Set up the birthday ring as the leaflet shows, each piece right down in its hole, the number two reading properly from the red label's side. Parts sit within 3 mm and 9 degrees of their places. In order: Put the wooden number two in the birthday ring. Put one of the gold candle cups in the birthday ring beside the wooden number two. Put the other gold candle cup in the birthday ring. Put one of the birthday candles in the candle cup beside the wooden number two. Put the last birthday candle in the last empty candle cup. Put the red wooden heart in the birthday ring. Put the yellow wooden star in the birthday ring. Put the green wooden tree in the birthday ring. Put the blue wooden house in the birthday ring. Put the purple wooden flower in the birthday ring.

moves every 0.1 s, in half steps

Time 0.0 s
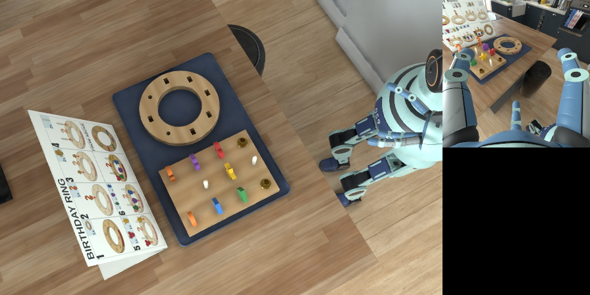C570 R592727352414532539549538579142t500418647i571541647m429541647e640649393

Rt500501500i499500500m501500500
R497500495493502499500t500512500i490494500m510494500
R495500487484504499500
R492500475470510499500t500511500i491495500m509495500
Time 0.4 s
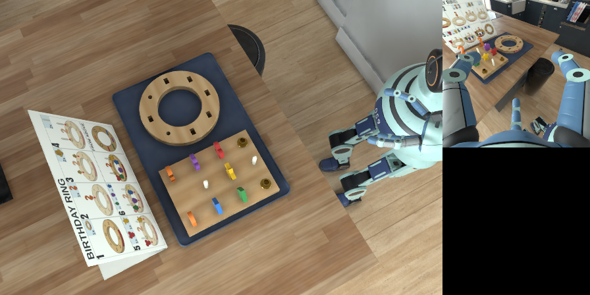C570 R592727350415536538551544574126t500429647i562535647m439535647e640649393

R486500464455514500500t500507499i491495499m509495499
R480500456446518500500t500506500i491495500m509495500
R477500451440522501500t500505500i491495500m509495500
R475502450438524502500t500506500i490494500m510494500
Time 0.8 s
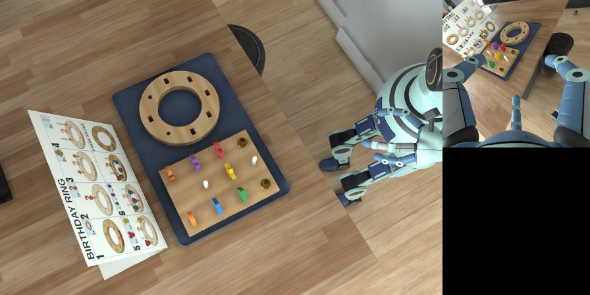C570 R587728340420550533560569541107t500436647i552530647m448530647e640649393

R472502449437524500500t500507500i490494500m510494500
R470502450439526499500t500508500i490494500m510494500
R470502450440528501500t500508500i490494500m510494500
R468502451440528501500t500508500i490494500m510494500
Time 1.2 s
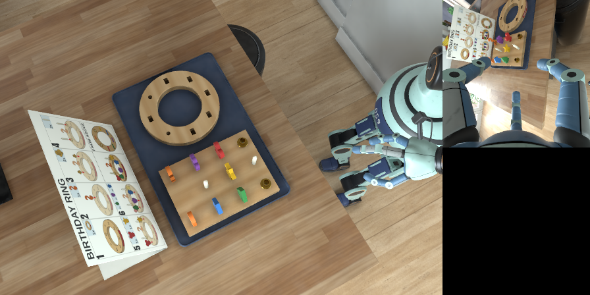C570 R581729329426562524563577494082t500446647i540523647m460523647e639649391

R465502453442530500500t500508500i490494500m510494500
R462504452442532500500t500508500i490494500m510494500
R460506453442532500500t500511500i495497500m505497500
R459506454441534499500t500512500i495498500m505498500
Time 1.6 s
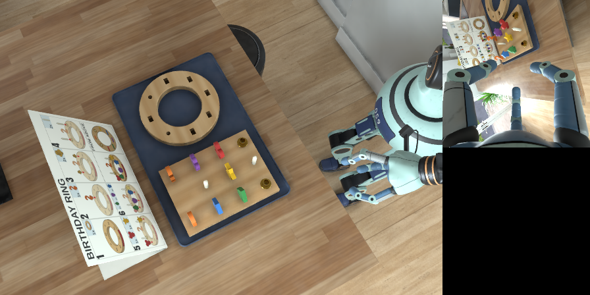C570 R573730318430570513555564447060t500457647i531517647m469518647e638650388

R457506459443534498500t500512500
R456506462445534497500t500504499i492496498m508495498
R453506461445536497500t500513496i480488492m520488492
R451508462444538495500t500502500i501500500m499500500
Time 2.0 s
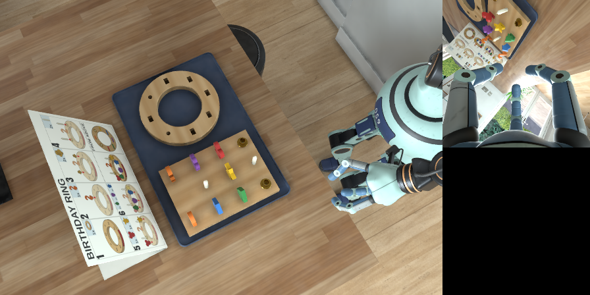C570 R563732309434575501536533413034t500469645i519511643m481511643e635651384

R451510466445538494500t500501501
R451510469445538494500
R448510473445538494500
R446510473446538491500
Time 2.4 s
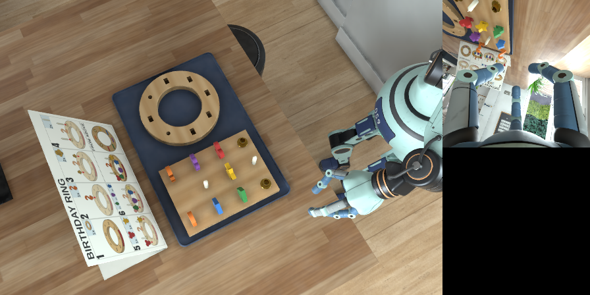C570 R552734302436576489509493401049t500467647i528516647m472516647e632652380

R445512476446540491500
R443512480446540491500
R443512484447540489500
R442514487448538486500
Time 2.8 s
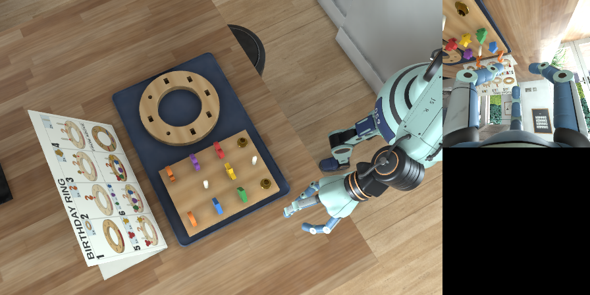C570 R539736298438575478477456413050t500467647i529516647m471516647e627654376

R441516490448540486500
R440514492449540488500
R437516496448540486500
R437518500448538486500
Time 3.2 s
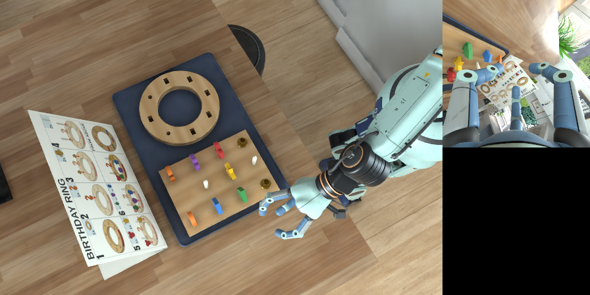C570 R526740296438572469449433447050t500467647i529516647m471516647e620657373

R437518503447538484500
R438520507449538483500
R436520510451538482500
R437522514452536482500
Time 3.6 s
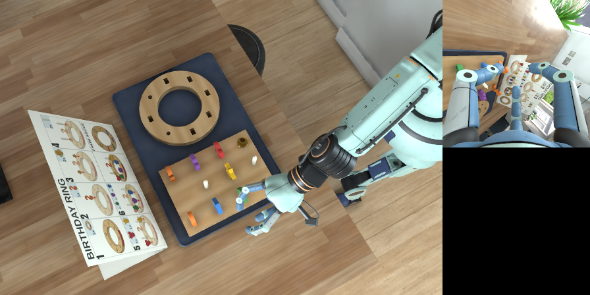C570 R512744297437567461430429492050t500467647i529516647m471516647e612661371

R443520516455532482500
R451520514458528483500
R459516512467522488500
R473510509480514492500
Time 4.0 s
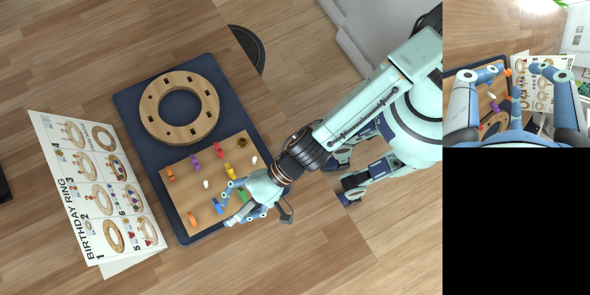C570 R502748300435562456425439525050t500467647i529516647m471516647e605665371

R488502506
hold
hold
hold
hold
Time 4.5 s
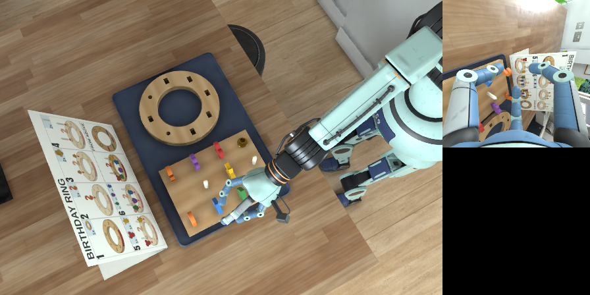C570 R501748301435562456425440527050t500467647i529516647m471516647e604665371

R486506507495506498500
R469512514487512496500
R460520518479518495500
R459522521474520493500
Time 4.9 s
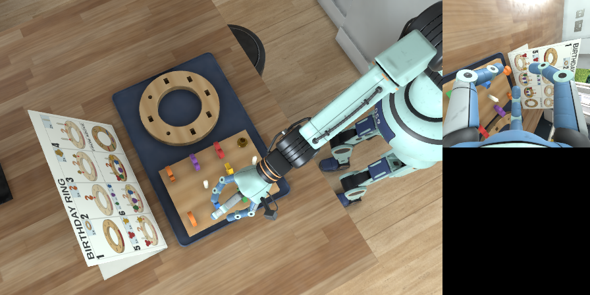C570 R495751304432559456427446541050t500467647i529516647m471516647e601667370

R462524522472522489500
R464526518472520489500
R468528516472518489500
R471528513475514490500
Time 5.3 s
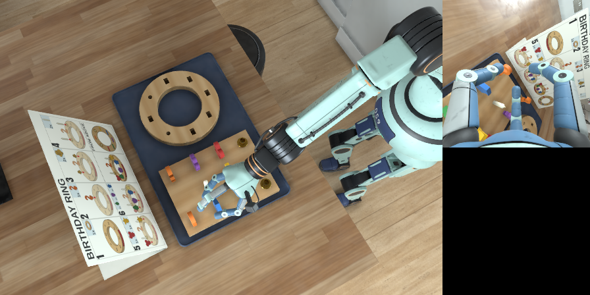C570 R488757307430555454430462561050t500467647i529516647m471516647e595672370

R472528512477512489500
R475528508478510489500
R479526502484508490500
R481524498487504493500
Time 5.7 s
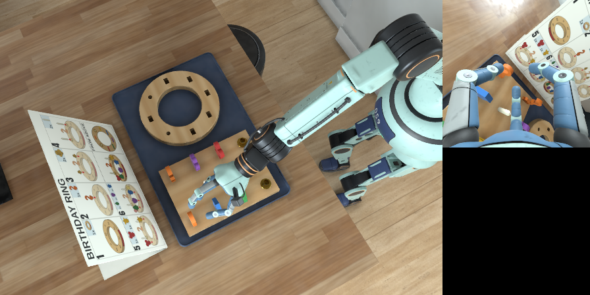C570 R483763308431554451432477570050t500467647i529516647m471516647e590677370

R487516497491502496500
hold
hold
R500500500
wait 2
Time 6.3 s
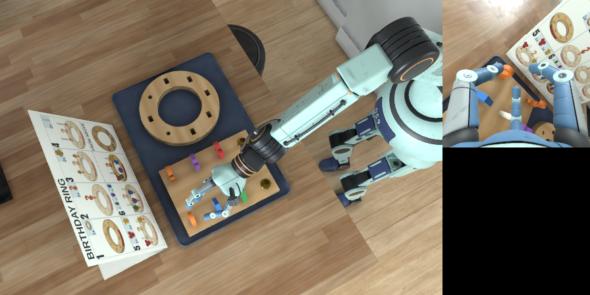C570 R482765308432553450432480571050t500467647i529516647m471516647e588679370

hold
R493510495
R486522489497500499500
R483528488
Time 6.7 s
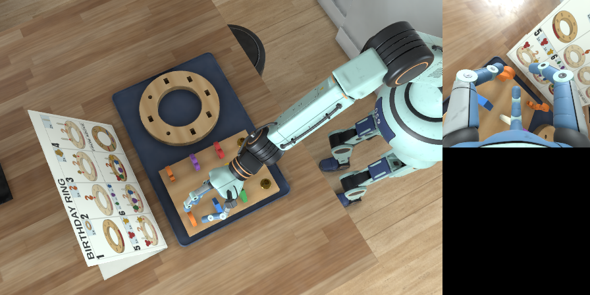C570 R480768307432553449432481571050t500467647i529516647m471516647e586681369

R482526491
R485524492
R487522491
R489518492
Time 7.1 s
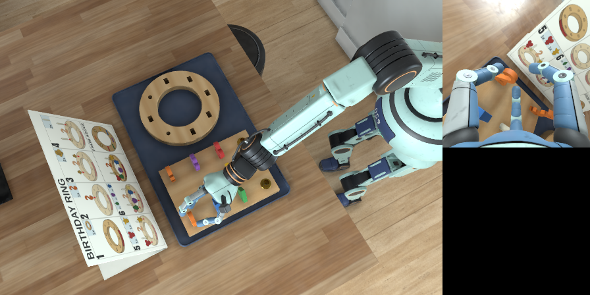C570 R476773305432553449432481571050t500467647i529516647m471516647e582686367

R490514494
R496508496
R499502498
hold
Rt500506500i495497500m505497500
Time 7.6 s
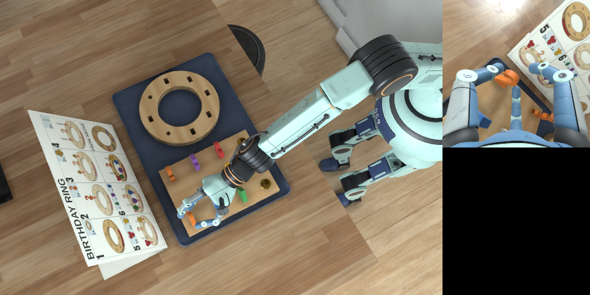C570 R476774304432553449432481571050t500467647i529516647m471516647e581688366

Rt500512500i490494500m510494500
Rt500512500i489494500m511494500
Rt500503499i496498499m504498499
Rt500504497i495497497m507494496
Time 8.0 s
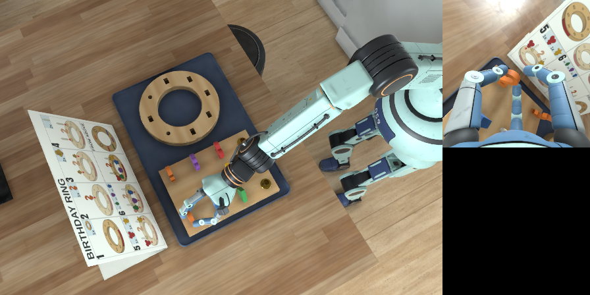C570 R476774304432553449432481571034t500475648i519511647m477515648e581688366

Rt500507495i493496495m511491493
Rt500508497m510492495
Rt500510497i494497497m510491495
Ri497498500m509491496
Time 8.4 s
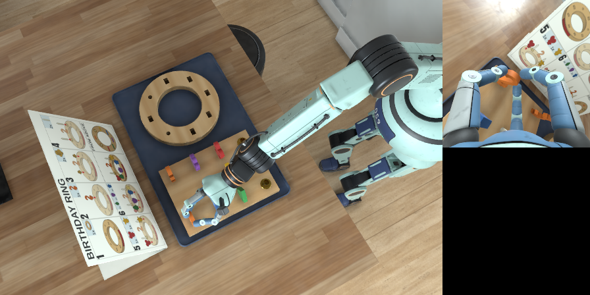C570 R476774304432553449432481571028t500475646i513508642m479514646e581688366

Rt500509497
hold
R500498500t500507497i501500500
R500488500t500506498i502501500m507491496
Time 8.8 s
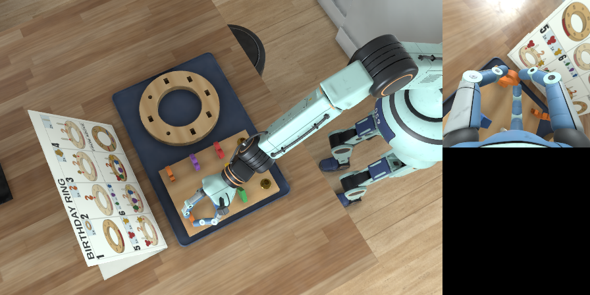C570 R476774304432553449432481571027t500475646i512507643m478515646e581688366

R498474501t500505498i503502501m506491497
R498460505499500503500t500505499i504502502m505492498
R496450511498500505500t500505499i503502502m504492498
R487440531495502507500t500505499
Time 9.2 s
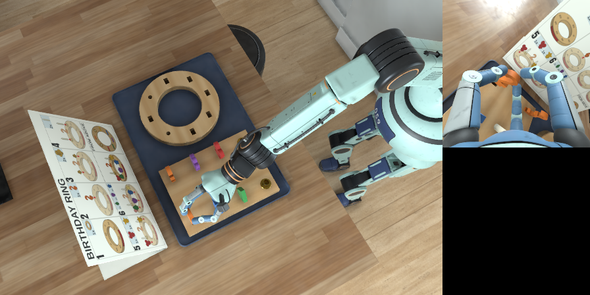C570 R475766305431551449432480571030t500474647i515509644m478514647e583684368

R477434552496502509500i502501500
R469442572496502509500t500505498m504494497
R460454585496504506500i501501500
R458468593496504504500
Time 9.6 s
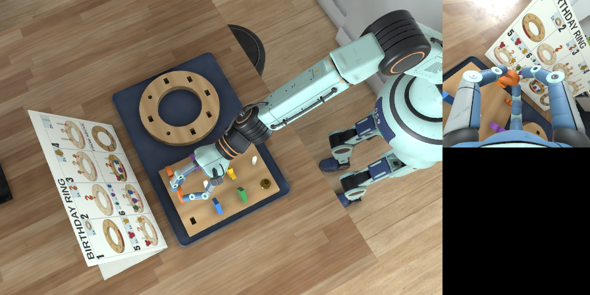C570 R469754319427545449435479573032t500474647i517509644m477514646e585679376

R455478597497502504500
R455488597m504494498
R455496597t500504499
R455502597
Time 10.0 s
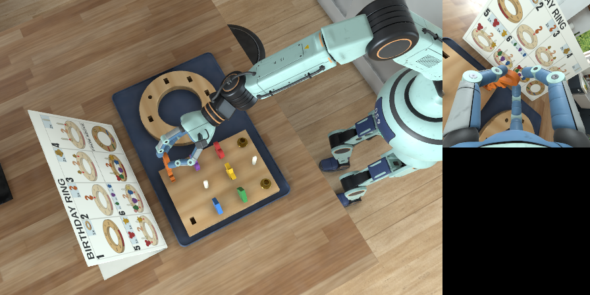C570 R459751340426544449436479574032t500474647i517510644m477514646e581681385

R455506597502502499500
R456514599504502498500
R457518596503502496500
R458526593503502496500
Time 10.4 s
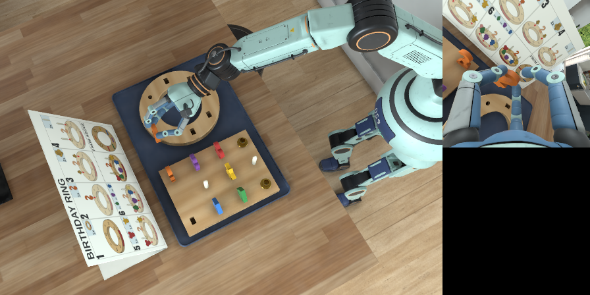C570 R450753361427546450436479574032t500474647i517510644m477514646e575687394

R459536591504502496500
R462546580504502496500
R466556571504502496500
R478550545504502496500
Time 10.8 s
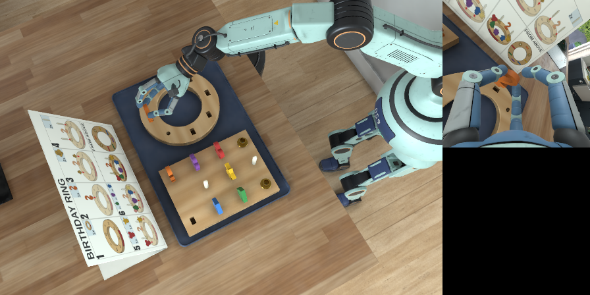C570 R442763379428550452436479574032t500474647i517510644m477514646e568699402

R490540521502500495500
R498522505
R499510503
hold
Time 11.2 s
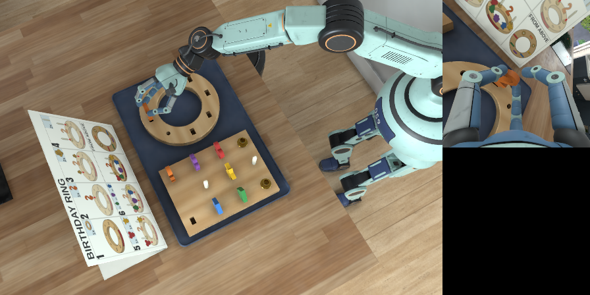C570 R441769382429552452435480574032t500474647i517510644m477513646e566704403

hold
hold
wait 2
R499500498500496500500
R499502498500492500500
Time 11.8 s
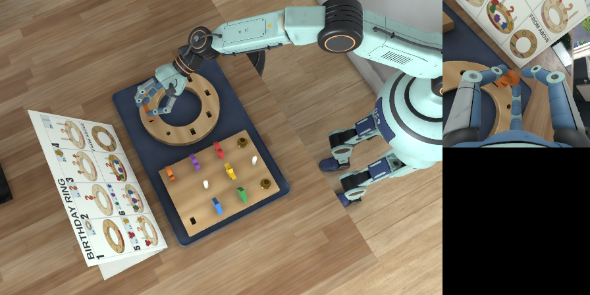C570 R441769382430552451434480572032t500474647i517510644m477513646e566704403

R497504499498492501500
R498504501
R500504500500498500500
R502506499
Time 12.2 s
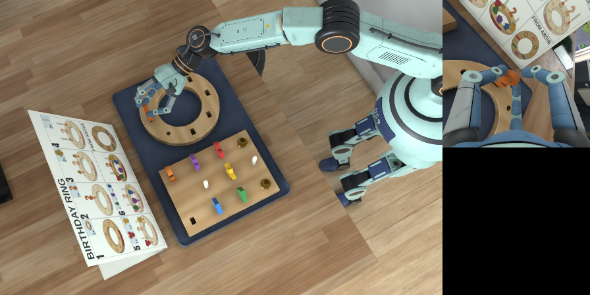C570 R441770382432552449432480570032t500474647i517510644m477513646e565707404

R500506500
R500506500
R500504500
R500506500
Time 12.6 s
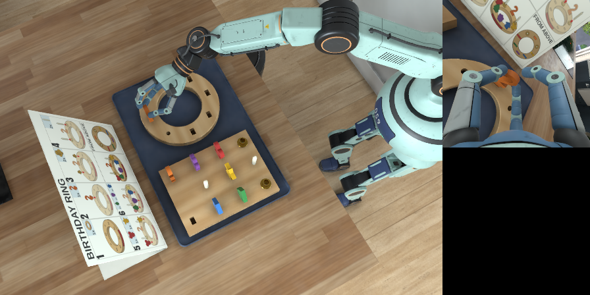C570 R441771382432552449432480570032t500474647i517510644m477513646e564707404

R500506500
R500508500
R500510500
R500512500
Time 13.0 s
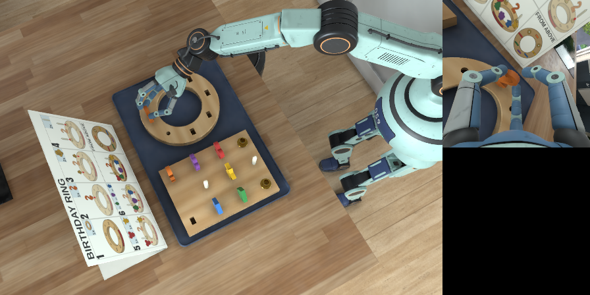C570 R441773382432552449432480570032t500474647i517510644m477514646e564708404

R500510500
R500510500
R500510500
Rt500505498i501500500m503495499
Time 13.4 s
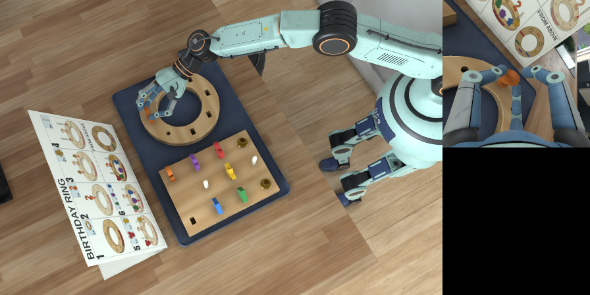C570 R441775382432552449432480571032t500474647i517510644m478514646e564709404

R500500500
hold
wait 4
Rt500503499m502496499
R500498500t500501500m500499500
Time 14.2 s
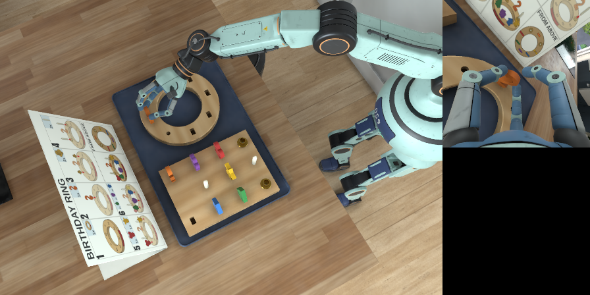C570 R441775382432552449432480570033t500474647i518510644m477514647e564709404

Rt500498500i502501500m498501500
Rt500496500i504502500m497502500
Rt500494500i507504501m495502500
Ri507504502
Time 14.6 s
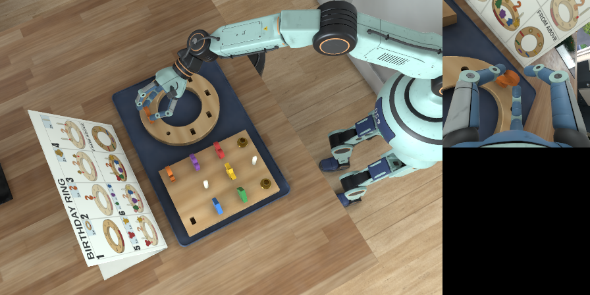C570 R441774382432552449432480570042t500469647i522512645m473516647e564709404

Ri506504502m498500500
hold
Ri503502501
hold
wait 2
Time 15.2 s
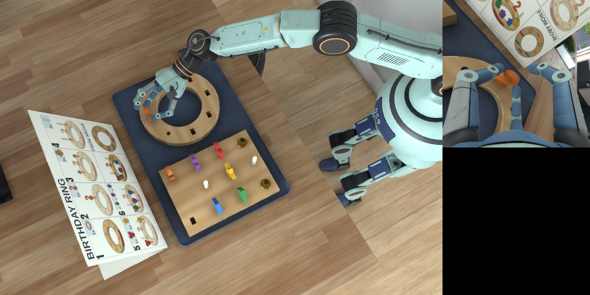C570 R441774382432552449432480570048t500468647i528516647m472516647e564709404

R510490506
R522480513t500506500i495497500m505497500
R541474515502502499500
R557476507502504499500t500506500
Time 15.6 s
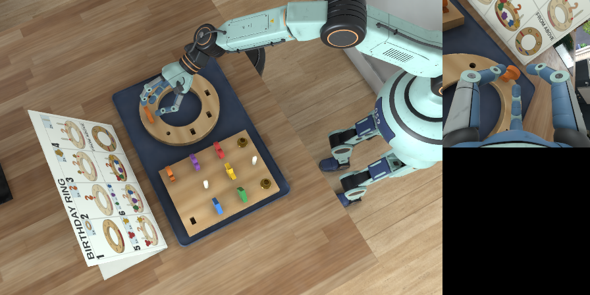C570 R447770384431552450433480571039t500473647i524514647m476514647e567702405

R577482492504506500500t500502499i498499499
R595492479509510500500t500505498i494497498m506497498
R602498471511512499500t500501500i499500500m501500500
R600502467511514499500t500503499i496497498m504497498
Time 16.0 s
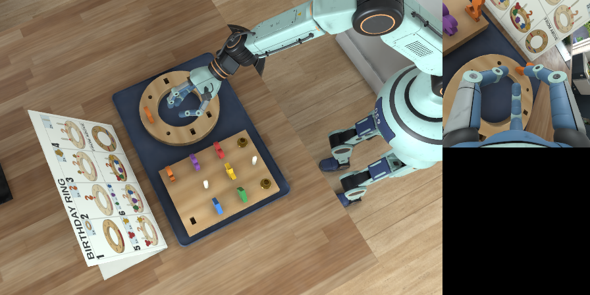C570 R466768380427554459439475575032t500476646i520512646m479512646e579682400

R594506468511514499500t500502500i497498499m503498499
R587508467511514499500t500499500i501500500m499500500
R579508469510514497500t500501500i498499500m502499500
R573508472510512497500t500499501i502501502m498501502
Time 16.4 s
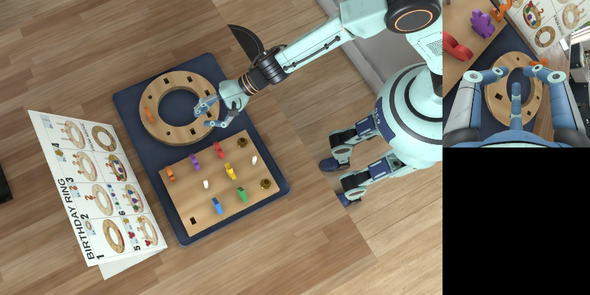C570 R484770374423557471447469579029t500477646i519511645m481511646e591671394

R570508474509512500500m499501501
R570510474509512500500i502501501
R571512473508510498500
R575512471508510498500
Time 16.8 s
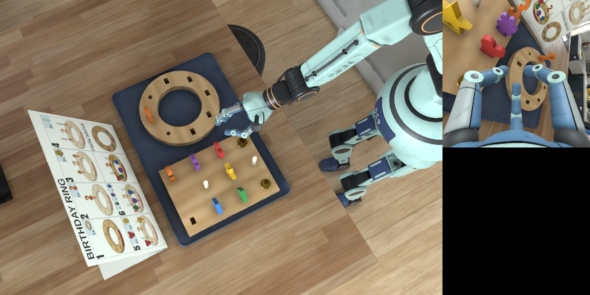C570 R500772369421558481454464581032t500476647i521512647m479512647e599665389

R579516469507510501500
R579522469507510501500
R561524478504508500500
R537522485502504499500
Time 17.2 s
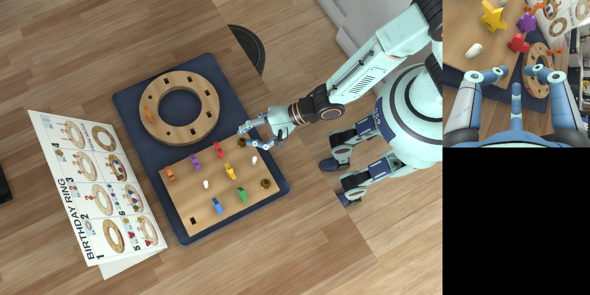C570 R515776363420558489459460582032t500476647i521512647m479512647e604662384

R515516495502502499500
R504508498
hold
hold
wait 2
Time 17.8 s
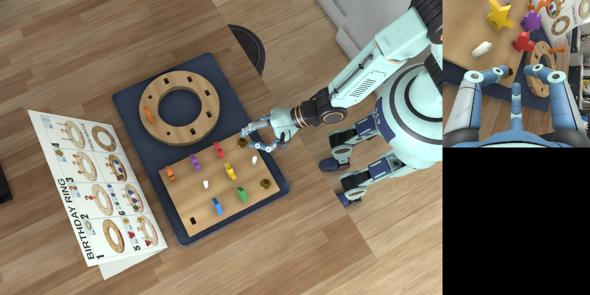C570 R516778363420559490460460582032t500476647i521512647m479512647e604663382

hold
R493510499
R485520501
R482524500
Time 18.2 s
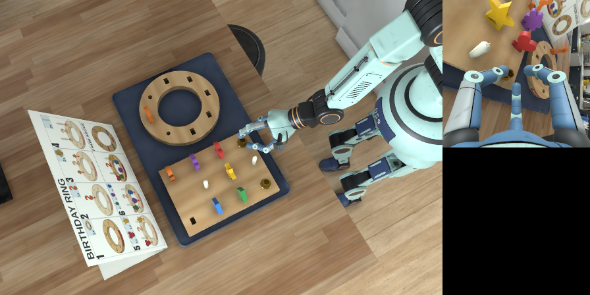C570 R514780363420559490460460582032t500476647i521512647m479512647e601664382

R484524499
R487518497
R490514498
R496508500
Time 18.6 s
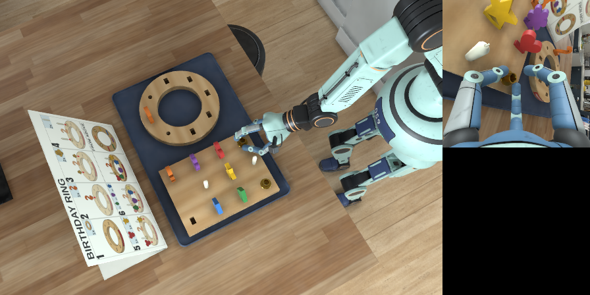C570 R511784362420559490460460582032t500476647i521512647m479512647e597668381

R498504501
hold
Rt500506500i495497500m505497500
Rt500512500i489494500m510494500
Rt500512500m510494500
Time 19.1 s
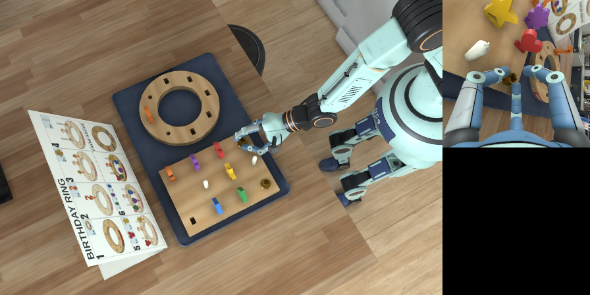C570 R511784362420559490460460582023t500481647i517510647m483510647e596668381

Rt500503499i496498498m504498498
Rt500503496i496498496m506495495
Rt500507494i494496494m510492492
Ri494497496m509493494
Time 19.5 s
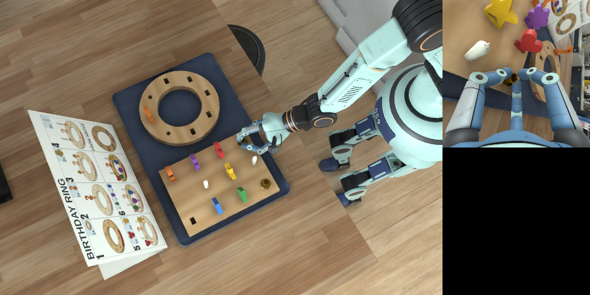C570 R511784362420559490460460582014t500483646i510506643m486510646e596668381

Rt500508497i495497498m508493496
Rm507492496
hold
Rm508491495
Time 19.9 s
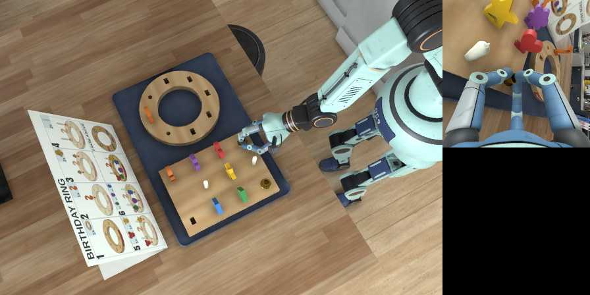C570 R511784362420559490460460582010t500484646i505503642m486510646e596668381

R500498500
R500488500
R498478501
R494468501
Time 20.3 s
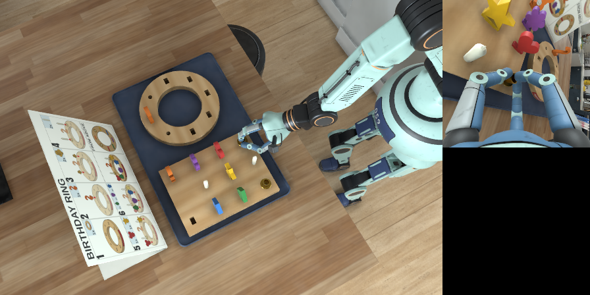C570 R511782362420559490460460582010t500484646i505503641m486510646e598667381

R483460502
R455460505m507490496
R426464509
R409476510
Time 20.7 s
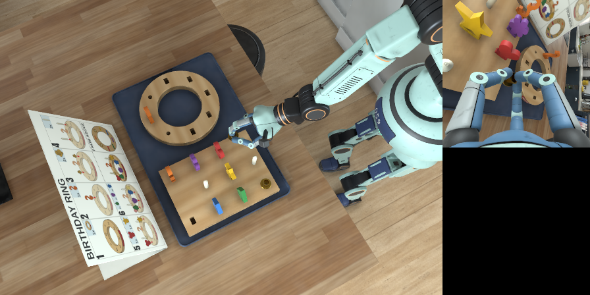C570 R502774363420559490460460582010t500484646i505503641m487510646e600665383

R403486511
R403496511498500501500
R401500512m506489495
R400506510
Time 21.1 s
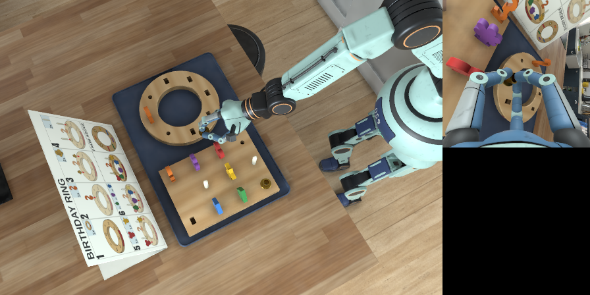C570 R480772366420559489460460582010t500484646i505503641m487510646e590672385

R404512510
R406520510
R415524509
R438524507
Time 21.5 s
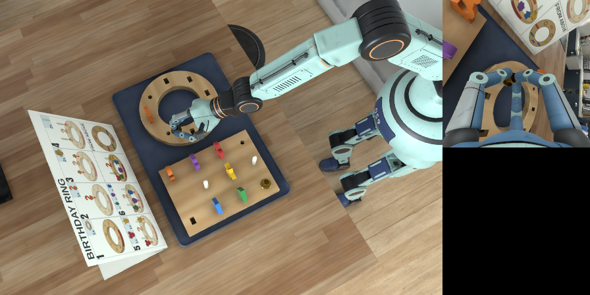C570 R460776368420559489460460582010t500483646i505503641m486509646e578685385

R466522504
R487516500
R496508500
hold
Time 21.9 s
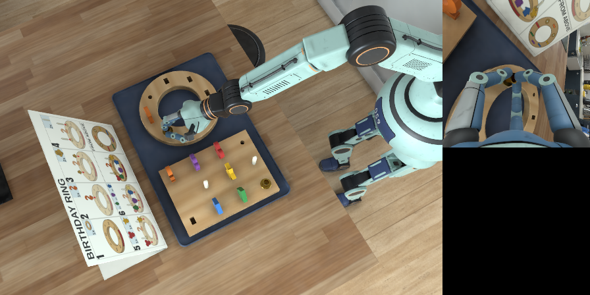C570 R455779369420559489460460582010t500483646i505503641m486509646e574689385

hold
hold
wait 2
R500500500498500501500
R499500503499500503500
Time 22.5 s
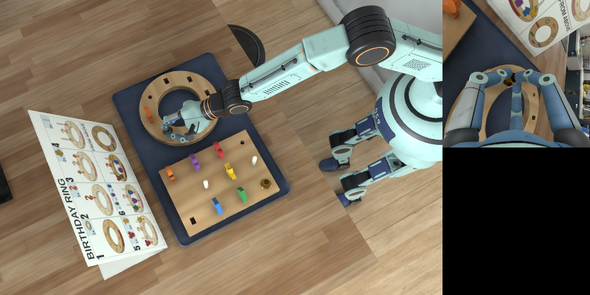C570 R455779369420558489460461583010t500483646i505503641m486509646e574689385

R497504504
R498506501m506489495
R498506501
R500506500
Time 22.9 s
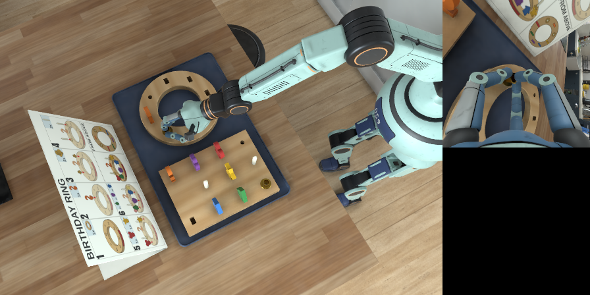C570 R455780369419558489460460583010t500483646i505503641m486509646e574690385

R500508500
R500508500
R500508500
R500510500
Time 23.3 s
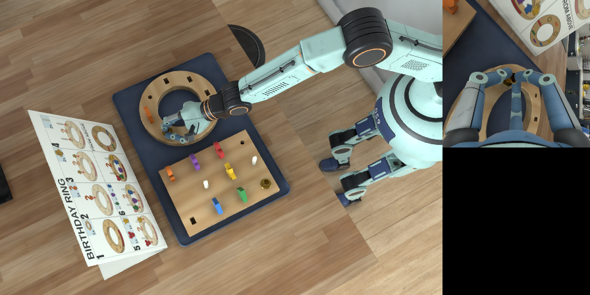C570 R455782369419558489460460583010t500483646i505503641m486509646e573691385

R500512500
R500510500
R500510500
R500510500
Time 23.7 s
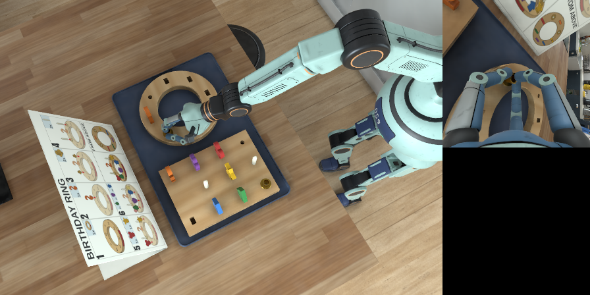C570 R455784369419558489460460583010t500483646i505503641m486509646e572692385

R500508500
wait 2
R500502500t501506498m505493497
R500500500t500502499m501497499
Rt500499500i501501500m499500500
R500500500t500497500i503502500m497501500
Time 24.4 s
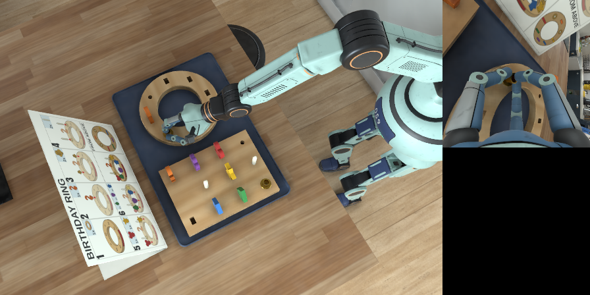C570 R455785369419558489460460583011t500483646i505503641m485510647e572693385

Rt500495500i505503501m496502500
hold
Ri505503501
Ri507504503m498500500
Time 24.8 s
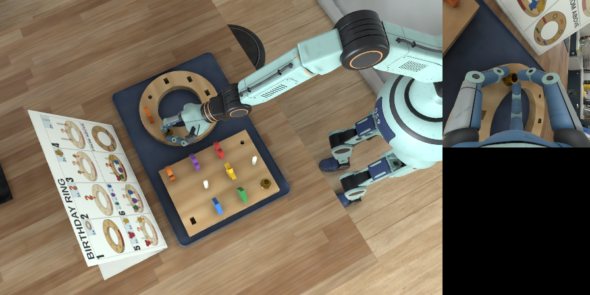C570 R455785369419558489460460583021t500478646i510506642m482511647e572693385

R502496499i508505503
R510486502i507504503m499500500
R521474501t500498500i506503502m498501500
R535464498
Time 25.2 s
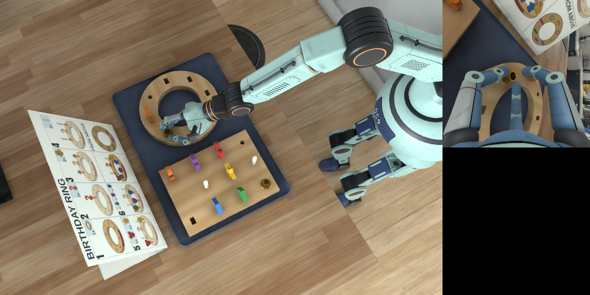C570 R457782369419557489460460583028t500477646i518510645m480511647e574690385

R550462488500498500500i503502501
R568464475500494500500
R582468463500492500500
R589472459499490498500
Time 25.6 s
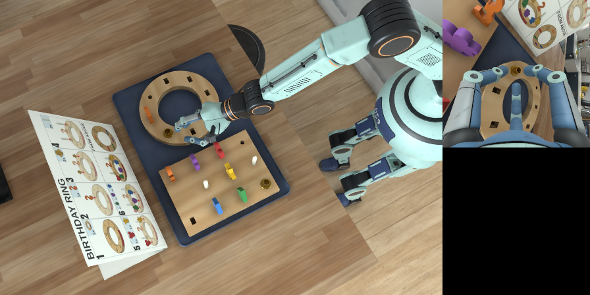C570 R471774364419557486458460581032t500476646i520512646m479512647e584678384

R590476457501488497500
R591478454502486499500
R591482454502484499500
R591486454501484497500
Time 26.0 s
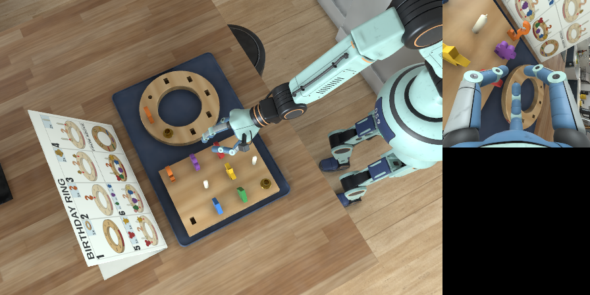C570 R491769355421557479450459576032t500476646i520512646m479512647e596668383

R590488452499484498500
R592492451499484498500
R594496450502484499500
R594502450502486499500
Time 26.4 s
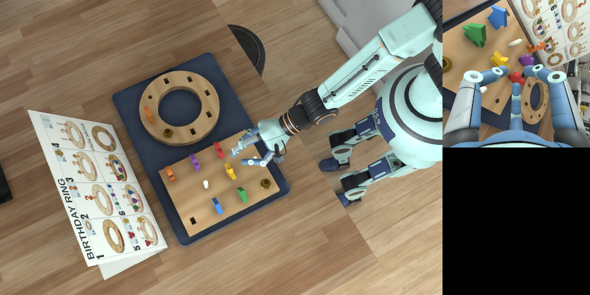C570 R511767344424558470441459570032t500476646i520512646m479512647e607661382

R590510452499488498500
R582524454499488498500
R571538459499490498500
R545540475500494500500
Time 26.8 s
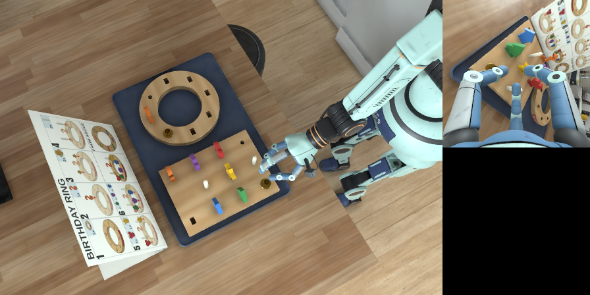C570 R529772334427558464436459565032t500476646i520512646m479512647e611659379

R520534487500496500500
R506524495
R502512499
hold
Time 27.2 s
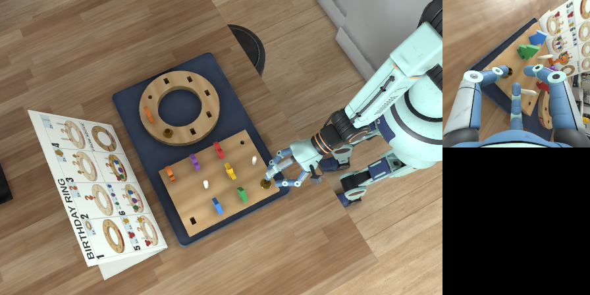C570 R532777333428558463435459564032t500476646i520512646m479512647e608662376

R500500500
hold
hold
hold
R494510496
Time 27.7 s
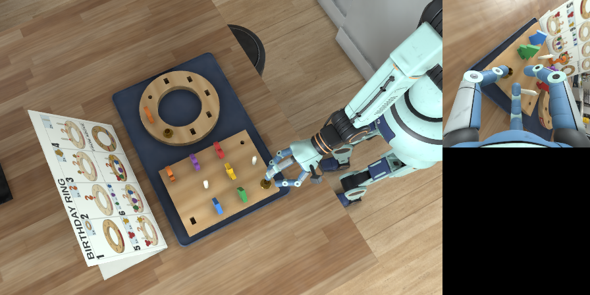C570 R532777332428558463435459564032t500476646i520512646m479512647e608662376

R486522494502498499500
R483526493
R486524494
R488520495
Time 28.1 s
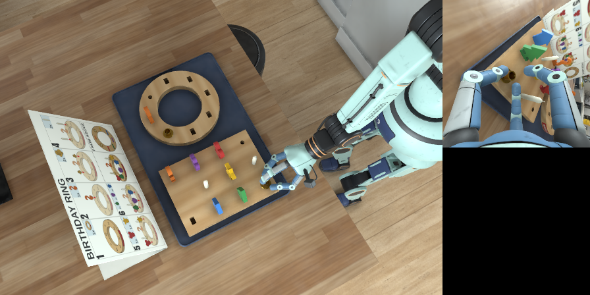C570 R528783331428559463434459563032t500476646i520512646m479512647e603665374

R491516496
R496510496
R499502498
hold
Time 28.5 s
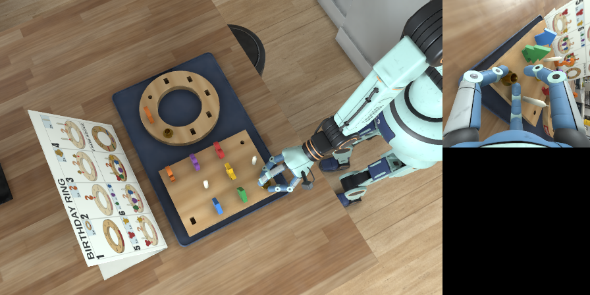C570 R528784330428559463434459563032t500476646i520512646m479512647e601667372

Rt500506500i496497500m505497500
Rt500512500i490494500m510494500
Rt500512500m510494500
Rt500502499i497498499m503498499
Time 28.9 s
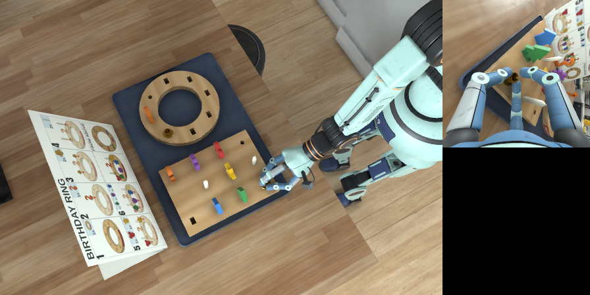C570 R528784330428559463434459563017t500484648i512507647m485510648e601667373

Rt500503497i497498497m506496496
Rt500506495i494497495m509493493
Ri493496496m509493494
Rt500509497i494496497m509492495
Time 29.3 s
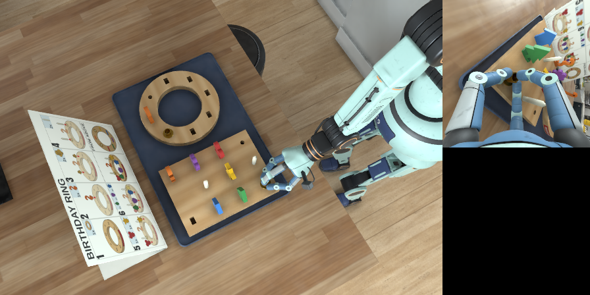C570 R528784330428559463434459563012t500483646i507504642m487510646e601667373

Rt500508497i497498499
hold
hold
R498488501
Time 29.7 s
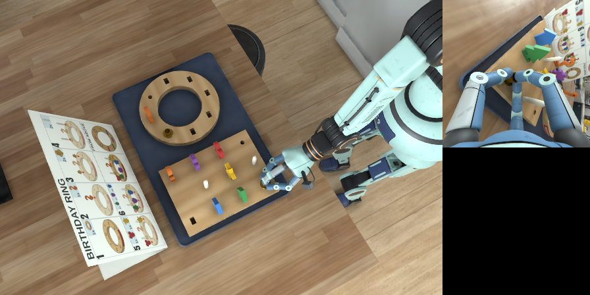C570 R528784330428559463434459563010t500484646i505503642m487510646e601667373

R498472501
R494456505500502500500
R484446513m507490495
R462440531500502500500
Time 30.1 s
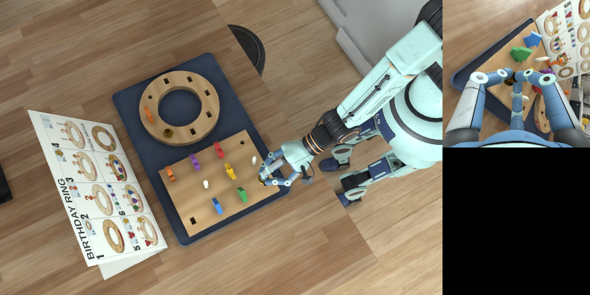C570 R525774332428559463434459564009t500484646i505503642m487510646e607662377

R438444550501504502500t500505498i503502502m503491497
R422458562t500503499i506503503m500494499
R415472566498504501500
R413484567499506503500
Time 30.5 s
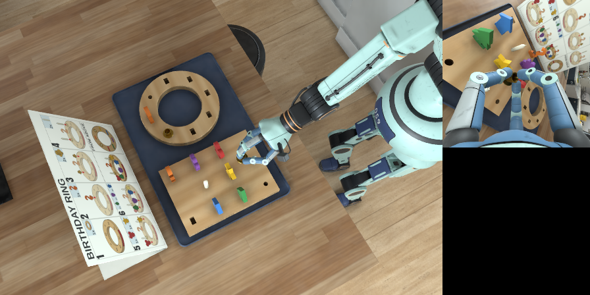C570 R508766346427558465436459565015t500483646i510505644m485509647e607661384

R412490569499508503500
R410498570499508503500i499500500m504494497
R410502570501506502500t500505498i498499499m505494496
R412504569501506502500m506493496
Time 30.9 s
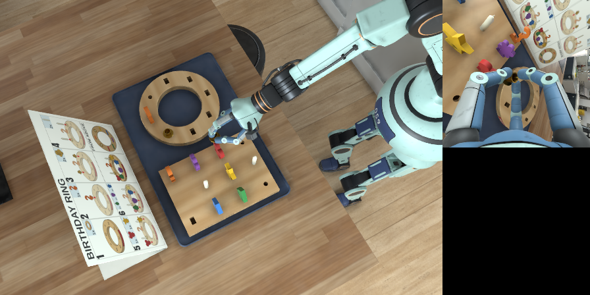C570 R489766361425557468440459568014t500483646i510505644m485509646e598666388

R412506569499508503500t500506497i497499498m507493496
R412510569499508503500t500507497i497499498m508493496
R412514569500506504500t500508496i496498498m509492495
R412516569500506504500
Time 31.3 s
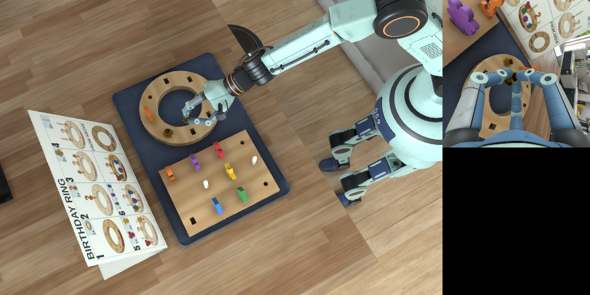C570 R470768376422556471444458571011t500484646i506504642m486509646e586675393

R411518568499506503500m508491495
R413520567499506503500
R413522567499506503500
R416526565499504503500
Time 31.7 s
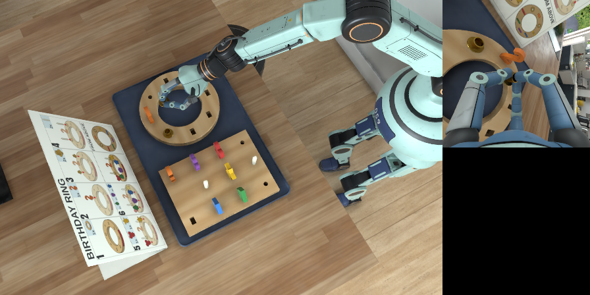C570 R451773391421555474447458574010t500484646i505503641m486509646e575688400

R421530560499504503500
R439528544
R462522526
R481514512
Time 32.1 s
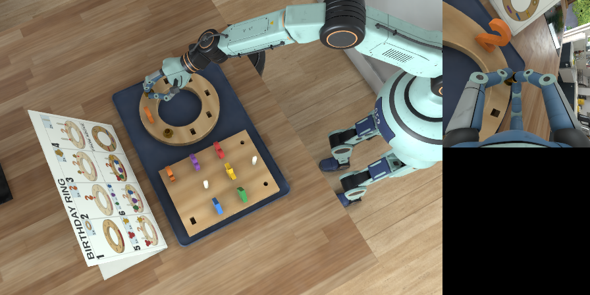C570 R440779400420555475448458574010t500484646i505503641m486509646e567702405

Rt500506497i502501501m505491496
R499502498t500504498i505503502m502493498
R499500498501500502500t500503499i506503503m501495499
hold
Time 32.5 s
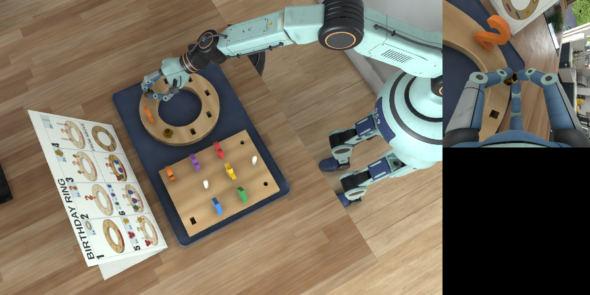C570 R440779400420554475448457574014t500483646i509505643m484509647e566704405

hold
hold
R502502499503500501500
R501504497507500501500
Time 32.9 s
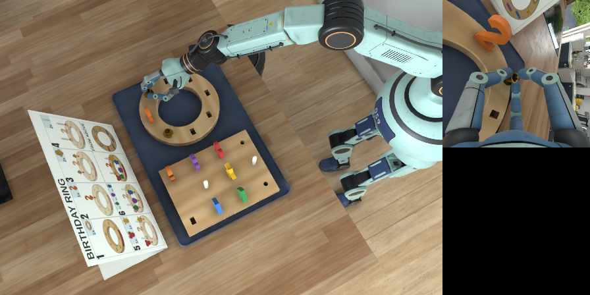C570 R440780400419554476449456574015t500483646i511506644m484509647e566703405

R501506497507500501500
R502508499
R500508500
R500506500
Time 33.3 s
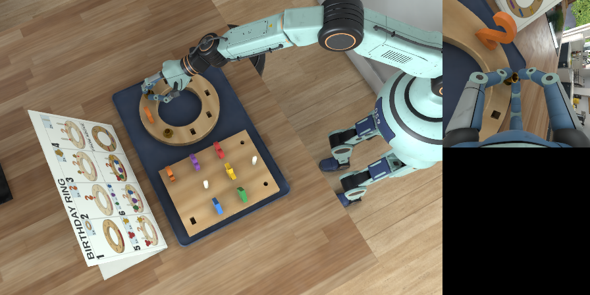C570 R440781400419554477449454572015t500483646i511506644m484509647e566704404

R500506500
R500508500m504496498
R500508500
R500508500
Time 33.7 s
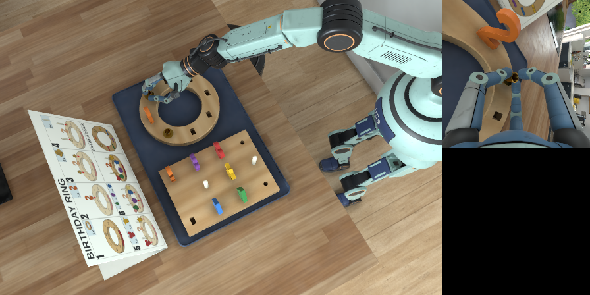C570 R440783400419554477449454572015t500483646i511506644m484509647e565705404

R500510500
R500510500
R500510500
R500512500
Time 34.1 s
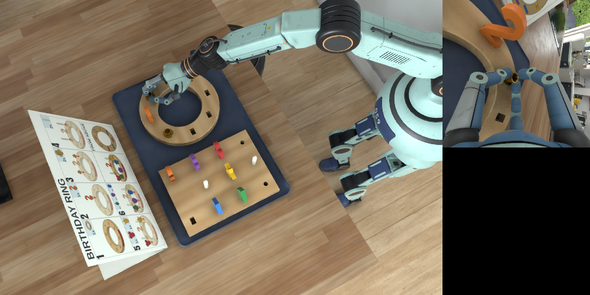C570 R440785400419554477449454572015t500483646i511506644m484509647e565706404

R500510500
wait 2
Rt500501499m502497499
R499500498t500499500m499500500
Rt500497500i502501500m498501500
Rt500495500i504502500m496502500
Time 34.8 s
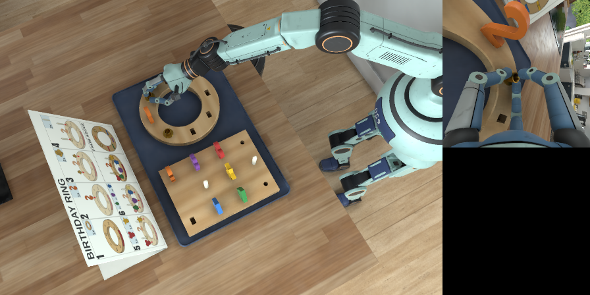C570 R440786399419554477449454573017t500483646i511506644m483510647e565706404

R500500500i505503500m496502500
hold
Rt500496501
Ri502501501
R501496502
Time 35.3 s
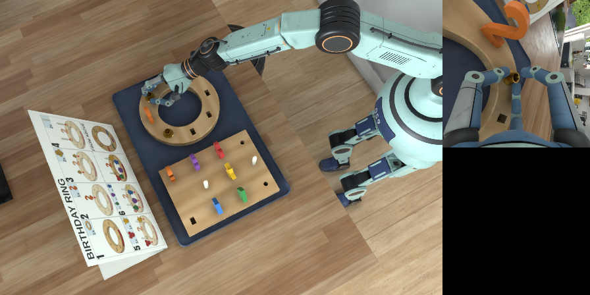C570 R440786400419554477449454572026t500479646i516509644m480512647e565706404

R510484502
R521470503i502501501m502499499
R542462494t500500501i503502502m501499500
R562466482499498498500
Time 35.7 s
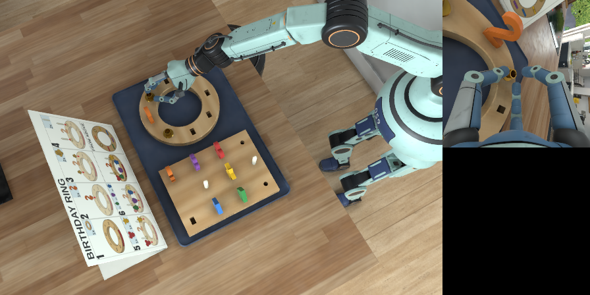C570 R445780399419554477449454573028t500477646i518510646m481511646e568699404

R580472464499496498500
R592478451501494497500
R595482445500494496500
R599484443498494496500
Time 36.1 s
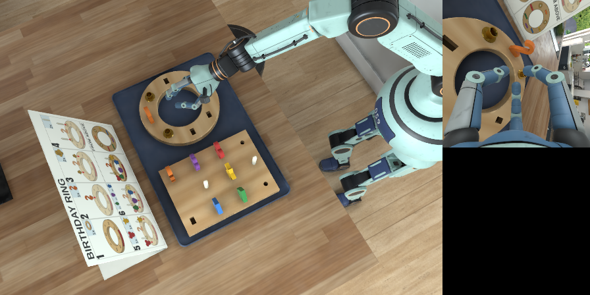C570 R463775390420555475446455571029t500478647i519511647m481511647e579683400

R596486442498492496500
R599488439500492496500
R597490439500492496500
R594490439498492496500
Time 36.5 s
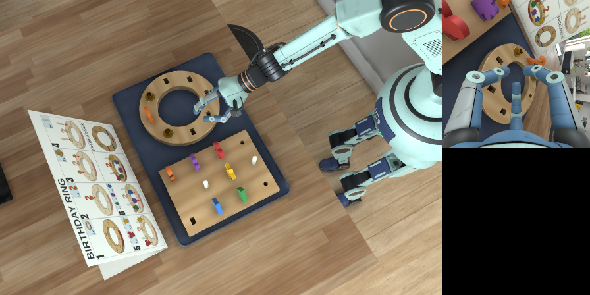C570 R484772378423556471442456569029t500478647i519511647m481511647e591671395

R596492438497492495500
R598494437497492495500
R595494436498492496500
R593496435499492498500
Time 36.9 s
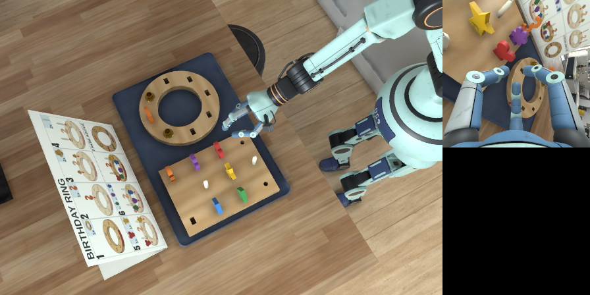C570 R505770364426558466438458566029t500478647i519511647m481511647e602663390

R590498434499492498500
R585502437500494496500
R564508450
R538512465499498498500
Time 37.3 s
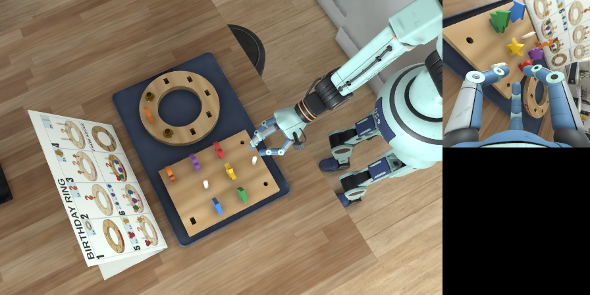C570 R522770351428559464435459564029t500478647i519511647m481511647e611658386

R517510480
R503506492
hold
hold
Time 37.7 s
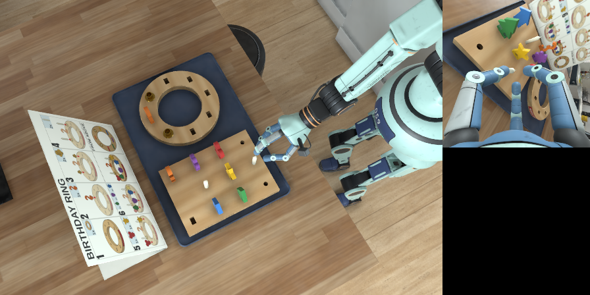C570 R524771349428559463434460564029t500478647i519511647m481511647e610659385

R500500500
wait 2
R494510496
R487522493500498500500
R484526490
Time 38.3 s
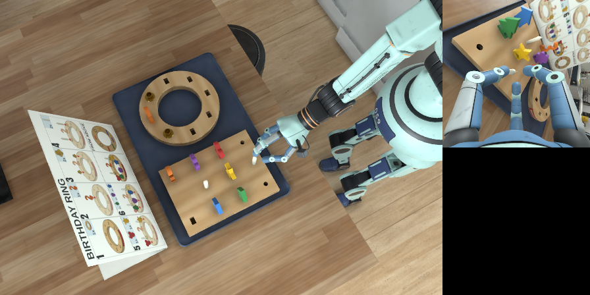C570 R523774348428559463434460563029t500478647i519511647m481511647e608660384

R485524492
R488518495
R491514496
R494510496
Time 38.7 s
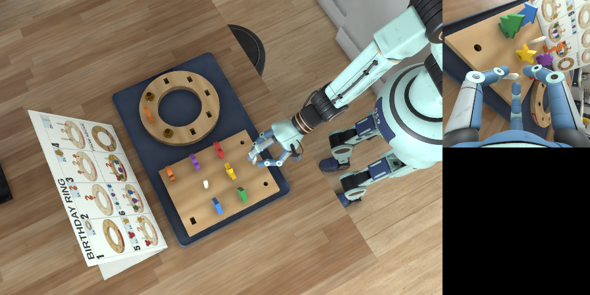C570 R520778347428559463434460563029t500478647i519511647m481511647e603663383

hold
hold
Rt500507500i494497500m506497500
Rt500503499i497498499m503498499
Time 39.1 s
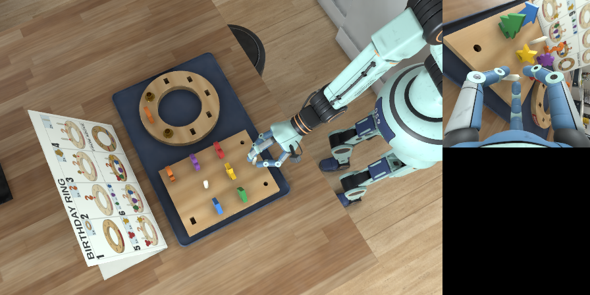C570 R520779346428559463434460563024t500481647i517510647m483510647e602664382

Rt500506498i492496497m507496497
Rt500506500i495497500m505497500
Rt500504501m503498501
Rt500503501m502499501
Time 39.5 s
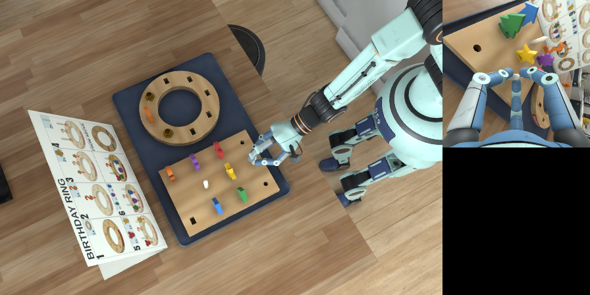C570 R520778346428559463434460563013t500486647i513507647m487508647e602664382

Rt500501499i498499499m501499499
R500500500t500504497i494496496m505496496
Rt500507495i490494493m509494494
Rt500508496m510494494
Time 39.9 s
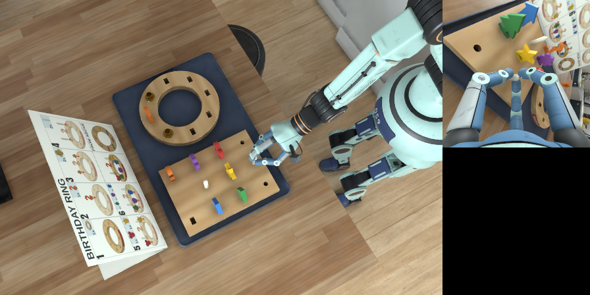C570 R520778346428559463434460563010t500486646i510506645m489507645e602664383

Rm509495495
Ri492496496
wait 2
R500488500
R500476500
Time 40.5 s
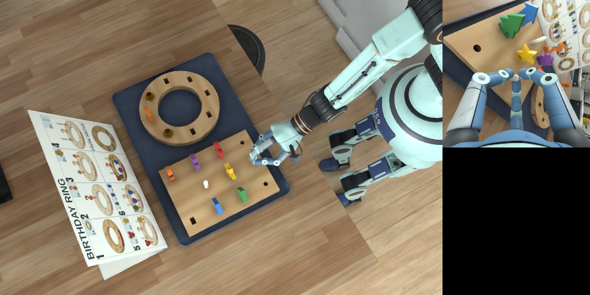C570 R520778346428559463434460563010t500487646i510506645m489507645e603663383

R500466500
R494460501500498500500
R475450508500496500500
R454442516500494500500
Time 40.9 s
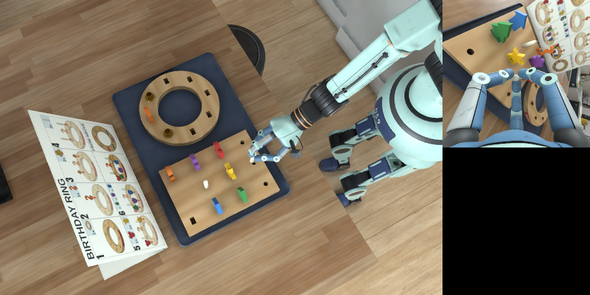C570 R518769347429559462433460562009t500487646i510506645m489507645e609659385

R439450522500490500500m508493495
R432462525502490499500
R426474526502490499500
R424480527501488502500
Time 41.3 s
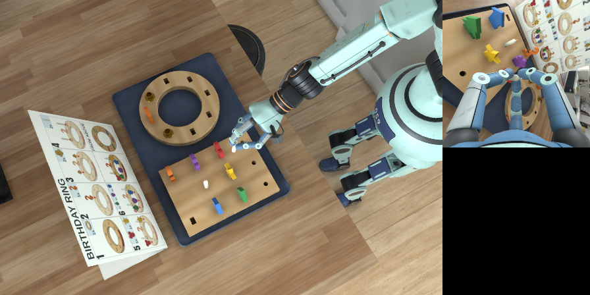C570 R503760352432559457428460557009t500487646i510506645m489506645e606660389

R419486530501486502500
R411488532500484500500
R403494534500484500500
R399502535501484502500
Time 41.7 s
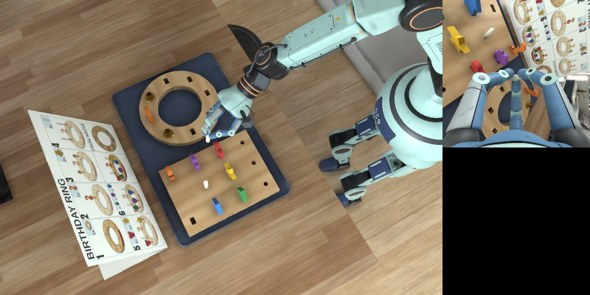C570 R485758359438560449422460548009t500487646i510506645m489506645e594668393

R399508535501484502500
R403514534500484500500
R406526532500488500500
R414536530501490502500
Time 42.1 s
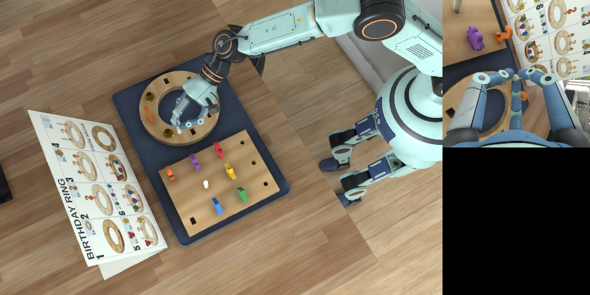C570 R464761366444560443417460539009t500487646i510506645m489506645e577685398

R440536519
R469530509499498503500
R488518504499498503500
R496508502
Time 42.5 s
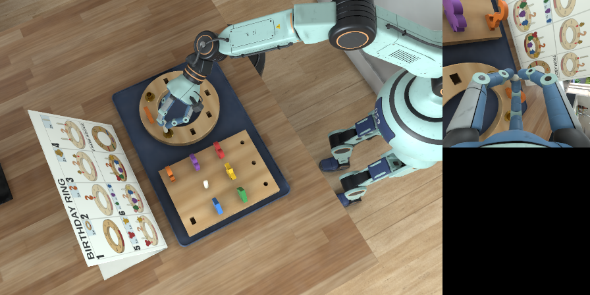C570 R455768369446560441416459536009t500487646i510506645m489506645e569696400

hold
hold
hold
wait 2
R500500500501500497500
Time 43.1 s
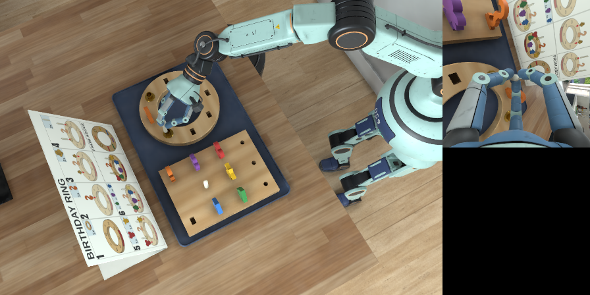C570 R455768369446560441416459536009t500487646i510506645m489506645e569696400

R500500500504502494500i494496496
R500502500507502492500
R500502500507500492500
R500502500504500494500
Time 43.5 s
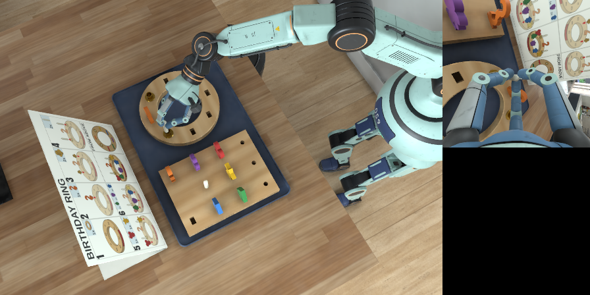C570 R455769369449565444414462535009t500487646i510506645m489506645e569697399

R500504500
R500506500502500499500
R500506500
R500506500
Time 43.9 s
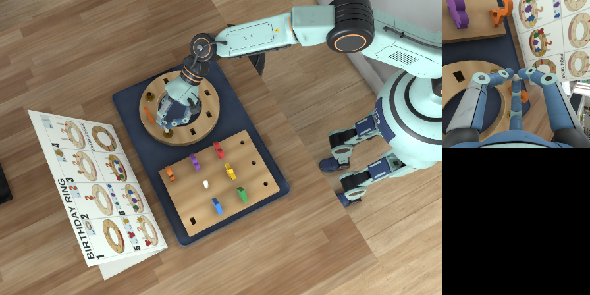C570 R455770369450566445414463534009t500487646i510506645m489506645e569698399

R500508500
R500508500
R500508500
R500508500
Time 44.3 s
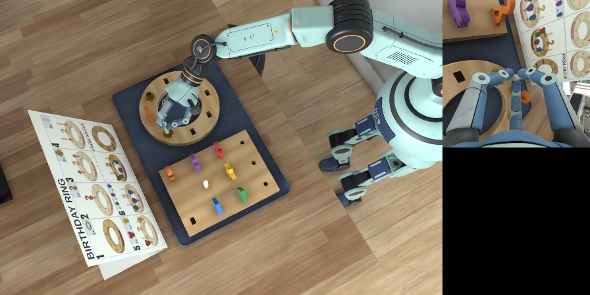C570 R455771369450566445414463534009t500487646i510506645m489506645e568698399

R500510500
R500510500t499508496i495496497m509493495
R500510500
R500510500
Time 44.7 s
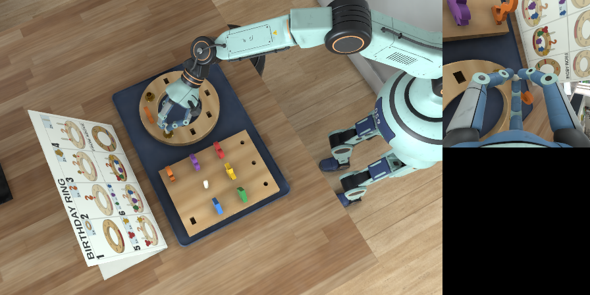C570 R455773369450566445414463534009t500487646i510506645m489506645e568699399

R500510500
R500508500
hold
hold
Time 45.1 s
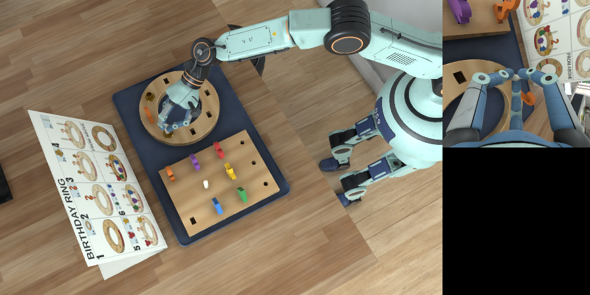C570 R455775369449566445414463534009t500487646i511506645m489506645e567700399

R500500500t500504498i497498499m504496498
R500498500t500499500i499500500m500499500
Rt500498500i502501500m498501500
Rt500496500i504502500m496502500
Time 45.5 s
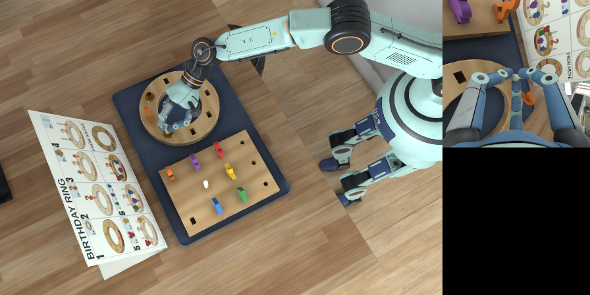C570 R455775369450566445414463534013t500485646i512506645m487507646e568700399

Rt500496500i504502500
Rm497502500
Rt500497500i503502500m497502500
Ri503502501m497502501
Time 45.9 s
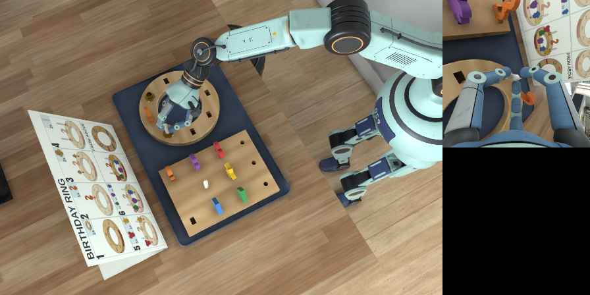C570 R455775369450566445414463534021t500481646i515508645m484509646e568700399

R501498502
R506488508t500499501
R514474511i501501501
R526466503498502501500
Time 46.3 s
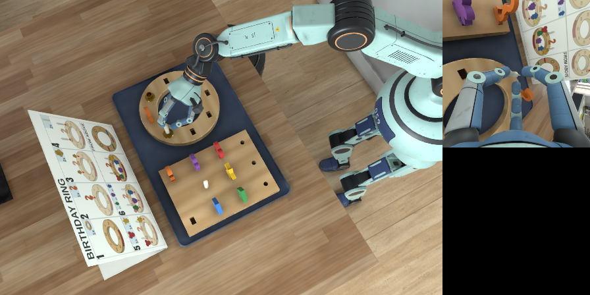C570 R458771371449566445414463535025t500479647i517510646m482510646e569697400

R537464488498506501500t500499500i502501500m499501500
R549472459497510504500
R560482436496514506500
R563492425496518506500t500499500m499500500
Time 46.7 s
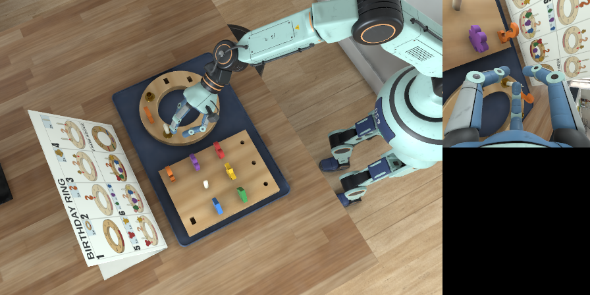C570 R468765361442562448419461543027t500478647i519511646m481511647e578683395

R559498425496520504500
R549502437496518504500
R543504442496516504500
R537504450496514504500
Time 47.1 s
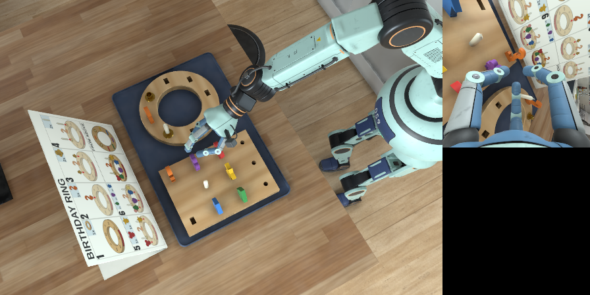C570 R478766347433558454427459555028t500478647i519511646m481511647e587675387

R533506454496512504500
R531506455497510504500
R531510455497510504500
R531512455497510504500
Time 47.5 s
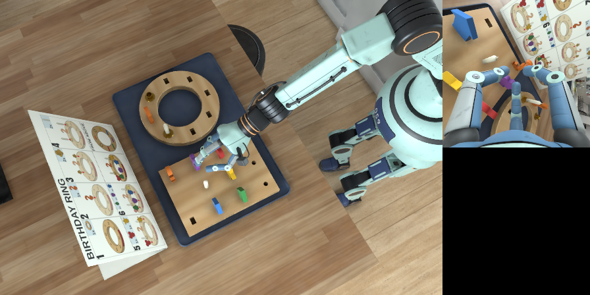C570 R485767338428555459433458561028t500478647i519511646m481511647e591672382

R531514455497508504500
R524518463498506501500
R517520476498504501500
R510516488
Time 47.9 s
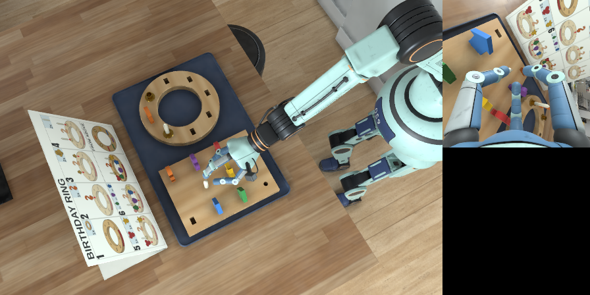C570 R489771331425554461436458564028t500478647i519511646m481511647e592673377

R504506494
hold
R500500500
hold
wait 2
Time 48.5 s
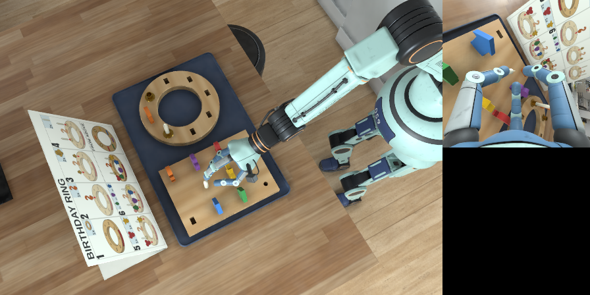C570 R490771331425554461436458564028t500478647i519511646m481511647e591673376

R492512497500502500500
R486524494
R485528492499500503500
R486524494499500503500
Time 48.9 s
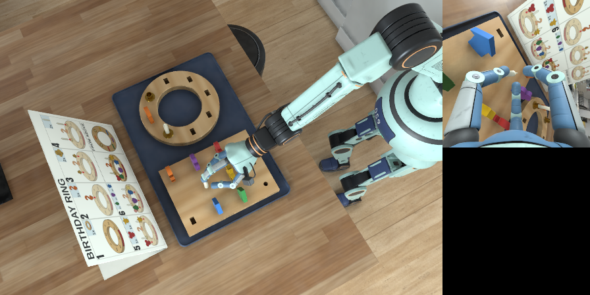C570 R487775330425553461437458565028t500478647i519511646m481511647e588676375

R488520495
R491516496
R495510498
R497502499
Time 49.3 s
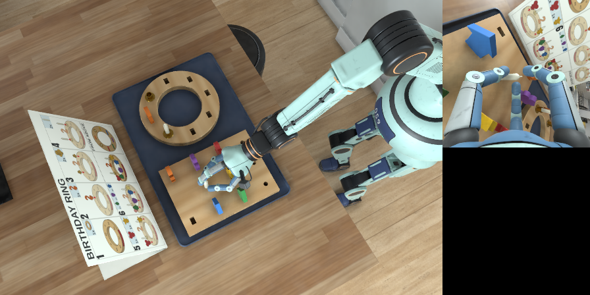C570 R485779329424553461437457565028t500478647i519511646m481511647e586679374

hold
Rt500506500i495498500m505497500
Rt500504500i498499500m502499500
Rt500505498i494497498m506497498
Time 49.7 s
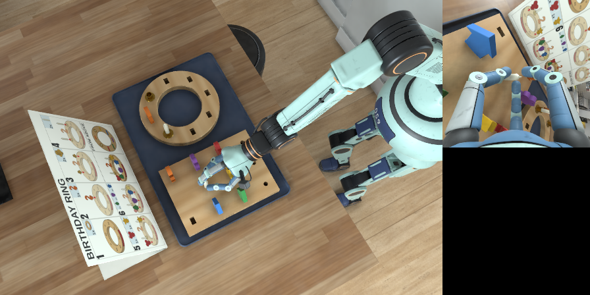C570 R485778329424553461437457565022t500482647i517510646m483509647e586679374

Rt500505500i496498500m505498500
Rm504498500
Ri498499501
Rt500504500i497498500m504498500
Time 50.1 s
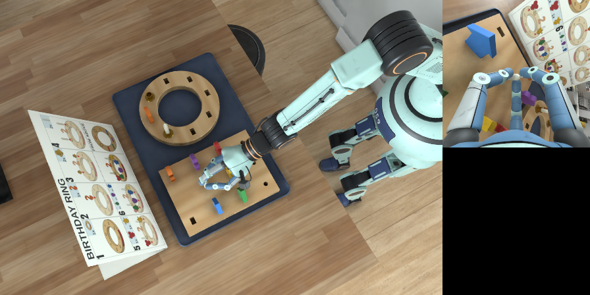C570 R485778329424553461437457565014t500486647i513508647m487508647e586679374

Rt500501499i499499499m501499499
Rt500504497i495497497m505496497
Rt500507496i491495495m509494494
Rt500509496i490495495m511493494
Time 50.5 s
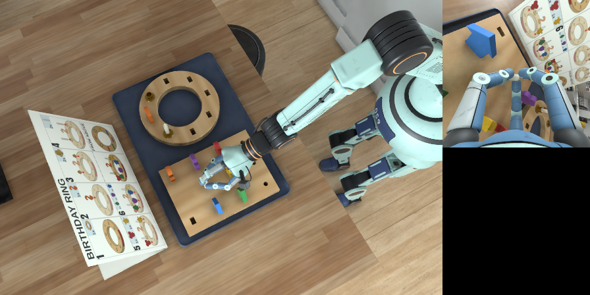C570 R485779329424553461437457565010t500487646i511506645m488507646e586679374

hold
Ri492496496
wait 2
R500488500
R500476500
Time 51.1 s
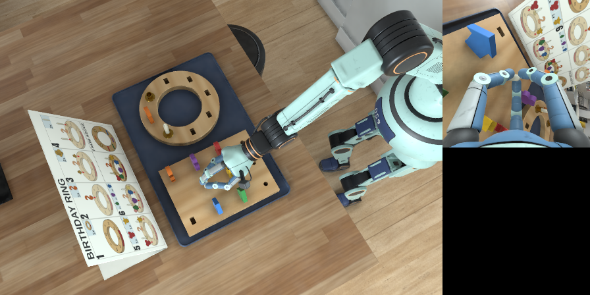C570 R485778329424553461437457565010t500488646i511506645m489507646e586679374

R500466500
R497458504
R488444517
R479432533
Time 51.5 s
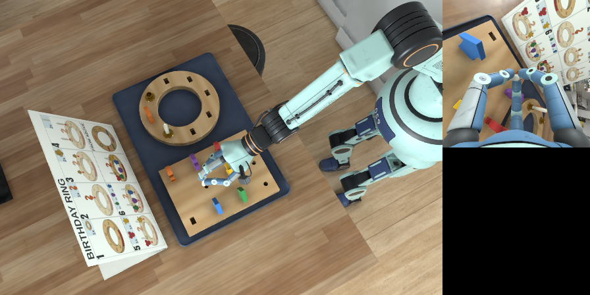C570 R484768330424553461437457565009t500488646i511506645m489507646e590674376

R472436546501500497500
R465448556i493496496m509492494
R461462560
R459470561502500499500
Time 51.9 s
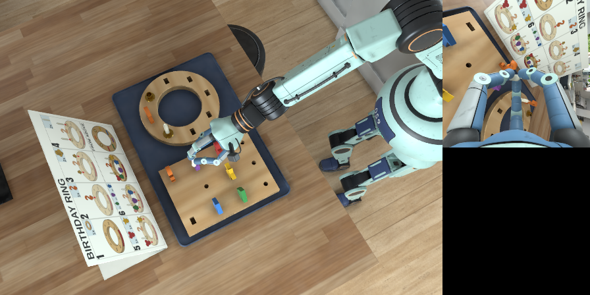C570 R477757342425554461436458565009t500488646i510506645m489507646e592671383

R457476565
R452480574
R449486580502502499500
R444490584
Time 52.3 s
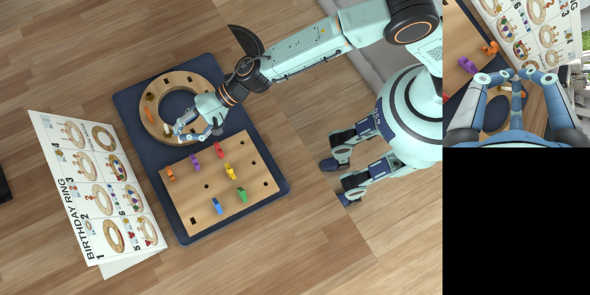C570 R467753357426555462436458564009t500488646i510506645m488507646e588673389

R442496588502500499500i494497497
R443502587
R444506589502500499500
R444512589
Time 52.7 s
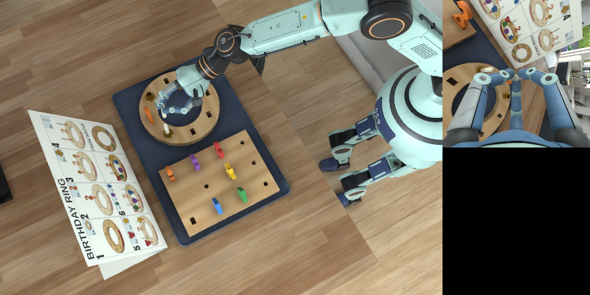C570 R455753376426556463435458564009t500488646i510506645m488507646e580681397

R444522584
R445530582500500500500
R449542577502500499500
R457552566
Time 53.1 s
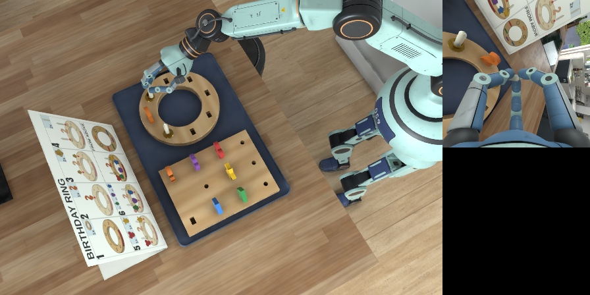C570 R444759394427558463435458563009t500488646i510506645m488507646e571694405

R473548540500502500500
R487536518m509491494
R496522504
R498512501
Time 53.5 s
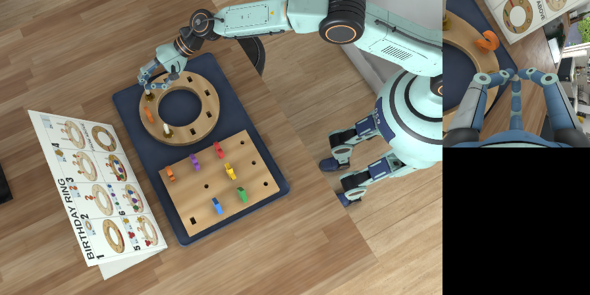C570 R440768400427558463435458564009t500488646i510506645m488507646e567703409

hold
Rt499508496i495498498m510492494
hold
hold
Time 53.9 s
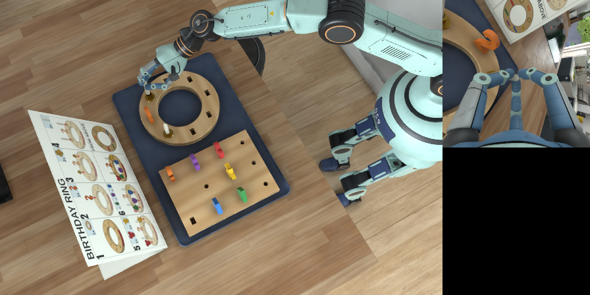C570 R440768400427557463435458564010t500488646i510506645m488507646e567703409

hold
R500500500502498499500
R499500498505498497500
R499502498506500495500
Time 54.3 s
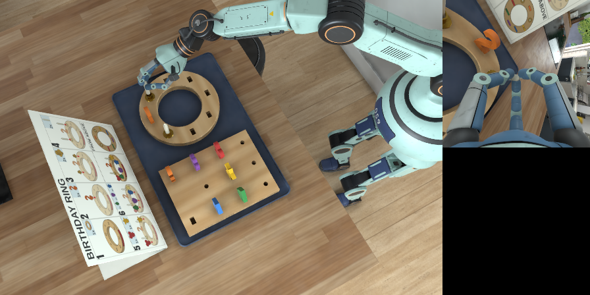C570 R440768400428559464434458563010t500488646i511506645m488507646e567703408

R500502496506500495500
R501502497505498497500
R499504498
R500506500502500499500
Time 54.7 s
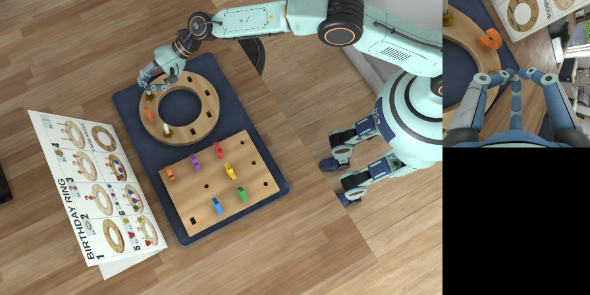C570 R440769399429562465433457561010t500488646i511506645m488507646e566704408

R500508500
R500506500
R500506500t499509496i496497498m510491493
R500506500
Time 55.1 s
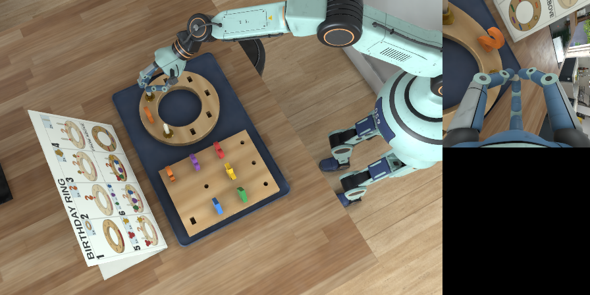C570 R440770399430562466433457560010t500488646i511506645m488507646e566704408

R500508500
R500510500
R500510500
R500510500
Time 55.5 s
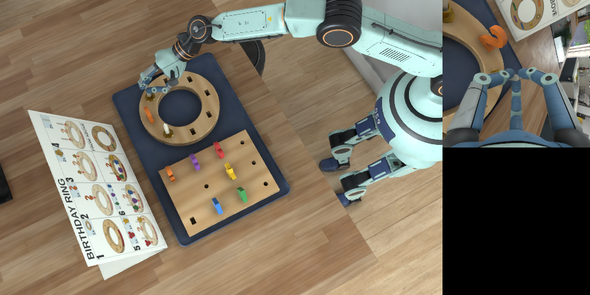C570 R440772399430562466433457560009t500488646i511506645m489507646e566705408

R500510500
R501510502
R501510502
R500508500
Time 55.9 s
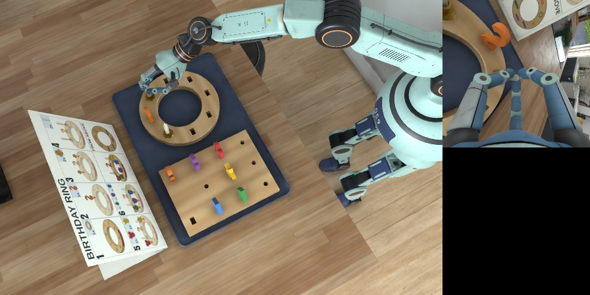C570 R440774400429562466433457561009t500488646i511506645m489507646e565706408

hold
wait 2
Rt500504498i498499499m505495497
R500500500t500499500i499500500m500499500
R500498500t500498500i502501500m498501500
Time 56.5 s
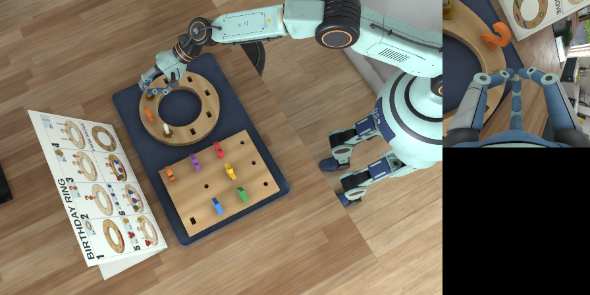C570 R440775399430562466433457561011t500487646i511506646m488508646e565706408

Rt500496500i504502500m496502500
Rt500493500i506504500m494503500
Rt500493500m494503500
R500500500m497501501
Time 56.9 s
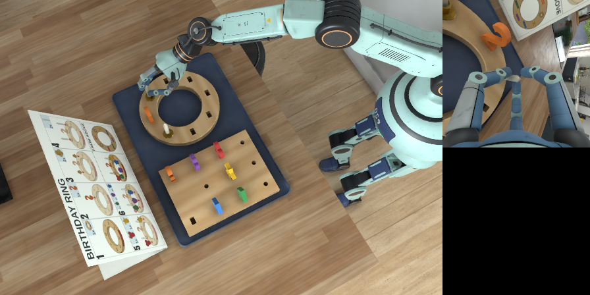C570 R440775399430562466433457561023t500481646i516509646m483510646e565706408

Rt500498500i502501501
R501498502
R509486504
R519474506t500494500i506503500m494503500
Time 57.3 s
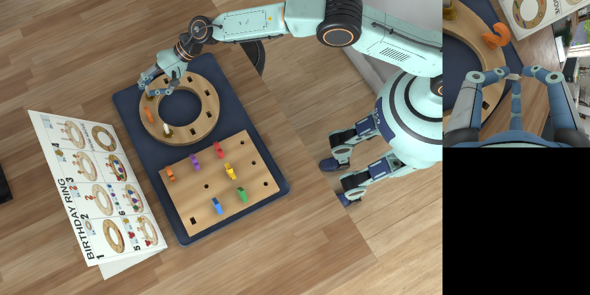C570 R441773400429562466433457561026t500479646i518511647m482510647e566705408

R533466499t500490500i509505500m491505500
R547468487498500501500
R566474467
R579484449498500501500
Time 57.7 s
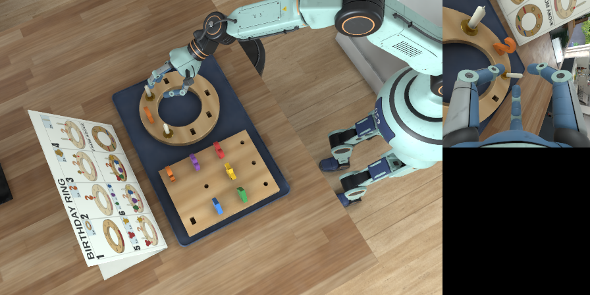C570 R453766395429561465434457561045t500469646i527515647m474515647e573691406

R584494440496500502500
R584500435495498503500
R584504435495498503500
R583506433495500503500
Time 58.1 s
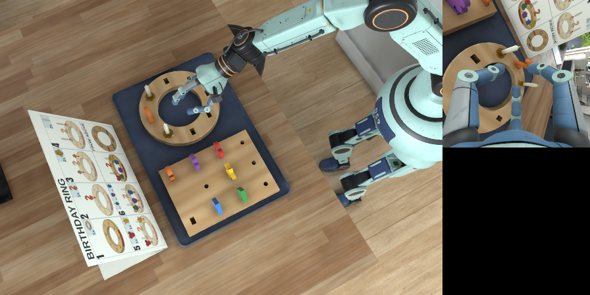C570 R471766382427557463435457563046t500469646i527516647m473515647e584677399

R581508434496500504500
R581512434496498504500
R581518434496498502500
R577522434496500502500
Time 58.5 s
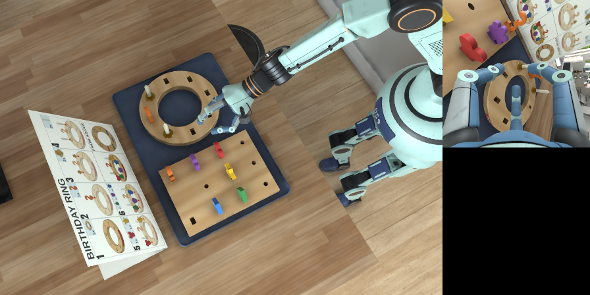C570 R488769367425554462436457564046t500469646i527516647m473515647e592670393

R573530436495500503500
R564536445
R543534465498498501500
R524532481
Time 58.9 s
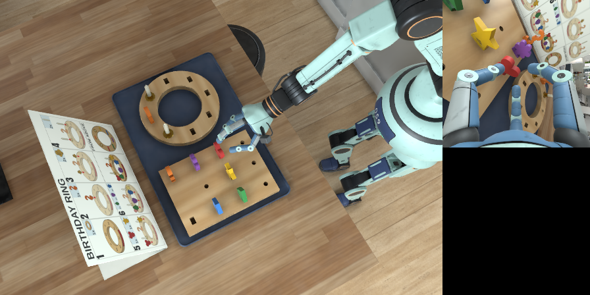C570 R500775357424552461437457565046t500469646i527516647m473515647e594669388

R509522491
R503510496
hold
hold
hold
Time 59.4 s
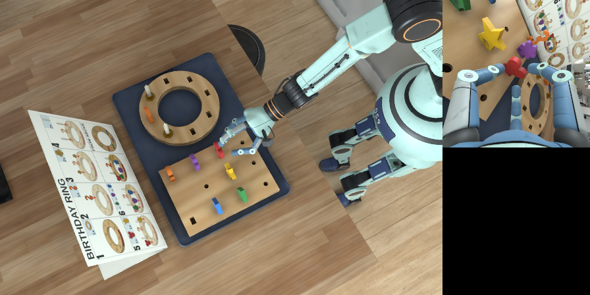C570 R500778357424552460437457565046t500469646i527516647m473515647e592670388

hold
hold
R492506497
R485512492498500501500
R483516488
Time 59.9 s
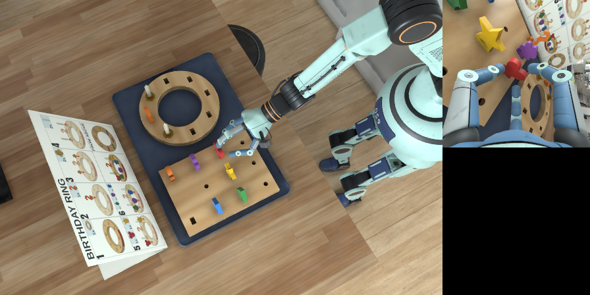C570 R498779356424552460437458565046t500469646i527516647m473515647e591671387

R484516490
R485514492501502502500
R487512493
R487510493500500500500
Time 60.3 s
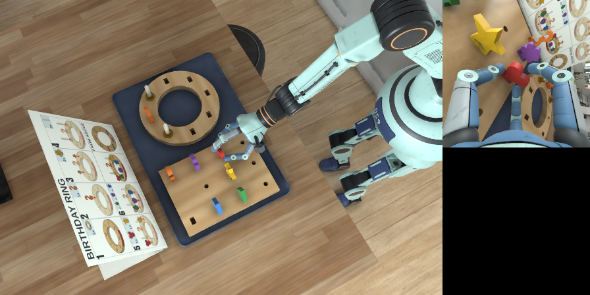C570 R495782354423551461438457565046t500469646i527516647m473515647e587675386

R489508496
R495506498
hold
hold
Rt500506500i495497500m506497500
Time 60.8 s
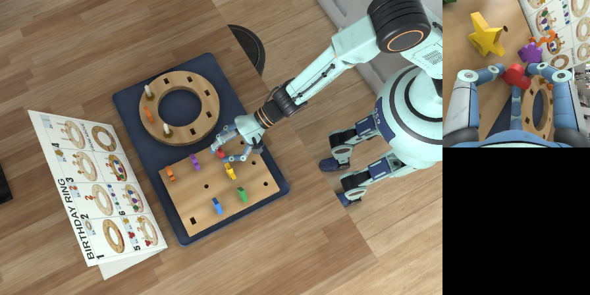C570 R494783353424551461437457565046t500469646i527516647m473515647e586676385

Rt500512500i489494500m511494500
Rm511494500
Rt500501500i498499499m503498499
Rt500503498i496497497m506496496
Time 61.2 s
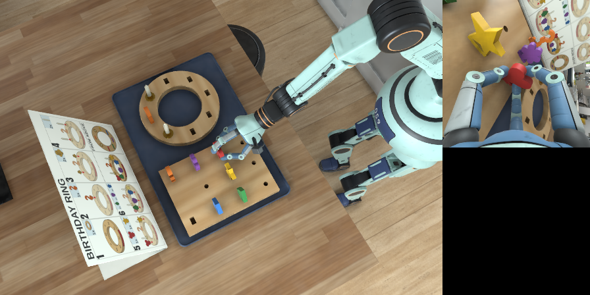C570 R494783353424551461437457565029t500477647i519511647m480512648e586676385

Rt500507496i493496495m510493494
Rt500509497i490494496m510493495
Rt500508497i493496497
Ri496497499m510492495
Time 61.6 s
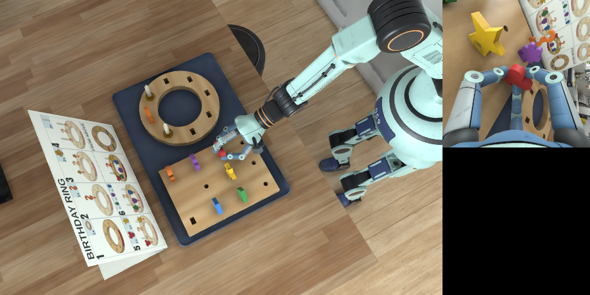C570 R494783354424551461437457565024t500478646i514508644m481512646e586676385

Ri498499499m510491495
Rm510490495
R500498500i499499500m508491496
R500488500t500505498i500499500m507491496
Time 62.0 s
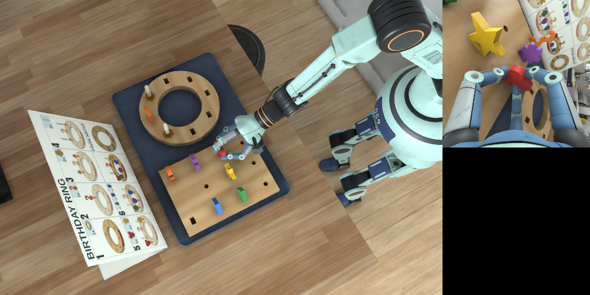C570 R494783354424551461437457565024t500478646i514508644m482512646e586676385

R498478501i501500500m505492496
R488468508t500504499m505492497
R474462520501502497500i501501500m504492497
R453466540504504494500t500504499i501501501
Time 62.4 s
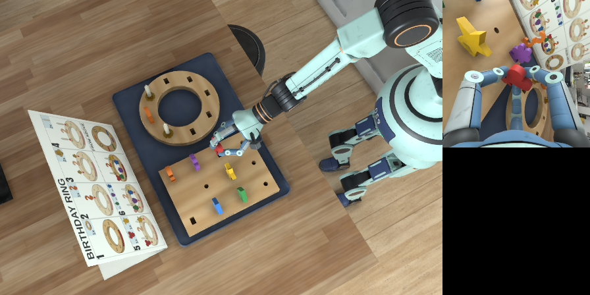C570 R491777355424552461437457565026t500477646i515509645m481512646e589673387

R433478554507506492500t500504499i501501501
R427496559507506492500i499499500m505494498
R431508558505506493500
R451518541504504496500
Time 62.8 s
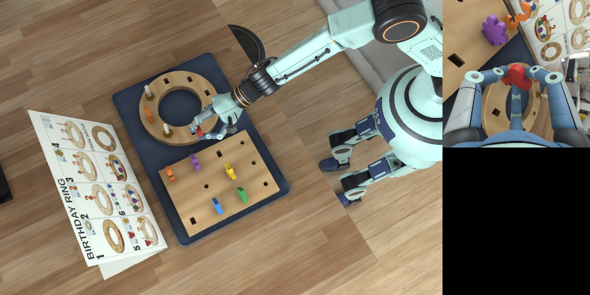C570 R477775368426558466437458566026t500477646i516509645m480511647e585676392

R472522521i499500499m505495497
R488516508t500503499i501501500
R497506504
hold
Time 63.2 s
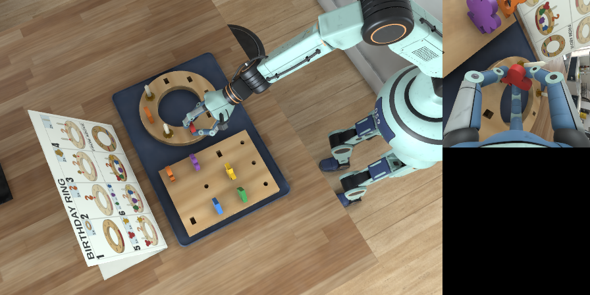C570 R473778371426559467437458566026t500477646i516509645m481511647e581680393

R500502500i499499500
hold
hold
hold
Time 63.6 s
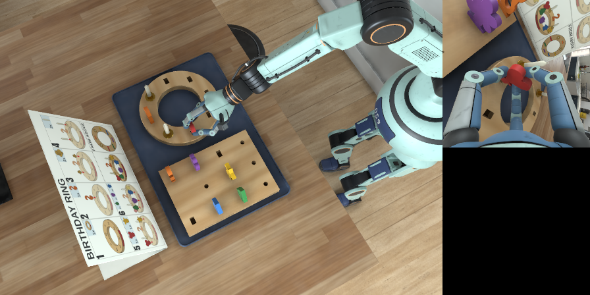C570 R473779371426559467437458566026t500477646i515509645m481511647e581680393

hold
R500500500498498501500
R499502503496494502500
R499504503
R500504500498498501500
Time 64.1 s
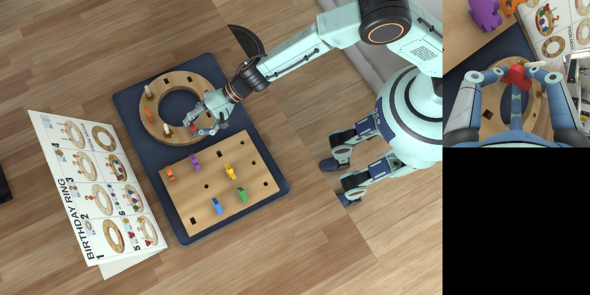C570 R473779371427558465436459565026t500477646i515509645m481511647e581681393

R499504498
R500506500
R500506500
R500506500
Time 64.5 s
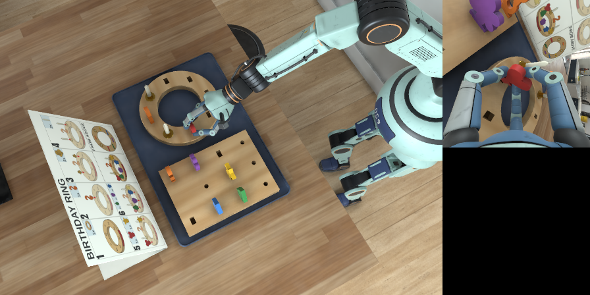C570 R473780371426558464436459565026t500477646i515509645m481511647e580681394

R500506500
R500506500
R500508500
R500510500i501501500m503495498
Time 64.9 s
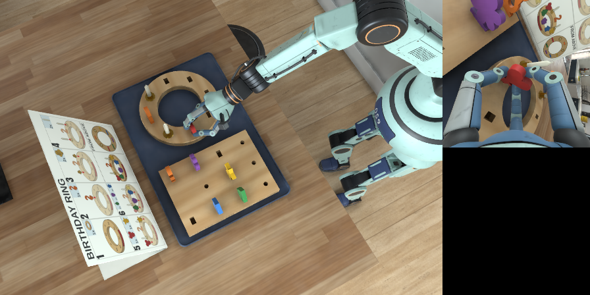C570 R473782371426558464436459565026t500477646i515509645m481511647e579682394

R499512498
R500510500
R500510500m504495498
R500510500
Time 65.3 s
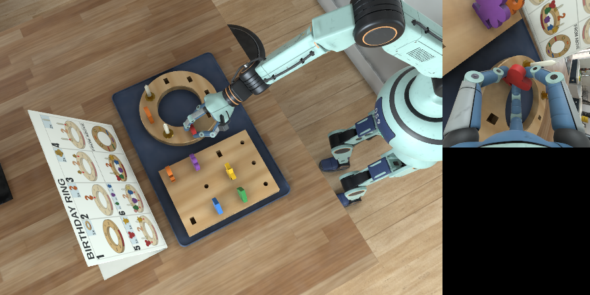C570 R473784371426558464436459565027t500477646i517510645m480511647e578683394

R500508500
R500500500t500502499m503496498
hold
hold
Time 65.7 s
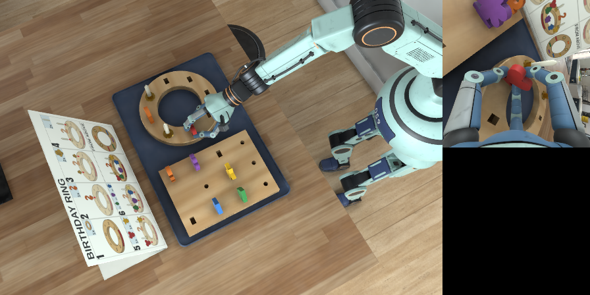C570 R473784371426558464436459565027t500477646i516510645m481512647e578683394

hold
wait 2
Rm503497499
R500498500t500501500m501499500
Rt500499500i501501500m499501500
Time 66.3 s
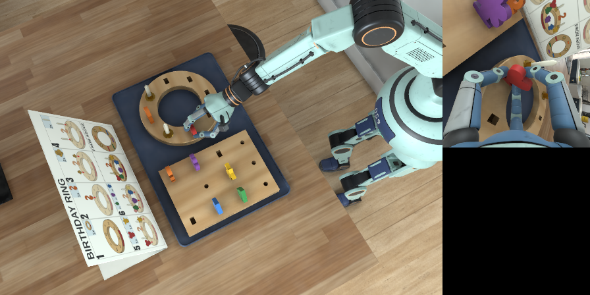C570 R473784371426558464436459565027t500477646i516510645m480512647e578683394

Rt500496500i503502500m497502500
Rt500494500i506504500m494503500
Rt500493500i507504501m494503500
Rt500496500i507504501m496502500
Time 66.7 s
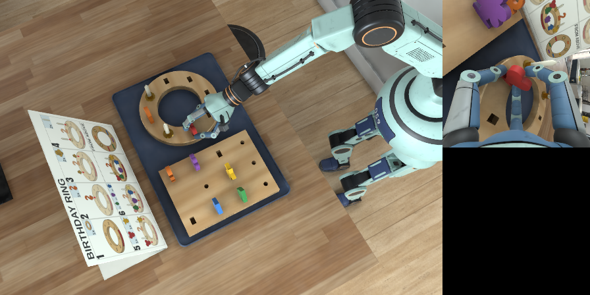C570 R473784371426558464436459565038t500472646i521513645m476514647e578683394

hold
hold
hold
hold
hold
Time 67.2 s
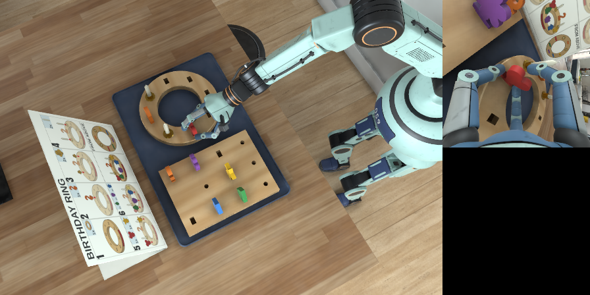C570 R473784371426558464436459565044t500470646i525515646m474515647e578683394

R512488505
R527476509t500499501i502501501m499500500
R545468500
R556466483
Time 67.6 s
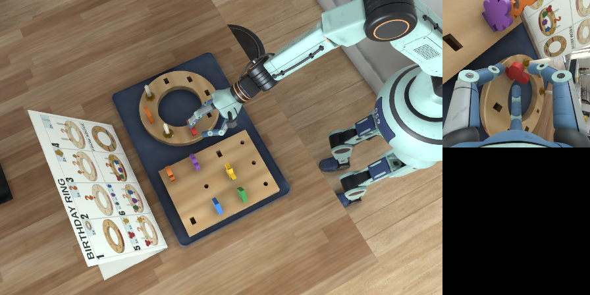C570 R480779371426557464436459565046t500469647i527516647m473515647e583678394

R567470455500498500500
R573476432
R574482420498498501500
R570490417
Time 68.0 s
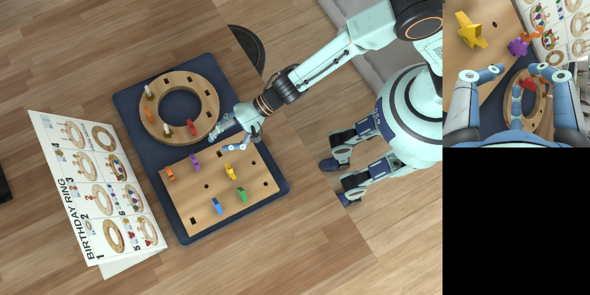C570 R496774356426556463436458565046t500469647i527516647m473515647e593669388

R567498416498498501500
R563504421498496501500
R546514441
R528518463
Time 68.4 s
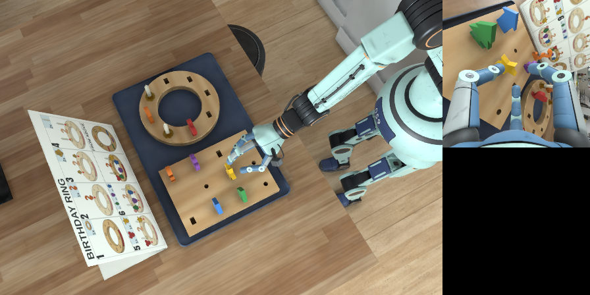C570 R507775342426556462436458564046t500469647i527516647m473515647e598666381

R512516483
hold
R500502500
hold
R500502500
hold
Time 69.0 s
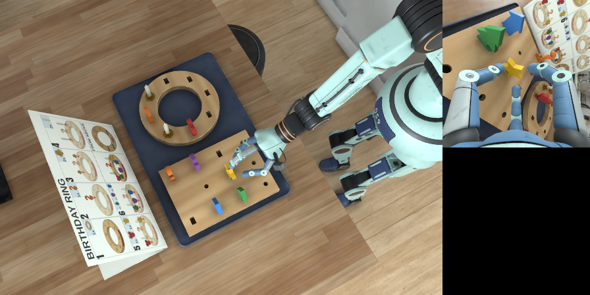C570 R508777340426556462435458564046t500469647i527516647m473515647e597667380

hold
hold
R491508496
R482518491
R478522489
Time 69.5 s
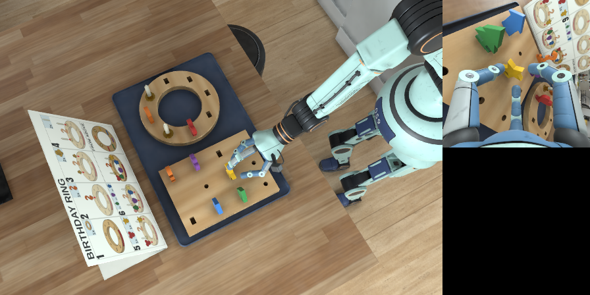C570 R506779340426556462435459564046t500469647i527516647m473515647e595669379

R481518489
R485514492
R487512493
hold
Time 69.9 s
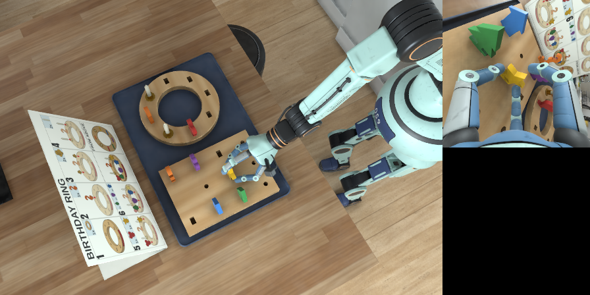C570 R503782338426556462435459564046t500469647i527516647m473515647e591672377

R497502499
Rt500507500i494496500m506497500
Rt500513500i489493500m511494500
Rt500513500i489493500m511494500
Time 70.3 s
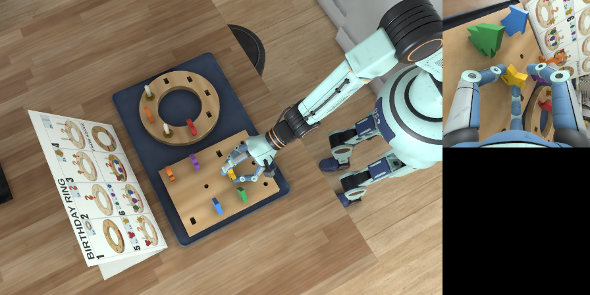C570 R502782337426556462435459564036t500475647i523513647m477513647e591673377

Rt500504498i496498498m504498498
Rt500505497i494497497m507495496
Rt500508495i492496495m511492493
Rt500507497i494496497m508493496
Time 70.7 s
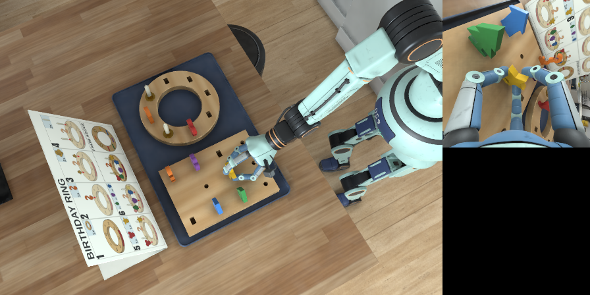C570 R502782337426556462435459564025t500478646i515509645m481512646e591673377

Rt500505498i498499499m506495497
hold
Rm505494497
hold
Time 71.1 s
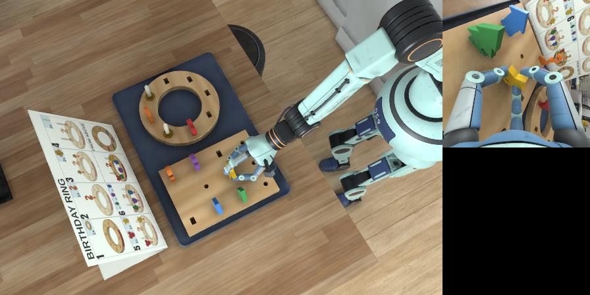C570 R502782337426556462435459564024t500478646i515508644m481512646e591673377

R500498500
R500488500t500504498i501501500m503495498
R498476501t500503499m503495499
R495462507i502501501m502495499
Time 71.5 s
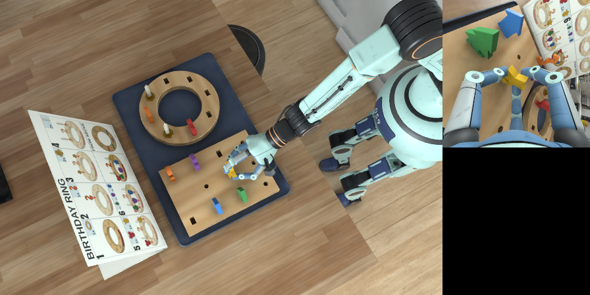C570 R502779338426556462435459564026t500478646i515509644m481512646e593671378

R488452517t500502499m502496499
R473450540502500499500t500503499
R457452565
R444462580501502497500
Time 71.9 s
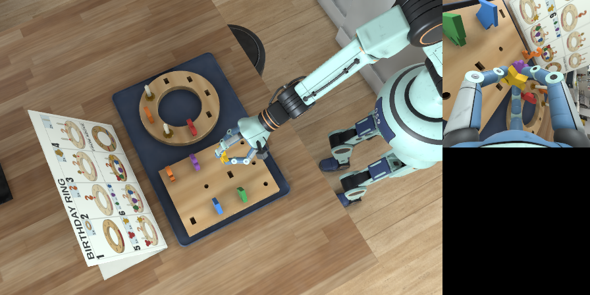C570 R495768348427556462435459564027t500478646i516509645m480511646e597667384

R441474586
R441482586502500499500
R441488586
R441494586502500499500
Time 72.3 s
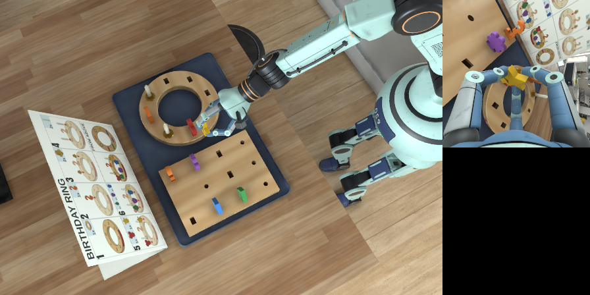C570 R482765367428558462434459563027t500478646i516509645m480511646e593669391

R441498586503500496500
R441502586
R441504586
R441508586502500499500
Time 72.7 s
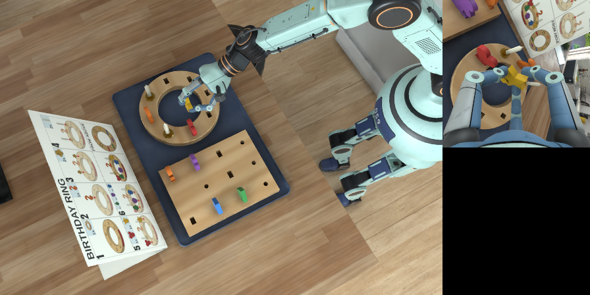C570 R470766385429560463433460563027t500478646i516509645m480511646e585676399

R440512589
R441516586502502499500
R441520584
R444528580502500499500
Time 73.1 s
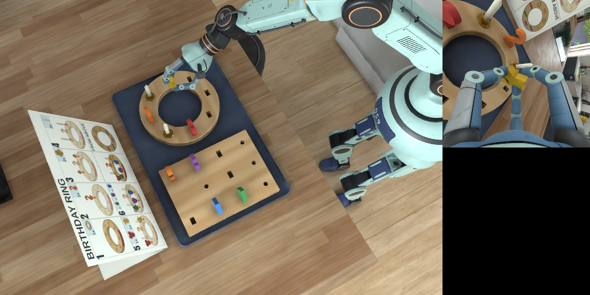C570 R457770404430561464433460562027t500478646i516509645m480511646e576687408

R449534573
R464534552
R482528527
R494518510
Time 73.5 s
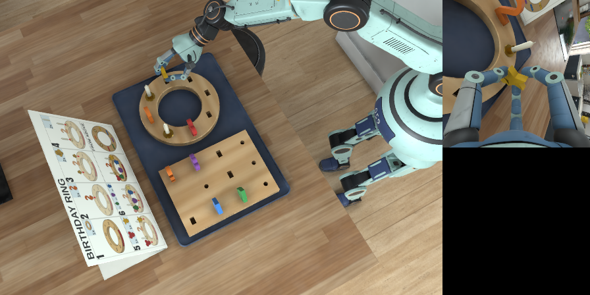C570 R451777414430562464432460562027t500478646i516509645m480511646e570699415

R497510504
hold
hold
hold
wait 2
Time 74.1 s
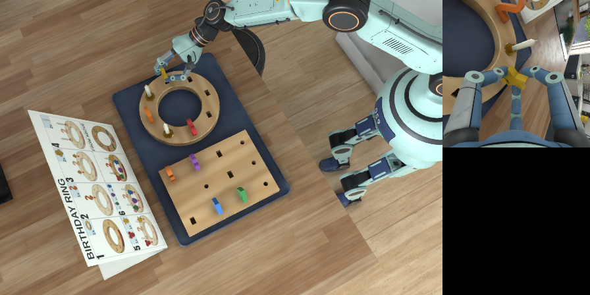C570 R451777414430561464433460562027t500478646i516509645m480511646e570700415

R502502499498500501500
R505502497497500504500
R505504497498500505500
R503504501
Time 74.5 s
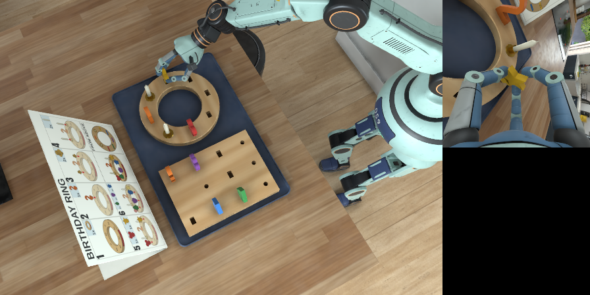C570 R451778414428559463434459563027t500478646i516509645m480511646e570699415

R500504500
R500506500
R500506500
R500506500
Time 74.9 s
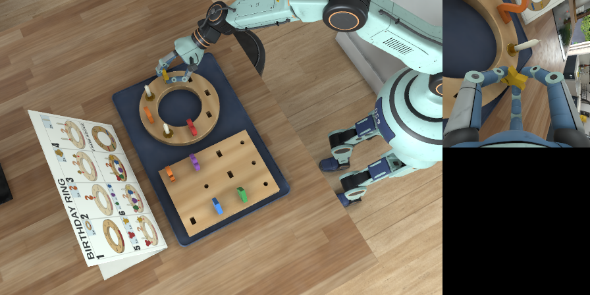C570 R451779414428559463434459563027t500478646i516509645m480511646e570700415

R500504500
R500506500
R500508500
R500510500
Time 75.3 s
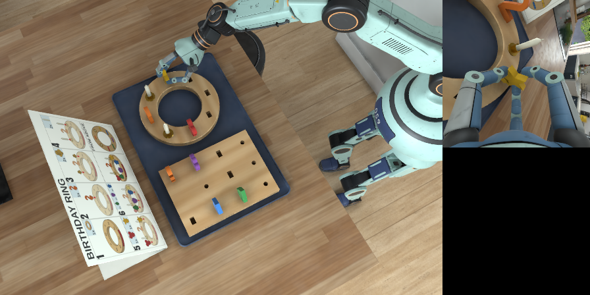C570 R451781414428559463434459563027t500478646i516509645m480511646e569700416

R500510500
R500510500
R500510500
R500512500
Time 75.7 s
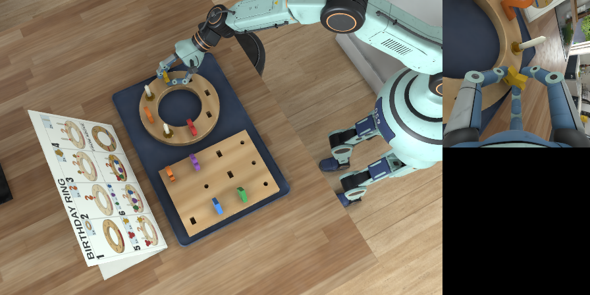C570 R451783414428559463434459563027t500478646i516509645m480511646e569702416

R500508500
R500500500
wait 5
Rm501496499
Rt500501500m501498500
R500498500t500499500m499500500
Rt500497500i502501500m498501500
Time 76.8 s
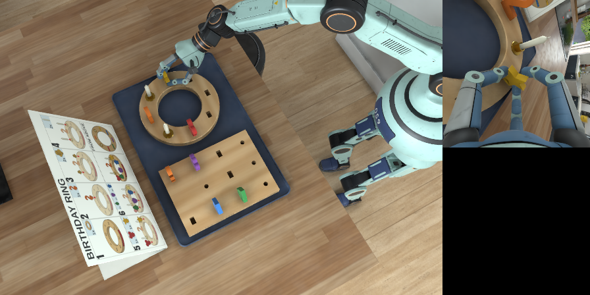C570 R451783414428559463434459563027t500477646i516509645m480512647e569702416

Rt500495500i505503500m496502500
Rt500493500i508505501m494503500
Ri507504501
Ri505503501
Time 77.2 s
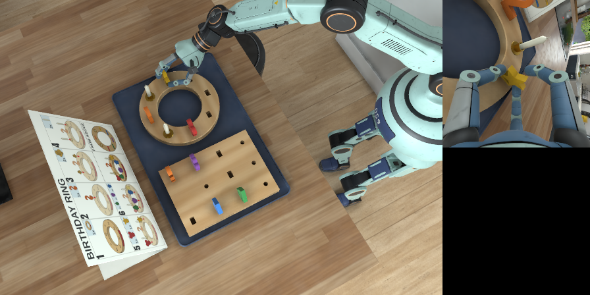C570 R451783414428559463434459563040t500471646i523513646m475515647e569702416

Ri503502501
hold
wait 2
R512490505
R524480508t500496500i505503500m496502500
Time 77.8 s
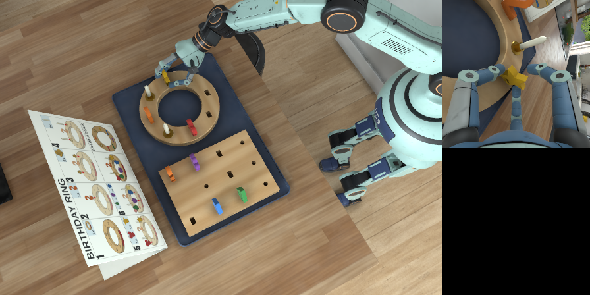C570 R452782414428559463434459563044t500470646i526515647m474516647e569700416

R538474499
R548474480t500496500i504502500
R557478453
R561484431
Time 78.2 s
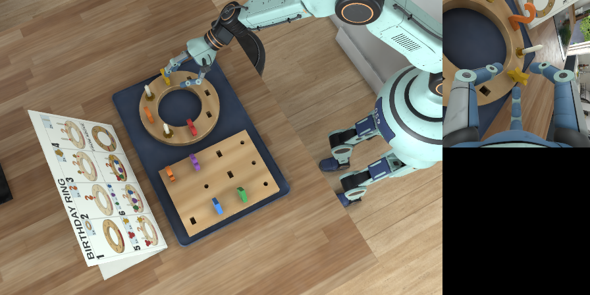C570 R462777410428559463434458563053t500465646i530517647m470518647e576689413

R561486417498498501500
R562488415
R562492415
R559492414
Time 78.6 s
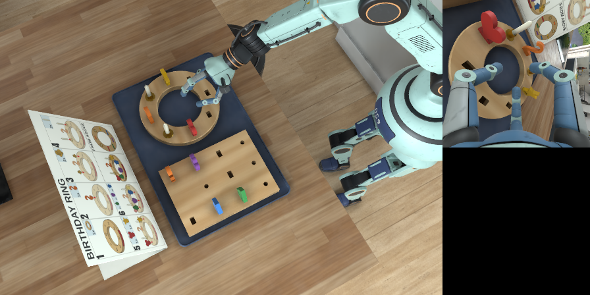C570 R475774392427558463434458563054t500465646i530517647m470518647e583678404

R558492412
R558492412497500499500
R558494415
R557494413498500501500
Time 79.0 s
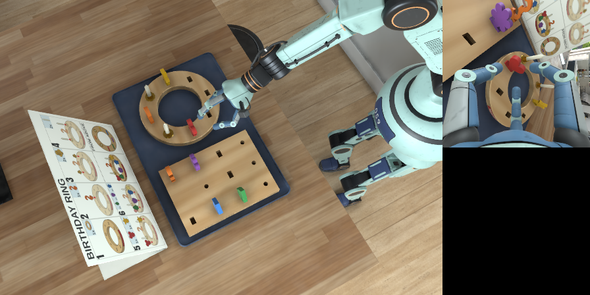C570 R488772373427557462435459564054t500465646i530517647m470518647e591670395

R556496411
R556496411
R554496412498498501500
R553498410
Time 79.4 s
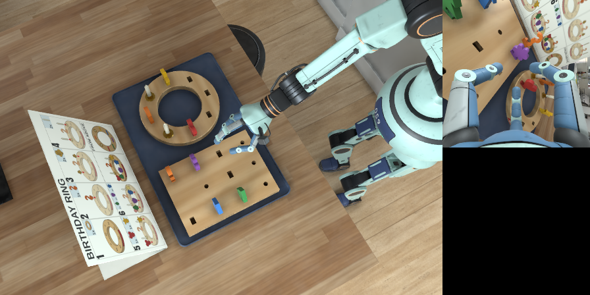C570 R500771354427556462435458564054t500465646i530517647m470518647e598666387

R552500408
R552500408
R550502412498500501500
R545506417
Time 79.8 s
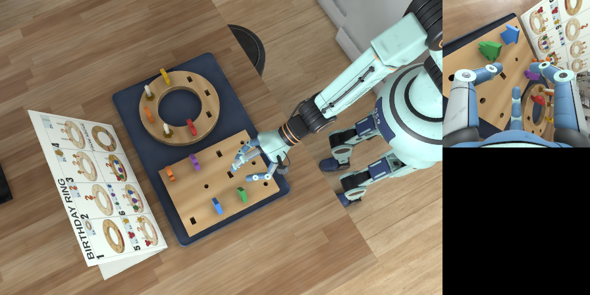C570 R511771334426556462435458564054t500465646i530517647m470518647e603664379

R528510436
R514510457
R505506479
R501504493
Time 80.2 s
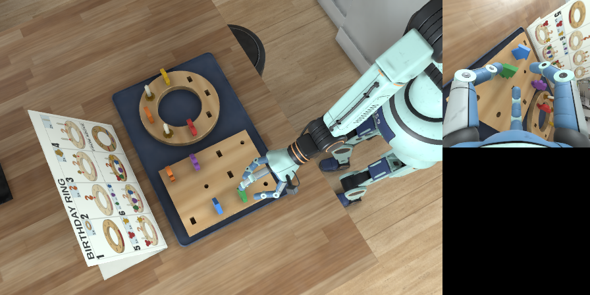C570 R515773324426556462436458564054t500465646i530517647m470518647e603665374

hold
hold
hold
hold
hold
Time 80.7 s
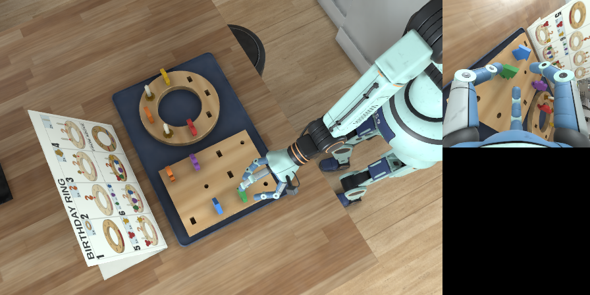C570 R515773324426555462435458564054t500465646i530517647m470518647e603666373

R494510496
R485522492
R482526491
R485522492
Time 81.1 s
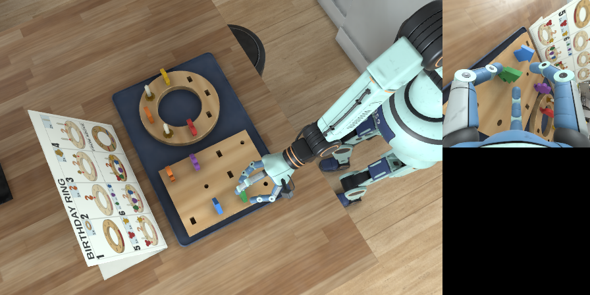C570 R512777322426556462435458564054t500465646i530517647m470518647e599668372

R488518495
R491516496
R494508496
hold
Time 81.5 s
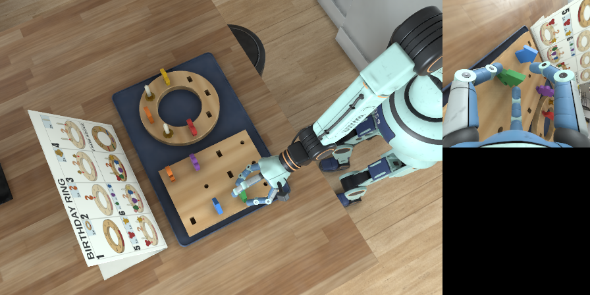C570 R510780321426556462435458564054t500465646i530517647m470518647e596671370

hold
Rt500506500i494497500m505497500
Rt500512500i489494500m510494500
Rt500512500i489494500m510494500
Rt500512500i490494500m511494500
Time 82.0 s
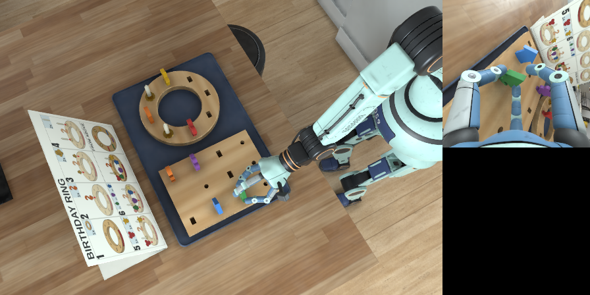C570 R510780321426556462435458564036t500474647i522513647m477514647e596671370

Rt500502499i497498498m503498498
Rt500504498i495497497m507495496
Rt500507495i492496494m511491493
Rt500508496i493497496
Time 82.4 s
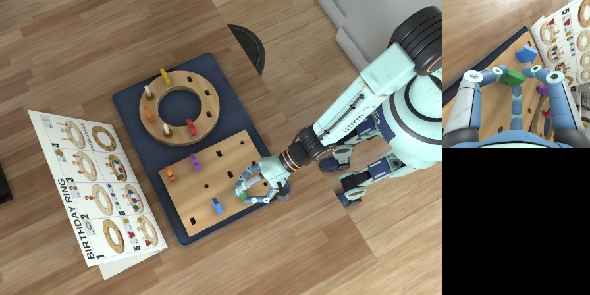C570 R510780321426556462435458564031t500475646i517510645m478514646e596671370

Rt500510497i494497498m512490495
Rt500509497i496498499m511490495
hold
hold
R500488500500500500500i497499499m509489495
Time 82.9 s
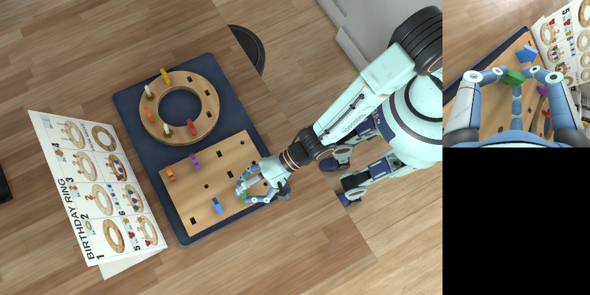C570 R510780322426556462435458564029t500476646i515509645m478514646e596671370

R497474504t500508497i499500500m508490496
R493468517t500507498m507490497
R485468537t500506498i501501501m507491497
R475472566m506491497
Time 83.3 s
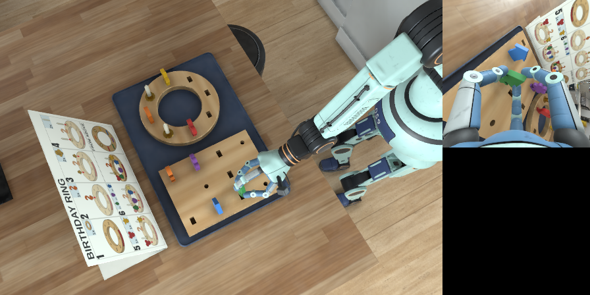C570 R509774325426556462435458564030t500476646i516510645m478514647e599668374

R465478590502502499500
R459486601
R457490605500504500500m505492497
R459496604500504500500
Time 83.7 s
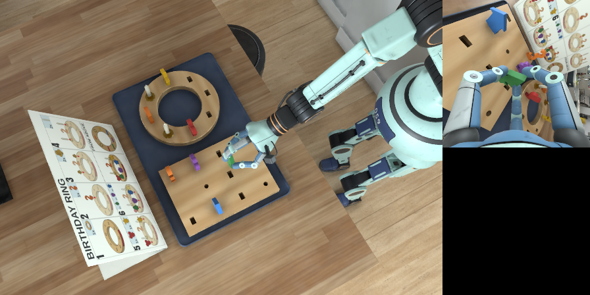C570 R501770346426556463436459565031t500476646i517510646m478514647e599666383

R460498603502504499500
R460502606t500505498i501500500
R460504606
R459508601501502502500m505493497
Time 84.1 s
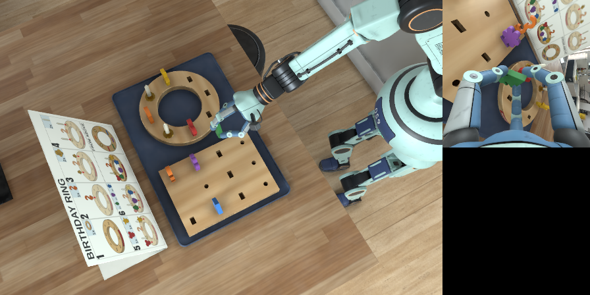C570 R492770369426557464437459566031t500475646i517510646m478513647e595668393

R464514592503504501500
R471518571i497498498m505494497
R481520543500502500500
R492514520i499499499
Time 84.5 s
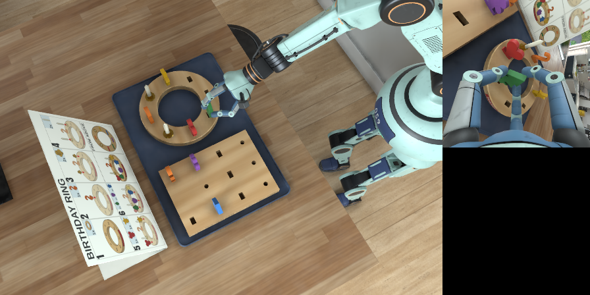C570 R486774384425557465438458566031t500475646i517510645m478514647e589672399

hold
R501502502
hold
hold
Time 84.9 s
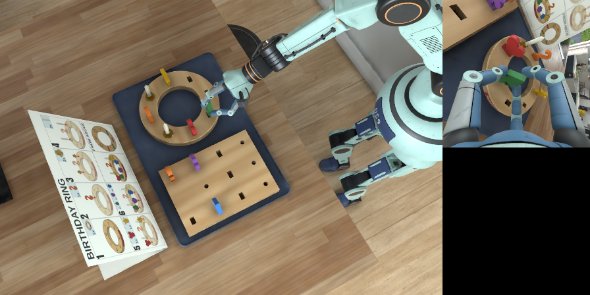C570 R486775385425557466438458567031t500475646i517510645m478514646e589672400

hold
hold
R499498498500498500500
R497498499501496502500
R497500499501496502500
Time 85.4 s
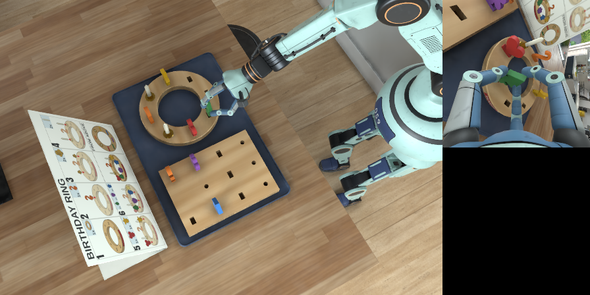C570 R486775385425556465437458566031t500475646i517510645m478514646e588673400

R499504498
R500506500
R500506500
R500504500
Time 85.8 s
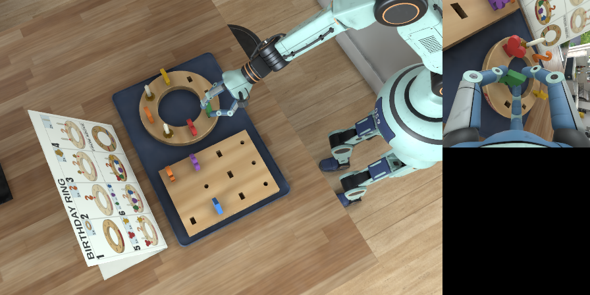C570 R486776385425556464437457565031t500475646i517510645m478514646e588673400

R500504500
R500506500i500501501m505493498
R500506500
R500506500
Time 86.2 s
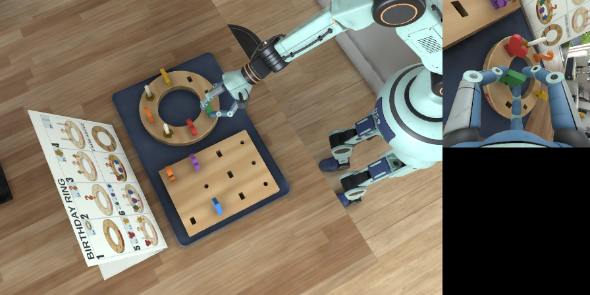C570 R486777385425556464437457565031t500475646i517511646m478514647e587674400

R500508500i497498499m505494498
R500510500
R500512500i499499499m505493497
R500512500
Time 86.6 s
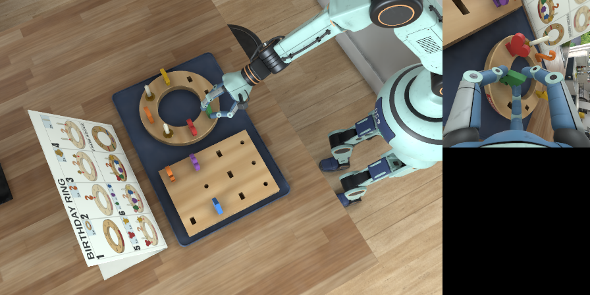C570 R486779385425556464437457565030t500475646i516510646m478514647e586675400

R500512500
R500508500
R500500500
hold
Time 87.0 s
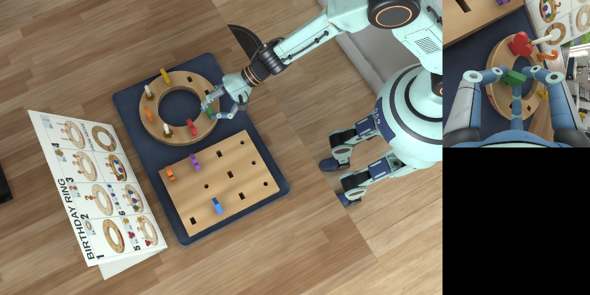C570 R486780385425556464437457565031t500476646i517510645m478514646e585676400

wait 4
Ri500501500m505493498
Rt500502499i500501500m502497499
R500498500t500499500i501500500m499500500
Rt500497500i502501500m498501500
Rt500496500i504502500m496502500
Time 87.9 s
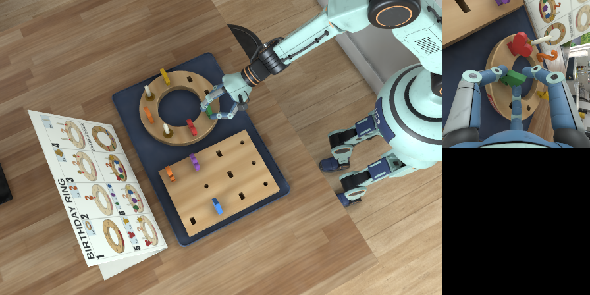C570 R486780385425556464437457565033t500474646i517510645m477515647e585676400

Rt500492500i510506501m493504500
Ri510505501m494503500
Ri508504501m497501500
hold
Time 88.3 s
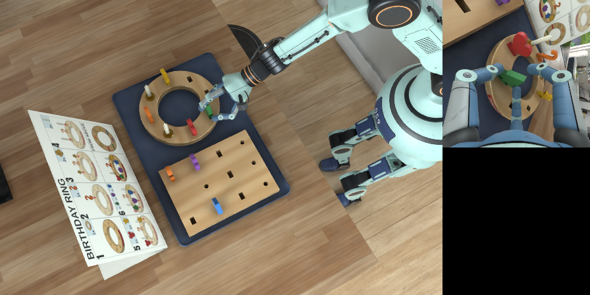C570 R486780385425556464437457565050t500467646i527516646m471518647e585676400

Ri502501500m500499500
hold
hold
R508486503
R519472506
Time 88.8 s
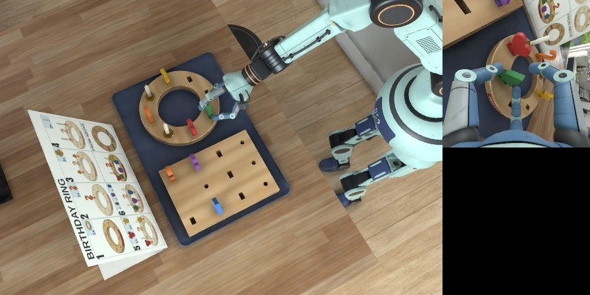C570 R487778385425556464437457565051t500466646i529517646m471517647e586675400

R530460498
R536456482
R536462448500498500500
R534474418
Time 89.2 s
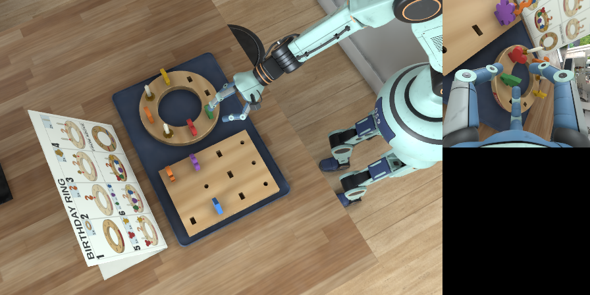C570 R494770378425556464437457565051t500466646i529517646m471517647e595667398

R531484401
R527492399
R523498399500498500500
R521502395
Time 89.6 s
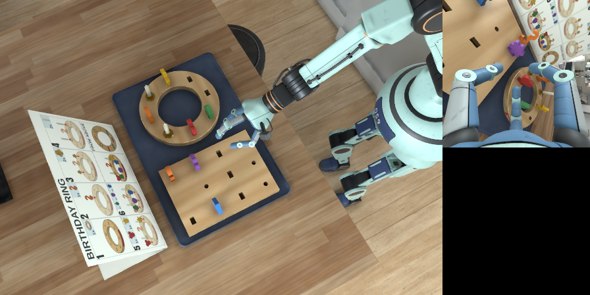C570 R500768356425556464437457564051t500466646i529517646m471517647e600664389

R517504397499498498500
R515508396
R510512396498498501500
R506516396498498501500
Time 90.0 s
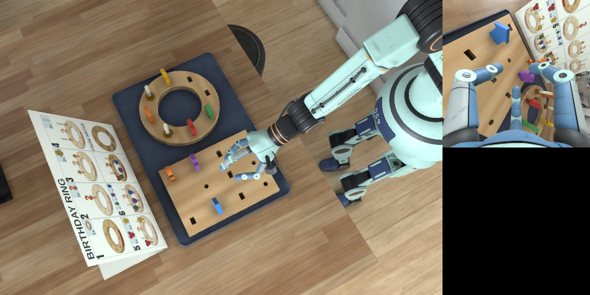C570 R502770334426556463436457564051t500466646i529517646m471517647e599666379

R499520402
R492524410
R487522435
R487518462
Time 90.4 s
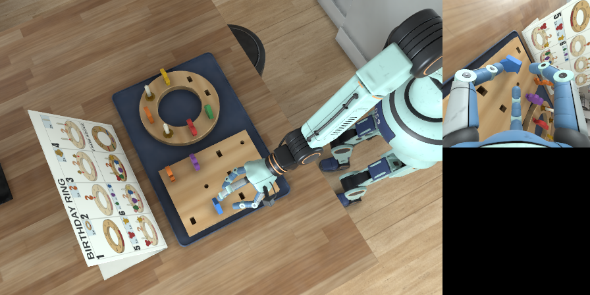C570 R500775317426556463436457564051t500466646i529517646m471517647e595672369

R490510485
R495506494
hold
hold
hold
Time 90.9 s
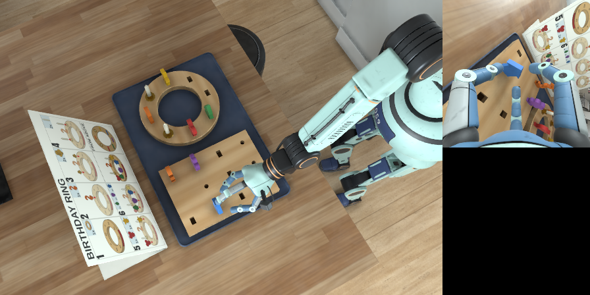C570 R499776315426556463436457564051t500466646i529517646m471517647e593674368

hold
hold
R491508496497498499500
R480516492
R478520491
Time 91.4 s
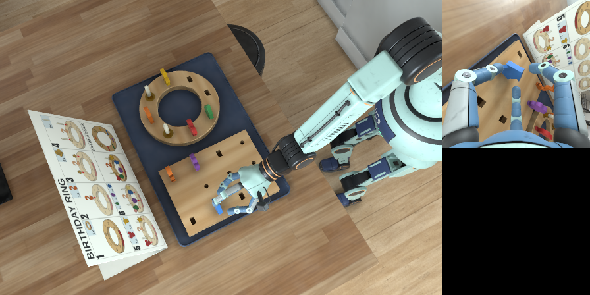C570 R496778314427556461435459564051t500466646i529517646m471517647e592676367

R482518491
R485516492
R487512493
hold
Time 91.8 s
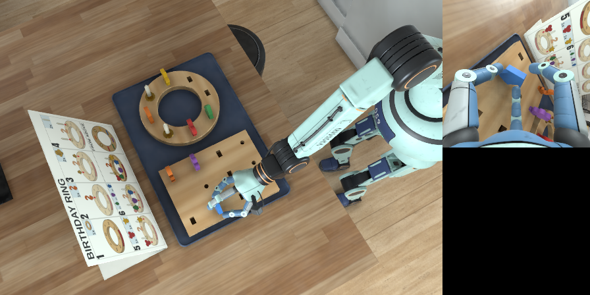C570 R493782313427556461435459564051t500466646i529517646m471517647e588680366

R497502499
Rt500505500i495497500m506497500
Rt500511500i490494500m511494500
Rt500511500i490494500m511494500
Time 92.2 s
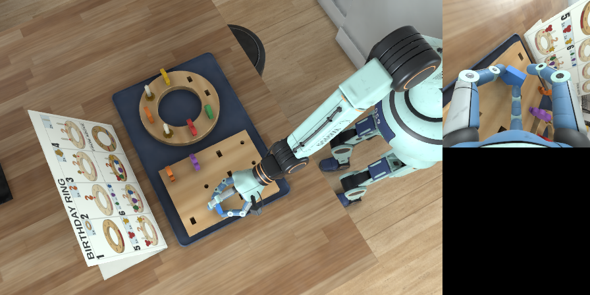C570 R493782313427556461435459564038t500473646i523513647m477514647e588680366

Rt500511500i490494500m510494499
Rt500498500i496498500m500499499
Rt500502499i498499499m504496498
Rt500506497i496498497m509494496
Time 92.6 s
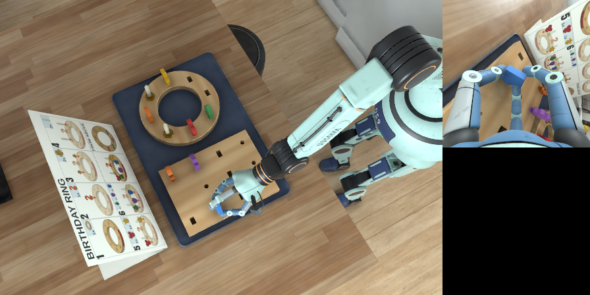C570 R493782313427556461435459564032t500473647i518510646m478513647e588680366

Rt500511496i492495495m513492495
Rt500511496i491495495
Ri493496497m512491495
Ri496497498
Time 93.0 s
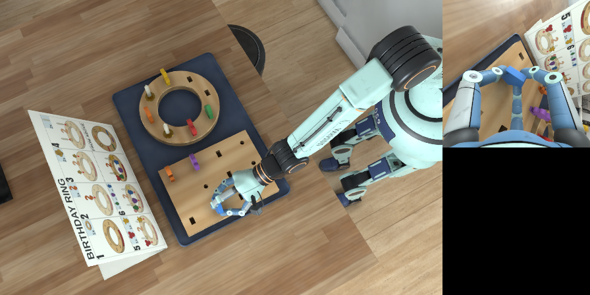C570 R493782313427556461435459564027t500475646i514508644m481514647e588680366

Ri497498499
hold
R500498500t500509497i498499499m509490495
R500486500t500508497i499499499m508490495
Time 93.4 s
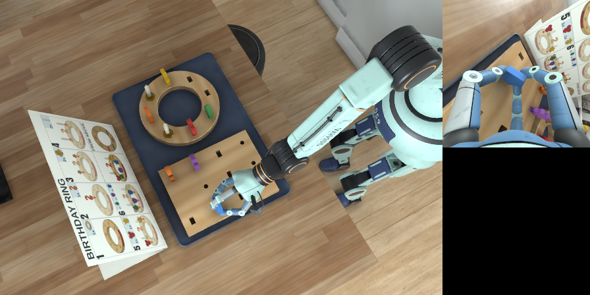C570 R493781313427556461435459564028t500475646i515508645m481514647e588680366

R498474501t500507498i499500500m507490496
R497462508i500500501m506491496
R495456521t500506498i501500501m505491497
R489452548
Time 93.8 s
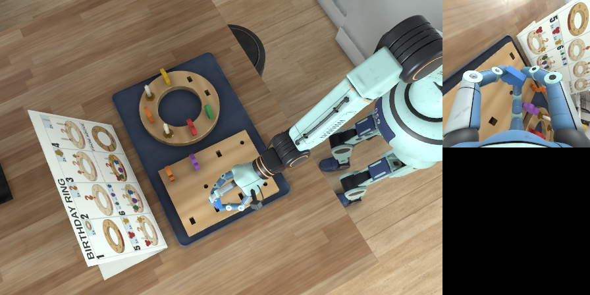C570 R492773316427556461435459564028t500475647i516508645m481513647e591676368

R481454577501500497500i498499499
R476464595
R476474602i498500499m504492498
R474484603501500497500i500501500
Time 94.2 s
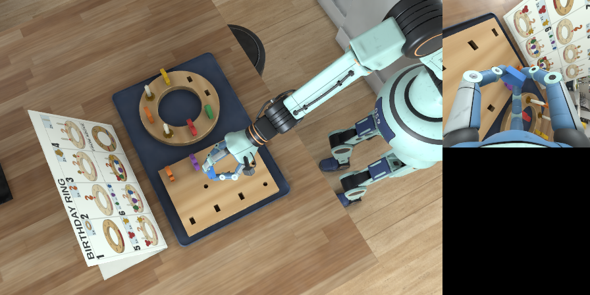C570 R488765336427557461434460564028t500475647i514508645m480513647e594670379

R474488603503500496500t500506498
R472492604i501500500
R473496606504502498500m505492497
R475500605503502496500i499499499
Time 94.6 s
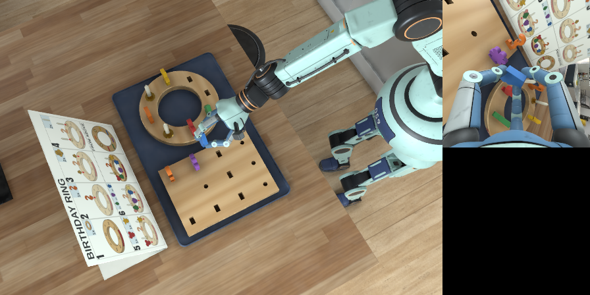C570 R482764359429559462434460563029t500475647i515509645m480513647e593669388

R474502603503500496500
R473506606503500496500i500500499
R474508603
R474510603501500497500
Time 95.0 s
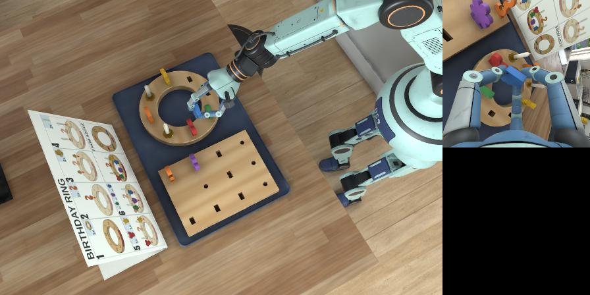C570 R477766381430561463432461563029t500475647i515509644m480513647e589672397

R473512606
R474516603502500499500
R475520600504502498500
R475528596
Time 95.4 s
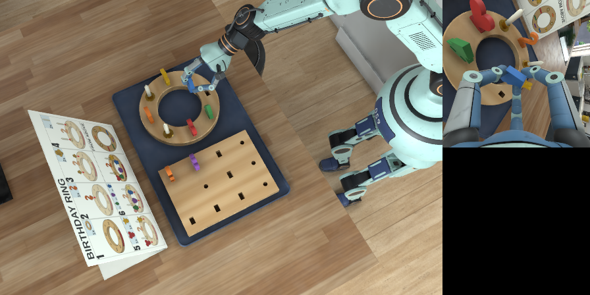C570 R471770404431563464432461562029t500475647i516509644m480513647e584678407

R477534588
R484534562500500500500
R491528536
R497518515
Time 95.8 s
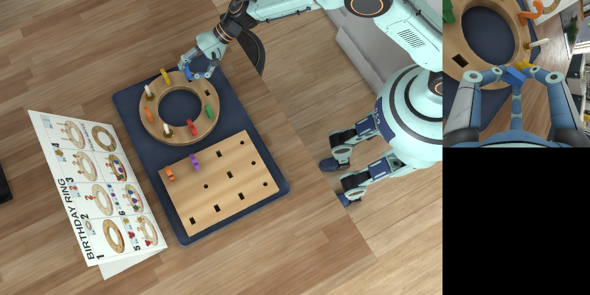C570 R469776416431563464432462562029t500475647i516509644m480513647e579685415

R500510504
hold
hold
hold
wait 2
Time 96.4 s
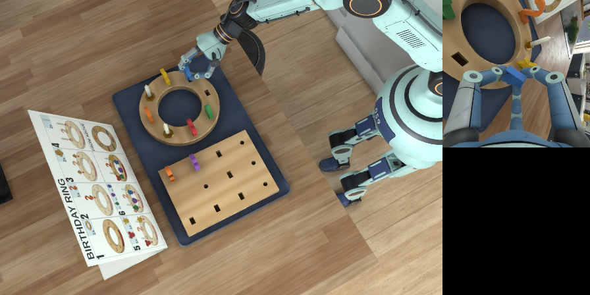C570 R469777416431563464432461562029t500475647i516509644m480513647e578686415

R502500499502500499500
R505498497504498498500
R507498496
R504502498
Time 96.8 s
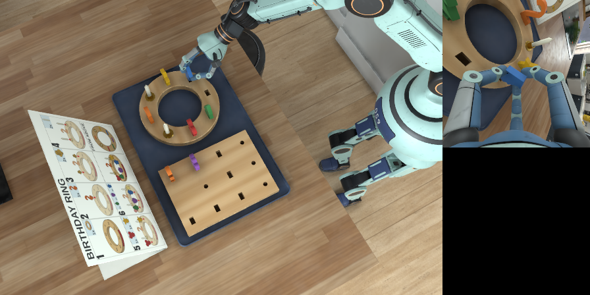C570 R470777415432564464431461561029t500475647i516509644m480513647e579685415

R500506500
R500506500i500499501
R500504500
R500504500
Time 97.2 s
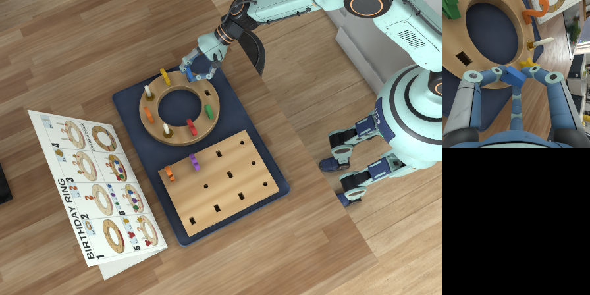C570 R470778415432564464431461561029t500475647i516509645m480513647e579686415

R500506500i498500499
R500506500
R500508500
R500508500i500501500
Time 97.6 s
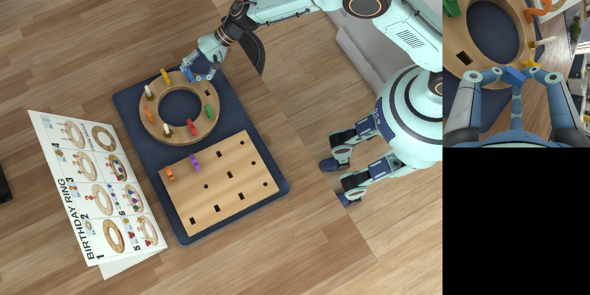C570 R470780415432564464431461561029t500475647i515509645m480513647e578686415

R500510500
R500510500
R500512500i500499500
R500512500
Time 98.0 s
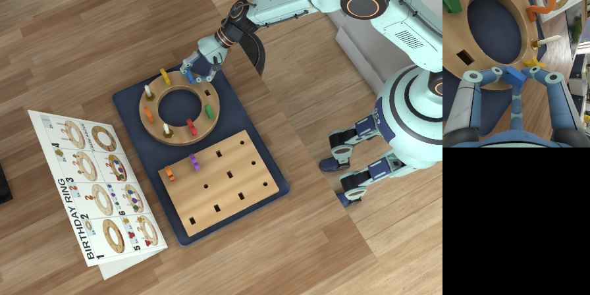C570 R470782415432564464431461561029t500475647i515509645m480513647e577687415

R500508500
R500500500
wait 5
Ri499500500m504494498
R500500500t500502499m502497499
Rt500499500i501500500m499500500
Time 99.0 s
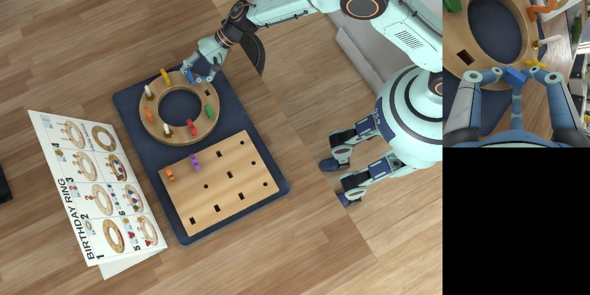C570 R470782415432564464431461561030t500474647i515509645m479514647e577688415

Rt500497500i503501500m498501500
Rt500495500i505502500m496502500
Rt500492500i510506501m492504499
R500498500t500494500i510506501m493503499
Rt500498500i508505501m496501499
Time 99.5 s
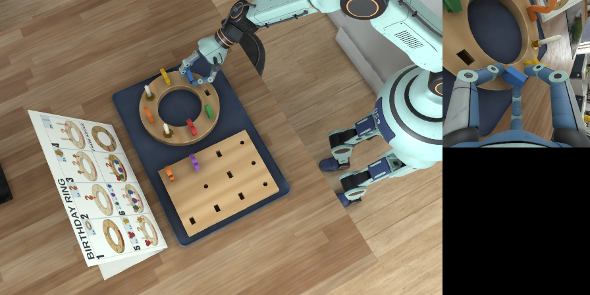C570 R470782415432564464431461561045t500467647i523513646m473517647e577688415

hold
Ri502502501m500499500
hold
hold
R512490505
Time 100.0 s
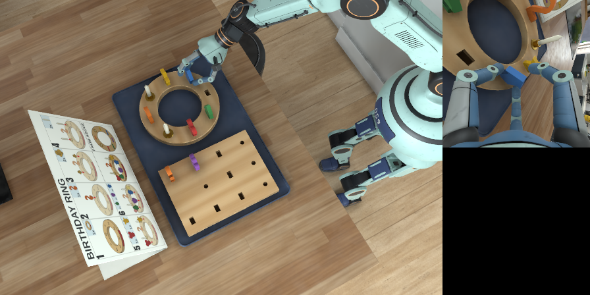C570 R470782415432564464431461561049t500467647i528516647m472516646e577688415

R523476511t500494500i505503500m495503500
R530458505i506503500m494503500
R529448492t500494500
R526446458498500501500
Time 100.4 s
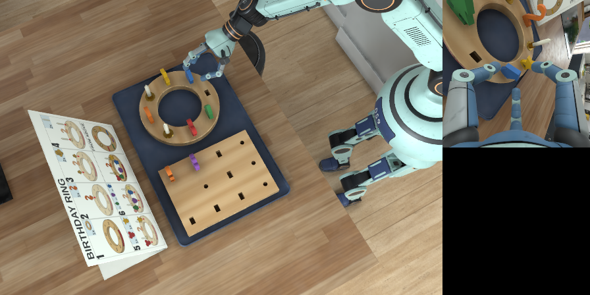C570 R476772415432564464431461561061t500461647i533519647m466519647e583680414

R525452425499500503500
R521466404499500503500
R515480398497500504500
R512490395497500504500
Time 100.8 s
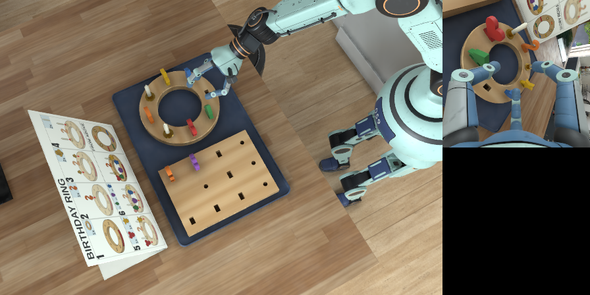C570 R480766394430561464433460562062t500461647i534519647m466519647e590672405

R510496396497500504500
R510502396497500504500
R507506395497500504500
R506510396496500504500
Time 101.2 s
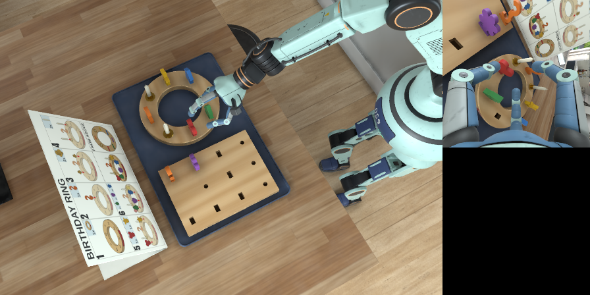C570 R481766371428559463434459563063t500461647i534519647m466519647e591670395

R503512395496500504500
R502518398
R499522406499500503500
R496522430
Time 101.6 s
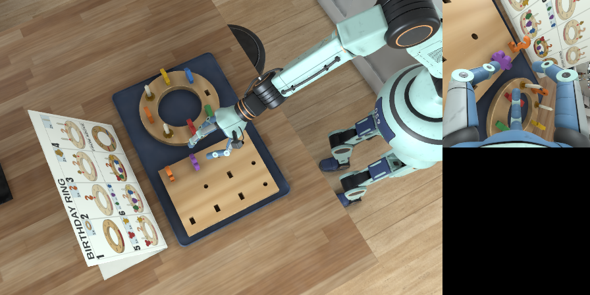C570 R481770351426556463435458564063t500461647i534519647m466519647e589673386

R493518456
R495510480498500501500
R496506493
hold
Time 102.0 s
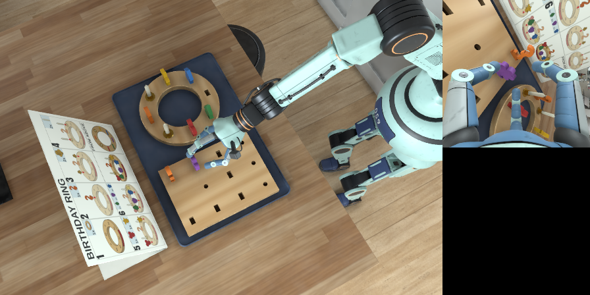C570 R480772347426556462436458564063t500461647i534519647m466519647e587675383

hold
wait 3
R494510496
R487520491
R484524490
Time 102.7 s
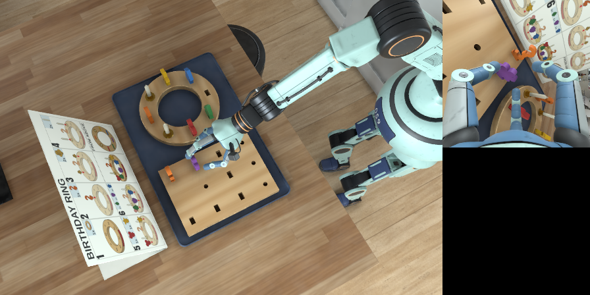C570 R479774346426556462436458564063t500461647i534519647m466519647e585677382

R487524491
R487520493
R490514494
R495508498
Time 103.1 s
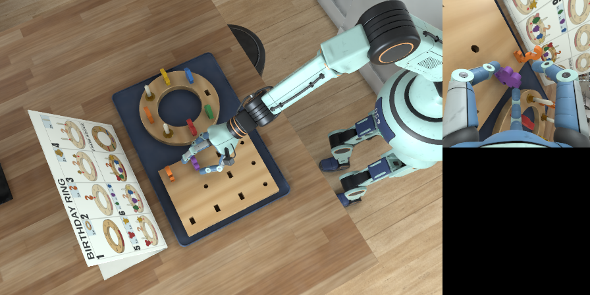C570 R476779344426556462436458564063t500461647i534519647m466519647e582681381

hold
R500500500
Rt500506500i494497500m505497500
Rt500512500i489494500m510494500
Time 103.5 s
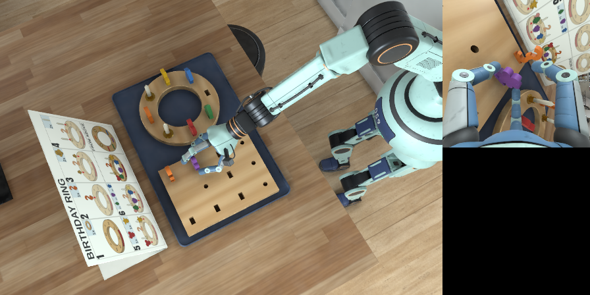C570 R476779344426556462436458564058t500463647i532518647m468518647e582681381

Rt500512500i489494500m510494500
Rt500513500i489494500m510494500
Rt500502499i499499499m502499499
Rt500504498i497498498m506496497
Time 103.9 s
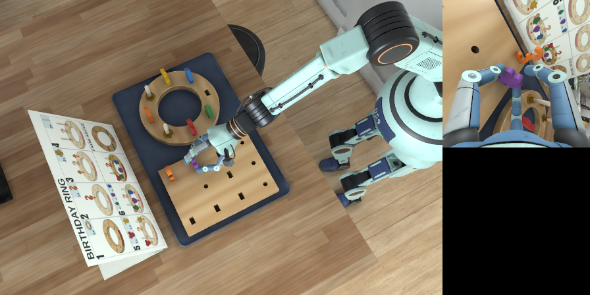C570 R476779344426556462436458564042t500470648i522513647m473517648e582681381

Rt500507496i494497496m510492495
Rt500509496i492495496m511492495
hold
Ri497498499
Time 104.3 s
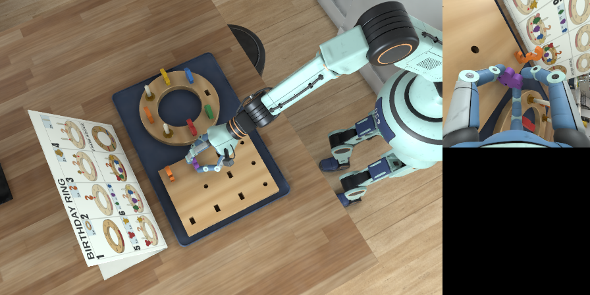C570 R476779344426556462436458564036t500471646i516509643m474516646e582681381

Ri499500500
Rm509491497
hold
hold
R498488501t500507498i501501500m506492497
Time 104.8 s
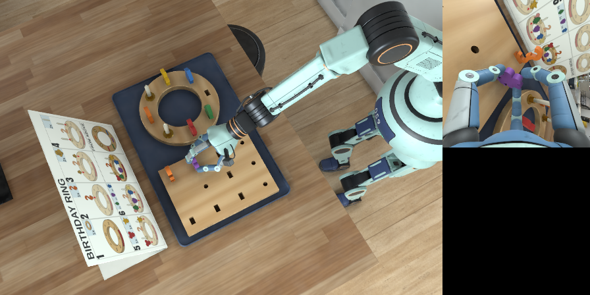C570 R476779344426556462436458564036t500471646i516509643m474516646e582681381

R499476503t500506499i502501501
R502464508t500505499m505493498
R503456519i502501501m505494498
R506448542m504494498
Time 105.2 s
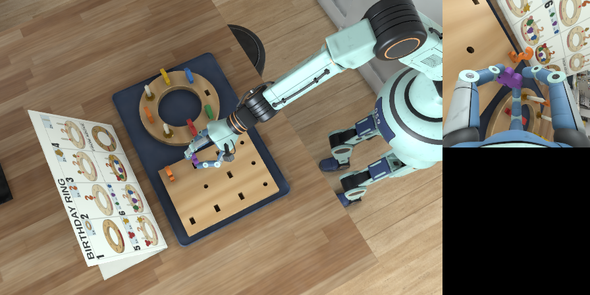C570 R476772346426556462436458564038t500470647i518510644m474516646e585677383

R508444565t500505498i502501500
R510450582500502500500
R513458592m504494498
R513468597t500505499
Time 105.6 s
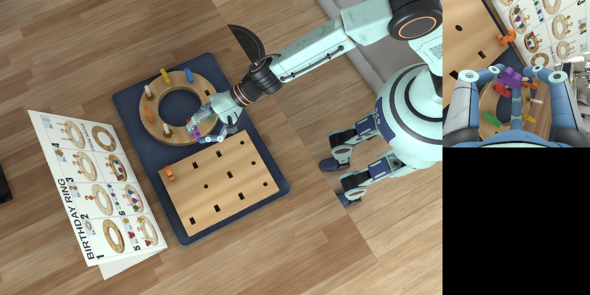C570 R478761363426556463436458565040t500470646i519511644m474516646e592670391

R512476599i501500501
R511488602
R512496599500502500500m503494499
R513512601
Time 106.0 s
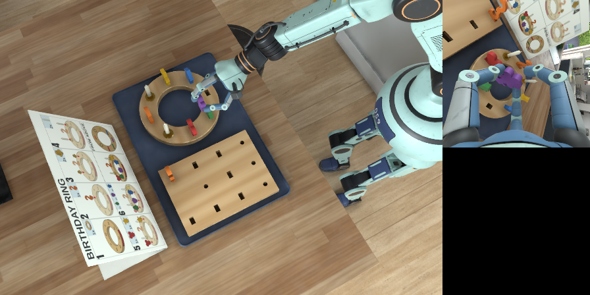C570 R481758384426556463436458565040t500470647i520511645m474516646e595667399

R512528595501502497500
R509552579
R507566557
R503560532
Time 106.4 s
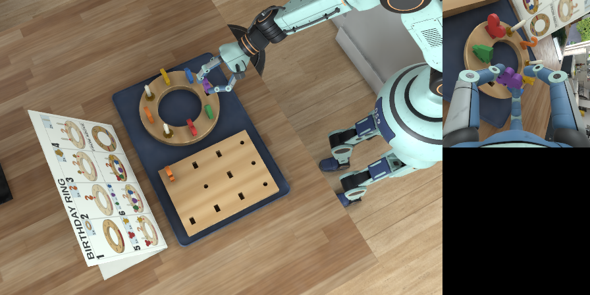C570 R484768401426556463436459565041t500470647i520511645m473516647e591671407

R502542513
R502522504
R501510502
hold
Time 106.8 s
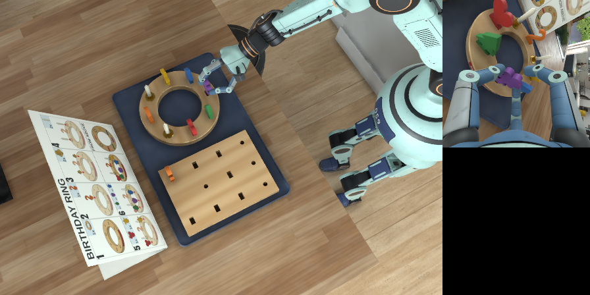C570 R484774403426556464437459566041t500470647i520511645m473516647e588674409

hold
hold
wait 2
R498502501499500503500
R498502501498496505500
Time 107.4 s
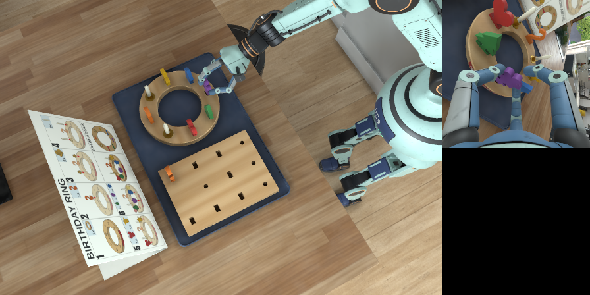C570 R484774403425556464437458566041t500470647i520511645m473516647e587675409

R499504503
R498504501
R497504499
R499504498
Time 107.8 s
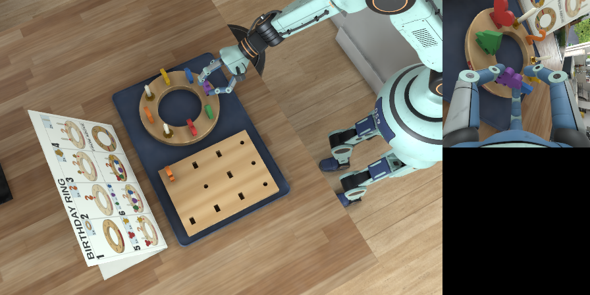C570 R483775403425554462437458565041t500470647i520511645m473516647e586676409

R500506500
R500506500
R500506500
R500506500
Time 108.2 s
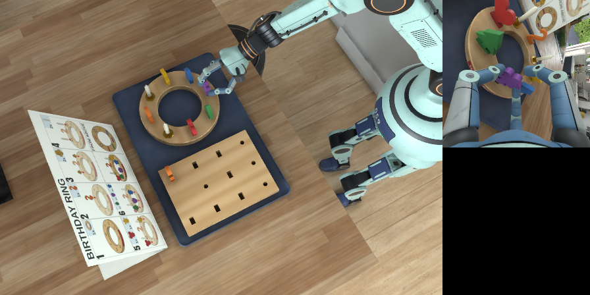C570 R483776403425554462437458565041t500470647i520511645m473516647e586676410

R500508500
R500508500
R500510500
R500512500
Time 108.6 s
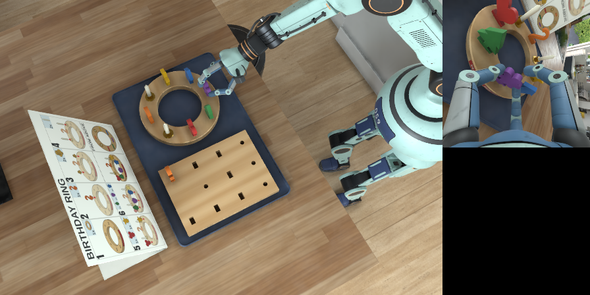C570 R483778403425554462436458565041t500470647i520511645m473516647e585677410

R500512500
R500510500
R502508499
R500500500
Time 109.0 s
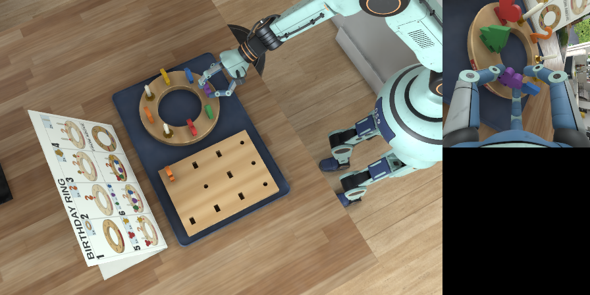C570 R484779403425554462437458565040t500471647i520511645m473516647e584678410

hold
hold
hold
hold
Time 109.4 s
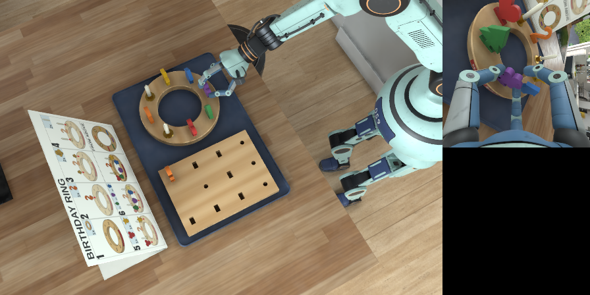C570 R484779403425554462437458565040t500470647i520511645m473516647e584678410

hold
R500500500t500503499m503495498
Rt500501500m501499500
R500498500t500499500i501501500m499501500
Rt500497500i503502500m497502500
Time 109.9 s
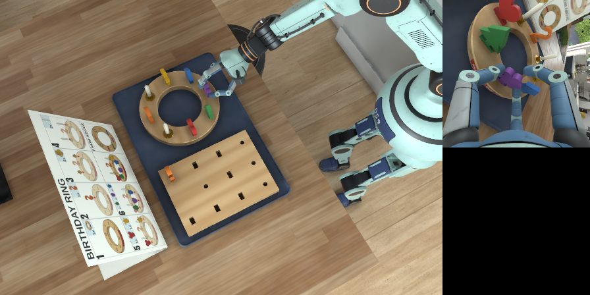C570 R484779403425554462437458565041t500470647i520511645m473517647e584678410

Rt500495500i506504501m495502500
Rt500491500i511506501m492504500
Rt500494500i510506501m496502500
Rm498501500
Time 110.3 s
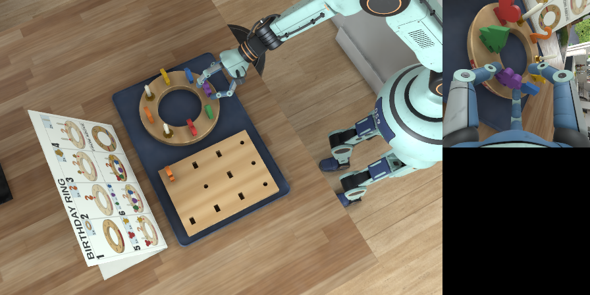C570 R484779403425554462437458565058t500462647i529517646m466520647e584678410

hold
hold
hold
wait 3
R507488505
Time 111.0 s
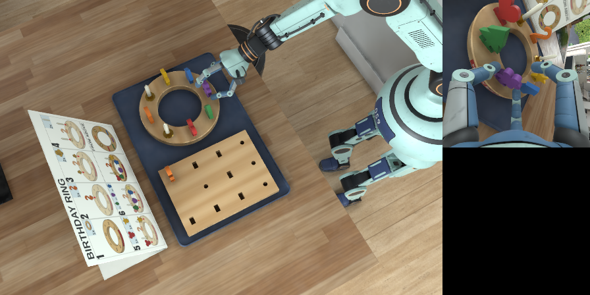C570 R484779403425554462437458565061t500461647i532519646m466520647e584678410

R516474510
R526460511
R532454515
R540444522
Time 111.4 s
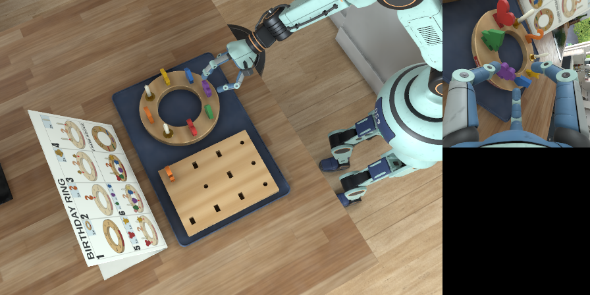C570 R490770406425554462437458565061t500461647i532519646m466520647e591672410

R549438527
R555440528
R557444529
R558448531
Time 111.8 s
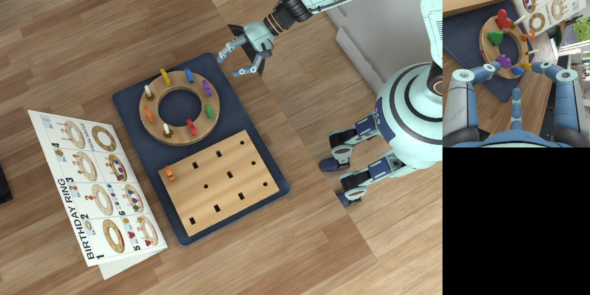C570 R502757413425554462437458565061t500461647i532519646m466520647e604663409

R558454531
R548468525
R533482517
R515492508
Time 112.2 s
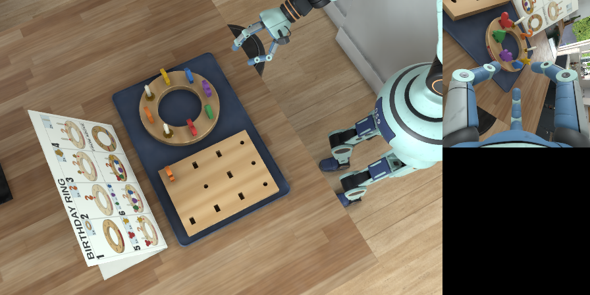C570 R511750417425554462437458565061t500461647i532519646m466520647e613657408

R504496504
hold
R500500500
hold
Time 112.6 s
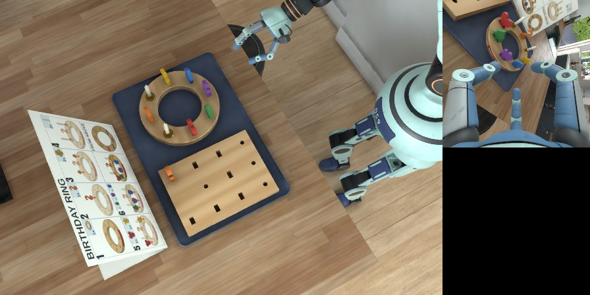C570 R511750417425554462437458565061t500461647i532519646m466520647e614657408

hold
hold
hold
hold
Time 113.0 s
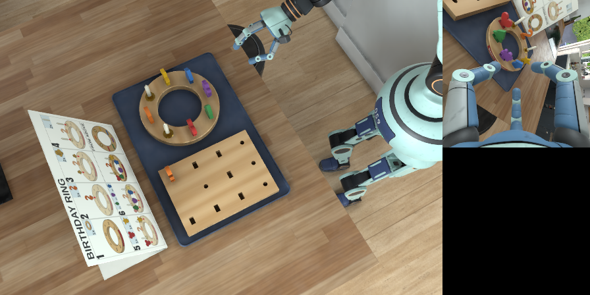C570 R511750417425554462436458565061t500461647i532519646m466520647e614657408

done
